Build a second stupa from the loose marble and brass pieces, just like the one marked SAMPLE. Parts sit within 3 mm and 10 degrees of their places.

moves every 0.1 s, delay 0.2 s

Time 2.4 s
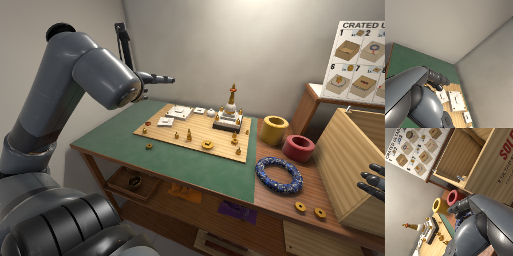C535 R587561295442504581575543551096t517487622i529606624m506607625r482607621e599606176 L472540363555528579583468454096t517513622i529394624m506393625r482393621e402576304

hold
R500498500 L500498500
R500493500e500493500 L500493500e500493500
R500487500e499486499 L500487500e500487499
R500481500e499481499 L500481500e500481499
R500476499e501477501 L500476499e500477501
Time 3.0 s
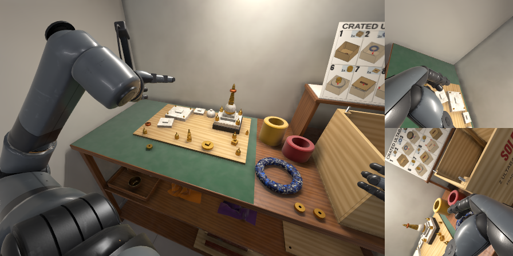C535 R587561295442504581575543551096t517487622i529606624m506607625r482607621e599606176 L472540363555528579583468454096t517513622i529394624m506393625r482393621e402576304

R500473500e503475502 L500473499e501474503
R500475500e503476502 L500475500e500475502
R500478500e501479501 L500477501e500478501
R500479500e500480500 L500479500e500479500
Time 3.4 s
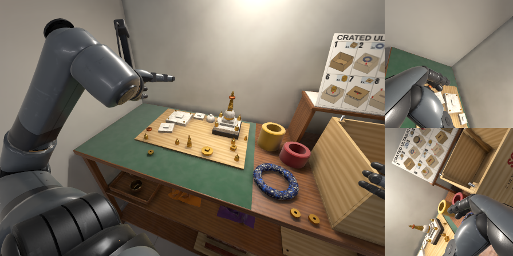C535 R587559295442504581575543551096t517487622i529606624m506607625r482607621e600605177 L472539363555528579583468454096t517513622i529394624m506393625r482393621e402575305

R500479500e500479500 L500479500e500480500
R500479500e500479500 L500479500e500480500
R500480500e499480500 L500480500e500480499
R500479500e499480500 L500480500e500480499
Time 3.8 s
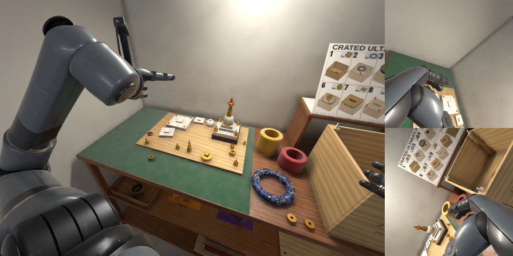C535 R587559295442504581575543551096t517487622i529606624m506607625r482607621e601605177 L472538363555528579583468454096t517513622i529394624m506393625r482393621e402575305

R499478500e500478500 L500478500e500479500
R499479500e500478499 L500479499e500479500
R500480500e499480499 L500480499e499480499
R501483499e497482498 L500483500e499482497
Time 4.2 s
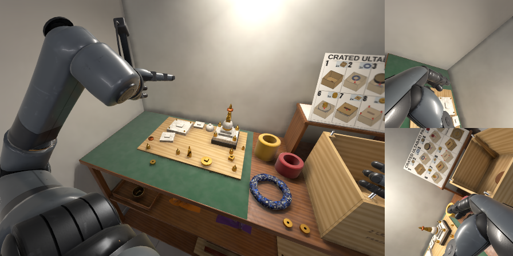C535 R586559295442504581575543551096t517487622i529606624m506607625r482607621e601605177 L472538363555528579583468454096t517513622i529394624m506393625r482393621e402575305

R500489499e496486497 L500489500e499487496
R500495500e498493498 L500495500
R500499500 L500499500
hold
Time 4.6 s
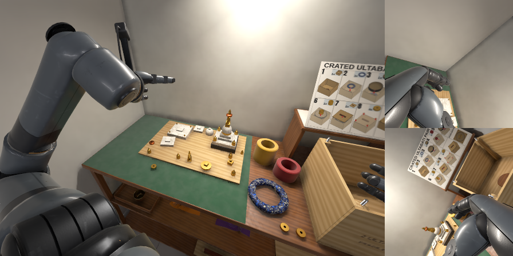C534 R587561295442504581575543551096t517487622i529606624m506607625r482607621e599606176 L472540363555528579583468454096t517513622i529394624m506393625r482393621e402576304

hold
hold
B501500500
B508500500
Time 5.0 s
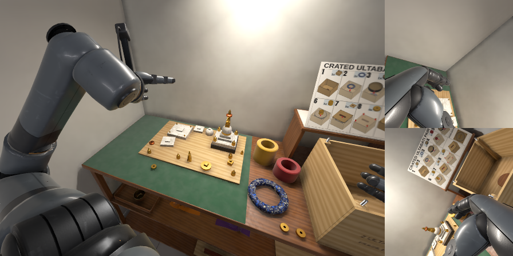C535 R587561295442504581575543551096t517487622i529606624m506607625r482607621e599606176 L472540363555528579583468454096t517513622i529394624m506393625r482393621e402576303

B521500500
B535500500
B547500500
B555500500
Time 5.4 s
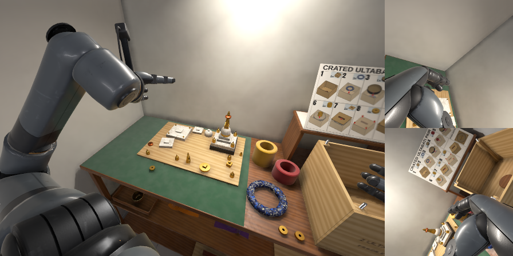C534 R587560295442504582575543551096t517487622i529606624m506607625r482607621e601606178 L473540363555527579582468453096t517513622i529394623m506393625r482393621e403576305

B559500500
B558500500
B554500500
B546500500
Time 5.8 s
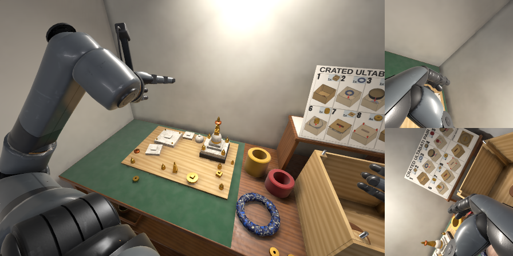C535 R587561295442504581575543551096t517487622i529606623m506607625r482607621e599606175 L472540363555528579583468454096t517513622i529394623m506393625r482393621e401576303

B533500500
B520500500
hold
hold
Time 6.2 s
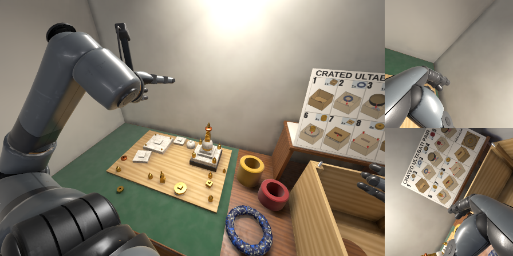C535 R586561295442504581574544551096t517487622i529606623m506607625r482607621e598606175 L472541363555528579583468454096t517513622i529394623m506393625r482393621e400576302

hold
hold
hold
hold
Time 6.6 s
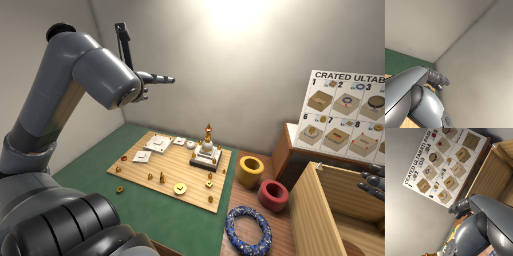C534 R587560295442504581575543551096t517487622i529606623m506607625r482607621e600606177 L472540363555527579583468454096t517513622i529394623m506393625r482393621e402576304

hold
hold
hold
Lm500505500r500501500
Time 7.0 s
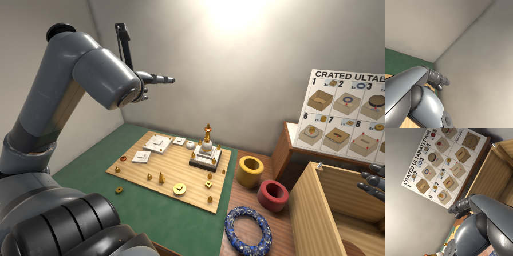C535 R587561295442504581575543551096t517487622i529606623m506607625r482607621e599606176 L472540363555528579583468454096t517513622i529394623m506393625r482393621e402576304

Lm500529496r502518501
Lm500553478r504547491
Li500501500m500554461r505563462
Lm500534456r503547446
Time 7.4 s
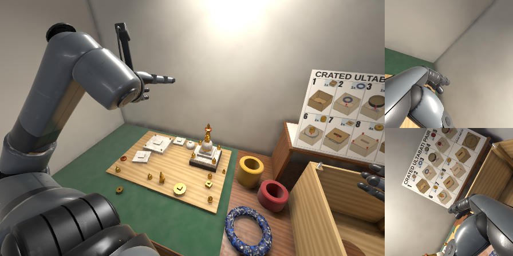C535 R587561295442504581575543551096t517487622i529606623m506607625r482607621e599606176 L472540363555528579583468454088t517513622i529394623m506422620r484413622e402576303

Lm500513470
hold
hold
Lm500500499r500500498
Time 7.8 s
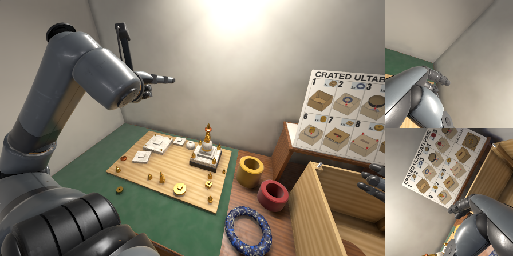C535 R587561295442504581575543551096t517487622i529606623m506607625r482607621e599606176 L472540363555528579583468454071t517513622i529395624m506456576r487460569e402576304

L501501500500500499500
L504502500499502497500
L508503501499504494500e500503498
L513505502498505490500e499504497
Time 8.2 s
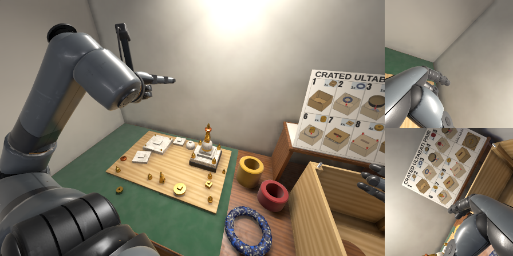C535 R587561295442504581575543551096t517487622i529606623m506607625r482607621e599606176 L473541363556527578581466453071t517513622i529395624m506456575r487460567e402577304

L517508501496507486500e500507496
L522509500494509481500e500510495
L526509499493510477500e500512494
L528508497490511472500e501513493
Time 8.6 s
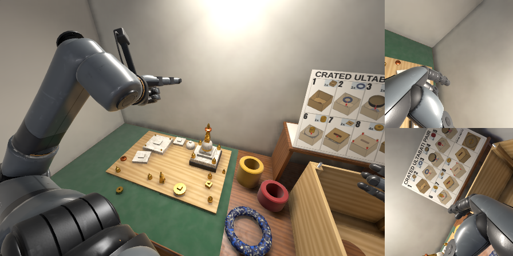C535 R587561295442504581575543551096t517487622i529606623m506607625r482607621e599606176 L481543363568518571567448448071t517513622i529395624m506456575r487460567e402579302

L529507495487511467500e501515491
L529504493484510463500e500517490
L528500492480510458500e502518489
L526495492476510453500e503519488
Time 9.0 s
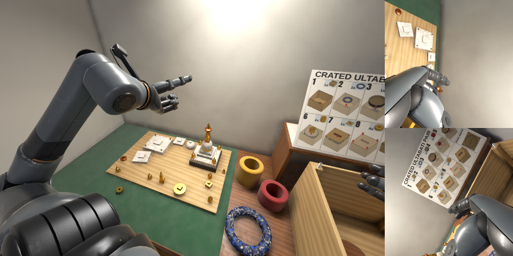C535 R587561295442504581575543551096t517487622i529606623m506607625r482607621e599606176 L494545361581493559527416453071t517513622i529395624m506456575r487460567e402585299

L520490494472509450500e503520486
L512486497467507447500e504521485
L504483503463506444500e505521484
L494482510460505442500e506521484
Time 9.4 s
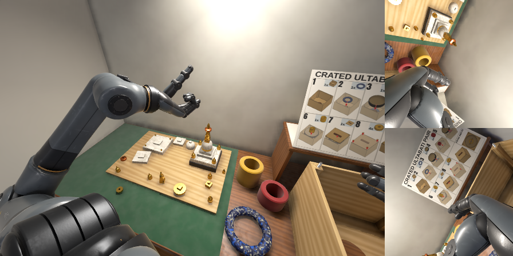C535 R587561295442504581575543551096t517487622i529606623m506607625r482607621e599606176 L502540359568459561454411492071t517513622i529395624m506456575r487460567e404593294

L484485518457504441500e507522483
L475491526455504439500e508522482
L466500534455502438500e509521481
L459512540454500439500
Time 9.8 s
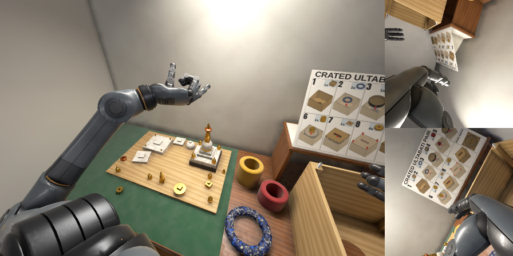C535 R587561295442504581575543551096t517487622i529606623m506607625r482607621e599606176 L495534367532460586405489531071t517513622i529395623m506456575r487460567e406600287

L454525543455499438500
L453539543457497439500
L453553542458494440500e513518482
L456565536460491443500e511514483
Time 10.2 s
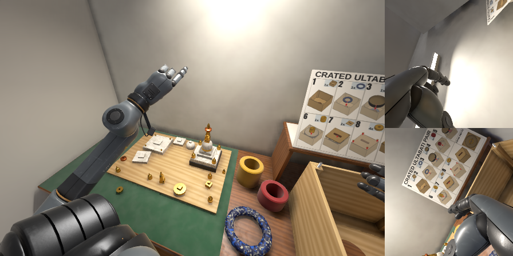C535 R587561295442504581575543551096t517487622i529606623m506607625r482607621e599606176 L475546385513505599442581504071t517513622i529395624m506456575r487460567e410608279

L459574528462489447500e511513483
L465580519465487451500e510512484
L471584510467484455500e510510485
L478583502469483460500e509509486
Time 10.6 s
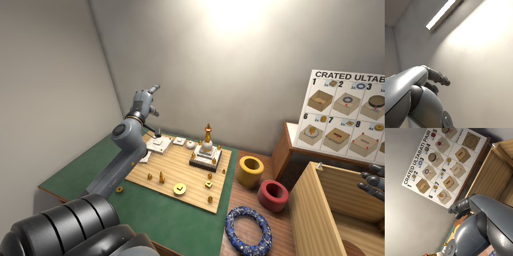C535 R587561295442504581575543551096t517487622i529606623m506607625r482607621e599606176 L458578397521546587519585451071t517513622i529395624m506456575r487460567e415614272

L484579495471483466500e509507488
L489573489474484471500e507506489
L493563485478485477500e506505491
L496553484481487482500e505504493
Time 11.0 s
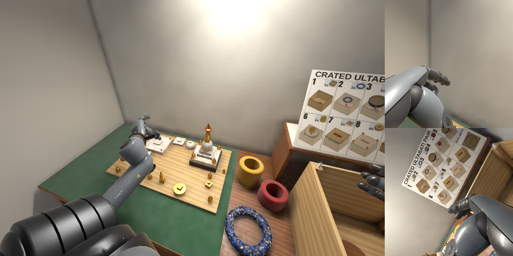C535 R587561295442504581575543551096t517487622i529606623m506607625r482607621e599606176 L451613395532564570568536436071t517513622i529395624m506456575r487460567e419618266

L498541486485489486500e504502495
L499531488488492490500e503502497
L500520492492495494500e502501498
L501509496496497497500e501501500
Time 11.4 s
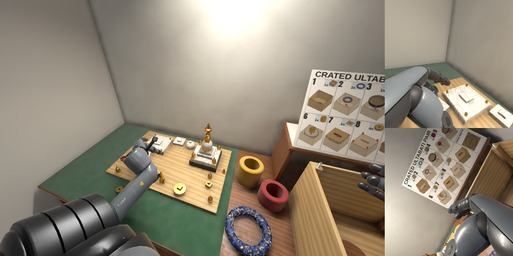C535 R587561295442504581575543551096t517487622i529606623m506607625r482607621e599606176 L450632388537571560583505444071t517513622i529395624m506456575r487460567e421619263

L500503499
hold
hold
L500499500
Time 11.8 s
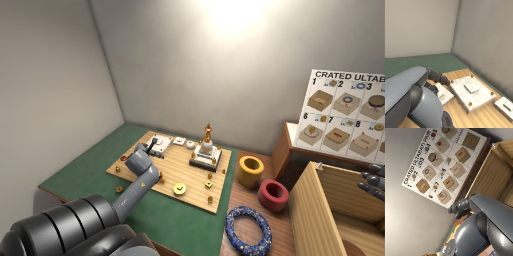C535 R587561295442504581575543551096t517487622i529606623m506607625r482607621e599606176 L450635387537572559584501446071t517513622i529395624m506456575r487460567e421619263

hold
Lt500498501i499506502
L499501497t500493502i499510502
L498502494t500489501i499509501
L496504491
L494505488t500493500i500504500
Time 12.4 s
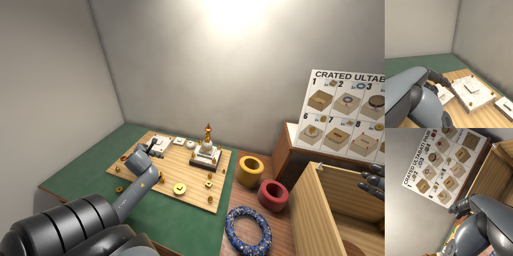C535 R587561295442504581575543551096t517487622i529606623m506607625r482607621e599606176 L450635386537572559584501446060t517507624i528404625m506456575r487460567e421619262

L493507483499498499500t500491500i499509500
L492508480498497498500t500487500i499512500
L492509479497496498500t500487500i499511500e501496480
L492509479497495498500t500488500i499511500e502496481
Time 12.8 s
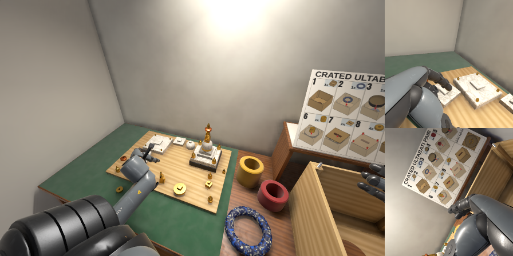C535 R587561295442504581575543551096t517487622i529606623m506607625r482607621e599606176 L447638379537572559585499448044t517495624i527413625m506456575r487460567e422618254

L491510479497494498500t500497500i500504500e504497481
L491509479496493498500t501485499i499515498m500500498r500500498e504496481
L491509479496494498500t499500500i500503500m500500499r500499500e498492484
L492509479497494497500t500499500m500500501r500500501e492488485
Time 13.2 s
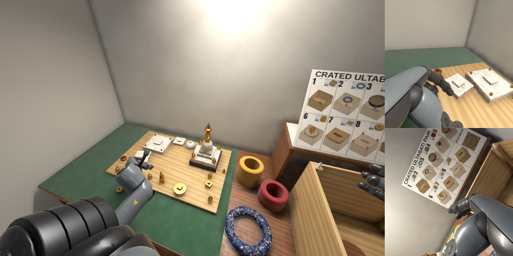C535 R587561295442504581575543551096t517487622i529606623m506607625r482607621e599606176 L443642370534574558590494456028t517484623i526423625m506456575r487460566e423616245

L493512481497495498500t499503500m500500501r500500501e494490487
L494513485497496498500e495491490
L497514492498497498500e497495496
L501513499
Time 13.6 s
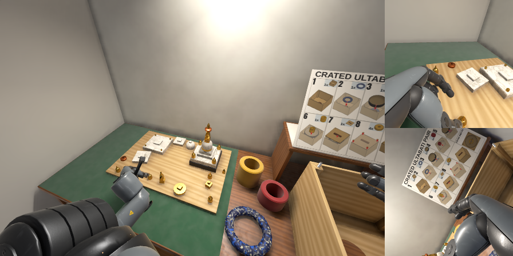C535 R587561295442504581575543551096t517487622i529606623m506607625r482607621e600606176 L440647362532575557592489463026t517483623i526425625m506456575r487460567e421612239

L503510504
L502507504
L501503502
hold
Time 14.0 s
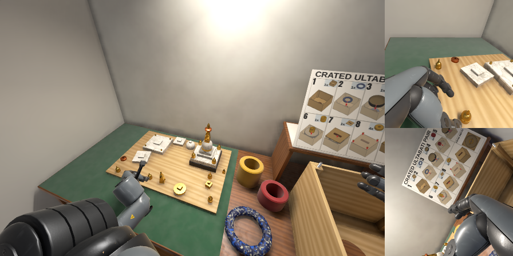C535 R587561295442504581575543551096t517487622i529606623m506607625r482607621e599606176 L441651362532576557593488465025t517482623i526425625m506456575r487460567e421613240

hold
L500500500
hold
L501504503
L503508505499499500500
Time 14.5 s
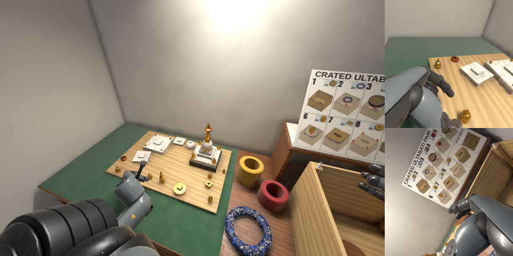C535 R587561295442504581575543551096t517487622i529606623m506607625r482607621e599606176 L441651362532576557593488465025t517482623i526425625m506456575r487460567e422613240

L505513509
L507517512
L507516513e504508514
L505513510t500497501i500503500e503506512
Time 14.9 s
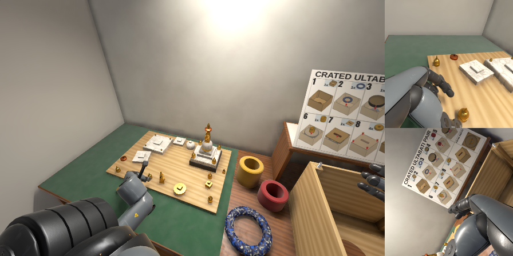C535 R587561295442504581575543551096t517487622i529606623m506607625r482607621e599606176 L442656365531576557593487465026t517482623i526425625m506456575r487460567e424616245

L503509506t500492501i499509500e503504507
L502505503t500488500i499513500
Lt500487500i499513500
Lt501497499i500503499
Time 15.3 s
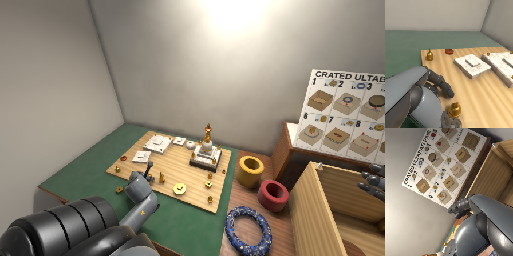C535 R587561295442504581575543551096t517487622i529606623m506607625r482607621e599606176 L444661369531576557593488465019t517478624i526430625m506456575r487460567e425618248

Lt501494498i500506498m500500499r500500499
Lt501490497i499510496m500500497r500500497
Lt501487497i499513496
Lt501488497m500500497r500500497
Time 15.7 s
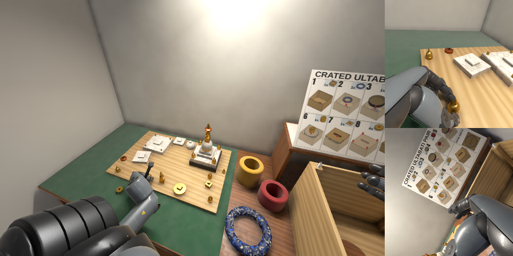C535 R587561295442504581575543551096t517487622i529606623m506607625r482607621e599606176 L444661369531576557593488465008t517471623i525438625m506456574r487460566e425618248

L500500500t502488497m500500497r500500497
Lm500500497r500500497
Lm500500497r500500497
L500496501
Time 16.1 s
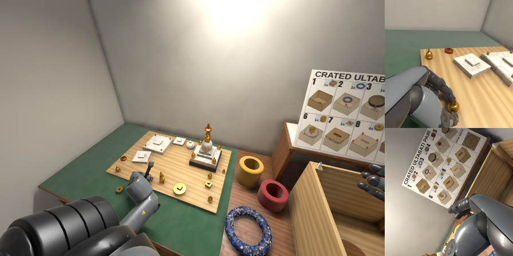C535 R587561295442504581575543551096t517487622i529606623m506607625r482607621e599606176 L444661369531576557593488465006t516470623i525439624m506456570r487460562e425619248

L500491502m500500497r500499497
L499485508
L498480515
L497481528m500500497r500499498e494503529
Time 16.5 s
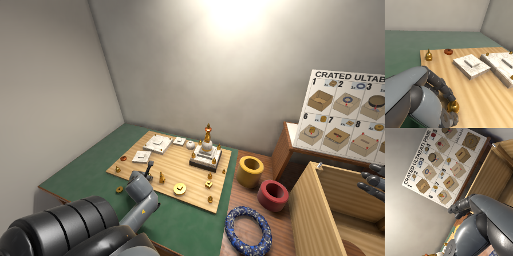C535 R587561295442504581575543551096t517487622i529606623m506607625r482607621e599606176 L444659370531576557593487466006t515470623i525439624m506456567r487459559e425619250

L496485539e496504540
L495490547e499504545
L494493550e502503547
L493495549500500501500e504501546
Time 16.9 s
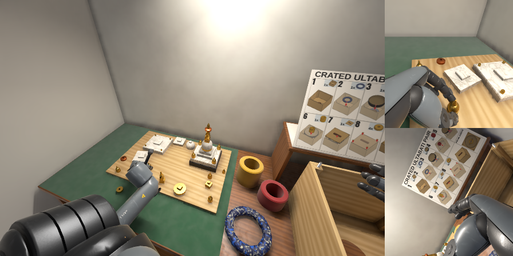C535 R587561295442504581575543551096t517487622i529606623m506607625r482607621e599606176 L443651383532576557593487465006t515470623i525439624m506456564r487458557e423620265

L494495548e506498545
L494494548e508495544
L494495549e510493544
L494495549e511491544
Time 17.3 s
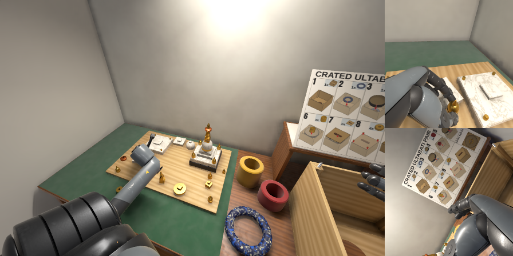C535 R587561295442504581575543551096t517487622i529606623m506607625r482607621e599606176 L440649405531576556593488465006t515470623i525439624m506456564r487458557e425619285

L494495550e513488544
L494495550
L494496549500501500500
L494499545
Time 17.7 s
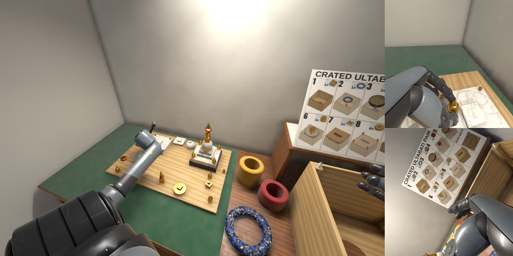C535 R587561295442504581575543551096t517487622i529606623m506607625r482607621e600606176 L437648427531576556593487465006t515470623i525439624m506456564r487458557e431614305

L495501540t504488497m500499499r500499500
L496506531
L497510521
L498511511
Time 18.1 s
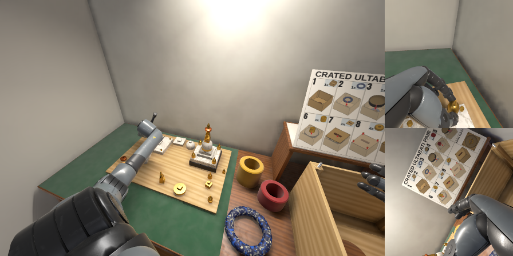C535 R587561295442504582575543551096t517487622i529606623m506607625r482607621e600606176 L435647445533576556592487464006t516470623i525439624m506456563r486457556e441606321

L499508504
L500505500
hold
hold
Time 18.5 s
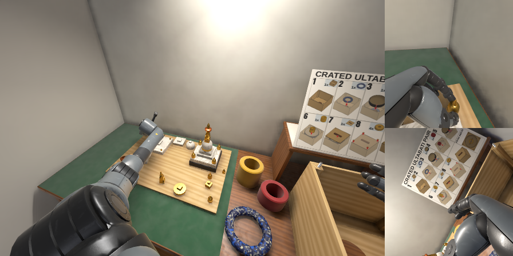C535 R587561295442504581575543551096t517487622i529606623m506607625r482607621e599606176 L434652450532576556592487464006t516470623i525439625m506455563r486457557e444604324

hold
hold
L501501500
L502502500501500499500
L503502499
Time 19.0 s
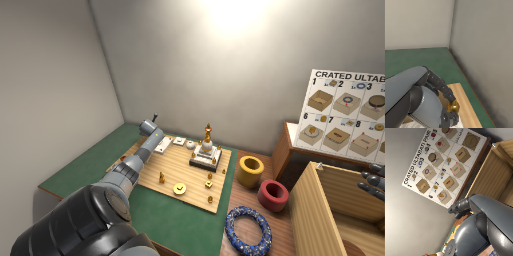C535 R587561295442504581575543551096t517487622i529606623m506607625r482607621e600606176 L435652450532576556592487464006t516470623i525439625m506455563r486457557e445604324

L503501499501500499500
L503501499
L502502500
L501504500
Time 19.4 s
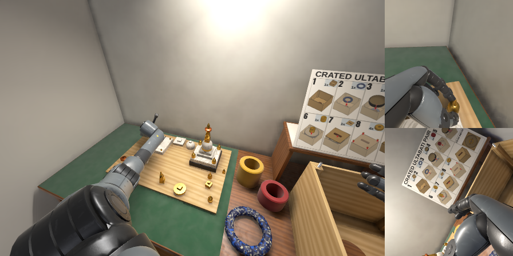C535 R587561295442504581575543551096t517487622i529606623m506607625r482607621e599606176 L436653450533575557592487464006t516470623i525439625m506455563r486457557e445605324

L500505500
L500505499
L500500500t503492498i500506498m500500501
Lt500500501i500499500m500500502r500501501
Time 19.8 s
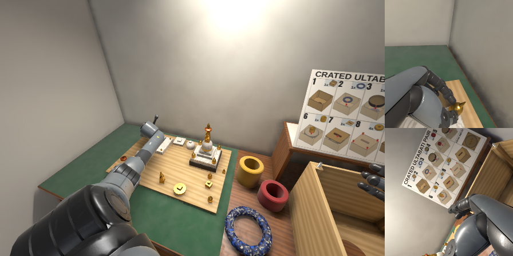C534 R587561295442504581575543551096t517487622i529606623m506607625r482607621e599606176 L436654450533575557592487464000t517463622i524446622m506455563r486457557e445605324

Lt499501501i500499501m500501503r500501503
Lm500501504
Lt501498499i500501500r500501503
L501501501t502497499i500503499
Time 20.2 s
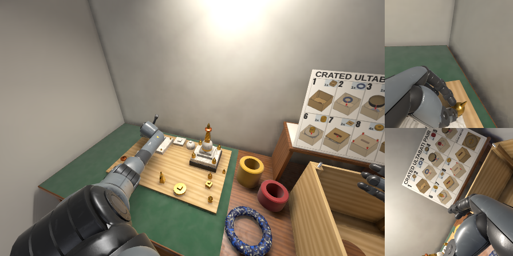C535 R587561295442504581575543551096t517487622i529606623m506607625r482607621e599606176 L436654450533575557592487464000t516464623i524444623m506456566r487458559e445605324

Lm500500501
Lt500499500i500501500m500500499r500500499
L502500501499500500500t499501500i500499500m500500499r500499499
Lt499502500i500498500
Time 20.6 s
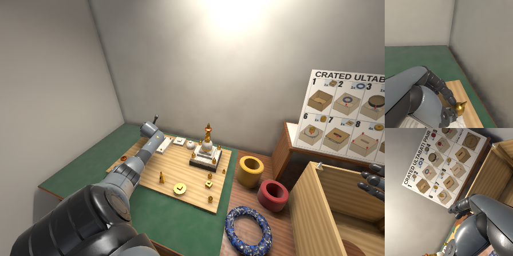C534 R587561295442504581575543551096t517487622i529606623m506607625r482607621e600606176 L436654450533575557592487464000t517464622i524444623m506456568r487459560e445605324

Lt500503500i500497500
Lt500504500i500497500
Lt501507501i501494501m500500501r500500501
Lt501514501i501487501m500500504r500501504
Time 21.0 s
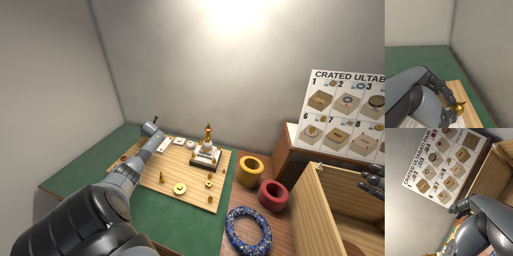C535 R587561295442504581575543551096t517487622i529606623m506607625r482607621e600606176 L436654450533576556592486464002t516467622i525441623m506456567r487458559e446605324

Lt501511501i501486501m500500506r500501505
Li501492501m500500506r500501505
Lm500500504
L500500501498500502500r500501502
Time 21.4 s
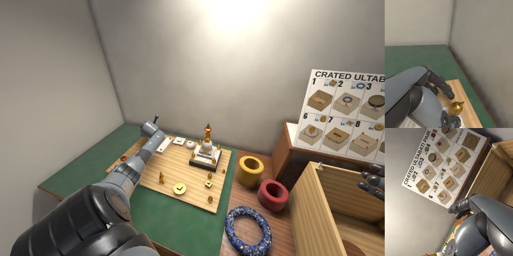C535 R587561295442504581575543551096t517487622i529606623m506607625r482607621e599606176 L436654450533576556592486464020t517479623i526428625m506456572r487459564e446605324

L502500504493500506500m500500501
L503500505490500509500t500492500i499505500m500500501
L504501505490500511500t500488500i499511500r500500501
L502500504492500509500t500488500i499512500
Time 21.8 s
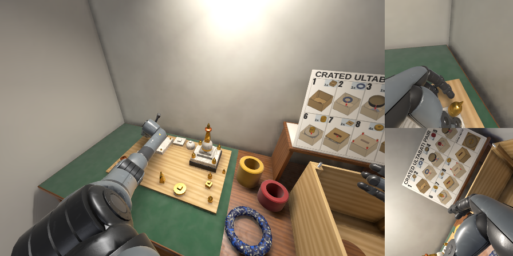C535 R587561295442504581575543551096t517487622i529606623m506607625r482607621e600606176 L437654451528582549593490465019t517478623i526429625m506456574r487460566e450601329

Lt500499499i500503499
Lt501496499i500505498m500500498r500500498
Lt502492497i500508496m500500497r500500497
Lt501490498
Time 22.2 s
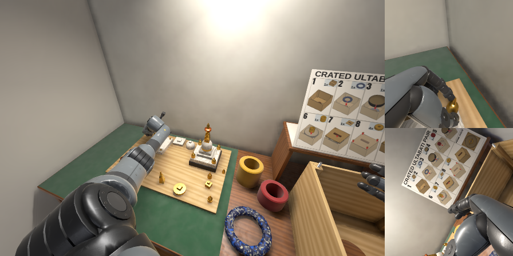C535 R587561295442504581575543551096t517487622i529606623m506607625r482607621e599606176 L437655452521588543594495465008t516471623i525437625m506456575r487460567e456596333

Lm500500497r500500497
Lt501490498m500500497r500500497
Li499507499m500500497
Lt502493498i499505499m500500497r500500497
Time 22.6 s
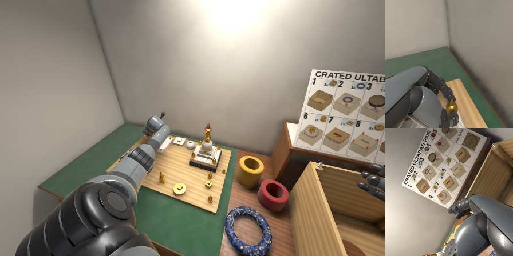C535 R587561295442504581575543551096t517487622i529606623m506607625r482607621e599606176 L437655452521588543594495465006t516470623i525439624m506456571r487460563e456596333

Lt502496499i500503500m500500497
Lm500500497r500499497
L500501499502500500500
L500502498507500501500m500499499r500499499
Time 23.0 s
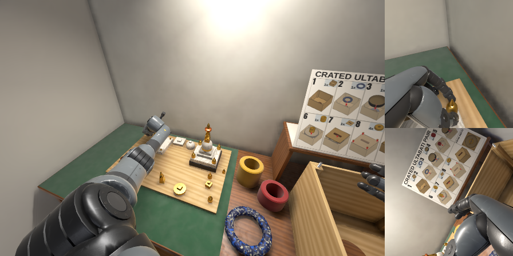C535 R587561295442504581575543551096t517487622i529606623m506607625r482607621e599606176 L437655452521588543594495465007t516470623i525438625m506456567r487459559e456596333

L500502497508500501500t501498499i500502499
Lt499500500i500501500m500500501r500501501
L500500500t500501500i500499500
Lt499502500i500498500
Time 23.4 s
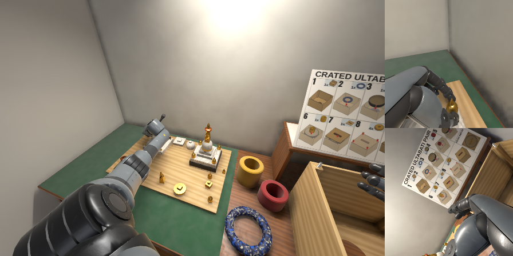C535 R587561295442504581575543551096t517487622i529606623m506607625r482607621e600606176 L437655451520584550594499465008t517471623i525437625m506455566r487459559e452601329

Lt500502500i500497500
Lt500503500i500497500
Lt501506500i501493500m500500503r500500503
Lt501506500m500500505r500500505
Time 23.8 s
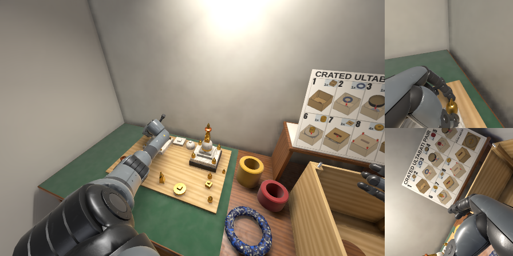C535 R587561295442504581575543551096t517487622i529606623m506607625r482607621e599606176 L437655451520584550594499465011t516473623i525435625m506456567r487460559e452601329

Lm500500506r500500506
Li500498500m500500505
L498497497r500500503
L496492493m500500502
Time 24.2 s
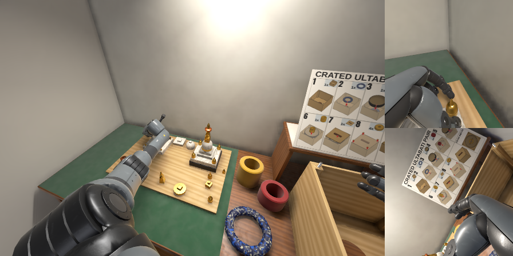C535 R587561295442504581575543551096t517487622i529606623m506607625r482607621e599606176 L437655451520584550594499465020t517479623i526429625m506456573r487460565e452601329

L492489487t500504500i500497500
L489485480500499500500
L485486470501498499500
L481489462502498498500
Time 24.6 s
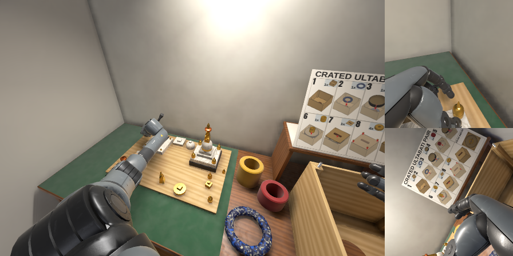C535 R587561295442504581575543551096t517487622i529606623m506607625r482607621e599606176 L434650446519584551594499466023t517481623i526426625m506456575r487460567e443605323

L478493456501497497500e464516458
L477496454501496497500e467513456
L478500454502496497500e473512455
L479501455502497497500e479510455
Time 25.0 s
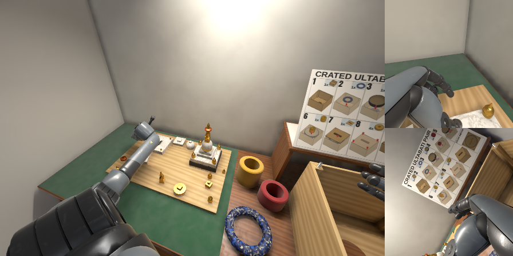C535 R587560295442504581575543551096t517487622i529606623m506607625r482607621e600606176 L425646428520582554595496470025t517483623i526426625m506456575r487460567e428612305

L478502454502496497500e482508454
L478502454502496497500e485506453
L478502453502496497500e488505452
L478502454502496497500e491502453
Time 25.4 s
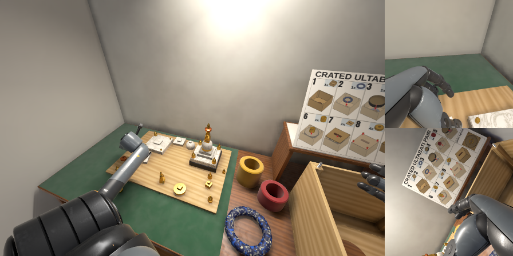C535 R587561295442504581575543551096t517487622i529606623m506607625r482607621e599606176 L416646408520579558597494476025t517483623i526426625m506456575r487460567e420616285

L478502454502496497500e493500453
L478502454502496497500e495497453
L479502456502496497500e498495454
L481502458501497498500e500493457
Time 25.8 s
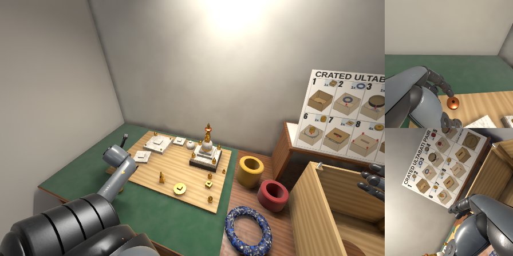C535 R587561295442504581575543551096t517487622i529606623m506607625r482607621e599606176 L406647388519576562598490481025t517483623i526426625m506456575r487460567e417616264

L483504464501498498500e502494463
L485507472e503495471
L490510483500499499500e503497483
L497511495e503501495
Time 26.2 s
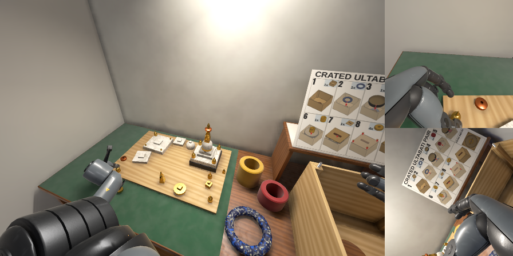C534 R587561295442504581575543551096t517487622i529606623m506607625r482607621e599606176 L399648372519574564598488485025t517483623i526426625m506456575r487460567e418613248

L500509502e503502501
Le501501502
hold
hold
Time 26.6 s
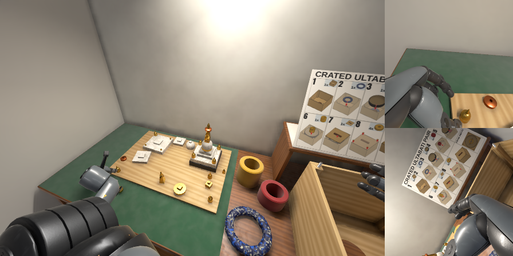C535 R587561295442504581575543551096t517487622i529606623m506607625r482607621e599606176 L398652371519574564598487485025t517483623i526426625m506456575r487460567e419614247

L500500500
L501504503
L502508507
L504514511
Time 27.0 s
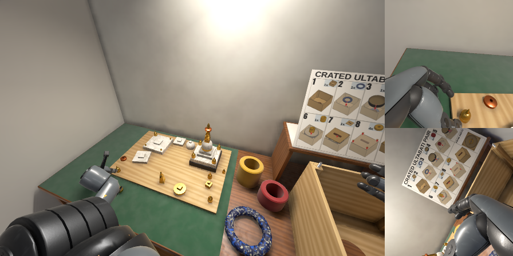C535 R587561295442504581575543551096t517487622i529606623m506607625r482607621e599606176 L398652372519574564598487485025t517483623i526426625m506456575r487460567e419614248

L504517514
L504516514501500500500
L503513511t500497500i500502500
L502508506t500491500i499508500
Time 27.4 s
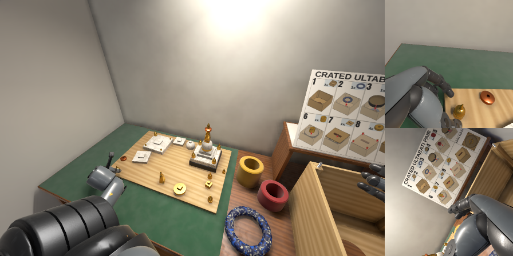C535 R587561295442504581575543551096t517487622i529606623m506607625r482607621e599606176 L400659377520574564598487485025t517483623i526426625m506456575r487460567e422618253

L501504503t500488500i499512500
Lt500489500i499512500
Lt500491500i500505500
Lt500504500i500505500
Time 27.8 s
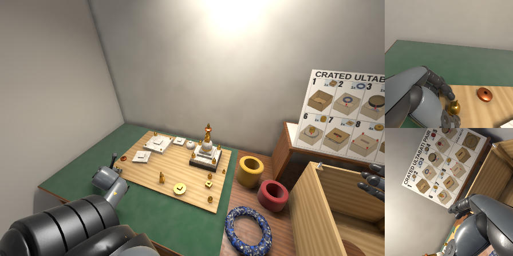C535 R587561295442504581575543551096t517487622i529606623m506607625r482607621e599606176 L400661379520574564598487485010t517472623i525436625m506456575r487460567e423619255

L500500500t500500499i499505498
Lt501495498i499510497m500500497r500500497
Lt501487497i499511496
Li499509497m500500497r500500497
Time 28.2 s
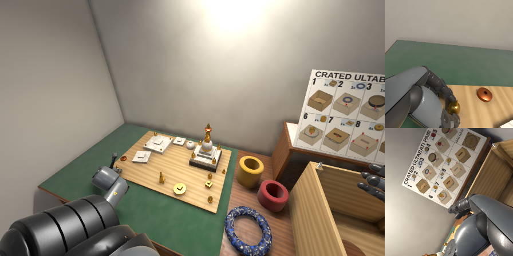C535 R587561295442504581575543551096t517487622i529606623m506607625r482607621e599606176 L400661379519574564598487485009t517473623i525440624m506456574r487460566e423619255

Lt501486497i499510497m500500497r500500497
L500499500t502487497m500500497r500500497
L500495500i499511496m500500497r500500497
L500490502t503489497m500500497r500500497e494496501
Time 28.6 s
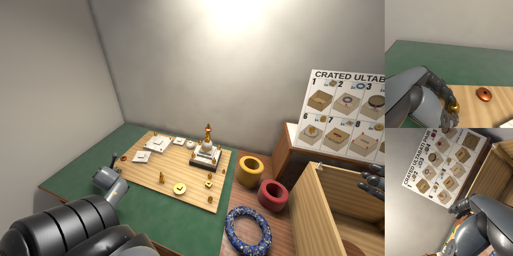C535 R587561295442504581575543551096t517487622i529606623m506607625r482607621e599606176 L401661379520574564598487485006t516470623i525439625m506456570r487460562e423619255

L504482507e492496506
L508477513500501500500m500500497r500499497
L515479526500502500500
L521485538500503500500m500500497e499502536
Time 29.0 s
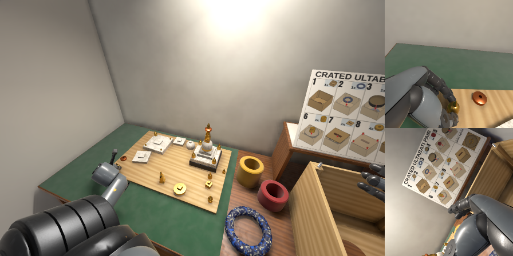C535 R587561295442504581575543551096t517487622i529606623m506607625r482607621e600606176 L402654382520574564598487485006t515470623i525440625m506456567r487460559e420618258

L525490544500504500500m500499498r500499499e501502542
L526491547500505500500e505501545
L526492546500504500500e508500545
L526491545500504500500e510498545
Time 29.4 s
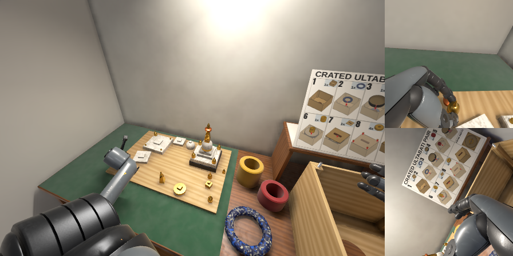C535 R587561295442504581575543551096t517487622i529606623m506607625r482607621e600606176 L412649400524574563597487479006t515470623i525440625m506455564r487458557e421618275

L524493541500504500500e512497541
L522496537501503500500e513495536
L516504528501502500500
L511510519
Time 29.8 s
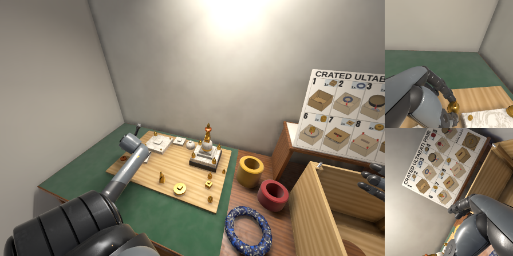C535 R587561295442504581575543551096t517487622i529606623m506607625r482607621e599606176 L423647418527574562596487474007t515470623i525440625m506455564r487458557e426617293

L506511509
L502509502
L500505500500500500500t504489497m500500499r500499500
hold
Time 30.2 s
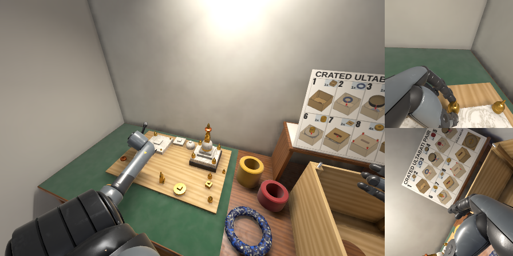C535 R587561295442504581575543551096t517487622i529606623m506607625r482607621e599606176 L426651424528574562595487473007t515470623i525440625m506455564r487458557e429617298

hold
L500500499
hold
L499502500501500499500
L499503500502500499500
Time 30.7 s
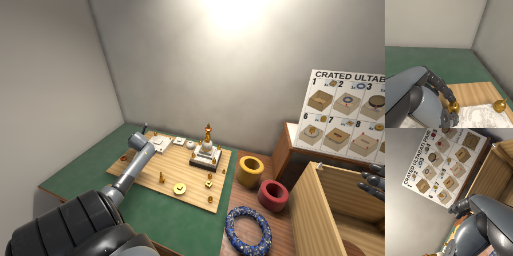C535 R587561295442504581575543551096t517487622i529606623m506607625r482607621e599606176 L426652424528574561595487473007t516471623i525440625m506455563r486457557e429617298

L499505500502500499500
L500505500
L500505500
L501505500
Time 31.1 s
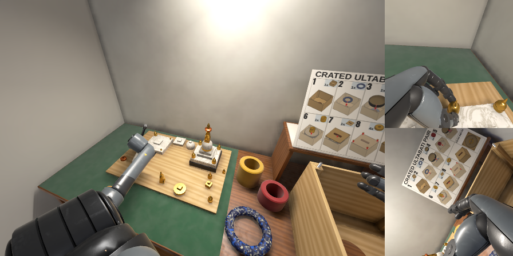C535 R587561295442504581575543551096t517487622i529606623m506607625r482607621e599606176 L425653424529572563595486472007t516471623i525440625m506455563r486457557e430618297

L500505500
L500505500
hold
hold
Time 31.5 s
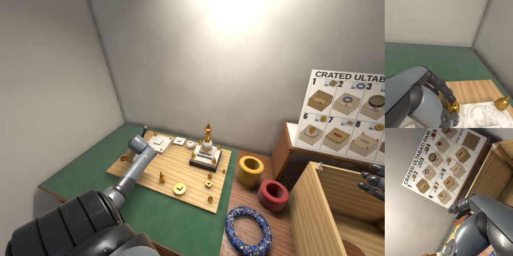C535 R587561295442504581575543551096t517487622i529606623m506607625r482607621e599606176 L426655424529572563595486472007t516471623i525440625m506455563r486457557e431618297

hold
Lt502494499i500506498
L500500500499501500500t500501500i500501500
Li500499500
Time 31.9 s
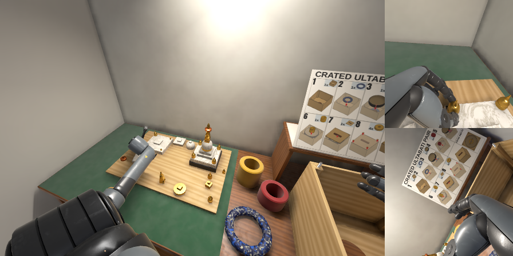C535 R587561295442504581575543551096t517487622i529606623m506607625r482607621e599606176 L426656424529572563595486472007t517471623i525440625m506455563r486457557e431618297

Lt500502500i500499500
Lt500502500i500498500
Lt500503500i500497500
Lt500507500i501490500m500501504r500501504
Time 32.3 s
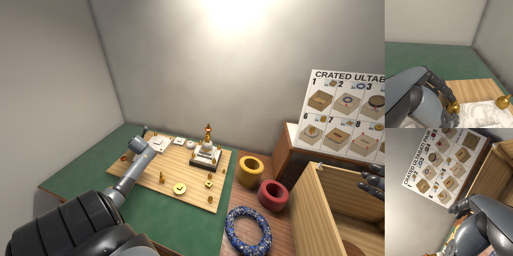C535 R587561295442504581575543551096t517487622i529606623m506607625r482607621e599606176 L426656424529573562595486472010t517473623i525437625m506455563r486457557e431618297

Lt500505500i501492500m500500506r500501505
Lm500499507r500501505
Li500498500m500500506r500501505
L500499499m500500505r500501504
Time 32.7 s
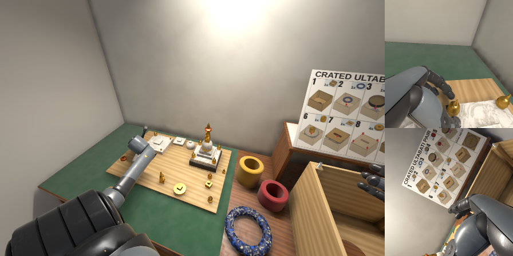C535 R587561295442504581575543551096t517487622i529606623m506607625r482607621e599606176 L426656424529573562595486472020t516479623i526429625m506455568r487458561e431618297

L499495495m500501504r500501504
L498490490501500500500t500503500i500498500
L503485482i500497500m500500502
L511483475500502501500m500500501e489502478
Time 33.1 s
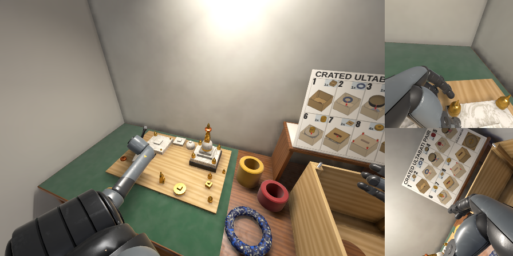C535 R587561295442504581575543551096t517487622i529606623m506607625r482607621e599606176 L425654422529572563595486472021t516479623i526428625m506456574r487459566e429618295

L524485471499504501500e490503477
L536490469498506501500e496505477
L543494470498507502500e500506480
L546497471497508502500e502505483
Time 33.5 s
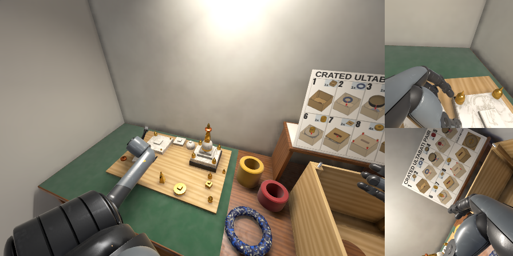C535 R587561295442504581575543551096t517487622i529606623m506607625r482607621e600606176 L435647410531573561594487467024t516482623i526425625m506456575r487459566e426620285

L546499473497508502500e503505487
L546499473497509502500e503504489
L547498472497509502500e504504490
L546498473497509502500e505503492
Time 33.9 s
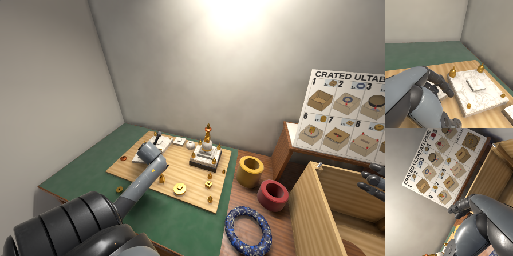C535 R587561295442504581575543551096t517487622i529606623m506607625r482607621e600606176 L455646398535576554589489457025t516482623i526425625m506456575r487459566e427622279

L546499473497509502500e505503495
L547499473497509502500e506504497
L546499473497509502500e508505498
L546498473497509502500e509505500
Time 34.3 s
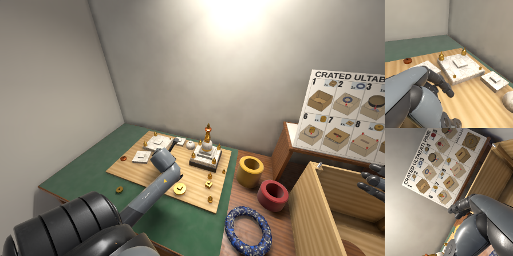C535 R587561295442504581575543551096t517487622i529606623m506607625r482607621e599606176 L475646386539580546584490446025t516482623i526425625m506456575r487459566e430624276

L546499473498509502500e511505502
L546499474498508502500e513505503
L545500476498507502500e516506505
L542502478498506501500e517506505
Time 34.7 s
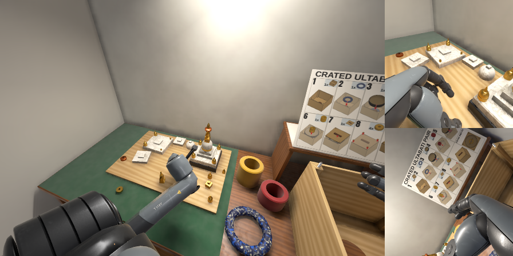C535 R587561295442504581575543551096t517487622i529606623m506607625r482607621e600606176 L495645374542583538577491436025t516482623i526425625m506456575r487459566e435626277

L536506483498505501500e516505505
L529508489e514504505
L519509496499502500500
L511510500
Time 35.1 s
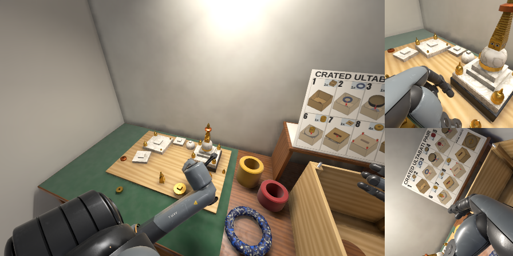C535 R587561295442504581575543551096t517487622i529606623m506607625r482607621e599606176 L511647367542584534572491432025t516482623i526425625m506456575r487459566e441628279

L506506501
hold
hold
hold
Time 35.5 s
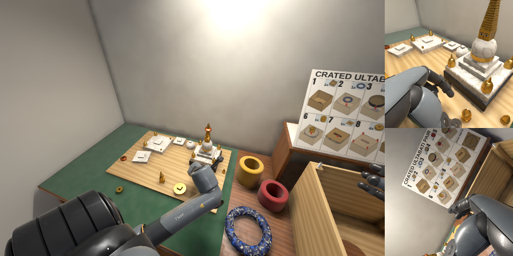C535 R587561295442504581575543551096t517487622i529606623m506607625r482607621e599606176 L515650367543584532572490431025t516482623i526425625m506456575r487459566e443629280

hold
L502504502
L505509504
L508514506
L510518507
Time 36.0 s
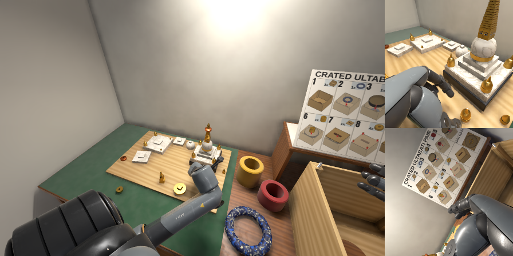C535 R587561295442504581575543551096t517487622i529606623m506607625r482607621e600606176 L516652368543584532571490431025t516482623i526425625m506456575r487459566e444629280

L509518507500499500500
L507515506t501497500i500503500
L505509503t500491501i499509500
L503505501t500488501i499512500
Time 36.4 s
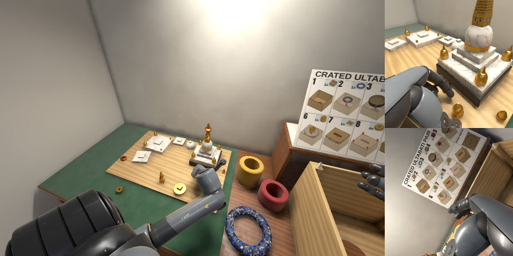C535 R587561295442504581575543551096t517487622i529606623m506607625r482607621e599606176 L519659371543584533572490431024t516481623i526426625m506456575r487459566e448630282

Lt500489500i499513500
Lt500495500i499506500
Li500502499
Lt501494498i500506497m500500499r500500499
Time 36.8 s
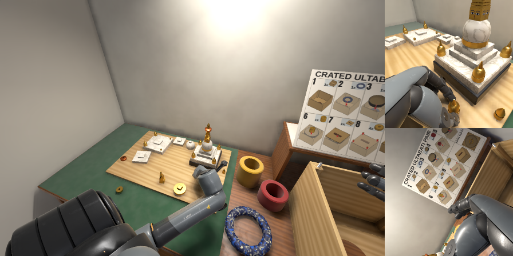C535 R587561295442504581575543551096t517487622i529606623m506607625r482607621e599606176 L520660371543584533572490431008t516471624i525438626m506456575r487459566e449630282

Lt501489496i499511496m500500497r500500497
Lt502486496i499513496
Lm500500497r500500497
Lt503488497m500500497r500500497
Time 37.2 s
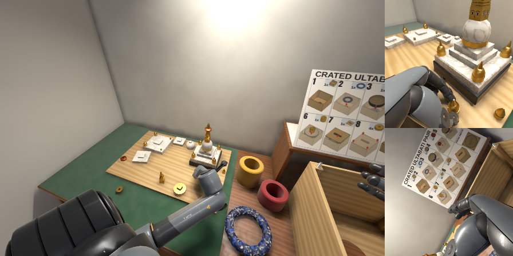C535 R587561295442504581575543551096t517487622i529606623m506607625r482607621e599606176 L520660371543584533572490431006t516469623i525439625m506456572r487459564e449630282

L500499500m500500497
L499495500m500500497r500500497
L498490501
L494483503m500500497r500500497e495498504
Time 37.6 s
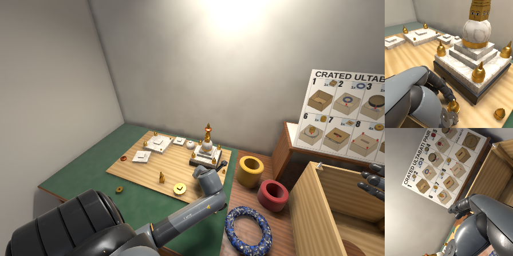C535 R587561295442504581575543551096t517487622i529606623m506607625r482607621e599606176 L520659371543584533572490431006t516469623i525439625m506456569r487459561e449630282

L489476505e493497506
L480471509500499500500e491497505
L471470514500498500500m500500497r500499498e489496505
L466472518500497500500e487495506
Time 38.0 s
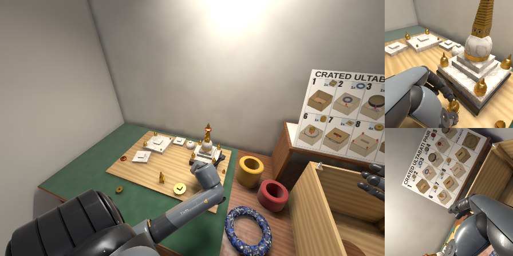C535 R587561295442504581575543551096t517487622i529606623m506607625r482607621e599606176 L515650373543584533572490432006t516469623i525439625m506456566r487459558e446629284

L464475521500497500500
L462478524500497500500m500499499r500498499
L462481528500497500500
L463486531500497500500e489492513
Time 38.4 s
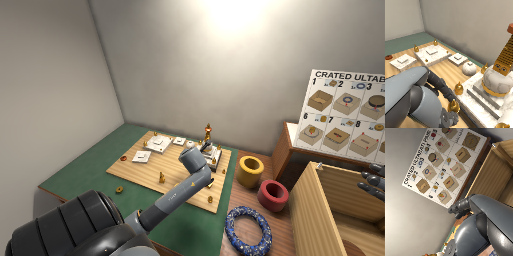C535 R587561295442504581575543551096t517487622i529606623m506607625r482607621e599606176 L499639382541584535575490435006t516469623i525439625m506456564r487458556e441627287

L465490533500497501500e490491515
L466493535500497501500e494492516
L468496537501496500500e496492517
L470500539501496500500e498492519
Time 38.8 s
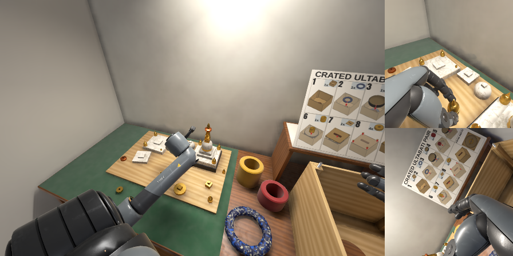C535 R587561295442504581575543551096t517487622i529606623m506607625r482607621e599606176 L484635396540585536578490438006t516469623i525439625m506455563r486457556e437623293

L472503541500497500500e501491521
L475507542500497500500e504490523
L478509543501496500500e506489525
L481512544501496500500
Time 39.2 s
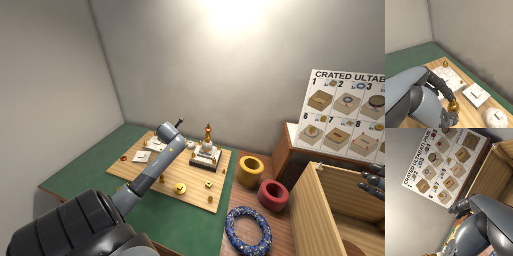C535 R587561295442504581575543551096t517487622i529606623m506607625r482607621e599606176 L471636414538584537581489442006t516469623i525439625m506455563r486457556e437619302

L484515543
L487518539500498501500
L490519533500498501500
L494519525501498500500
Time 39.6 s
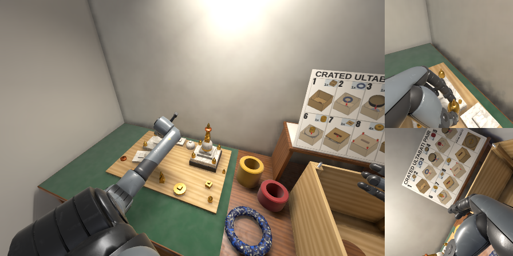C535 R587561295442504581575543551096t517487622i529606623m506607625r482607621e600606176 L464643432537585539583489445006t516469623i525439625m506455563r486457556e442614313

L497517516
L499514508t504488497
L500509502
L501505500
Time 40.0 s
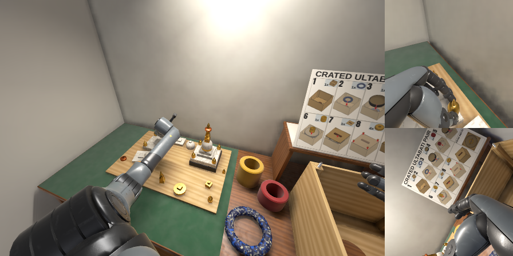C535 R587561295442504581575543551096t517487622i529606623m506607625r482607621e600606176 L462650440536584540584489446006t516469623i525439625m506455563r486457556e447611319

hold
hold
hold
L500501499
L500503499501500500500
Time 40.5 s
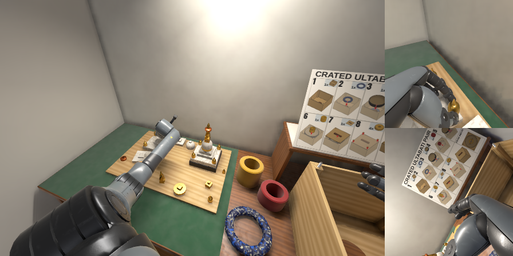C535 R587561295442504581575543551096t517487622i529606623m506607625r482607621e600606176 L462651440536584540584490446006t516470623i525439625m506455563r486457556e448611319

L500504500
L500505500
L501505500
L501505500
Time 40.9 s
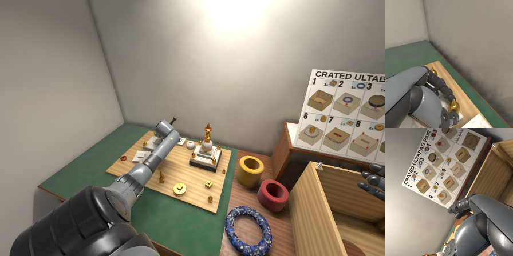C535 R587561295442504581575543551096t517487622i529606623m506607625r482607621e600606176 L462653440536584541584490446006t516470623i525439625m506455563r486457556e448611319

L500504500
L499505499
L500504499
hold
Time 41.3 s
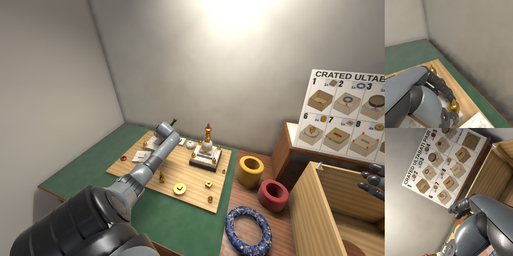C535 R587561295442504581575543551096t517487622i529606623m506607625r482607621e599606176 L462655440536584541584490446006t516470623i525439625m506455563r486457556e449612318

L500501500
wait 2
Lt502494499i500506498
L500500500499500501500t499500500i500501500
Lt500501500i500499500
Lt500501500i500498500
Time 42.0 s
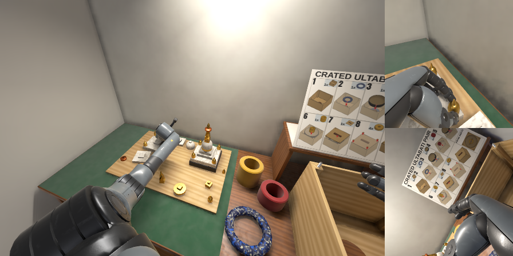C535 R587561295442504581575543551096t517487622i529606623m506607625r482607621e599606176 L462655440536584541584490446007t516470624i525439625m506455563r486457556e449612319

Lt500502500i500498500
Lt500503500i500497500
Lt501509500i501491500m500501504r500502504
Lt501507500i501492500m500502507r500501505
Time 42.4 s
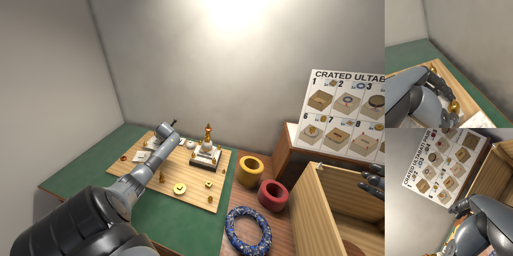C535 R587561295442504581575543551096t517487622i529606623m506607625r482607621e600606176 L462656440535585540584490446011t516473624i525436625m506455563r486457556e449612319

Lm500501508r500501505
Lm500500506r500501506
L499498499m500499505r500501505
L498493496m500500503r500501504
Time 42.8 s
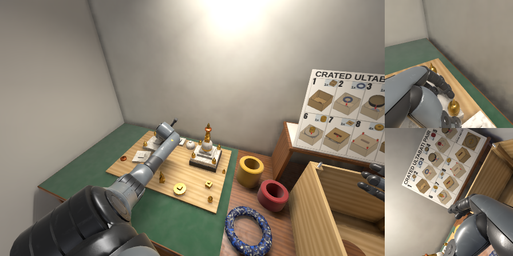C535 R587561295442504581575543551096t517487622i529606623m506607625r482607621e600606176 L462656440535585540584490446021t517479624i526428625m506456571r487458562e449612319

L497488490501500499500t500503500i500497500m500500502r500501503
L498484481e481507484
L501484471500502499500
L508486461500504499500
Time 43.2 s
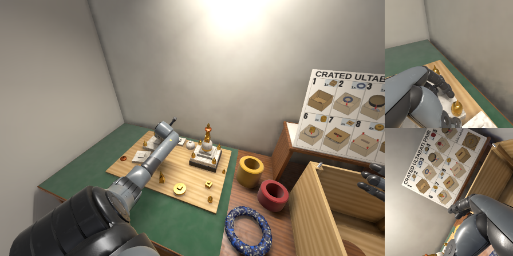C535 R587561295442504581575543551096t517487622i529606623m506607625r482607621e599606176 L461651436536584541584490446024t517481624i526426625m506456574r487460567e444613314

L515491455501505499500
L519495453501505499500
L522499452500505498500e487512464
L523501452500506498500e488509464
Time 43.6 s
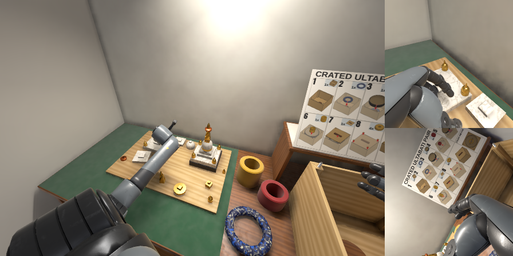C535 R587560295442504581575543551096t517487622i529606623m506607625r482607621e600606176 L467646418540583540580490441025t517482624i526425625m506456575r487460567e437620300

L522501453501507498500e490508464
L522501453501507498500e491507465
L523501453501507498500e492505465
L523501454500507498500e493502465
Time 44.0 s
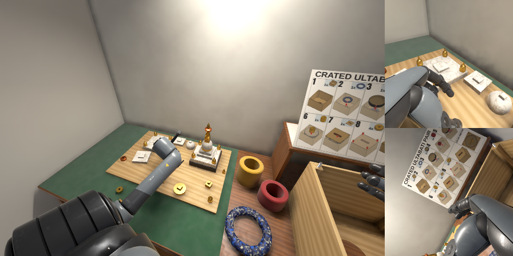C535 R587561295442504581575543551096t517487622i529606623m506607625r482607621e600606176 L477646397545581538574489434025t517482624i526425625m506456575r487460567e432624284

L523501453500507498500e493500465
L523502453501506498500e493499465
L522502454501506498500
L523501453501507498500
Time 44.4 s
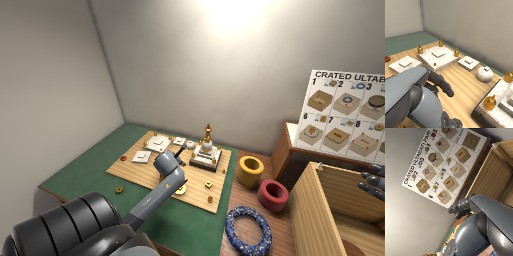C535 R587561295442504581575543551096t517487622i529606623m506607625r482607621e599606176 L486646377550579535568489427025t517482624i526425625m506456575r487460567e429624269

L522501453500507498500e495494467
L522501454500506498500e495492469
L523502455501505498500e496492470
L523503457501505498500e498492472
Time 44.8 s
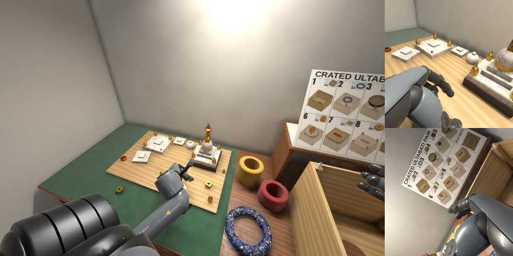C535 R587561295442504581575543551096t517487622i529606623m506607625r482607621e599606176 L496646357555578531561488421025t517482624i526425625m506456575r487460567e428622255

L522505462500504498500e500493477
L520507471500503499500
L518509481500503499500
L514510491e501501502
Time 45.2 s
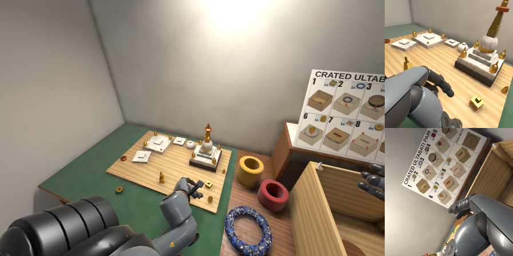C534 R587561295442504581575543551096t517487622i529606623m506607625r482607621e599606176 L506648341558576529556488418025t517482624i526425625m506456575r487460567e428619245

L509508497e498502508
Le498501506
L501501500
hold
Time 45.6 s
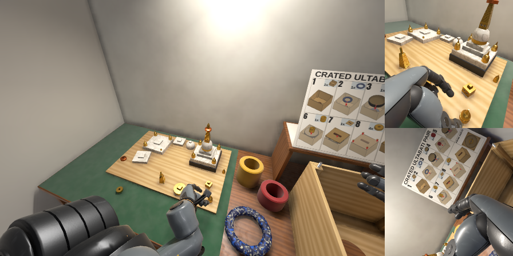C535 R587561295442504581575543551096t517487622i529606623m506607625r482607621e599606176 L510651338559576528555488417025t517482624i526425625m506456575r487460567e428620245

hold
L502504501
L505509503
L510514505
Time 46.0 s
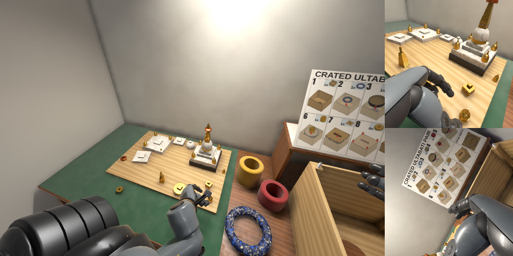C535 R587561295442504581575543551096t517487622i529606623m506607625r482607621e599606176 L511652338559576527555487417025t517482624i526425625m506456575r487460567e429620246

L513517505e509508509
L512516505e504507515
L509513505t500496500i500503500e503505514
L506508503t500491500i499509500
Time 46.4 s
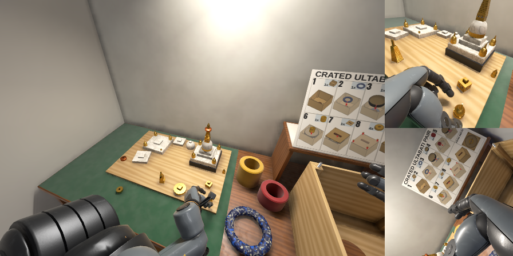C535 R587561295442504581575543551096t517487622i529606623m506607625r482607621e599606176 L516658340559576528555487417025t517482624i526425625m506456575r487460567e431623250

L503504501t500487500i499512500
L501501500t500488500i499513500
Lt500499499i500503499
Lt501496499i500506498m500500499r500500499
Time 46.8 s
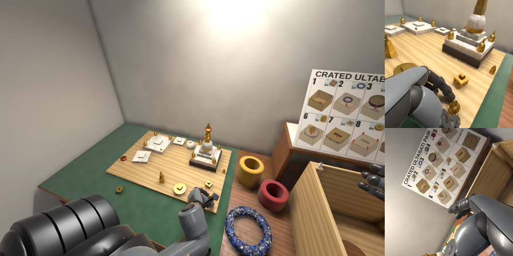C535 R587561295442504581575543551096t517487622i529606623m506607625r482607621e600606176 L517661341559576527555487417009t517471624i525436625m506456575r487460567e433624252

Lt501491497i499510496m500500497r500500497
Lt501488497i499512496
Li499510497m500500497r500500497
Lt502488497i499511497m500500497r500500497
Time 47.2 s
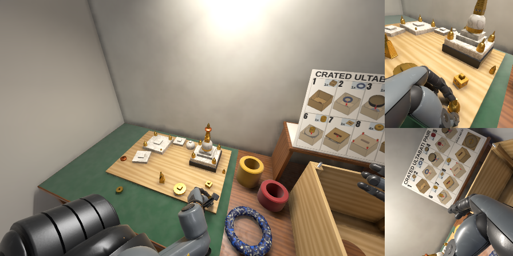C535 R587561295442504581575543551096t517487622i529606623m506607625r482607621e600606176 L517661341559576527555487417007t516470623i525438624m506456572r487460565e433624252

Lm500500497r500500497
L500500500t502488497m500500497r500500497
L500496501m500500497r500500497
L498490502
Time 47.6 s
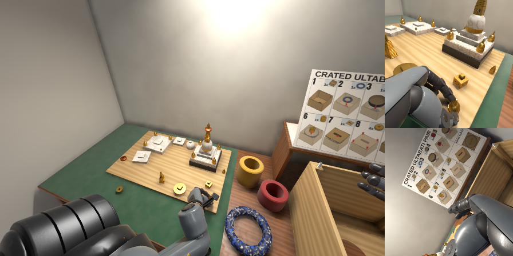C535 R587561295442504581575543551096t517487622i529606623m506607625r482607621e599606176 L517660341559576527555487417006t516470623i525439625m506456569r487460561e433624252

L493484508500499500500t503488497i499512496m500500497r500499497
L487481514500498500500
L479482524501496500500e495500510
L472486532501494501500m500499498r500499499e494500514
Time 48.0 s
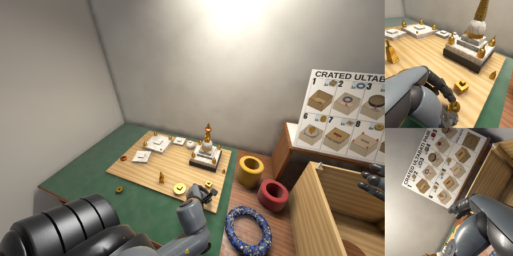C535 R587561295442504581575543551096t517487622i529606623m506607625r482607621e599606176 L514655345559576528556487418005t516469623i525439625m506456565r487459558e432624253

L467490537500493500500e496500514
L465493539500492500500e498500514
L466495538500491500500e499501516
L466495539500490500500e501502517
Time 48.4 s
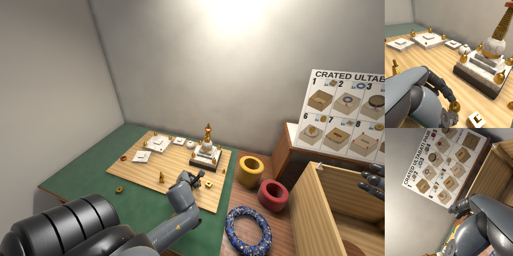C535 R587561295442504581575543551096t517487622i529606623m506607625r482607621e599606176 L501650360556576534564488424006t516469623i525439625m506455564r487458557e430624259

L465496539500490500500e502503519
L465496539500489501500e502502520
L465495539500489501500e503502522
L466495538501490500500e503501522
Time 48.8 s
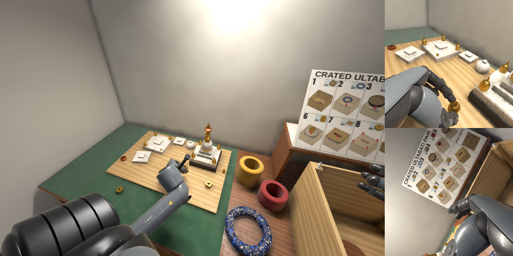C535 R587561295442504581575543551096t517487622i529606623m506607625r482607621e599606176 L485649377550576542574487434006t516469623i525439625m506455563r487458557e430625267

L465496538501490500500e503500523
L466495539500490500500e503499526
L466495539500490500500e503497527
L466496539500491500500e503496527
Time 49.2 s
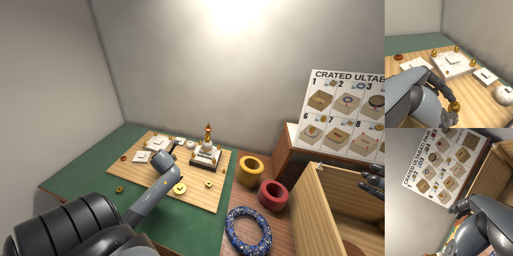C535 R587561295442504581575543551096t517487622i529606623m506607625r482607621e599606176 L470647394544576548583487446006t516469623i525439625m506455563r487458557e431624277

L468499535500493501500e502496525
L472502531501494501500e502496522
L478506524501496500500
L485509517500497500500
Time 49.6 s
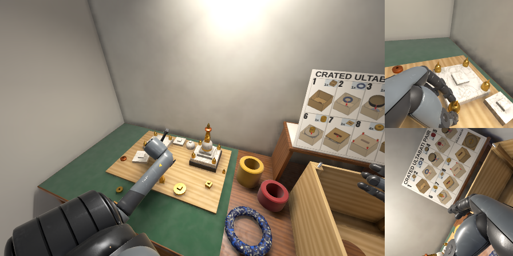C535 R587560295442504581575543551096t517487622i529606623m506607625r482607621e600606176 L456647409538576553588487455006t516469623i525439625m506455563r487458557e432622288

L492510509
L497508503
hold
hold
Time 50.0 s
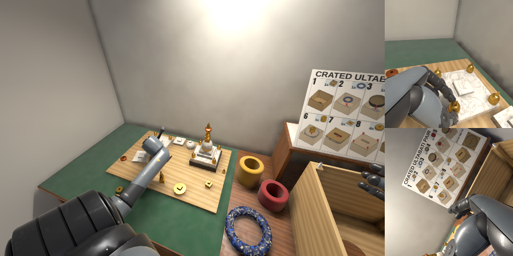C535 R587561295442504581575543551096t517487622i529606623m506607625r482607621e600606176 L451651414537576554590487458006t516469623i525439625m506455563r487458557e433622291

hold
L500500500
hold
L500502499501500499500
L500504498502501497500
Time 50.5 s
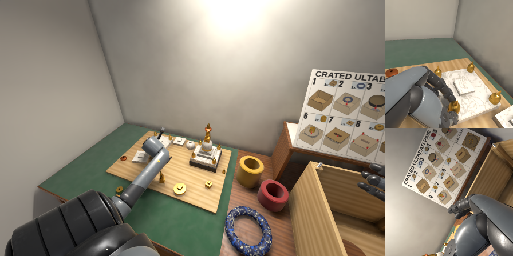C535 R587561295442504581575543551096t517487622i529606623m506607625r482607621e600606176 L451651414536576554590487458006t516469623i525439625m506455563r487458557e433622291

L500505499
L500505500
L500505500t504488497r500499499
L500505500
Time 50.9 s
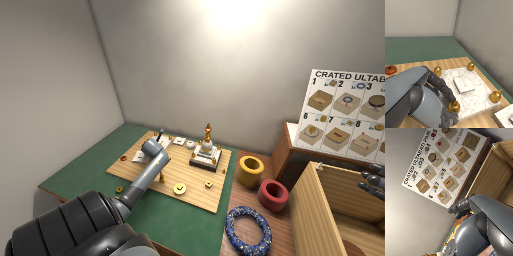C535 R587560295442504581575543551096t517487622i529606623m506607625r482607621e600606176 L452653414539574555589485457006t516469623i525439625m506455563r487458557e434623290

L500505500
L500505500
hold
L500501500
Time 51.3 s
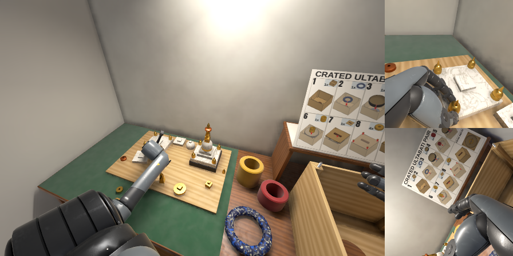C535 R587561295442504581575543551096t517487622i529606623m506607625r482607621e600606176 L452655414539574555589486457006t517469623i525439625m506455563r486457556e434623290

hold
hold
Lt501494498i499506498
L500500500499500500500t499500500i500501500
Lt500501500i500499500
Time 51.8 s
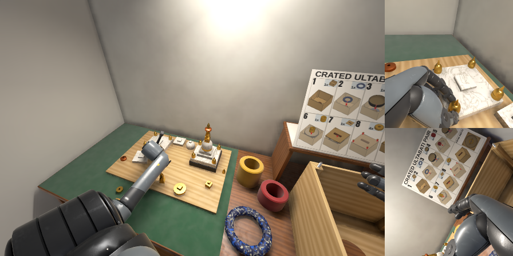C535 R587561295442504581575543551096t517487622i529606623m506607625r482607621e600606176 L452655414539574555589485457006t517469623i525439625m506455563r486457556e434623290

Lt500502500i500499500
Lt500502500i500498500
Lt500503500i500497500
Lt500508500i501491500m500501504r500501504
Li501492500m500500506r500503506
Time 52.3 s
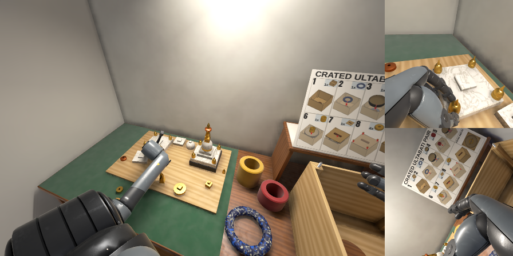C535 R587561295442504581575543551096t517487622i529606623m506607625r482607621e600606176 L451655414539575554589485457010t517472623i525436625m506455563r486457556e434623290

Lm500500506r500503507
L500500500m500500506r500501506
L500499500m500500505r500500505
L498497498m500501504
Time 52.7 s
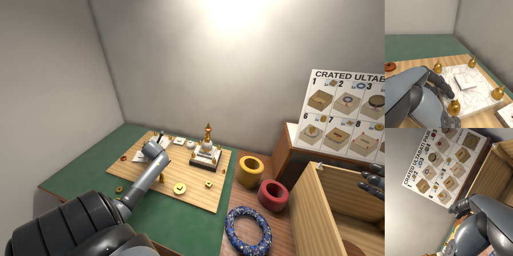C535 R587561295442504581575543551096t517487622i529606623m506607625r482607621e600606176 L452656414539575554589485457021t517479623i526428625m506455569r487460562e434623290

L496494495501499500500m500500503
L494490491
L492486488499498501500t500503500i500497500m500500501e491497492
L489485486498494502500t500509500i501492500e493497494
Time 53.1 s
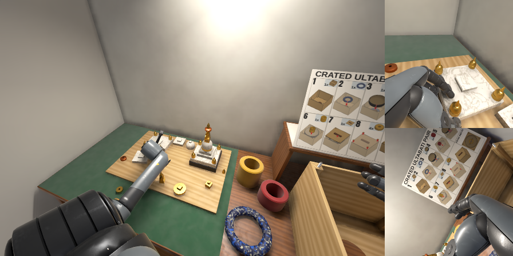C535 R587561295442504581575543551096t517487622i529606623m506607625r482607621e599606176 L450654412538574555589485457021t517479623i526428625m506456574r487460566e433623287

L487487486497491502500t500514500i501486500e497500496
L486491487496491503500t500517500i501483500
L486494488496490503500t500518500i501482500
L486497489496490503500t500518499i501483499
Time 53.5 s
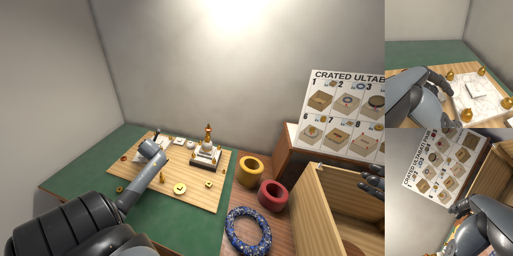C535 R587561295442504581575543551096t517487622i529606623m506607625r482607621e600606176 L445648407531577556593487466036t517489623i527417625m506456575r487460566e431623285

L486499490496490503500t500516498i501486498
L486499490496490503500
L486498490496491503500
L485498490496491503500
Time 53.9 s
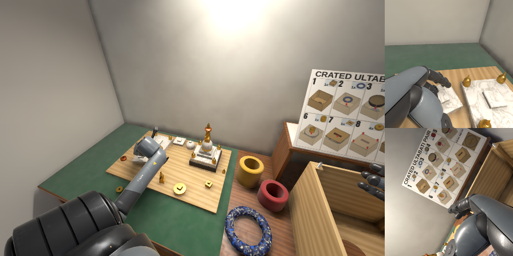C535 R587561295442504581575543551096t517487622i529606623m506607625r482607621e600606176 L439647402519581555598489481068t516511622i529397624m506456575r487460566e432623285

L484499490496490503500e499498502
L483501490496490503500
L483503491496492503500
L487508496497494502500
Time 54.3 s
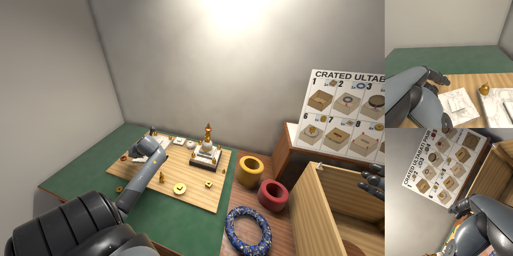C535 R587561295442504581575543551096t517487622i529606623m506607625r482607621e599606176 L432646397508585552600493496071t516513622i529395624m506456575r487460566e432623286

L492512502498496501500
L497511504
L499507504500499501500
L500503502
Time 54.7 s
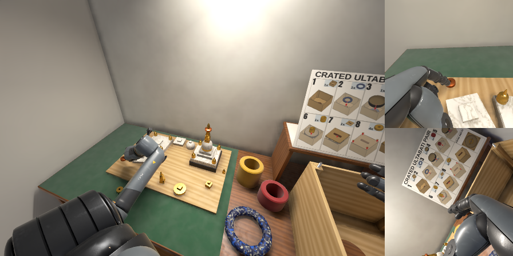C535 R587561295442504581575543551096t517487622i529606623m506607625r482607621e599606176 L426650396502587549600495504071t516513622i529395624m506456575r487460566e433623287

hold
hold
hold
hold
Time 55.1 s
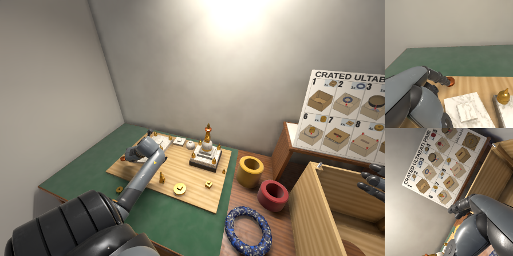C535 R587561295442504581575543551096t517487622i529606623m506607625r482607621e599606176 L426652397501587549600496505071t516513622i529395624m506456575r487460566e434623287

hold
hold
hold
hold
hold
hold
hold
L500500500
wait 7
L500504502
L500509505
L500515509
L500518512500501499500
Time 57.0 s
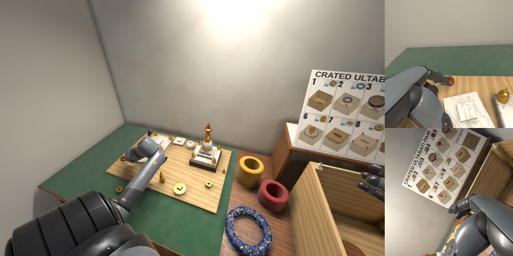C535 R587561295442504581575543551096t517487622i529606623m506607625r482607621e599606176 L426653398501587549600496505071t516513622i529395624m506456575r487460566e434624288

L501518511
L501515508t500491502i499508501e501499506
L500509505t501488502i499513501
L500504502i499514501
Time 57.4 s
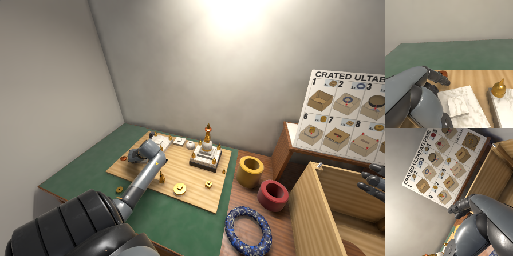C535 R587561295442504581575543551096t517487622i529606623m506607625r482607621e599606176 L427661402502587549600495504069t516512622i529397624m506456575r487460566e436623291

L500501501t500494500i499506500
Lt500494501i500506501
Lt500480502i498519501m500500497r500500498
Lt501467500i497532498r500500497
L500501500t502462499i497536496m500500497
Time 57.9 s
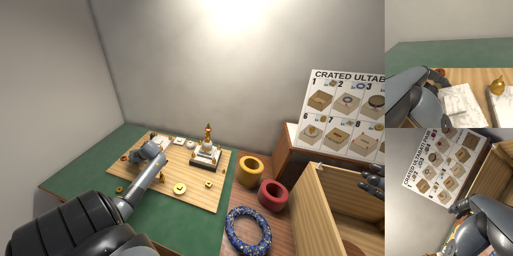C535 R587561295442504581575543551096t517487622i529606623m506607625r482607621e599606176 L427662403502587549600495504055t517503623i528407625m506456575r487460566e436623292

Lt502462498m500500497r500500497
Lt503462498m500500497r500500497
Lm500500497
Lm500500497r500500497
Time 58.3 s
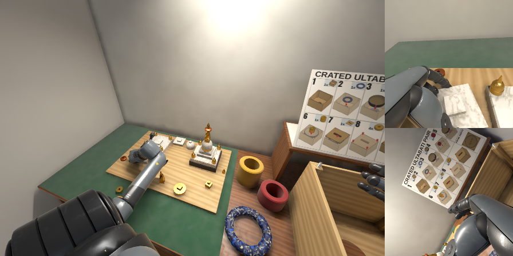C535 R587561295442504581575543551096t517487622i529606623m506607625r482607621e599606176 L427662403503587550600495504053t516502624i528409625m506456570r487460562e436623292

hold
L500501500500500501500i497536495m500500497r500499497
L500497500
L500491500t504463498m500500497r500499498
L501481502500501500500
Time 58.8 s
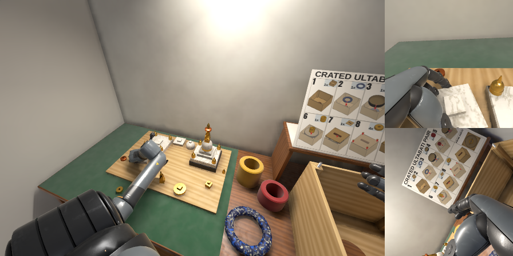C535 R587561295442504581575543551096t517487622i529606623m506607625r482607621e599606176 L427661403502587549600495504053t514501624i528409625m506456566r487459558e436623292

L503472505500502500500
L507465511500505500500t508463498m500499499r500499499
L511461518500507500500e496490518
L516464527501509500500
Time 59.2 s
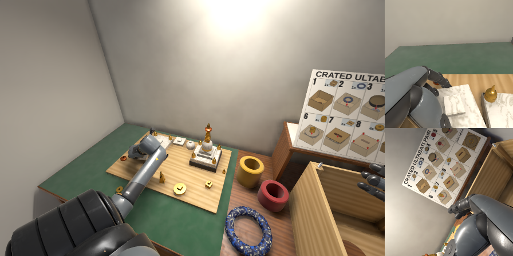C535 R587561295442504581575543551096t517487622i529606623m506607625r482607621e600606176 L428651405504587549600495501052t513501624i528409625m506456564r487458557e436622295

L519472533500511500500
L523485537500511500500
L524497538500511500500
L521511533501509499500
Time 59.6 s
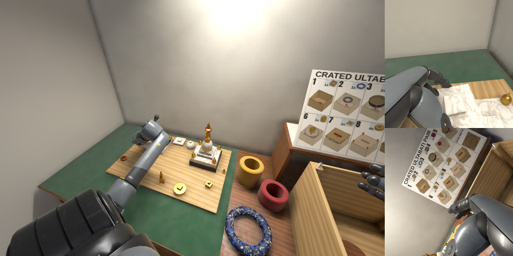C535 R587561295442504581575543551096t517487622i529606623m506607625r482607621e600606176 L437640419512587548599495486053t515501624i528409625m506455564r486458556e438616306

L516519526501507499500
L510523516501505500500e506496508
L506521508501504500500
L502516502
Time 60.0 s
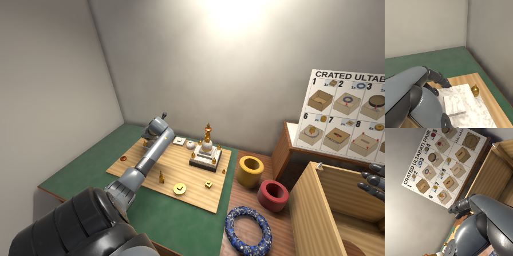C535 R587561295442504581575543551096t517487622i529606623m506607625r482607621e599606176 L444647431517587546597494475053t515501624i528409625m506455564r486458556e443613314

L501510500
L500504499
hold
Lt507463498r500499500
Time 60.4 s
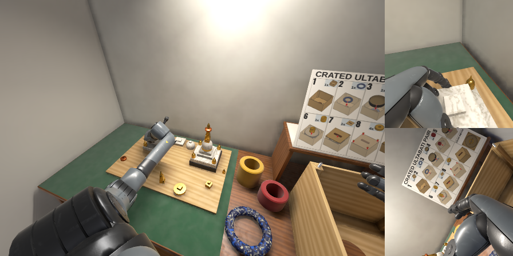C535 R587561295442504581575543551096t517487622i529606623m506607625r482607621e599606176 L445652432518587546596494473053t515501624i528409625m506455564r486458556e443613314

hold
hold
hold
L500500499
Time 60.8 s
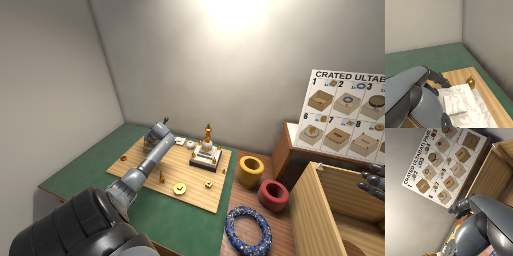C535 R587561295442504581575543551096t517487622i529606623m506607625r482607621e600606176 L444652432518587546596494473053t517501624i528409625m506455564r486457556e443614314

L500501499500499500500
L500503499500498499500
L501504500
L500504500
L500504499
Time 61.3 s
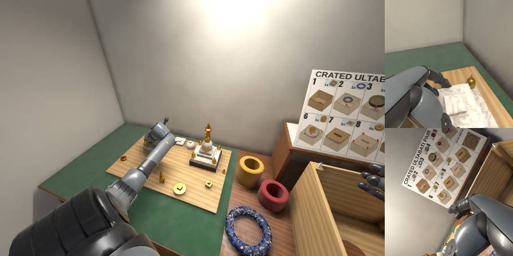C535 R587561295442504581575543551096t517487622i529606623m506607625r482607621e600606176 L445653432518587547596493475053t517501624i528409625m506455564r486457556e444614314

L500504499
L500504499
L500502500
hold
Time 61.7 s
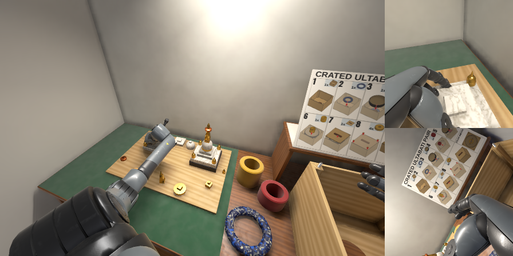C535 R587561295442504581575543551096t517487622i529606623m506607625r482607621e600606176 L445656432518587547596493475053t517501624i528409625m506455564r486457556e445614314

L500500499
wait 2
L500500500t502481501i498519500
L500500500499500500500t500499500i500500501
Lt500501500i500499500
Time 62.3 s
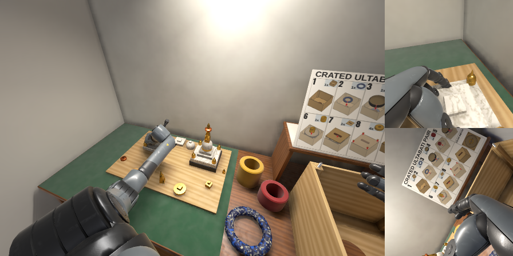C535 R587561295442504581575543551096t517487622i529606623m506607625r482607621e599606176 L445656432518586547596494474053t517501624i528408625m506455564r486457556e445614314

Lt500502500i500499500
Lt501502501i500499500
Lt501502500i500498500
Lt501507499i501491500m500501504r500502504
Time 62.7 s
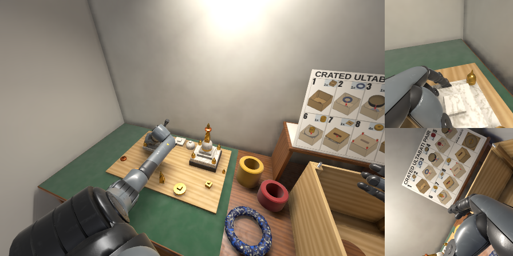C535 R587561295442504581575543551096t517487622i529606623m506607625r482607621e599606176 L444656432518587546597494475057t516504623i528406625m506455564r486457556e445614314

Lt501507498i501491499m500500506r500503506
Lt500505499i500494500m500500506r500502507
Lt500501500m500500506r500501506
L500498499m500500505r500500504
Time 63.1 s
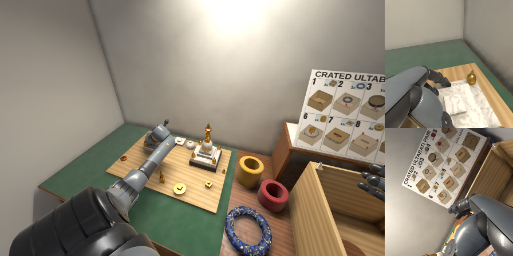C535 R587561295442504581575543551096t517487622i529606623m506607625r482607621e599606176 L444656432518587546596493475068t517511622i529397624m506456568r487459561e445614314

L499493496m500501504r500500503
L499488493501501501500t500497501i500506501m500500503
L500484492500505502500t499491501i499507501
L502483493499509503500t500490501
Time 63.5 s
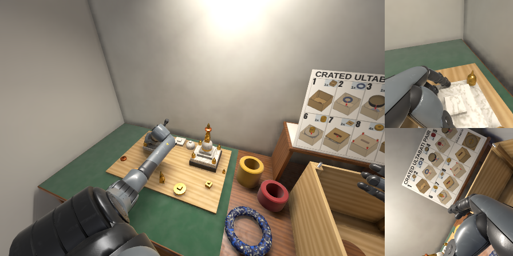C535 R587561295442504581575543551096t517487622i529606623m506607625r482607621e599606176 L444654431518587546596494474068t517511623i529397624m506456574r487460566e443615313

L506484497498513505500t500495500i500504500
L511487500497517506500i500501500
L514491503497518506500t500490501i499511501m500500498r500500499
L514494505497518506500t500499500i500501500m500501500r500500501e490492504
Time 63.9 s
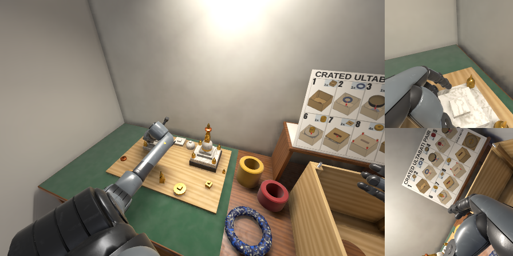C535 R587561295442504581575543551096t517487622i529606623m506607625r482607621e600606176 L446648429520589542592499460055t517502624i528405625m506456575r487460566e439614311

L514497506497518506500t500489501i499508501m500500499r500500499e491491506
L513498506498517506500t500504499i501495499m500500501r500500501
L513498506498517506500
L514497506497518506500
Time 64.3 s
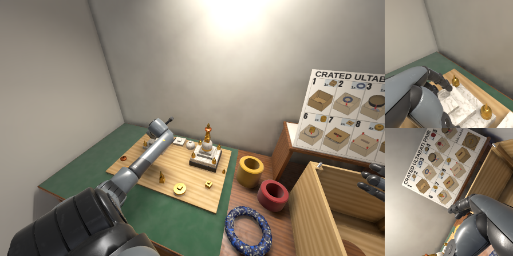C535 R587561295442504581575543551096t517487622i529606623m506607625r482607621e600606176 L452645431521592532577504437045t517496624i527411626m506456574r487460566e435610313

L514497506497518506500
L513498505498517506500t500501500
L512498505498517506500
L512497506497517506500
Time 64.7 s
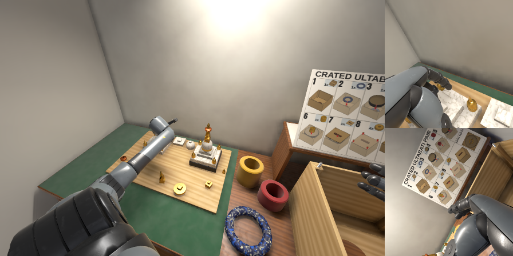C535 R587561295442504581575543551096t517487622i529606623m506607625r482607621e599606176 L458645433520595522557507418053t517501623i528406625m506456575r487460567e434607316

L513497506497518506500
L514497506498518506500
L514499505497517506500
L515497505497517506500
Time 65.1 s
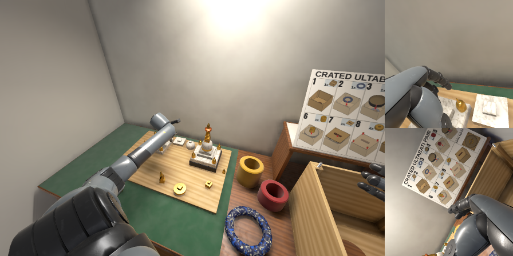C535 R587561295442504581575543551096t517487622i529606623m506607625r482607621e600606176 L464644435516598514533508406053t517501623i528406625m506456575r487460567e434602320

L515498506497518506500
L516498506498518506500
L516499506498516506500
L515502506498515505500
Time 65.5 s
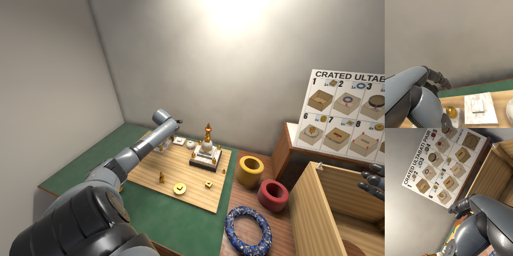C535 R587561295442504581575543551096t517487622i529606623m506607625r482607621e600606176 L470643438509599506506505400053t517501623i528406625m506456575r487460567e437598326

L513505505498513504500
L510509504498509503500
L506511502499505502500
L503511501
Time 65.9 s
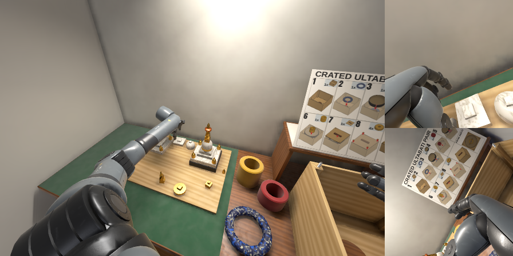C535 R587561295442504581575543551096t517487622i529606623m506607625r482607621e599606176 L476645440502600501485502401053t517501623i528406625m506456575r487460567e443595330

L501506500
hold
hold
L500505500
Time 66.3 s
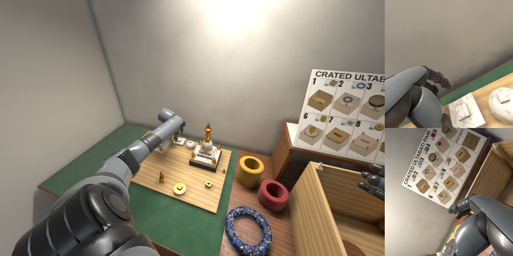C535 R587561295442504581575543551096t517487622i529606623m506607625r482607621e600606176 L477648440501600501482501402053t517501623i528406625m506456575r487460567e445595331

L500511501
L500517501
L501521502
L501521501
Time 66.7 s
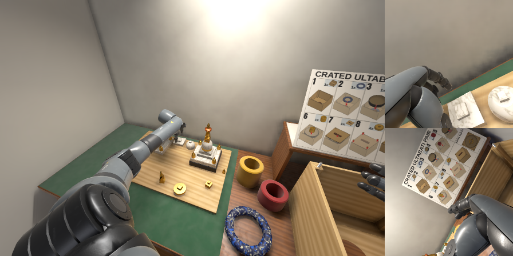C535 R587561295442504581575543551096t517487622i529606623m506607625r482607621e600606176 L477652441501600501482501402053t517501623i528406625m506456575r487460567e447596331

L501517500t500496500i500502500
L500510500501500500500t500491500i499508500
L500505500t500488500i499511500
Lt500495500i499511500
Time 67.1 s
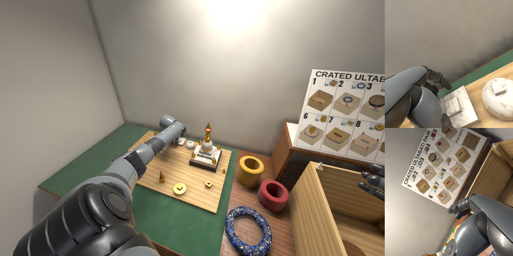C535 R587561295442504581575543551096t517487622i529606623m506607625r482607621e599606176 L477660441501600501482501402051t517499623i528407625m506456575r487460567e450597331

Lt500501500i500504500
Lt500494500i500505500m500500499r500500499
Lt501481499i499515499m500500497r500500497
Lt502470497i498525496
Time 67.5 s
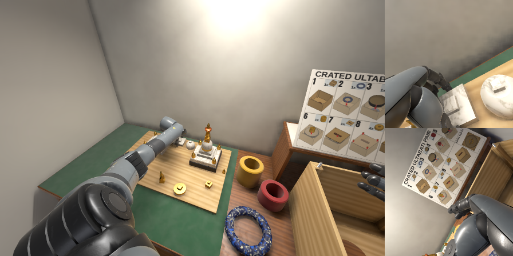C535 R587561295442504581575543551096t517487622i529606623m506607625r482607621e599606176 L478661441501600501482502402042t517495623i527415625m506456575r487460567e450598331

Lt503469496i498528495m500500497r500500497
Li498529494m500500497r500500497
L500500500t504470495m500500497r500500497
Lm500500497r500500497
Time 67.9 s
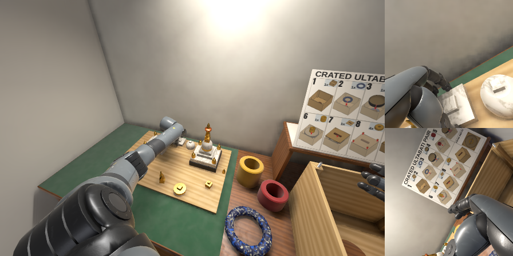C535 R587561295442504581575543551096t517487622i529606623m506607625r482607621e600606176 L478661441501600501482502402039t515491624i527416625m506456571r487459563e450598331

L499496500t505470495m500500497r500500497
L499490500
L497481499m500500497r500499497
L495473498
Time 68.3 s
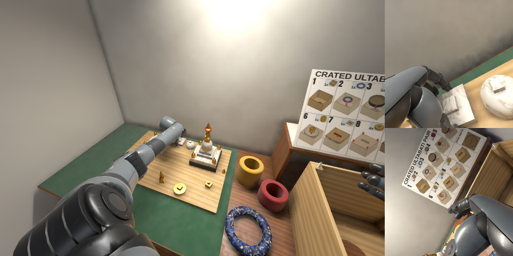C535 R587561295442504581575543551096t517487622i529606623m506607625r482607621e599606176 L477659441501600501482501402039t515491623i527416625m506456567r487459559e449597331

L488464498500501500500e477488499
L482461496500502500500t506470495m500499498r500499499
L473463495500502499500
L465469493500502499500
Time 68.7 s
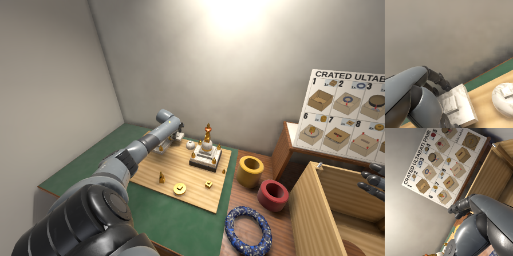C535 R587561295442504581575543551096t517487622i529606623m506607625r482607621e599606176 L472645440501600502481502402039t515491623i527416625m506456565r487458557e440594330

L458482492500503500500
L455494492499503500500
L458506493499502500500
L466514494500502500500
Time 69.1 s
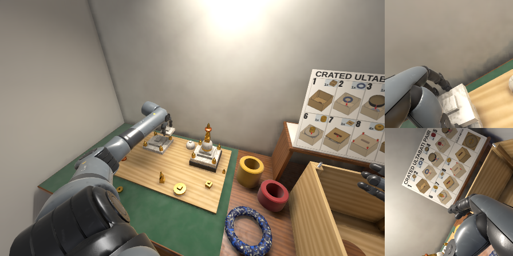C535 R587560295442504581575543551096t517487622i529606623m506607625r482607621e600606176 L456637437502600502477502403039t516491624i527416625m506455564r487458557e428589325

L477519496
L487519498
L495514499
L499508499
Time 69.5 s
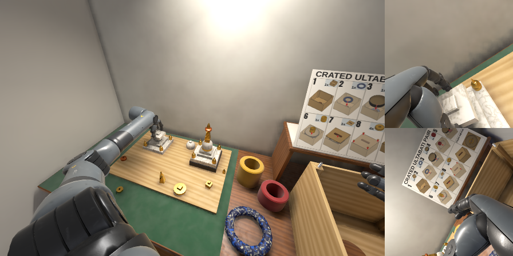C535 R587560295442504581575543551096t517487622i529606623m506607625r482607621e600606176 L445645435502600501475502403039t516491624i527416625m506455564r487458557e425591322

L500504499
hold
hold
hold
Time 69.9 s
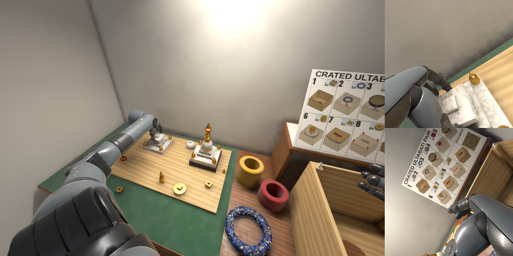C535 R587561295442504581575543551096t517487622i529606623m506607625r482607621e600606176 L444647435502600501475502403039t516491624i527416625m506455564r487458557e426592322

hold
L501500500499498501500
L501502499
L500504499
L499504500t506470495m500500499r500499499
L500504500
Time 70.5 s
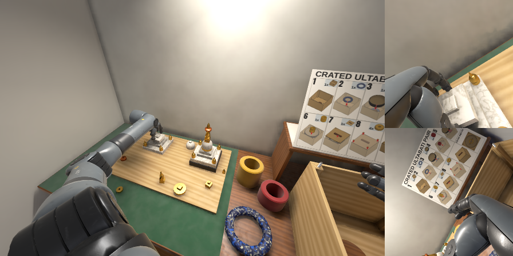C535 R587561295442504581575543551096t517487622i529606623m506607625r482607621e600606176 L444648434501600500477501403039t516491624i527416625m506455564r487458557e426592323

L500504500
L500504500
L500503500
hold
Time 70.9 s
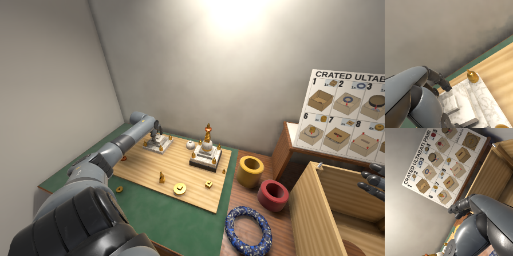C535 R587561295442504581575543551096t517487622i529606623m506607625r482607621e600606176 L444650435501600500477501403039t517491624i527416625m506455563r486457556e427593323

hold
L501500499t504477497i498522497
L501500499500500501500t501492500i499508500
Lt500501500i500499500
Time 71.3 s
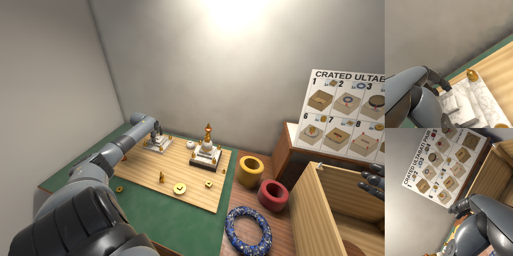C535 R587561295442504581575543551096t517487622i529606623m506607625r482607621e600606176 L444651435501600501477501403040t517491624i527416625m506455563r486457556e427593323

Lt500501500i500499500
L500500500t500502500i500499500
Lt500502500i500498500
Lt500506500i500495500m500501502r500501502
Lt501508500i501492500m500501506r500502506
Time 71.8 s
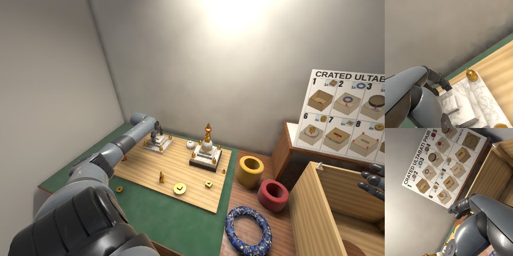C535 R587561295442504581575543551096t517487622i529606623m506607625r482607621e600606176 L444651435500600501477501403044t516494624i527413625m506455563r486457556e427593323

Li501494500r500503506
Lt500503500m500500506r500502507
L500498499m500500506r500501505
L500492499500500499500m500500505r500500504
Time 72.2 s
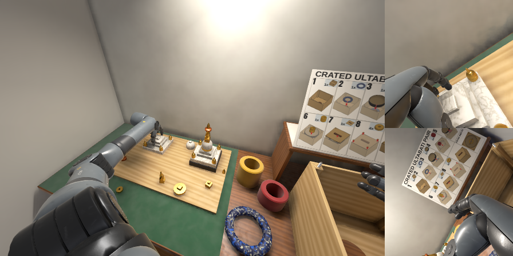C535 R587561295442504581575543551096t517487622i529606623m506607625r482607621e600606176 L444651435500600501477501403054t517502624i528406625m506456569r487460562e427593323

L500485496500499498500t500499500i500501500m500500504
L503478489500497498500t500492501i499508501m500500501r500499500
L506475480501493497500t500499500i500501500m500500501r500500501
L510477467501489494500t500490501i499509501m500500499r500500499
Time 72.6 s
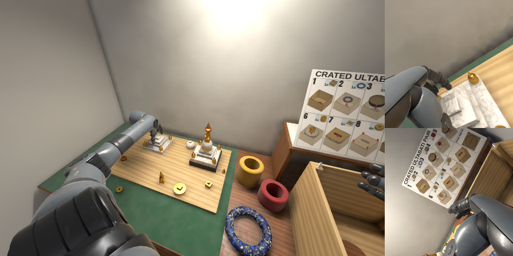C535 R587561295442504581575543551096t517487622i529606623m506607625r482607621e599606176 L445645432502600501479501402052t517500624i528408625m506456574r487460566e423592320

L514482457501486492500t500502499i500497499m500500501r500500501
L515488455502485491500
L515492456502485491500t500505499m500500501r500500501
L514496457501484491500
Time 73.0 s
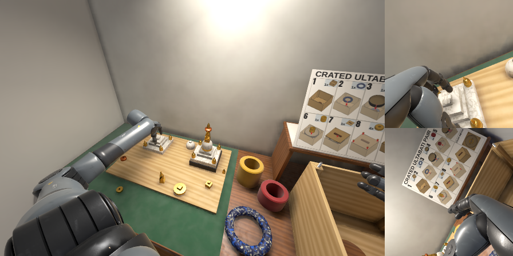C535 R587560295442504581575543551096t517487622i529606623m506607625r482607621e600606176 L451637417512599506499506400048t517497624i528410625m506456575r487459566e412596306

L514498459501484491500
L514500460501484491500
L513501461501484491500e503519466
L513501461501484491500e506518466
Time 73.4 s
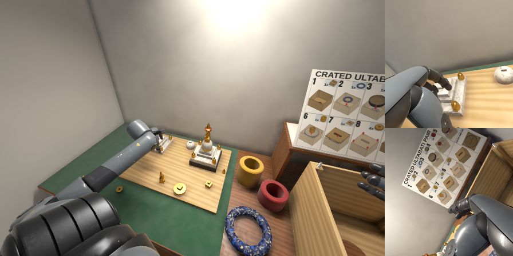C535 R587561295442504581575543551096t517487622i529606623m506607625r482607621e600606176 L457635399522597513523507403051t517499623i528408625m506456575r487460567e411605289

L514502461501484492500e509519466
L514504461501484492500e512519465
L514506461501484491500e514517463
L515507459502484491500e517516461
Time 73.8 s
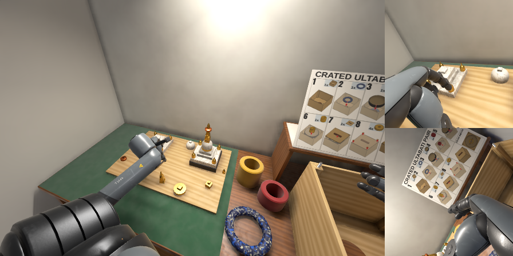C535 R587561295442504581575543551096t517487622i529606623m506607625r482607621e599606176 L463635383530593522546506412051t517499623i528408625m506456575r487460567e414613275

L515509458502484491500e519514459
L516511457501484491500e520510458
L517514457501485491500
L518517458501486492500e517500458
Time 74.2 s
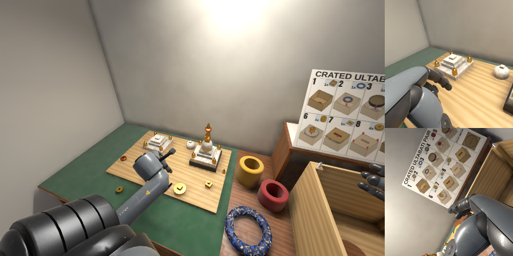C535 R587561295442504581575543551096t517487622i529606623m506607625r482607621e600606176 L469638365535588533567501426051t517499623i528408625m506456575r487460567e422619257

L518519462501487493500e505494470
L516521470501490495500e496492484
L513521481500494496500e493494496
L510518492e496498502
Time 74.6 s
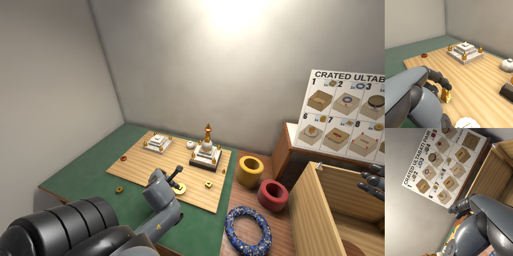C534 R587561295442504581575543551096t517487622i529606623m506607625r482607621e599606176 L477645350536583542580496440051t517499623i528408625m506456575r487460567e425617244

L506513499e500502503
L503506500e501502502
L501501500500500500500e500501501
hold
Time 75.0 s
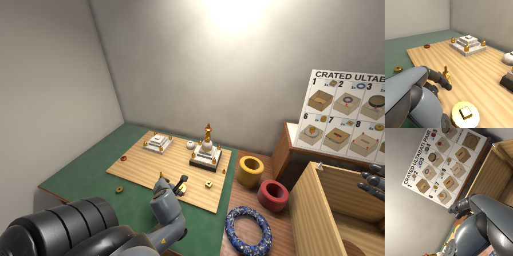C535 R587561295442504581575543551096t517487622i529606623m506607625r482607621e600606176 L480651348537582543581494442051t517499623i528408625m506456575r487460567e424617244

L500500500
L501502500
L502506502
L503510505
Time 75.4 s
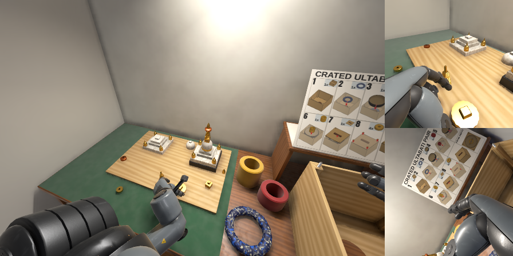C535 R587560295442504581575543551096t517487622i529606623m506607625r482607621e600606176 L480651348537582543581494442051t517499623i528408625m506456575r487460567e425617244

L505515508
L508518510
L507517509
L506513507t500495500i499505500
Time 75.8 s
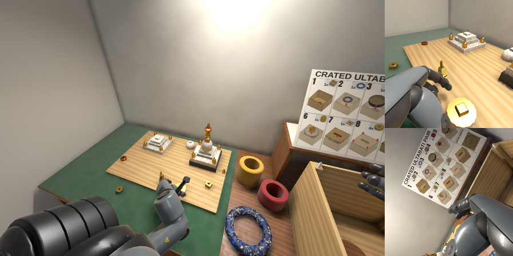C535 R587560295442504581575543551096t517487622i529606623m506607625r482607621e600606176 L482657351537582543581494442051t517499623i528408625m506456575r487460567e427619247

L504508504t500490500i499511500
Lt500487500i499513500
L500501500t500488500i499512500
L500501500499500500500t500495500i500504500m500500499
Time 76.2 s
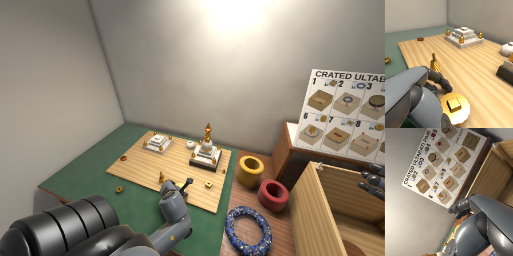C535 R587561295442504581575543551096t517487622i529606623m506607625r482607621e600606176 L484661353537582543581494442039t517492623i527417625m506456575r487460567e429621249

Lt500486499i499513498m500500497r500500497e497499503
Lt501476497i498524496
Lt502471495i498528494m500500497r500500497
L499501500t502469494i498528493m500500497r500500497
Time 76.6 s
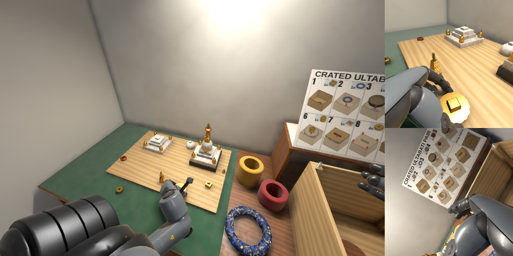C535 R587561295442504581575543551096t517487622i529606623m506607625r482607621e599606176 L484661353537582542581493442034t517489624i527420625m506456573r487460565e428621250

Li498528493m500500497r500500497
Lm500500497r500500497
L499500500m500500497r500500497
L499496501
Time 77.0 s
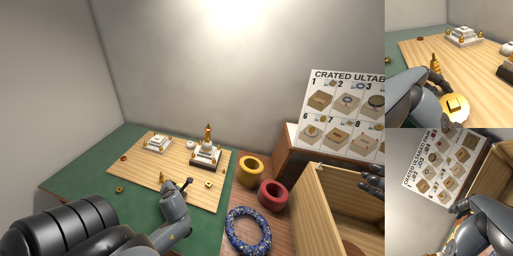C535 R587561295442504581575543551096t517487622i529606623m506607625r482607621e599606176 L484661353537582542581493442033t516488624i526421625m506456569r487460561e428621250

L498489503m500500497r500499497
L496480507
L493472513t508470494m500500497r500499498
L489468523501499500500e500504519
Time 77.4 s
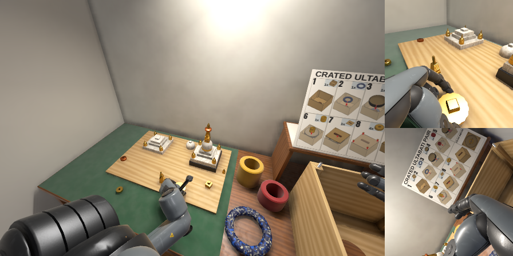C535 R587561295442504581575543551096t517487622i529606623m506607625r482607621e600606176 L483657354537583542581493442033t512487623i526421625m506456566r487459558e429621250

L485468532500498500500e501506527
L482472538500497500500i498529492m500499499r500499499e503506532
L480475541500497500500e503505534
L479478542500497500500e503503535
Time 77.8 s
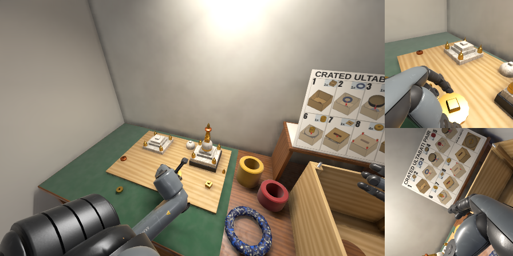C535 R587561295442504581575543551096t517487622i529606623m506607625r482607621e599606176 L477644367536583543582493444033t514487623i526421625m506456564r487458557e429623261

L478481543500497500500e503501536
L478483544501496500500t508471495i498528493e503499537
L478486545501496501500e503497536
L477490545500496501500e504494535
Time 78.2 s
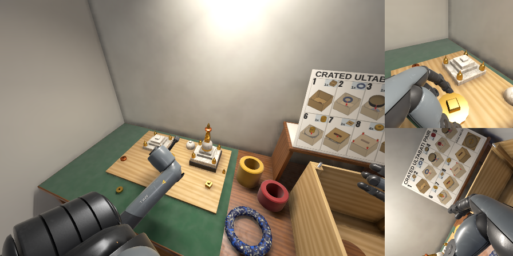C535 R587561295442504581575543551096t517487622i529606623m506607625r482607621e600606176 L467636386535583544585493448033t515488623i526421625m506455563r486457556e430624277

L477492546500497500500e504492535
L477495546501497500500e504491533
L477498546501497500500e505490533
L477502545501497500500e506489532
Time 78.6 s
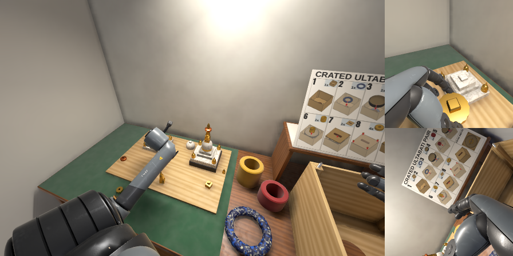C535 R587561295442504581575543551096t517487622i529606623m506607625r482607621e599606176 L457634406532583546587493452034t516488624i526421625m506455563r486457556e432621292

L478506544501497500500e507488530
L480510540501497500500e507488527
L483514533
L488516523501499501500
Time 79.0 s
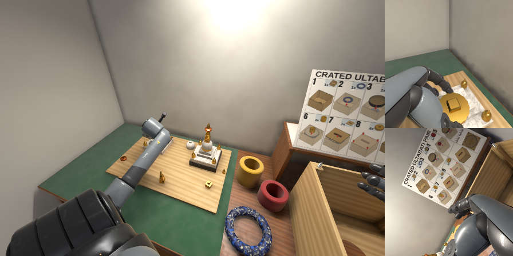C535 R587561295442504581575543551096t517487622i529606623m506607625r482607621e599606176 L448637425531583547589492455034t516488624i526421625m506455563r486457556e435616305

L493516514
L496513506
L499508501
L500503499500499500500
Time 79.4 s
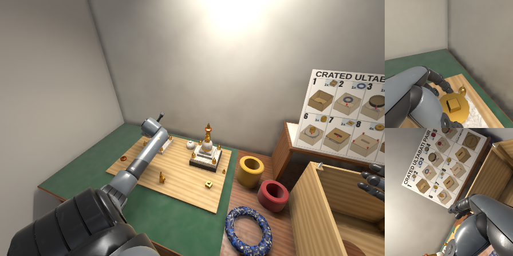C535 R587561295442504581575543551096t517487622i529606623m506607625r482607621e600606176 L444643432530583547589492456034t516488624i526421625m506455563r486457556e437614310

hold
hold
hold
L500500499501499500500
L501501499502497500500
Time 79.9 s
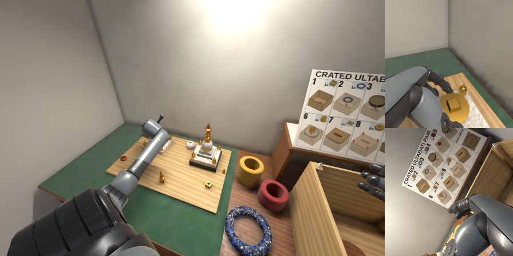C535 R587561295442504581575543551096t517487622i529606623m506607625r482607621e599606176 L444644432530583547590492456034t516488624i526421625m506455563r486457556e438614310

L501502498502497500500
L500503499
L500504499
L500504499
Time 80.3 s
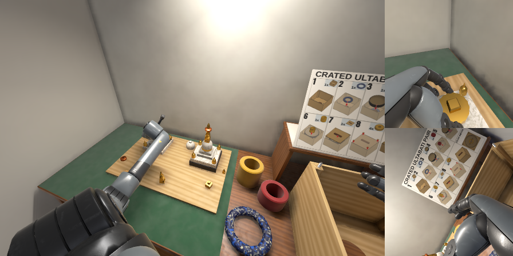C535 R587561295442504581575543551096t517487622i529606623m506607625r482607621e599606176 L444646432528582550591493459034t516488624i526421625m506455563r486457556e439615309

L500505499t505470494i497529493
L500504500
L500502500
hold
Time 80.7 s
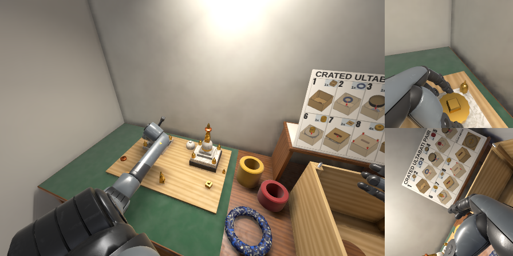C535 R587561295442504581575543551096t517487622i529606623m506607625r482607621e600606176 L444648432528582550591493459034t516488624i526421625m506455563r486457556e439615309

hold
hold
L500500500499500500500t504480497i498520496
Lt501495500i500505500
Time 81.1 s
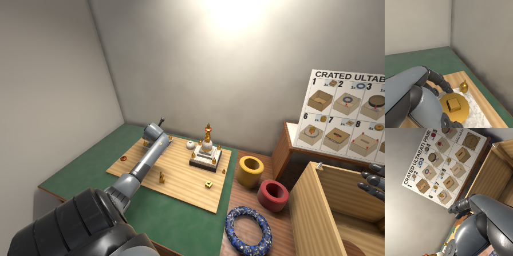C535 R587561295442504581575543551096t517487622i529606623m506607625r482607621e599606176 L444648432529582550591493459034t517488624i526421625m506455563r486457556e439615309

Lt500501500i500499500
Lt500501500i500499500
Lt500502500i500498500
Lt500502500i500498500
Lt500507500i500494500m500501503r500501502
Lt501507500i501492500m500501507r500502506
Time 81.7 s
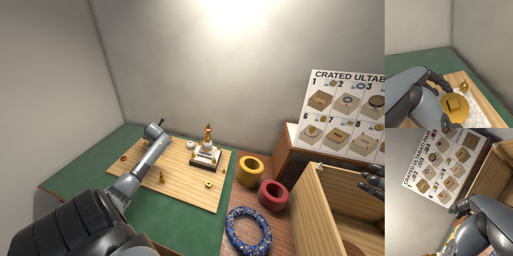C535 R587561295442504581575543551096t517487622i529606623m506607625r482607621e599606176 L444648432529582550591493459038t516491624i527418625m506455563r486457556e439615310

Lt500505500i500494500m500502507r500502508
Li500498500m500500507r500502506
L498495497m500500505r500500505
L496490494501500500500t500503500i500497500
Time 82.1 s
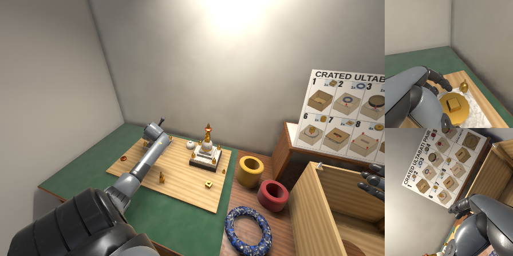C535 R587561295442504581575543551096t517487622i529606623m506607625r482607621e599606176 L444648432529582550591493459047t517497624i527411625m506457571r487460564e439615310

L499482489501502499500m500500502
L504476486501506498500r500500501e485500488
L517480488502511498500e487500489
L533488491503515497500e493502491
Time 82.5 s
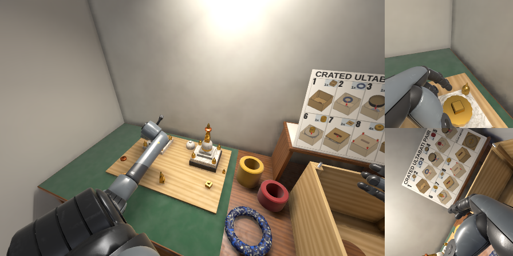C535 R587561295442504581575543551096t517487622i529606623m506607625r482607621e599606176 L444641428532581550589492456052t516500624i528408625m506456574r487459566e435616306

L541498494503517497500
L540504496503517497500
L538508497503517496500
L537512497503518496500
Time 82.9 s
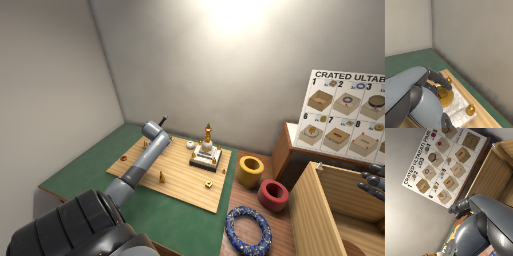C535 R587561295442504581575543551096t517487622i529606623m506607625r482607621e599606176 L460639425546577544576492436052t517500624i528408625m506456575r487460567e434617302

L536515497503517496500
L535519498503516496500
L531520500502513497500
L525519502502510498500
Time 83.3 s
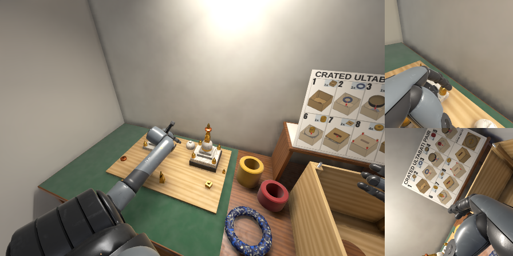C535 R587561295442504581575543551096t517487622i529606623m506607625r482607621e600606176 L477645424560572534557491418052t517500624i528408625m506456575r487460567e435618302

L518515503
L511511503500502500500
L506506501
L502502500
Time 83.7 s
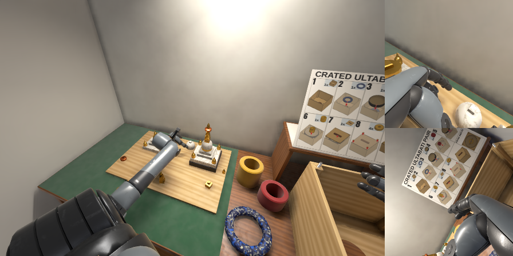C535 R587561295442504581575543551096t517487622i529606623m506607625r482607621e599606176 L486652425564571529549491413052t517500624i528408625m506456575r487460567e438619304

hold
hold
L503503502
L507507504e505500504
L512512506e510501506
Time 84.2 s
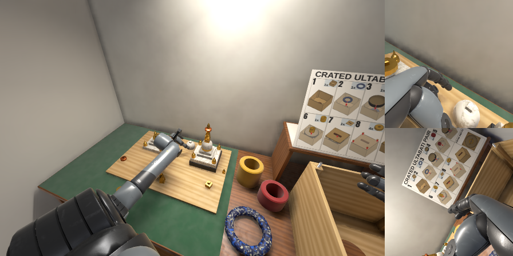C535 R587561295442504581575543551096t517487622i529606623m506607625r482607621e600606176 L487653426564571529549491413052t517500624i528408625m506456575r487460567e439619304

L515515507501499500500e516502506
L514515507e517502505
L511512505t500498500i500501500e514501505
L507507503t500492500i499507500e509501503
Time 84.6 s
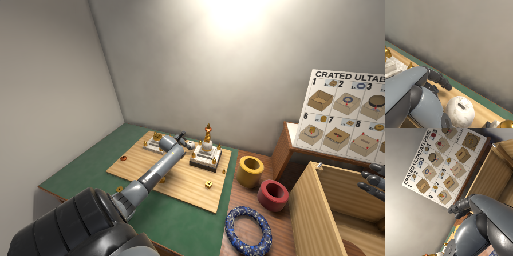C535 R587561295442504581575543551096t517487622i529606623m506607625r482607621e599606176 L492659428564571530549492413052t517500624i528408625m506456575r487460567e445619307

L504503501t500489500i499511500e505501502
L501501500t500489500i499510500e502501501
Lt500490500i499510500
L500500500t500498500i500502500
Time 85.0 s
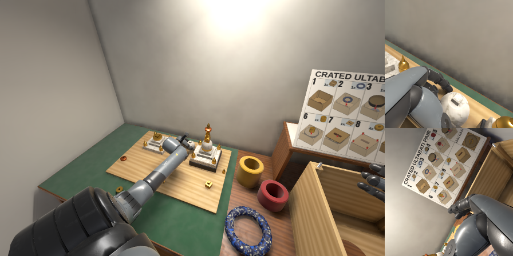C535 R587561295442504581575543551096t517487622i529606623m506607625r482607621e599606176 L495661429564571530549492413038t517491624i527417625m506456575r487460567e448619308

Lt501489499i499510498m500500498r500500498
Lt502478497i499520496m500500497r500500497
Lt502472495i498526494
Lm500500497r500500497
Lt503470494i498529493m500500497r500500497
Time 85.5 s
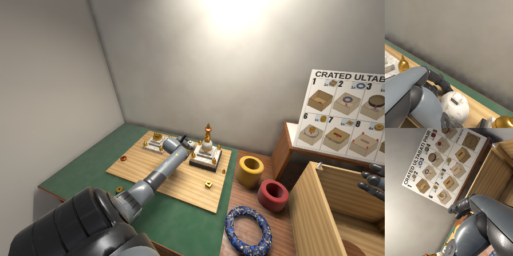C535 R587561295442504581575543551096t517487622i529606623m506607625r482607621e599606176 L495661429564571530549492413033t516488624i526421625m506456572r487460564e448619308

L499500500m500500497
L499496500m500500497r500500497
L498490500
L495481501m500500497r500500497
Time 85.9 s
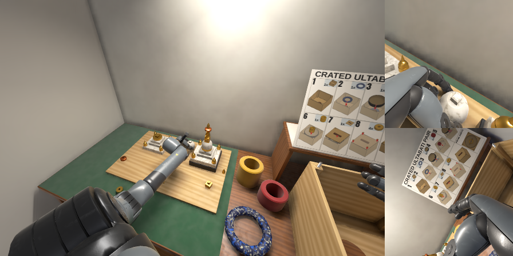C535 R587561295442504581575543551096t517487622i529606623m506607625r482607621e599606176 L494661429564571530549492413031t515487624i526421625m506456569r487460561e447619308

L490474501t507473495i498527494m500500497r500499497
L481469501t507475495i498525494m500500497
L471468502t507476496i498524495m500499498
L463471503500499499500t507477496i498523495r500499499
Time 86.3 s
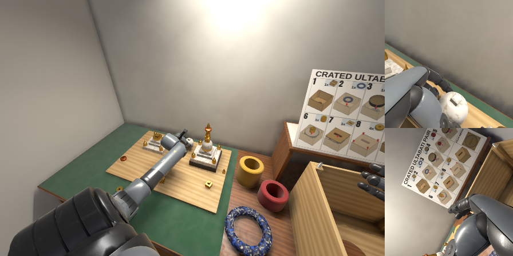C535 R587561295442504581575543551096t517487622i529606623m506607625r482607621e599606176 L491652429564571530549492413031t513486623i526421625m506456566r487459558e442617308

L459475503m500499499r500498499
L456478504500499500500t506478496i498522495
L455481504500498500500t505477496i498523495
L454483504e476484498
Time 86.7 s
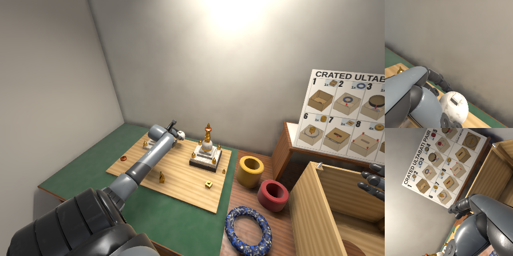C535 R587561295442504581575543551096t517487622i529606623m506607625r482607621e600606176 L475641431564570531551492414032t516487624i526421625m506455564r486457556e431612307

L454487503500499500500t505475496i498524495e477483498
L456492503e481486498
L462498503500499500500e487490499
L471506503
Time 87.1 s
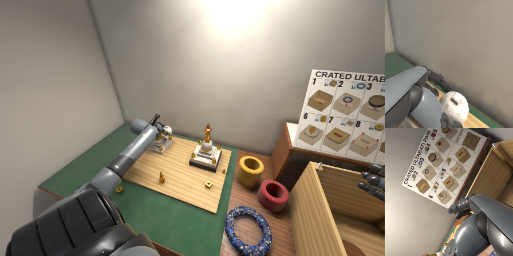C535 R587561295442504581575543551096t517487622i529606623m506607625r482607621e599606176 L455635432563570532552492415032t516487624i526421625m506455564r486457556e422606307

L481512502
L491512500
L497508500
hold
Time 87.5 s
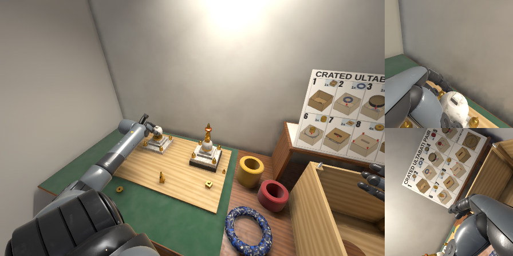C535 R587561295442504581575543551096t517487622i529606623m506607625r482607621e600606176 L444638433563570533553492415032t516487624i526421625m506455564r486457556e420605306

hold
hold
hold
L500500499500499500500
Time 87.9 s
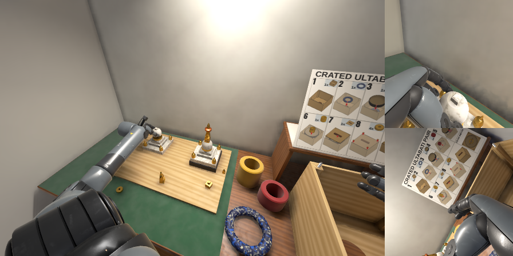C535 R587561295442504581575543551096t517487622i529606623m506607625r482607621e600606176 L443639434563570533553492416032t516487624i526421625m506455564r486457556e421605306

L501501499499498500500
L501502498498497500500
L501503498498498500500
L500504499
L500505500
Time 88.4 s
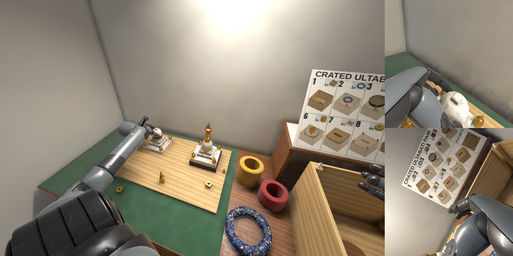C535 R587561295442504581575543551096t517487622i529606623m506607625r482607621e600606176 L444640433562571533555490417032t516487624i526421625m506455564r486457556e422606306

L500505500
L500504499
L500503499
L500502499
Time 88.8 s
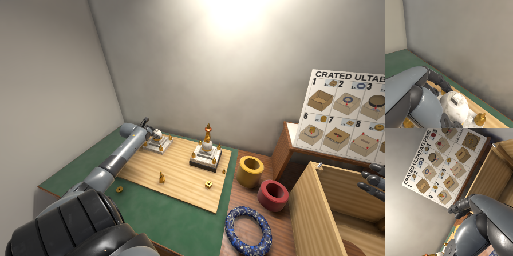C535 R587561295442504581575543551096t517487622i529606623m506607625r482607621e600606176 L444643433562571533556490418032t516487624i526421625m506455564r486457556e422606306

hold
Lt506475495i498525494
hold
L500501500t504481497i498519496
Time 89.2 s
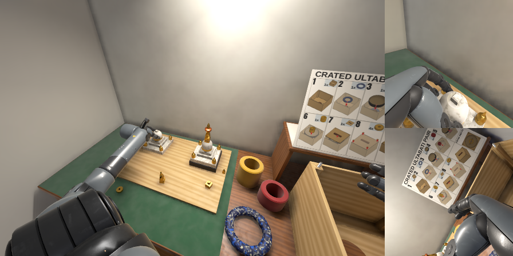C535 R587561295442504581575543551096t517487622i529606623m506607625r482607621e599606176 L444643433562571533556490417032t516487624i526421625m506455564r486457556e422607306

Lt501494500i499507500
L500500500499500501500t499500500i500499500
Lt500501500i500499500
Lt500501500i500498500
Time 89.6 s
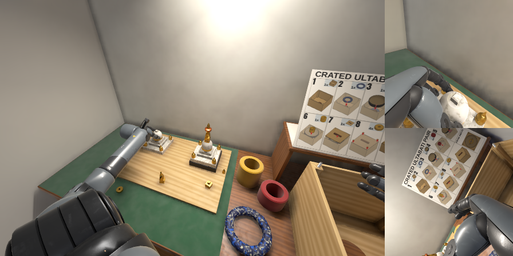C535 R587561295442504581575543551096t517487622i529606623m506607625r482607621e599606176 L444643433562571533556490418034t516488624i527420625m506455564r486457556e422607307

Lt500502500i500498500
Lt500506500i500495500m500500502r500501502
Lt501510500i501491500m500501505r500501505
Lt501507500i501494500m500502507r500501505
Lm500501507r500501505
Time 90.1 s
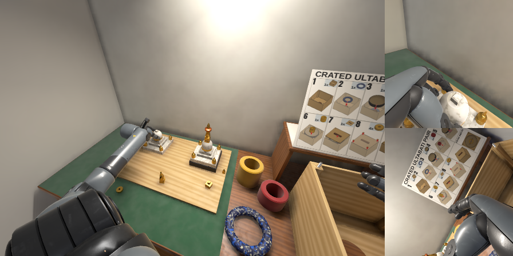C535 R587561295442504581575543551096t517487622i529606623m506607625r482607621e600606176 L444644433562572533556490418043t516494624i527414625m506455565r487458558e422606307

L499498499m500500506r500501505
L495495497500500499500r500501504
L491490492t501496500i500503500m500500503r500501504
L490483485501499499500t500491500i499508500
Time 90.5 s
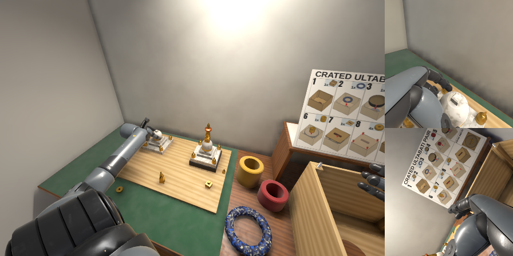C535 R587561295442504581575543551096t517487622i529606623m506607625r482607621e599606176 L443643433562571533556489418048t516498624i527411625m506456573r487459564e421606306

L494481476500498500500t500489500i499511500m500500501
L507485465499496500500t500498500i500501500
L521491458499495500500t501492500i500507499m500500499r500500499
L530498457499495501500t501500500i500503500m500499500r500501500e502518465
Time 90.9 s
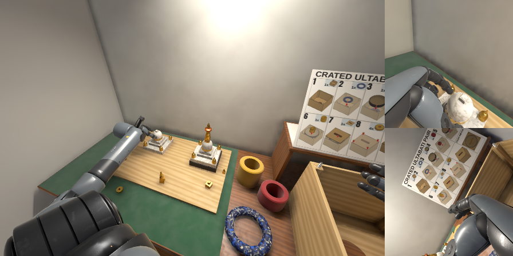C535 R587561295442504581575543551096t517487622i529606623m506607625r482607621e600606176 L441636423561571535559489420034t517489624i527419625m506457575r487460567e417608296

L535503458499494501500t500498500r500501500e508519467
L537506461499494500500t500498500i500501500m500500501r500500501e513520471
L538507461499493500500t500490499i499511498m500500499r500499499e517520473
L538507461499493500500t500501500i500501500m500501500r500499500
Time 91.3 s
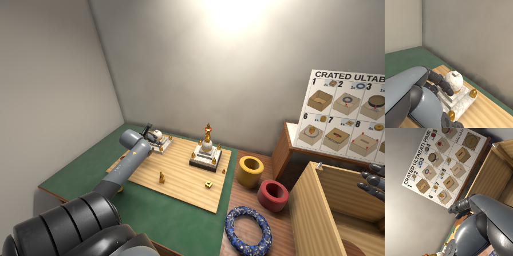C535 R587561295442504581575543551096t517487622i529606623m506607625r482607621e599606176 L455636405556572540566489426031t517487624i526422625m506456575r487460567e419616282

L538506461499493500500t499500500i500498500
L539506461499493500500t500503500m500500501e522515477
L539506461499493501500e522512478
L538507461498493501500e523511479
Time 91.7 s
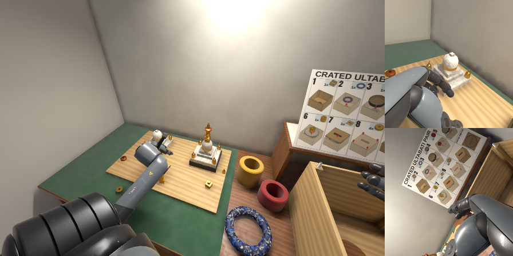C535 R587561295442504581575543551096t517487622i529606623m506607625r482607621e600606176 L471638389551573545574489434028t517485624i526424625m506457575r487459567e429624271

L539507461498493500500e524509480
L540507461499493500500e513505487
L539506461499493501500e508502493
L538507462499494501500e505502500
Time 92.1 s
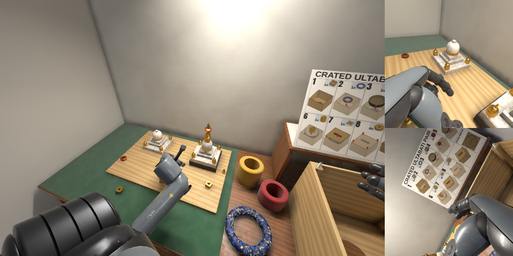C535 R587561295442504581575543551096t517487622i529606623m506607625r482607621e599606176 L487641372545574550581489443029t517485623i526423625m506456575r487459567e437627263

L538508463499494500500e507503502
L537510466499495500500e510504505
L536512471499496500500e511504509
L532515480499497500500e514505509
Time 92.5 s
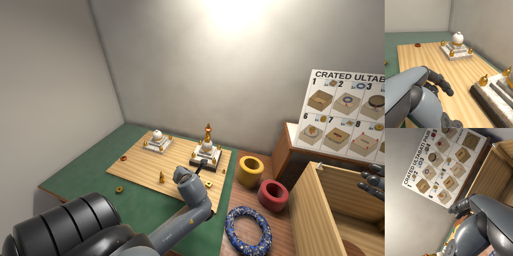C535 R587561295442504581575543551096t517487622i529606623m506607625r482607621e600606176 L502644357539575553587489451029t517485623i526423625m506456575r487459567e440628263

L525515490
L516513498499500500500
L509510502
L504505502
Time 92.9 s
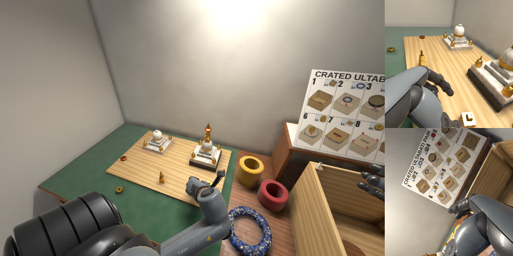C535 R587561295442504581575543551096t517487622i529606623m506607625r482607621e599606176 L513650351537576554588489454029t517485623i526423625m506456575r487459567e445630265

hold
hold
L501504503
L503508506
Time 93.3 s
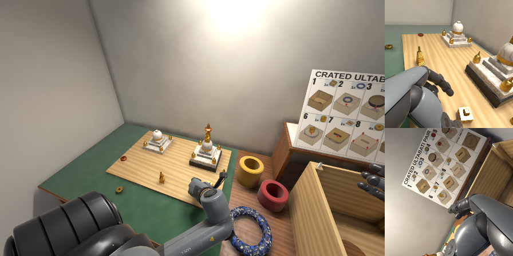C535 R587561295442504581575543551096t517487622i529606623m506607625r482607621e599606176 L514651352537576554588489454029t517485623i526423625m506456575r487459567e446630266

L507514509
L509517511
L508516511
L506513509t500497500i500502500e503501510
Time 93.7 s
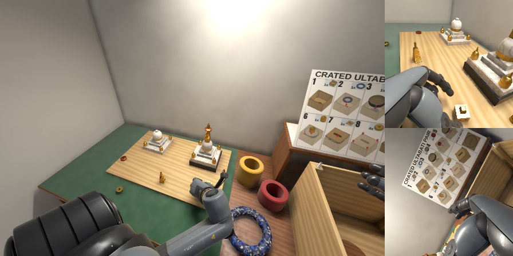C535 R587561295442504581575543551096t517487622i529606623m506607625r482607621e599606176 L516657355537576553588489454029t517485623i526423625m506456575r487459567e449631268

L504508506t499491500i499508500e499500511
L502504503t500488500i499511500e497499509
Lt500489500i499511500
Lt500490500i499510500
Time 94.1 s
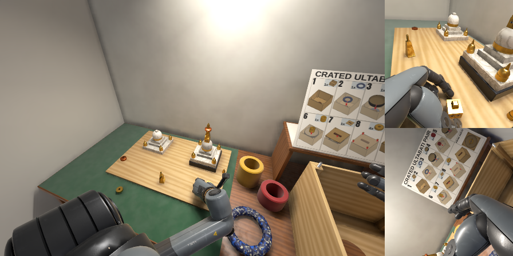C535 R587561295442504581575543551096t517487622i529606623m506607625r482607621e599606176 L518661358537576554588489454019t517478623i526429625m506456575r487459567e449631272

L500500500t500499499i500502499m500500499
Lt501493498i500508497m500500497r500500497
Lt502487495i499514494
Lt502486496m500500497r500500497
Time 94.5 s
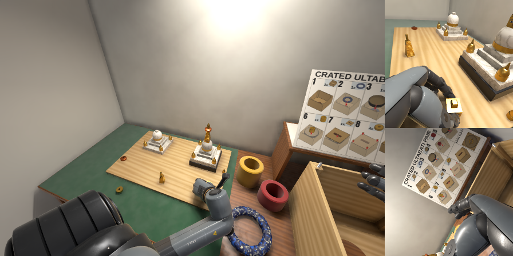C535 R587561295442504581575543551096t517487622i529606623m506607625r482607621e599606176 L518661359537576553588489454011t517473623i525435624m506456574r487459566e449631273

Lt502484495i499515495m500500497r500500497
Lm500500497r500500497
L500499500t503484496m500500497
L499495500t503485496i499515495m500500497r500500497
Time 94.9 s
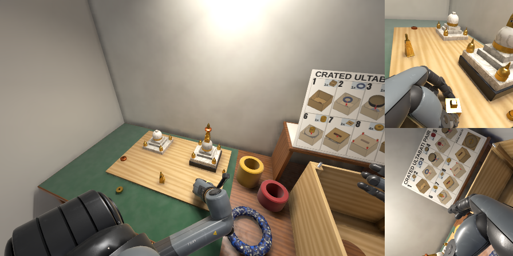C535 R587561295442504581575543551096t517487622i529606623m506607625r482607621e599606176 L518661358537576553588489454009t516471622i525436624m506456570r487459562e449631273

L498490502
L494483506t504485496m500500497r500499497
L488478512
L479477521500498500500m500500497r500499498
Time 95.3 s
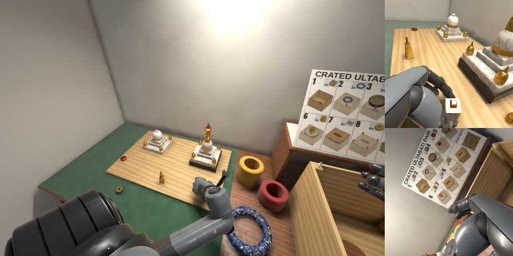C535 R587561295442504581575543551096t517487622i529606623m506607625r482607621e599606176 L517657360538576553588489454009t515471622i525436624m506456567r487459559e449631273

L472479528500497500500e492497513
L468481533500497500500e490496515
L466484535500497500500m500499499r500499499e491496515
L465485535500496500500e492495515
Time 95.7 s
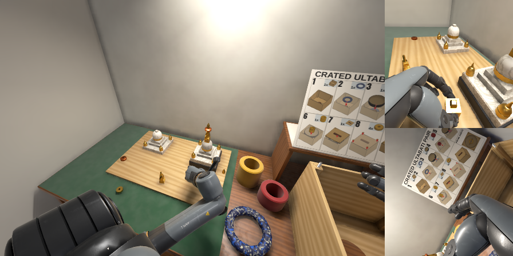C535 R587561295442504581575543551096t517487622i529606623m506607625r482607621e599606176 L506648371536576554589489457009t515471623i525436624m506456564r487458557e446630278

L465486535500496500500e493495516
L465486536500495500500e494495517
L466486535501495500500e495494518
L466486535501495501500e495493519
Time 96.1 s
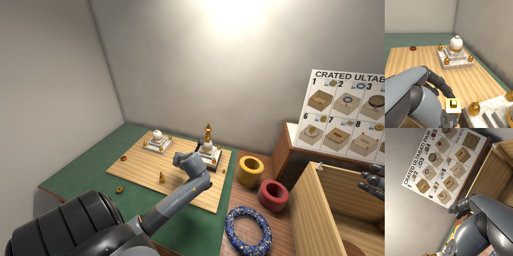C535 R587561295442504581575543551096t517487622i529606623m506607625r482607621e599606176 L491642387533576556592488462010t515471623i525436624m506455564r486457556e443628285

L465486535500495501500e496493520
L465486536500496500500e497492521
L465485535500496500500e497491521
L465486535500495500500e497489522
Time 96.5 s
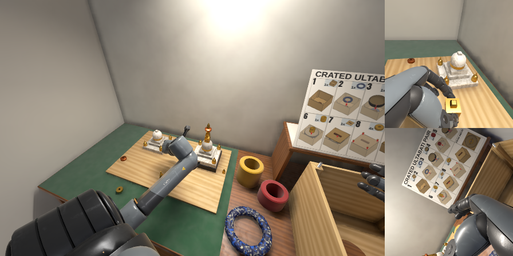C535 R587561295442504581575543551096t517487622i529606623m506607625r482607621e599606176 L475636402529576558594488468010t515471623i525436624m506455564r486457556e441624293

L465486535501495500500e497488523
L465486536501496500500e497487523
L465487535500497500500e498486524
L468490533500497500500t505485496e498485522
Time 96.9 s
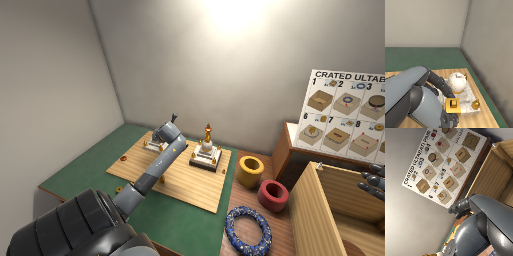C535 R587561295442504581575543551096t517487622i529606623m506607625r482607621e599606176 L460631418525576560596488475010t515471623i525436624m506455564r486457556e440619303

L471493529501497501500
L477499523501498501500
L483505517
L491508509500499500500
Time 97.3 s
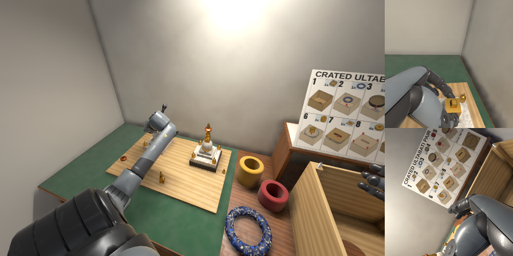C535 R587561295442504581575543551096t517487622i529606623m506607625r482607621e600606176 L447628430523576561597488478010t517472623i525436624m506455564r486457556e439614311

L497507503
L500504500
hold
hold
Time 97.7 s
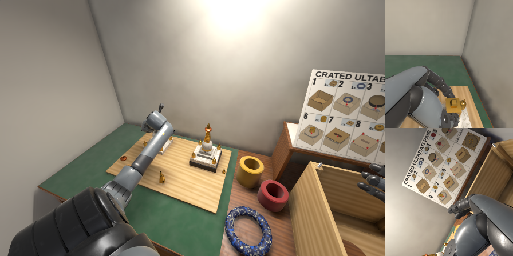C535 R587561295442504581575543551096t517487622i529606623m506607625r482607621e599606176 L445631433522576561597488479010t517472623i525436624m506455564r486457556e440613313

hold
L500500499501500500500
L501501498501499499500
L501502498501498499500
L501503499
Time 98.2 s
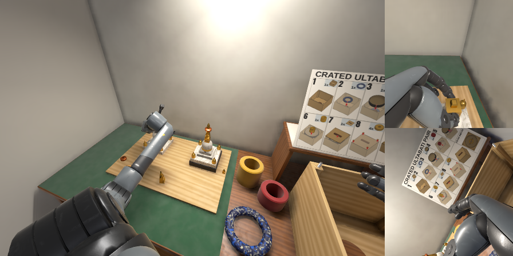C535 R587561295442504581575543551096t517487622i529606623m506607625r482607621e599606176 L445631432522576561597488479010t517472623i525436624m506455564r486457556e440614312

L500505499
L500505499
L500505500
L500505500
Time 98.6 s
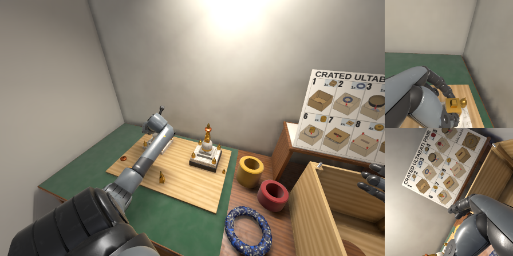C535 R587561295442504581575543551096t517487622i529606623m506607625r482607621e599606176 L445633432522575562597488480010t517472623i525436624m506455564r486457556e440614311

L500504500
hold
hold
Lt503488497i499512496
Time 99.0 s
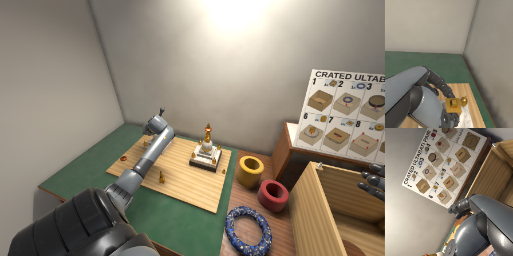C535 R587561295442504581575543551096t517487622i529606623m506607625r482607621e599606176 L445635432522575562597488480010t517472623i525436624m506455564r486457556e440614311

L500500500499500500500t501496499i500504499
Lt500501500i500499500
Lt500501500i500499500
Lt500502500i500498500
Lt500502500i500498500
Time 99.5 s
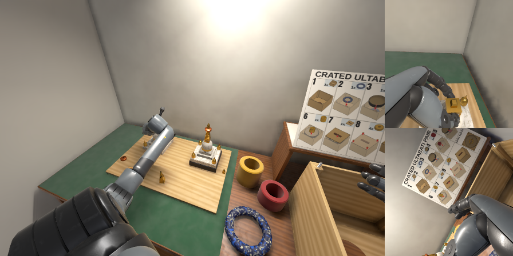C535 R587561295442504581575543551096t517487622i529606623m506607625r482607621e599606176 L445635432522576561597488480013t517474623i525433624m506455564r486457556e441614312

Lt500507500i500494500m500500502r500501502
Li500494500m500501505r500501505
Li500495501m500502507r500503506
Lt500503501m500501507r500502507
L500498498m500500506r500501505
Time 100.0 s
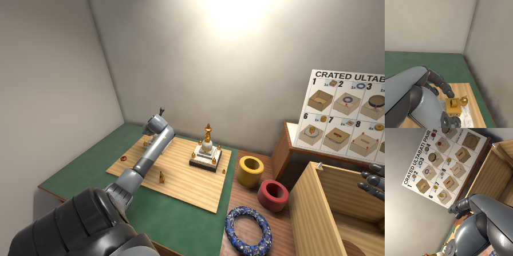C535 R587561295442504581575543551096t517487622i529606623m506607625r482607621e599606176 L445635432522576561597488480021t517480623i526427624m506456568r487459560e441614312

L498494493r500500504
L497490487501499500500
L497487478i500499500m500500501e488505485
L500488468500498500500
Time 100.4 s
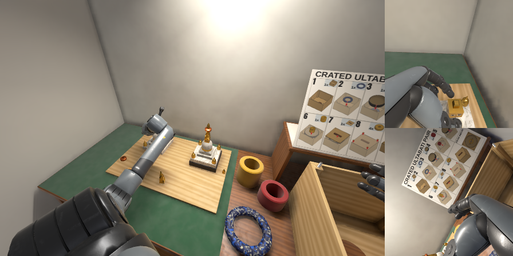C535 R587561295442504581575543551096t517487622i529606623m506607625r482607621e599606176 L444633429522575562597488481024t516481624i526426625m506456574r487460566e439615309

L504495457500497500500
L508502451500496500500
L511508449500495500500e496515463
L513512450500494500500e498513464
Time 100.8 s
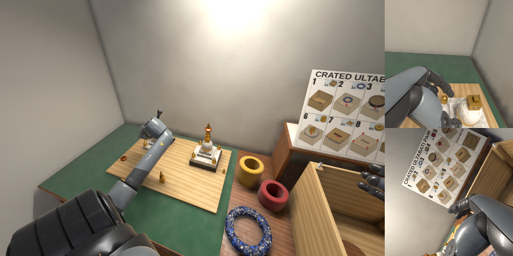C535 R587561295442504581575543551096t517487622i529606623m506607625r482607621e600606176 L446630412519575563598488485024t517481624i526426625m506456574r487460566e436621297

L514514450499494500500e500512463
L514514450499494500500e502510463
L513513450500494500500e503508462
L513514450500494499500e503506462
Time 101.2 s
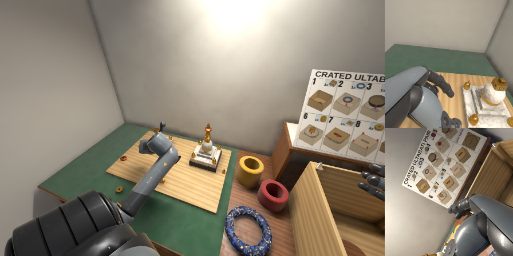C535 R587561295442504581575543551096t517487622i529606623m506607625r482607621e600606176 L451635391513575565599488494024t517481624i526426625m506456574r487460566e435626281

L514514450499494499500e503503462
L513513452499495500500e503501463
L513514454500495500500e502499464
L512515459500496500500e501497467
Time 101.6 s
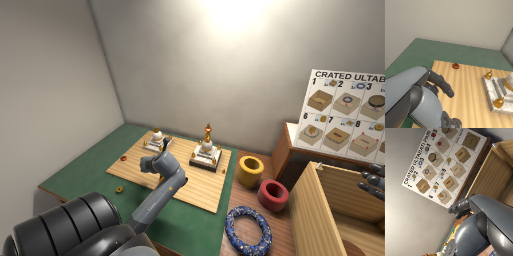C535 R587561295442504581575543551096t517487622i529606623m506607625r482607621e599606176 L457640370508575566599488502024t517481624i526426625m506456574r487460566e436627265

L511516468499497500500e501496474
L509517479
L505515493500499500500
L502511501
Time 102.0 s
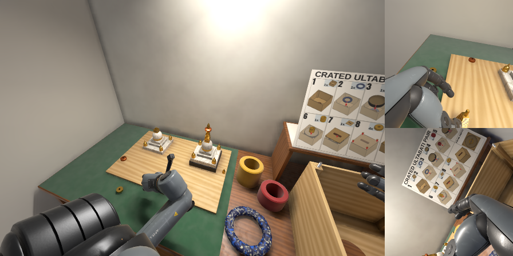C534 R587561295442504581575543551096t517487622i529606623m506607625r482607621e599606176 L461647356505575566599488506024t517481624i526426625m506456574r487460566e437626253

L501506502
hold
hold
L501503503
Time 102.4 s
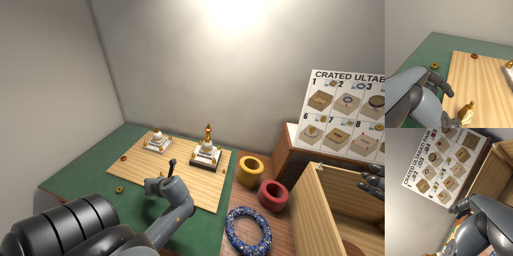C535 R587561295442504581575543551096t517487622i529606623m506607625r482607621e599606176 L462650356505575566599488507024t517481624i526426625m506456574r487460566e437626253

L501507508
L501513513
L501516516500501500500
L501515515
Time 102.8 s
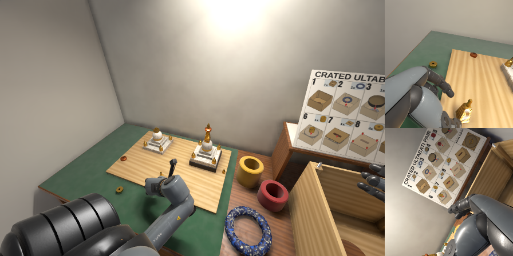C535 R587561295442504581575543551096t517487622i529606623m506607625r482607621e599606176 L462653359505575566599488507024t517481624i526426625m506456574r487460566e439627255

L501512511t500496500i499504500
L501508506t500491500i499509500
L500504503t500487500i499513500
Lt500488500i499513500
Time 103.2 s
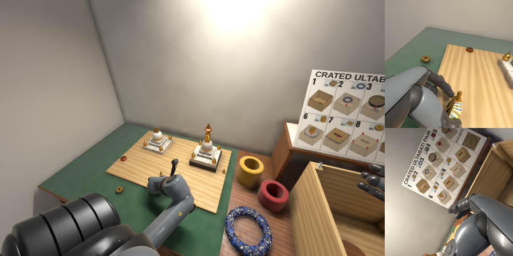C535 R587561295442504581575543551096t517487622i529606623m506607625r482607621e599606176 L463659364505575566599488506019t517478624i526429625m506456574r487460566e440628258

Lt501497499i500504499
L500500500t501492498i499508497m500500498r500500499
Lt502486495i499514494m500500497r500500497
Lt502482494i499517493
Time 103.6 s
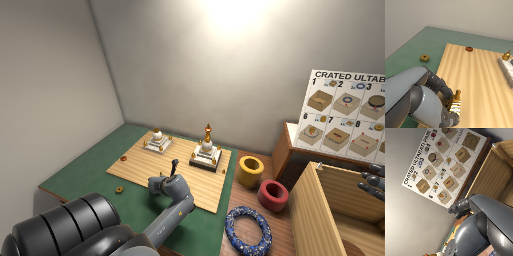C535 R587561295442504581575543551096t517487622i529606623m506607625r482607621e599606176 L463659364505575566599488506007t517470624i525438625m506456574r487460566e440628259

L500500500m500500497r500500497
Li499517494m500500497r500500497
Lm500500497
L500499500m500500497r500500497e497500503
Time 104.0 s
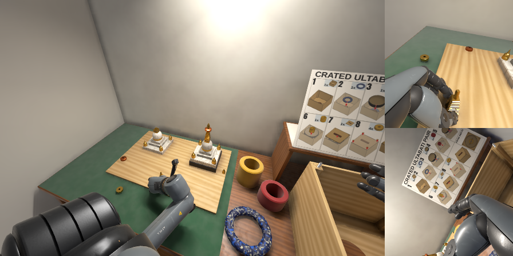C535 R587561295442504581575543551096t517487622i529606623m506607625r482607621e599606176 L463659364505575566599488506004t516468623i525439624m506456570r487460562e440628259

L500495500e494499506
L499489502t504484495i499517493m500500497r500499497e493498508
L498481507e496499511
L496475514500501500500m500500497r500499498e499501515
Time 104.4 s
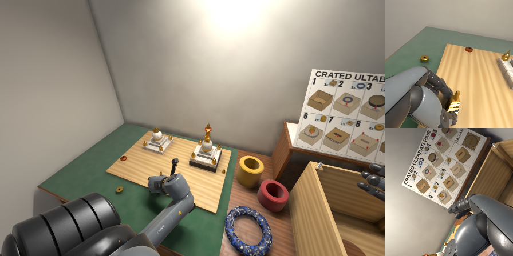C535 R587561295442504581575543551096t517487622i529606623m506607625r482607621e599606176 L462657364505575566599488506004t514468623i525439625m506456567r487460559e438627261

L493472526499502500500e500501524
L491471537499504500500e500500532
L489472544500505499500t506484495m500499499r500499499e500498537
L488475547500505499500e499496538
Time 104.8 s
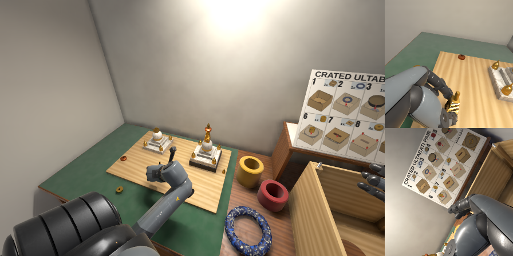C535 R587561295442504581575543551096t517487622i529606623m506607625r482607621e599606176 L460646375507576565599488503004t514468623i525439625m506456564r487459557e438628271

L487476547500505500500e499494539
L487475548501505500500e500491538
L487475548501505499500e500488538
L487475548500505499500e500486539
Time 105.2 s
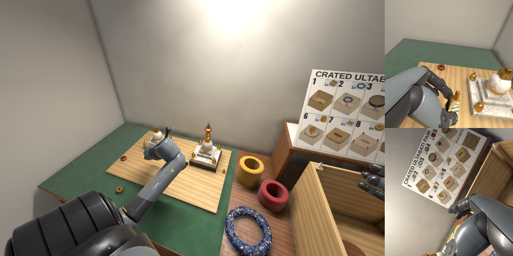C535 R587561295442504581575543551096t517487622i529606623m506607625r482607621e600606176 L455635396513576564599486496005t515468623i525439625m506455564r487458557e438625287

L487476548500505499500e501484538
L487476548501505500500e502481537
L488479544501505500500e503481533
L490484539500504500500e504482529
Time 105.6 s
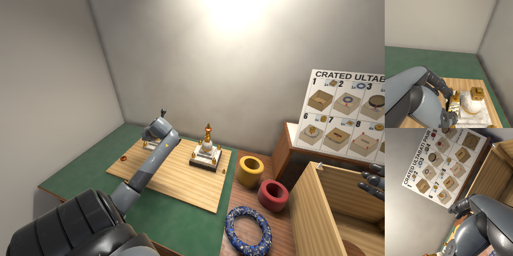C535 R587561295442504581575543551096t517487622i529606623m506607625r482607621e600606176 L449625417519576563598485488005t515468623i525439625m506455564r487458557e438618304

L491492532e504485523
L494500524501501500500e503490515
L497506513
L498507505
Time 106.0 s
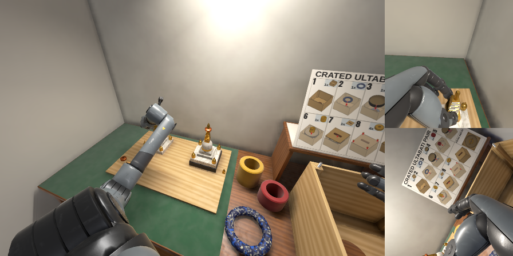C535 R587561295442504581575543551096t517487622i529606623m506607625r482607621e600606176 L445621431522576562598485484005t515468623i525439625m506455564r487458557e440611315

L500504500
hold
L500500499
hold
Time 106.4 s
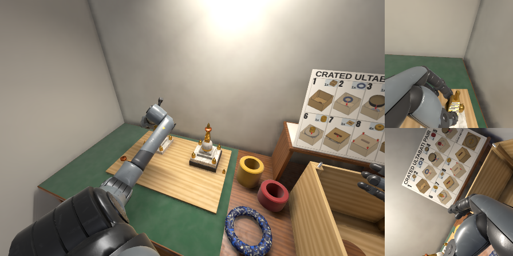C535 R587560295442504581575543551096t517487622i529606623m506607625r482607621e600606176 L445623433522575562598485484005t515468623i525439625m506455564r487458557e440611315

hold
L500501499500498499500
L500503498500497498500
L500504499500498499500t506483495r500499500
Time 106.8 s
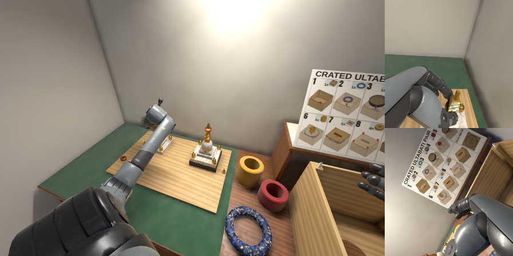C535 R587560295442504581575543551096t517487622i529606623m506607625r482607621e600606176 L445624433522575562598484485005t515468623i525439625m506455564r487458557e440611315

L500504500
L500504500
L500505499
L500505499
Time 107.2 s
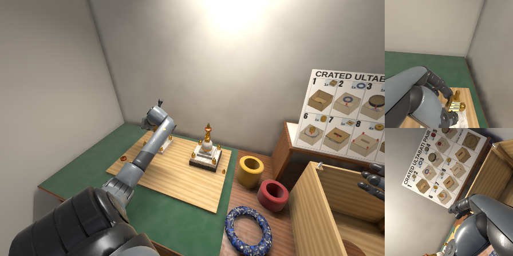C535 R587560295442504581575543551096t517487622i529606623m506607625r482607621e600606176 L445626432521575563598483487005t516469623i525439625m506455564r486457557e441612315

L500505499
hold
hold
L500501500t506483495
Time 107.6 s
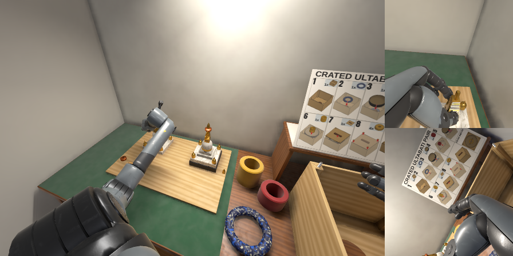C535 R587560295442504581575543551096t517487622i529606623m506607625r482607621e600606176 L445628432521575563598484487005t516469623i525439624m506455564r486457557e441613314

Lt505489498i499509498
Lt503505502i501491503m500500503r500501501
Lt501524503i503470503m500501507r500502504
Lt498539499i503464500m500501509r500502507
Lt499536497m500500506r500500507
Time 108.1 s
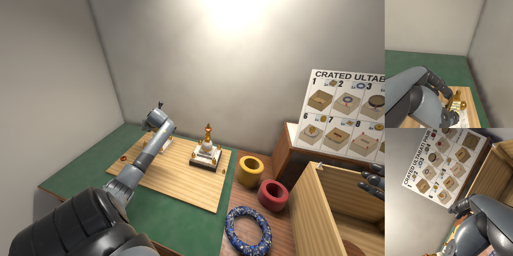C535 R587560295442504581575543551096t517487622i529606623m506607625r482607621e600606176 L445628432521575563598484487009t518471624i525435626m506455565r486457557e441613314

Lt499523496i502480496m500500505r500500506
Lt500511497r500501504
hold
hold
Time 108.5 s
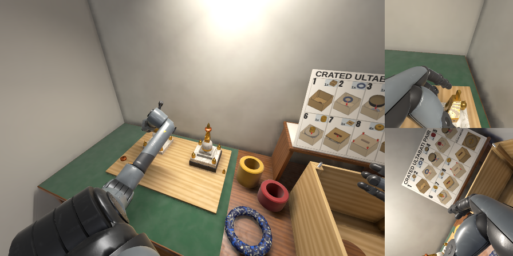C535 R587560295442504581575543551096t517487622i529606623m506607625r482607621e600606176 L445628432521575563598483487066t517510623i529399625m506456573r487459565e441613314

hold
hold
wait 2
L498495496t500489502i499509502
L495490490t501486502i499512502
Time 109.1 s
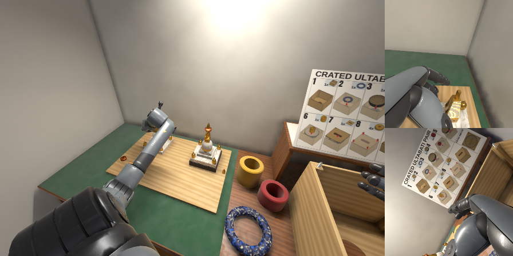C535 R587560295442504581575543551096t517487622i529606623m506607625r482607621e600606176 L445628432521575563598483487071t516513622i529395624m506456575r487460567e441613314

L489488483498502501500t500484498i498515499
L481489478496504503500t500487493i499511496
L471499476493507505500t500488487i499510491e474499482
L464511476490510507500t500491488i499511485e470496479
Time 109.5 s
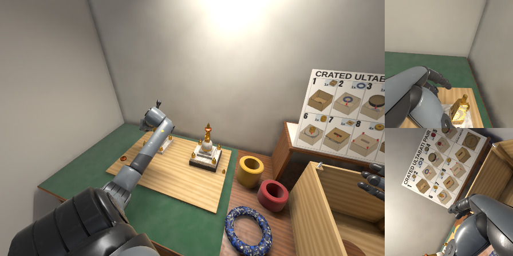C535 R587561295442504581575543551096t517487622i529606623m506607625r482607621e599606176 L441624427522576561598484485048t517497623i528409625m506456575r487460567e436614310

L462518478488512508500t500497500i500504499r500500499e472495479
L465520481488512508500t500500499i500499499r500499500e475494482
L467520483488512508500t500499497i500501497r500499500
L468519484489512508500t501495497i500506495m500500499r500500499
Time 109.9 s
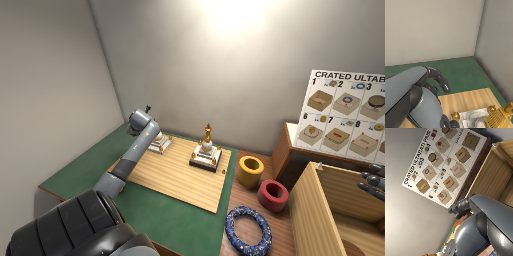C535 R587561295442504581575543551096t517487622i529606623m506607625r482607621e600606176 L427630417521587545596491472033t517487613i527419616m506456575r487460566e425612301

L467519483489512508500t500500498i500500498m500500501r500501500
L466520482489511508500t500500499i500499500
L466522482489511508500t500496499i500503499m500500499r500500499
L468523484490510507500t500500498i500501497m500499500r500500501e484490488
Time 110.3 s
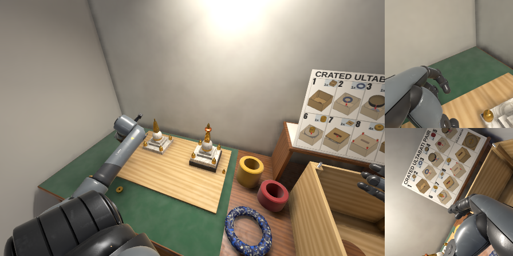C535 R587561295442504581575543551096t517487622i529606623m506607625r482607621e599606176 L412638408517595526590496456030t517485610i527422613m506457575r487460566e416609295

L475524487492508506500t500498500i500502500m500500499r500499500
L483524491495506504500t500495499i500505499m500500497r500500498
L491519495497503502500t500501499i500499498m500500501r500500501
L497514498m500500501r500500501
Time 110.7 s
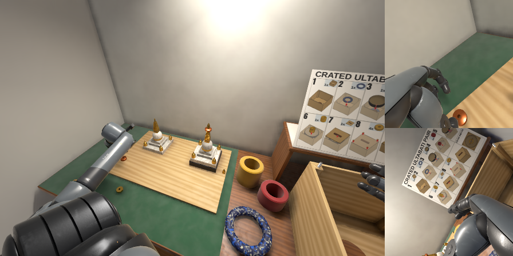C535 R587561295442504581575543551096t517487622i529606623m506607625r482607621e600606176 L400648401510599511583497445028t517484609i527423611m506456574r487460566e412606291

L500508500t500504499
hold
hold
hold
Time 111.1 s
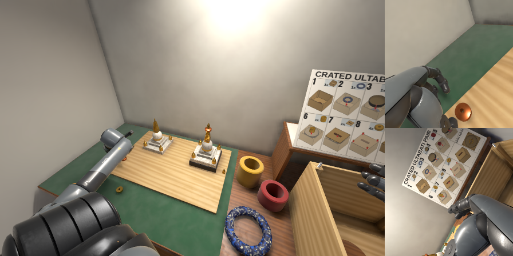C535 R587561295442504581575543551096t517487622i529606623m506607625r482607621e599606176 L398654400510599509582497444029t517485608i527422609m506456575r487460567e412606291

hold
L501504501
L501510502
L501517503501500500500
L502522503
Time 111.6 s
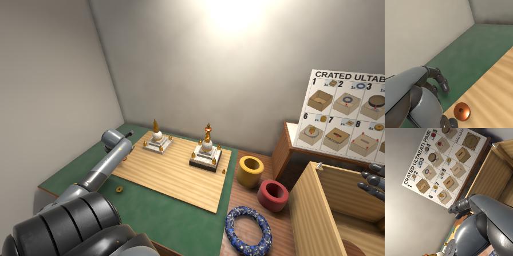C535 R587561295442504581575543551096t517487622i529606623m506607625r482607621e599606176 L398656401510599509583497444029t517485608i527422609m506456575r487459567e413607291

L502522502
L502516502
L502510501
L501505501
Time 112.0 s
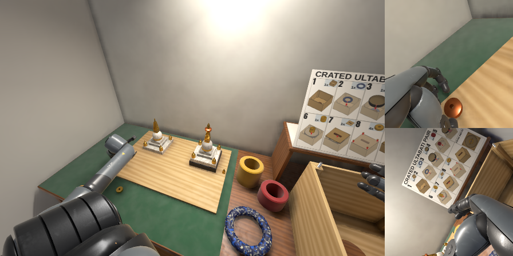C535 R587561295442504581575543551096t517487622i529606623m506607625r482607621e600606176 L399664402510599510582498443029t517485608i527422609m506456575r487459567e416609292

L500503500
Li500500501
hold
Lt500497500i500503501
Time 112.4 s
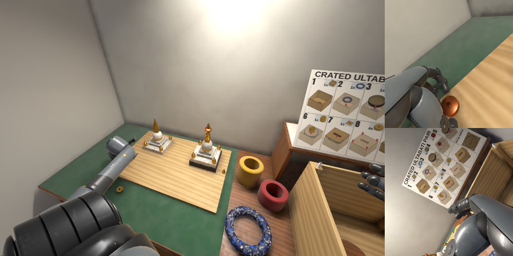C534 R587561295442504581575543551096t517487622i529606623m506607625r482607621e599606176 L399665402509599510582498443029t517485608i527422609m506456575r487459567e416610293

Lt500492500i499508501
Lt500488500i499512500
Lt500489500i499512500
Lt500497500i500505500
Lt501498499i500504498m500500499r500500498
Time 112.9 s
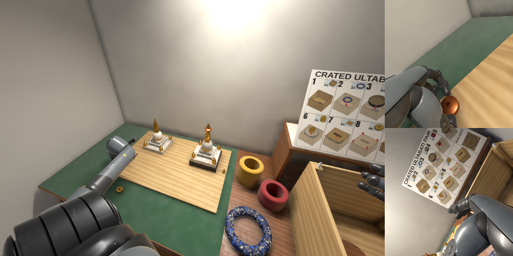C534 R587561295442504581575543551096t517487622i529606623m506607625r482607621e599606176 L399665402509599510582498443016t517476608i526432609m506456575r487459567e416610293

Lt501491496i499511494m500500497r500500497
Lt502484494i499516491
Lm500500497r500500497
Lt502480492i498520490m500500497r500500497
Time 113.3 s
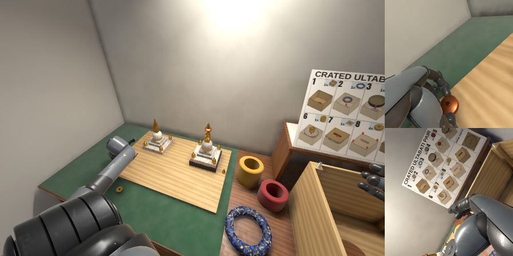C535 R587561295442504581575543551096t517487622i529606623m506607625r482607621e599606176 L400665402510599510582498443015t517476607i526433608m506456572r487459564e416610293

Lm500500497
Lm500500497r500500497
Lt503480492m500500497
L500501500
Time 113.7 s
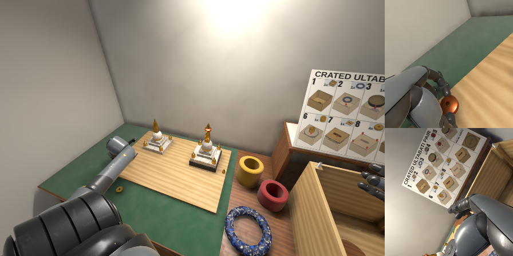C534 R587561295442504581575543551096t517487622i529606623m506607625r482607621e599606176 L399665402510599510582498443015t517475607i526433609m506456569r487459561e416610293

L500499500m500500497r500499497
L500494500
L502484502e495494501
L506475504m500499498r500499499e494492504
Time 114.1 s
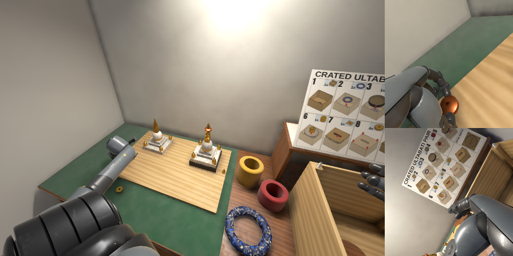C535 R587561295442504581575543551096t517487622i529606623m506607625r482607621e600606176 L400664402510599510583498444015t517475608i526433609m506456566r487459558e416610292

L514468508
L521464514500501500500
L527462519500502500500
L531463521500502500500
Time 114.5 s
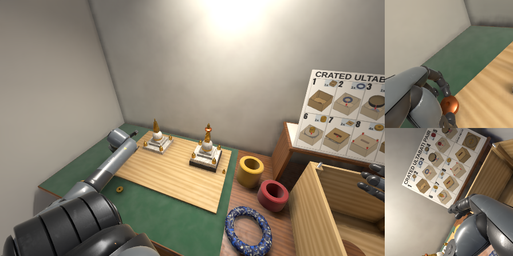C535 R587561295442504581575543551096t517487622i529606623m506607625r482607621e600606176 L405652406510599510582498443015t517475608i526433609m506455564r486458557e415607296

L533462523500502500500
L533463523500502500500e510487529
L533462523500502500500
L533463522500502500500
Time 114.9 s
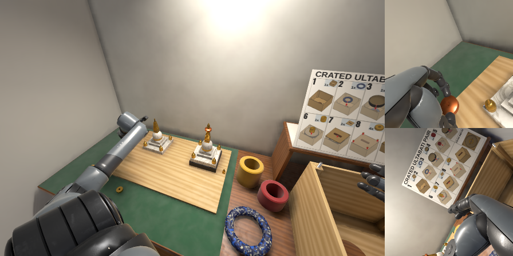C535 R587561295442504581575543551096t517487622i529606623m506607625r482607621e600606176 L419636416510599510580498441015t517475608i526433609m506455564r486458557e419602307

L533463522500502499500
L533464522500502499500
L531467521500502500500
L527472519
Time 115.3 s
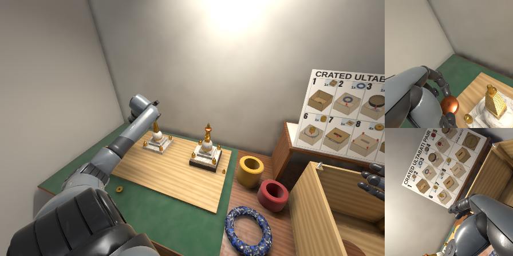C535 R587560295442504581575543551096t517487622i529606623m506607625r482607621e600606176 L433620426511599510579497438015t517475608i526433609m506455564r486458557e427596320

L523482516501501500500
L519492512
L511501507
L504505503
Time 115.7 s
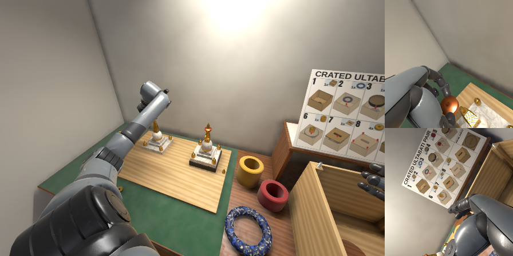C535 R587561295442504581575543551096t517487622i529606623m506607625r482607621e599606176 L444612433511599510578498437015t517475608i526433609m506455564r486458557e435591329

L501504500
L500501499
hold
L500500500
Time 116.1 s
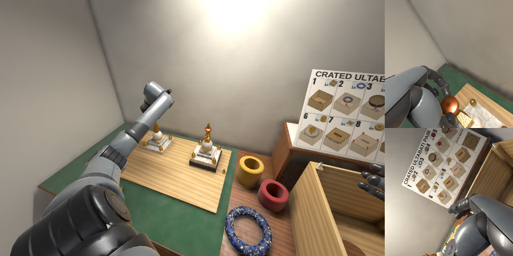C535 R587561295442504581575543551096t517487622i529606623m506607625r482607621e600606176 L445613434511599510578498437015t517475608i526433609m506455564r486458557e436591329

hold
L500502500499501499500
L500504500
L500505500
L500505500
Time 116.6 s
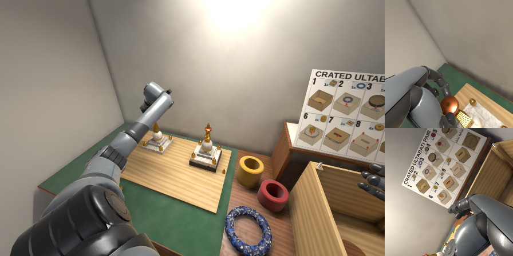C535 R587561295442504581575543551096t517487622i529606623m506607625r482607621e599606176 L445614434512599509577497436015t517475608i526433609m506455564r486458557e436591329

L500504500
L500504500
L500504500
L500504499e497499499
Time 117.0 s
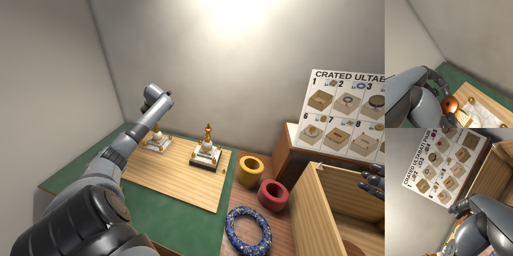C535 R587561295442504581575543551096t517487622i529606623m506607625r482607621e600606176 L445616434512599509577497436015t517475608i526433609m506455564r486458557e436592329

L500504499
L500504500
L500504500
L500504500
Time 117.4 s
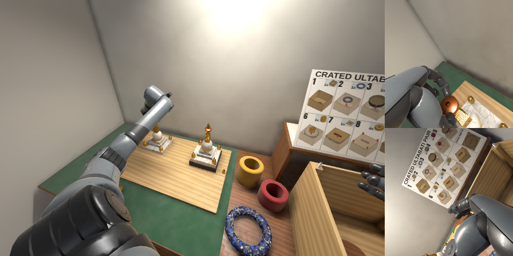C535 R587561295442504581575543551096t517487622i529606623m506607625r482607621e599606176 L445618434512599509577497436015t517475608i526433609m506455564r486458557e435592328

L500504500
L500504499
L500502499
hold
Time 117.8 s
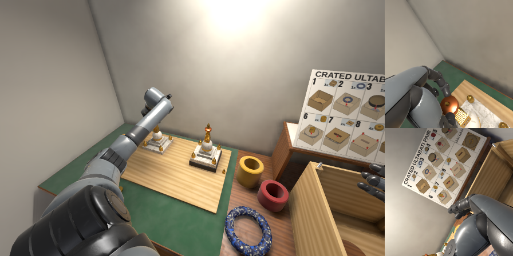C535 R587561295442504581575543551096t517487622i529606623m506607625r482607621e599606176 L445620434512599509577497436015t517475608i526433609m506455564r486458557e435593328

hold
Lt503482494i499517492r500499499
L500500500t502486499i499512500m500500501
Lt501502512i501492515m500501504r500501502
Lt499522516i502471516m500500506r500502506
L500504500t498534511i503463509m500500506r500501507
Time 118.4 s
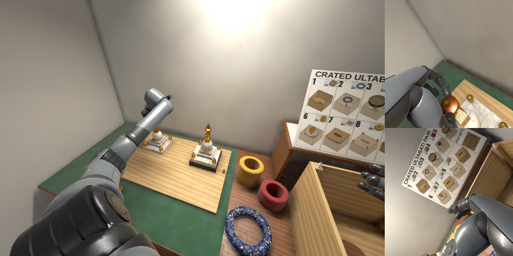C535 R587561295442504581575543551096t517487622i529606623m506607625r482607621e599606176 L445620434512599510577497436014t517475609i526433611m506455564r486457556e435593328

Lt500532504m500500506r500501506
Lt501519499m500500505r500501505
Li500496499m500501504
Lt501504499i500498500
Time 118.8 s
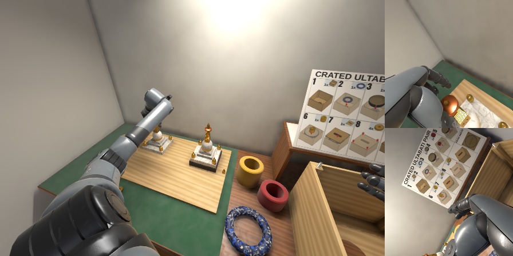C535 R587561295442504581575543551096t517487622i529606623m506607625r482607621e600606176 L445621434512599509577497436064t516507623i529397624m506456572r487459564e435593327

Lr500500501
hold
hold
L500493499t500496501i499509501
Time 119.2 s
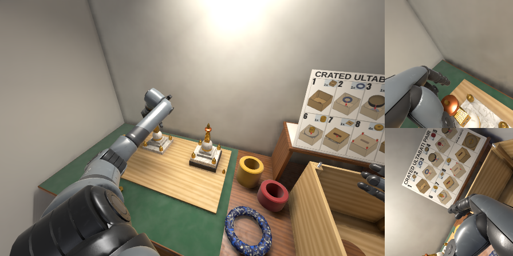C535 R587561295442504581575543551096t517487622i529606623m506607625r482607621e599606176 L445621434512599509577497436071t517513622i529394624m506456575r487460566e435593328

L500485496t500490502i499512502
L502477491500502500500t500489502i499512501
L506474485500504501500t500488501i499512500
L516477474500508502500t500489500i499510500
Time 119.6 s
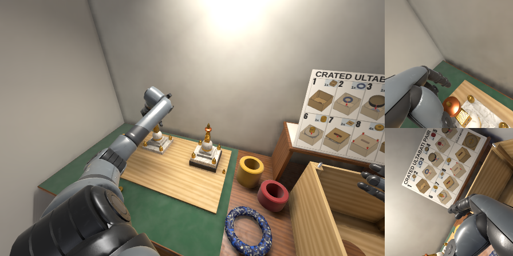C535 R587561295442504581575543551096t517487622i529606623m506607625r482607621e599606176 L445617433512599509577497436060t517507623i528404625m506456575r487460567e434592327

L526485465500511503500t500491500i499510500
L534494460499514503500t500490500i499511500e486512483
L537502461499515503500t500490500i499511500e488511484
L539509464499516504500t500491500i499511500
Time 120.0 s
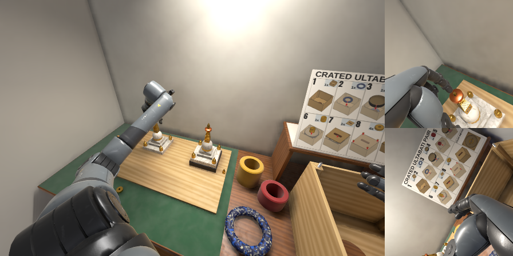C535 R587561295442504581575543551096t517487622i529606623m506607625r482607621e600606176 L453608421510599509568500427041t517494624i527417625m506456575r487460567e428596322

L540512467499517504500t500493500i500506500
L541513469499517504500t499493500i499506500
L542514470500518504500t500492500
L543514472500518504500t500498499i500506499e499504495
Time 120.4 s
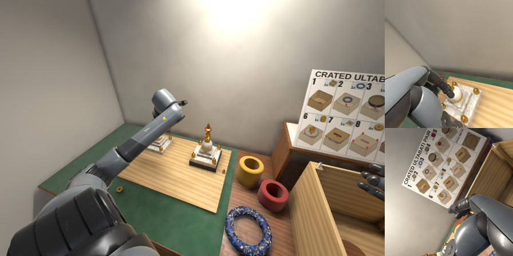C535 R587561295442504581575543551096t517487622i529606623m506607625r482607621e600606176 L470611406506600507548503413025t517484624i526429625m506456575r487460567e426601316

L542515474500518504500t501487497i499516495m500500498r500500498e500502498
L543515476500518504500t500497500i500500499m500499500r500501500e504502501
L544516478499518503500t500491499i499505499m500500499r500500499e507503503
L545516480499518503500t500502501i501491502m500500501r500500501
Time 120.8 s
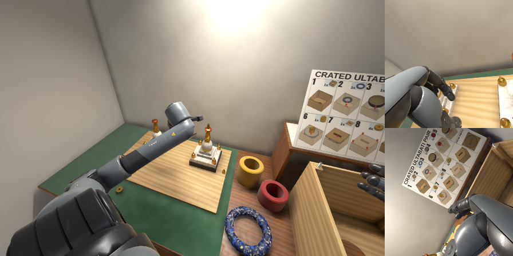C535 R587561295442504581575543551096t517487622i529606623m506607625r482607621e599606176 L488618394500600507523506403010t517475623i525440623m506456574r487460566e426602315

L546517481500518504500
L547517483500518504500m500500501
L547518485500517503500i500498501
L547520486500516503500
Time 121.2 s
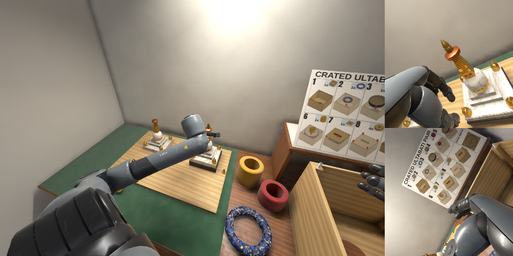C535 R587561295442504581575543551096t517487622i529606623m506607625r482607621e599606176 L508625386496600507496506400013t517474623i525433624m506456574r487460566e433604318

L547521488500515503500
L545523490500514502500
L540524493500512502500e524504507
L530524496501508501500e518503504
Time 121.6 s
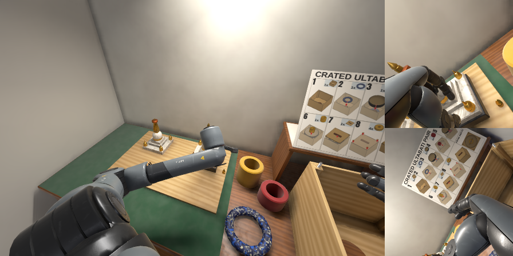C535 R587561295442504581575543551096t517487622i529606623m506607625r482607621e599606176 L529634380492599508472505404014t517475623i525432625m506456575r487460567e444606322

L520524498501506501500
L510520500500503500500
L504514501
L501508500
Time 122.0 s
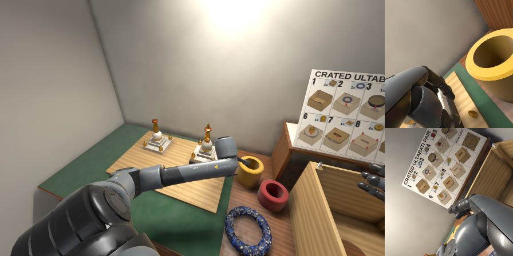C535 R587561295442504581575543551096t517487622i529606623m506607625r482607621e599606176 L541644378490599510460505408014t517475623i525432625m506456575r487460567e450608323

hold
hold
hold
hold
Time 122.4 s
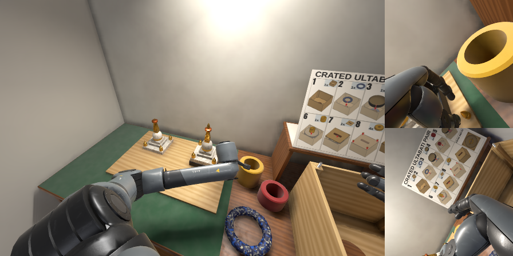C535 R587561295442504581575543551096t517487622i529606623m506607625r482607621e599606176 L541647379491599509461505408014t517475623i525432625m506456575r487460567e450608322

L499505501
L499511502
L499518503
L498522503
L497522502
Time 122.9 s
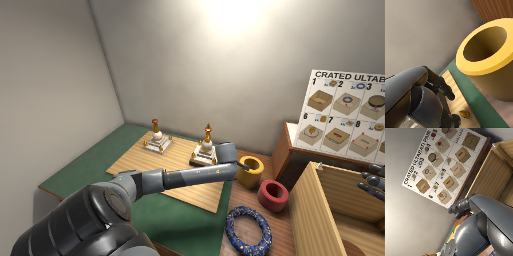C535 R587561295442504581575543551096t517487622i529606623m506607625r482607621e599606176 L541650379491599509461505408014t517475623i525432625m506456575r487460567e450609322

L498518502t500497500i500504500
L499512501t499495500i499506500
L500506500
L500502500t500496500i500506500
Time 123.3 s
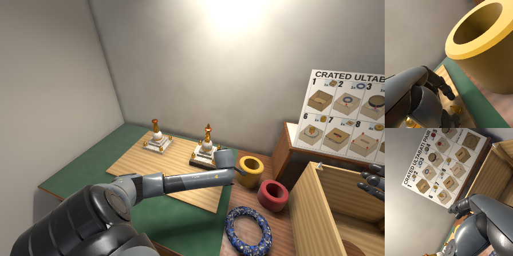C535 R587561295442504581575543551096t517487622i529606623m506607625r482607621e599606176 L540659380491599509461505408012t517474624i525434625m506456575r487460567e450611320

Lt500496500i499506500
Lt500496500i499506500
Lt500496500i499507499
Lt501497499i500505498
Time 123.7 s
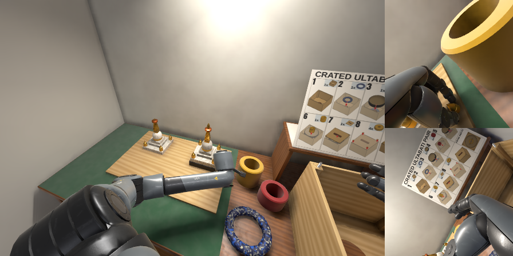C535 R587561295442504581575543551096t517487622i529606623m506607625r482607621e599606176 L540660380491599509461505408004t517469624i525441626m506456575r487460567e450611320

Lt501494498i499506497m500500497r500500497
hold
Lt501491498i499507498m500500497r500500497
Lt502492498m500500497r500500497
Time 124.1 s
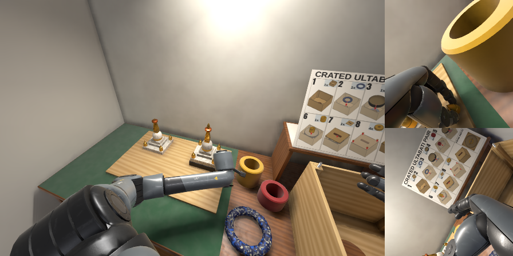C535 R587561295442504581575543551096t517487622i529606623m506607625r482607621e599606176 L540660380491599509461505408002t516468624i524443625m506456573r487460565e450611320

Lm500500497r500500497
hold
Lm500500497r500499498
L500499500
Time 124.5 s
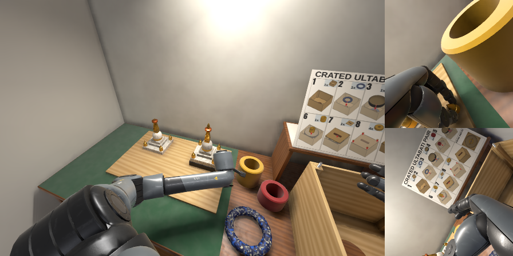C535 R587561295442504581575543551096t517487622i529606623m506607625r482607621e599606176 L540660380491599509461505408001t515467623i524443625m506456570r487460561e450611320

L500495500
L499489500t503494499m500500498r500499499
L496481500
L493473501500499501500e493491507
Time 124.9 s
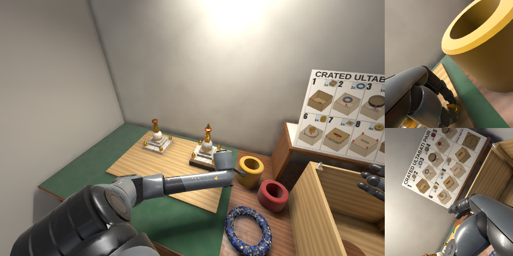C535 R587561295442504581575543551096t517487622i529606623m506607625r482607621e599606176 L540658380491599509461505408001t516467623i524443625m506456567r487459560e450611320

L488465501500497501500
L483458503500495500500
L477456503500494500500
L474457504500494500500
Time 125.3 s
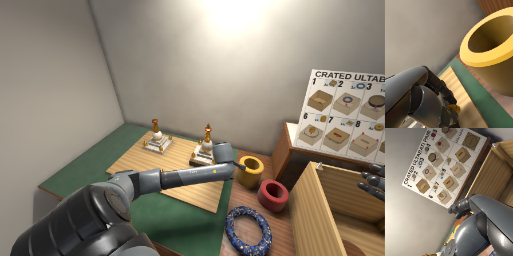C535 R587561295442504581575543551096t517487622i529606623m506607625r482607621e599606176 L536645381490599510463505407002t516468624i524443625m506456566r487458559e446607322

L472458506499493500500
L470458507499492501500e486485506
L467460508500492501500
L465462509500491501500
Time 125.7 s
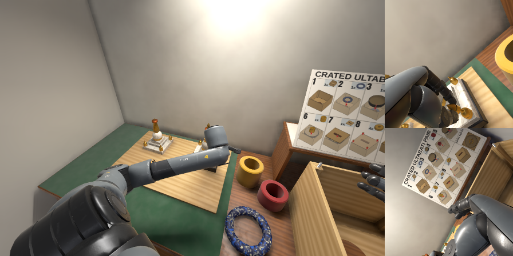C535 R587561295442504581575543551096t517487622i529606623m506607625r482607621e599606176 L525627383490599508473506404002t516468624i524443625m506456566r487458559e440602324

L463466511499491500500
L461469513500491500500
L459473516500491501500
L458476518500491501500
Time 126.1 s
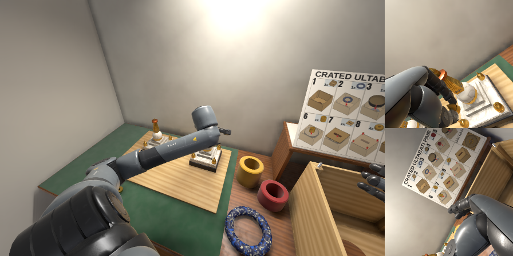C535 R587561295442504581575543551096t517487622i529606623m506607625r482607621e599606176 L509611387489599507485505401002t516468624i524443625m506456566r487458559e433597324

L457481521500491500500
L456487523500491500500
L456491525500490500500e488491497
L457493527500491501500
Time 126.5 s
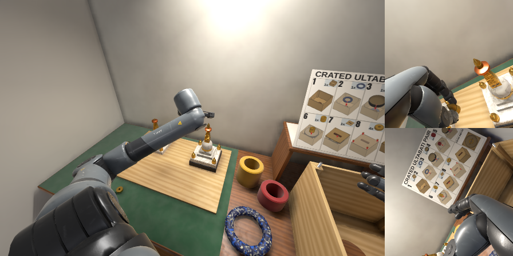C535 R587561295442504581575543551096t517487622i529606623m506607625r482607621e599606176 L491602395489599505498505400002t516468624i524443625m506456566r487458559e427594322

L458496529500491501500
L459499531500491500500
L461500533500492500500
L462501534501493501500
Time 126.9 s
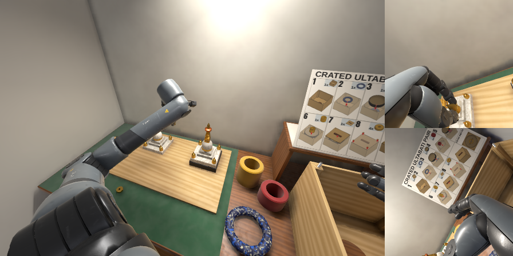C535 R587561295442504581575543551096t517487622i529606623m506607625r482607621e600606176 L472599407488599503512505401002t516468624i524443625m506456566r487458559e424591322

L463501536501493501500e501488507
L465503537501493500500e504487510
L469506535501494500500e507489510
L475510531501495500500
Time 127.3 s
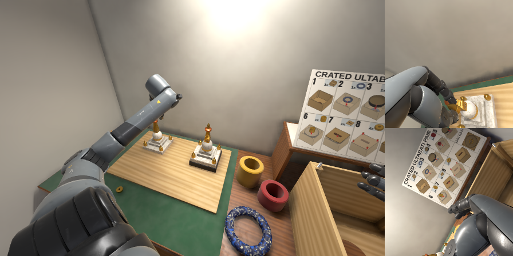C535 R587561295442504581575543551096t517487622i529606623m506607625r482607621e600606176 L455600422487599501523504403002t516468624i524443625m506456566r487458559e425586325

L483514523
L490516515501499501500
L496514507501499501500
L499509502
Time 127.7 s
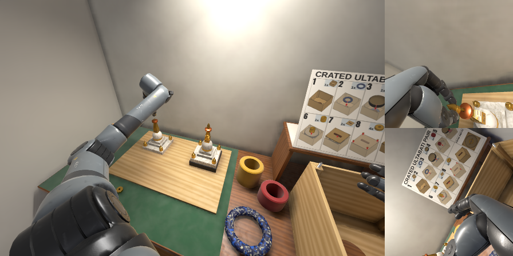C535 R587561295442504581575543551096t517487622i529606623m506607625r482607621e599606176 L445605433487599500529504404002t516468624i524443625m506456566r487458559e429584328

L500505500
hold
hold
hold
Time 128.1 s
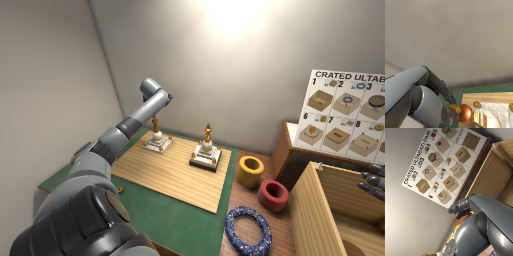C535 R587561295442504581575543551096t517487622i529606623m506607625r482607621e599606176 L445609435487599501530505405002t516468624i524443625m506456566r487458559e429585328

L500501500
L499502500
L499503499
L500504499
L500505500
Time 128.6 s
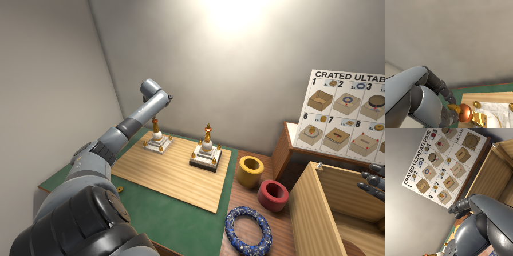C535 R587561295442504581575543551096t517487622i529606623m506607625r482607621e599606176 L444610435487599501530505405002t516468624i524443625m506456566r487458559e429585328

L500505500
L500504500
L500504500
L500503500
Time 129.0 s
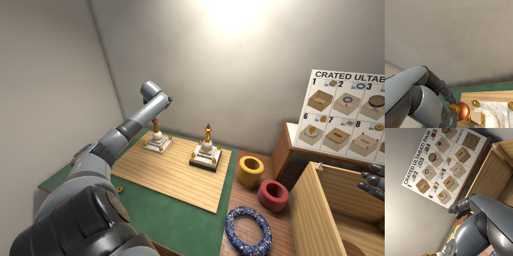C535 R587561295442504581575543551096t517487622i529606623m506607625r482607621e599606176 L444612435487599501530505405002t516468624i524443625m506456566r487458559e429586327

hold
hold
Lt502494499i500505499
L500500500499500501500t501498500i500502500
Lt500501500i500499500
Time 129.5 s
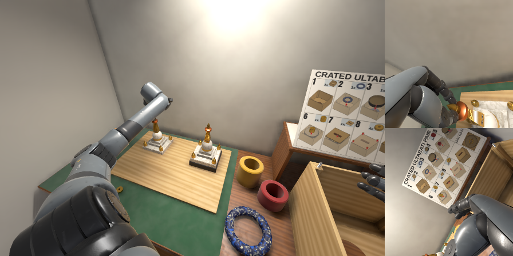C535 R587561295442504581575543551096t517487622i529606623m506607625r482607621e599606176 L444613435487599501530505405002t516468624i524443625m506456566r487458559e429587327

Lt500502500
Li500498499
Lt500502500i500498500
Lt501505500i501493500m500500501r500500501
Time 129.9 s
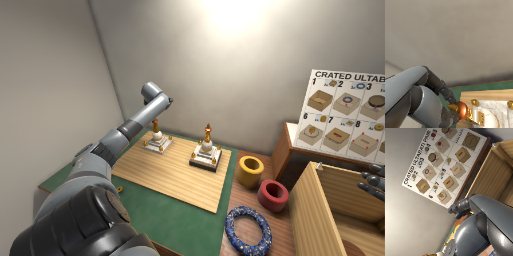C535 R587561295442504581575543551096t517487622i529606623m506607625r482607621e599606176 L444613435486599500530504405004t516470624i525442625m506456566r487458559e429586328

Lt501508500i501490500m500500505r500501504
Lt501505500m500500506r500501505
Li500496500m500500506r500501505
Li500499500m500500505r500501504
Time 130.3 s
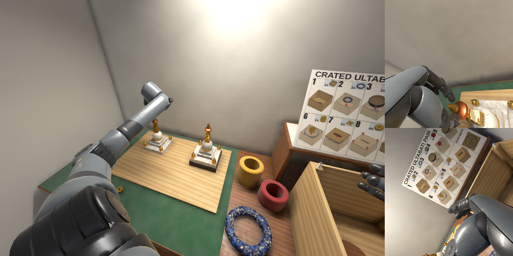C535 R587561295442504581575543551096t517487622i529606623m506607625r482607621e599606176 L444613435486599500530504405015t517476624i525433625m506456570r487459563e429586328

L501497500
L501490499
L502481499501500500500
L503473499502500500500
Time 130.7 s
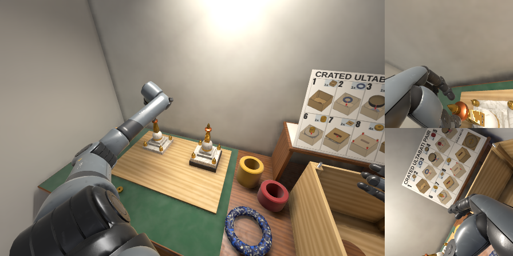C535 R587561295442504581575543551096t517487622i529606623m506607625r482607621e599606176 L445611435486599500530504405016t517476624i525432625m506456574r487460566e429586328

L503465499503500500500
L503460499504501500500
L502460499504500501500
L501466499503500501500e498486503
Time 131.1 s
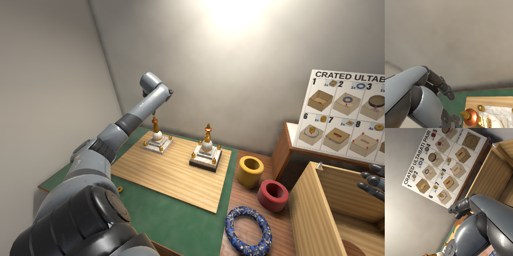C535 R587561295442504581575543551096t517487622i529606623m506607625r482607621e599606176 L446597435486599505529509405016t517476624i525432625m506456575r487460566e429582329

L500473500502500500500
L500483500501500500500
L500490500
hold
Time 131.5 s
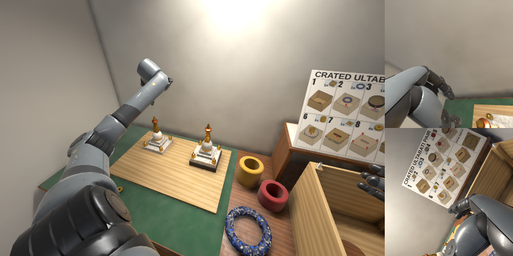C535 R587561295442504581575543551096t517487622i529606623m506607625r482607621e599606176 L446585435485599508529512405016t517476624i525432625m506456575r487460566e428577331

L500499500
hold
hold
hold
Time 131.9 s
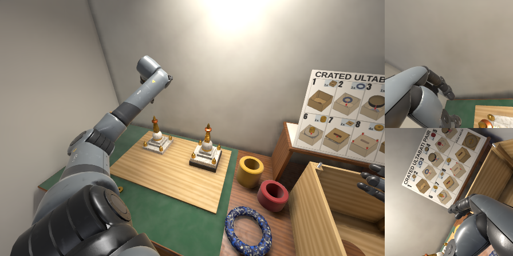C535 R587561295442504581575543551096t517487622i529606623m506607625r482607621e599606176 L446584435485599508529512405016t517476624i525432625m506456575r487460566e429577331

hold
hold
hold
hold
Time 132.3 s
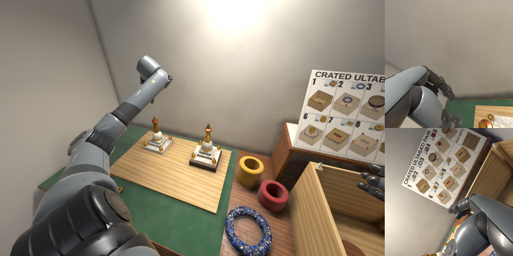C535 R587561295442504581575543551096t517487622i529606623m506607625r482607621e599606176 L446584435485599508529512405016t517476624i525432625m506456575r487460566e429577331

hold
hold
hold
hold
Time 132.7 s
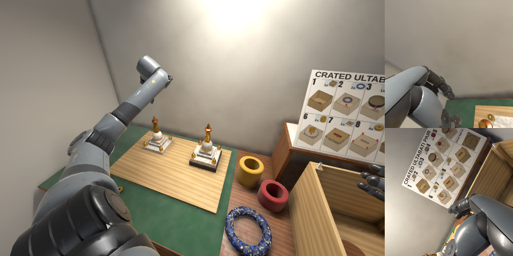C535 R587561295442504581575543551096t517487622i529606623m506607625r482607621e599606176 L446584435485599508529512405016t517476624i525432625m506456575r487460566e429577331

done
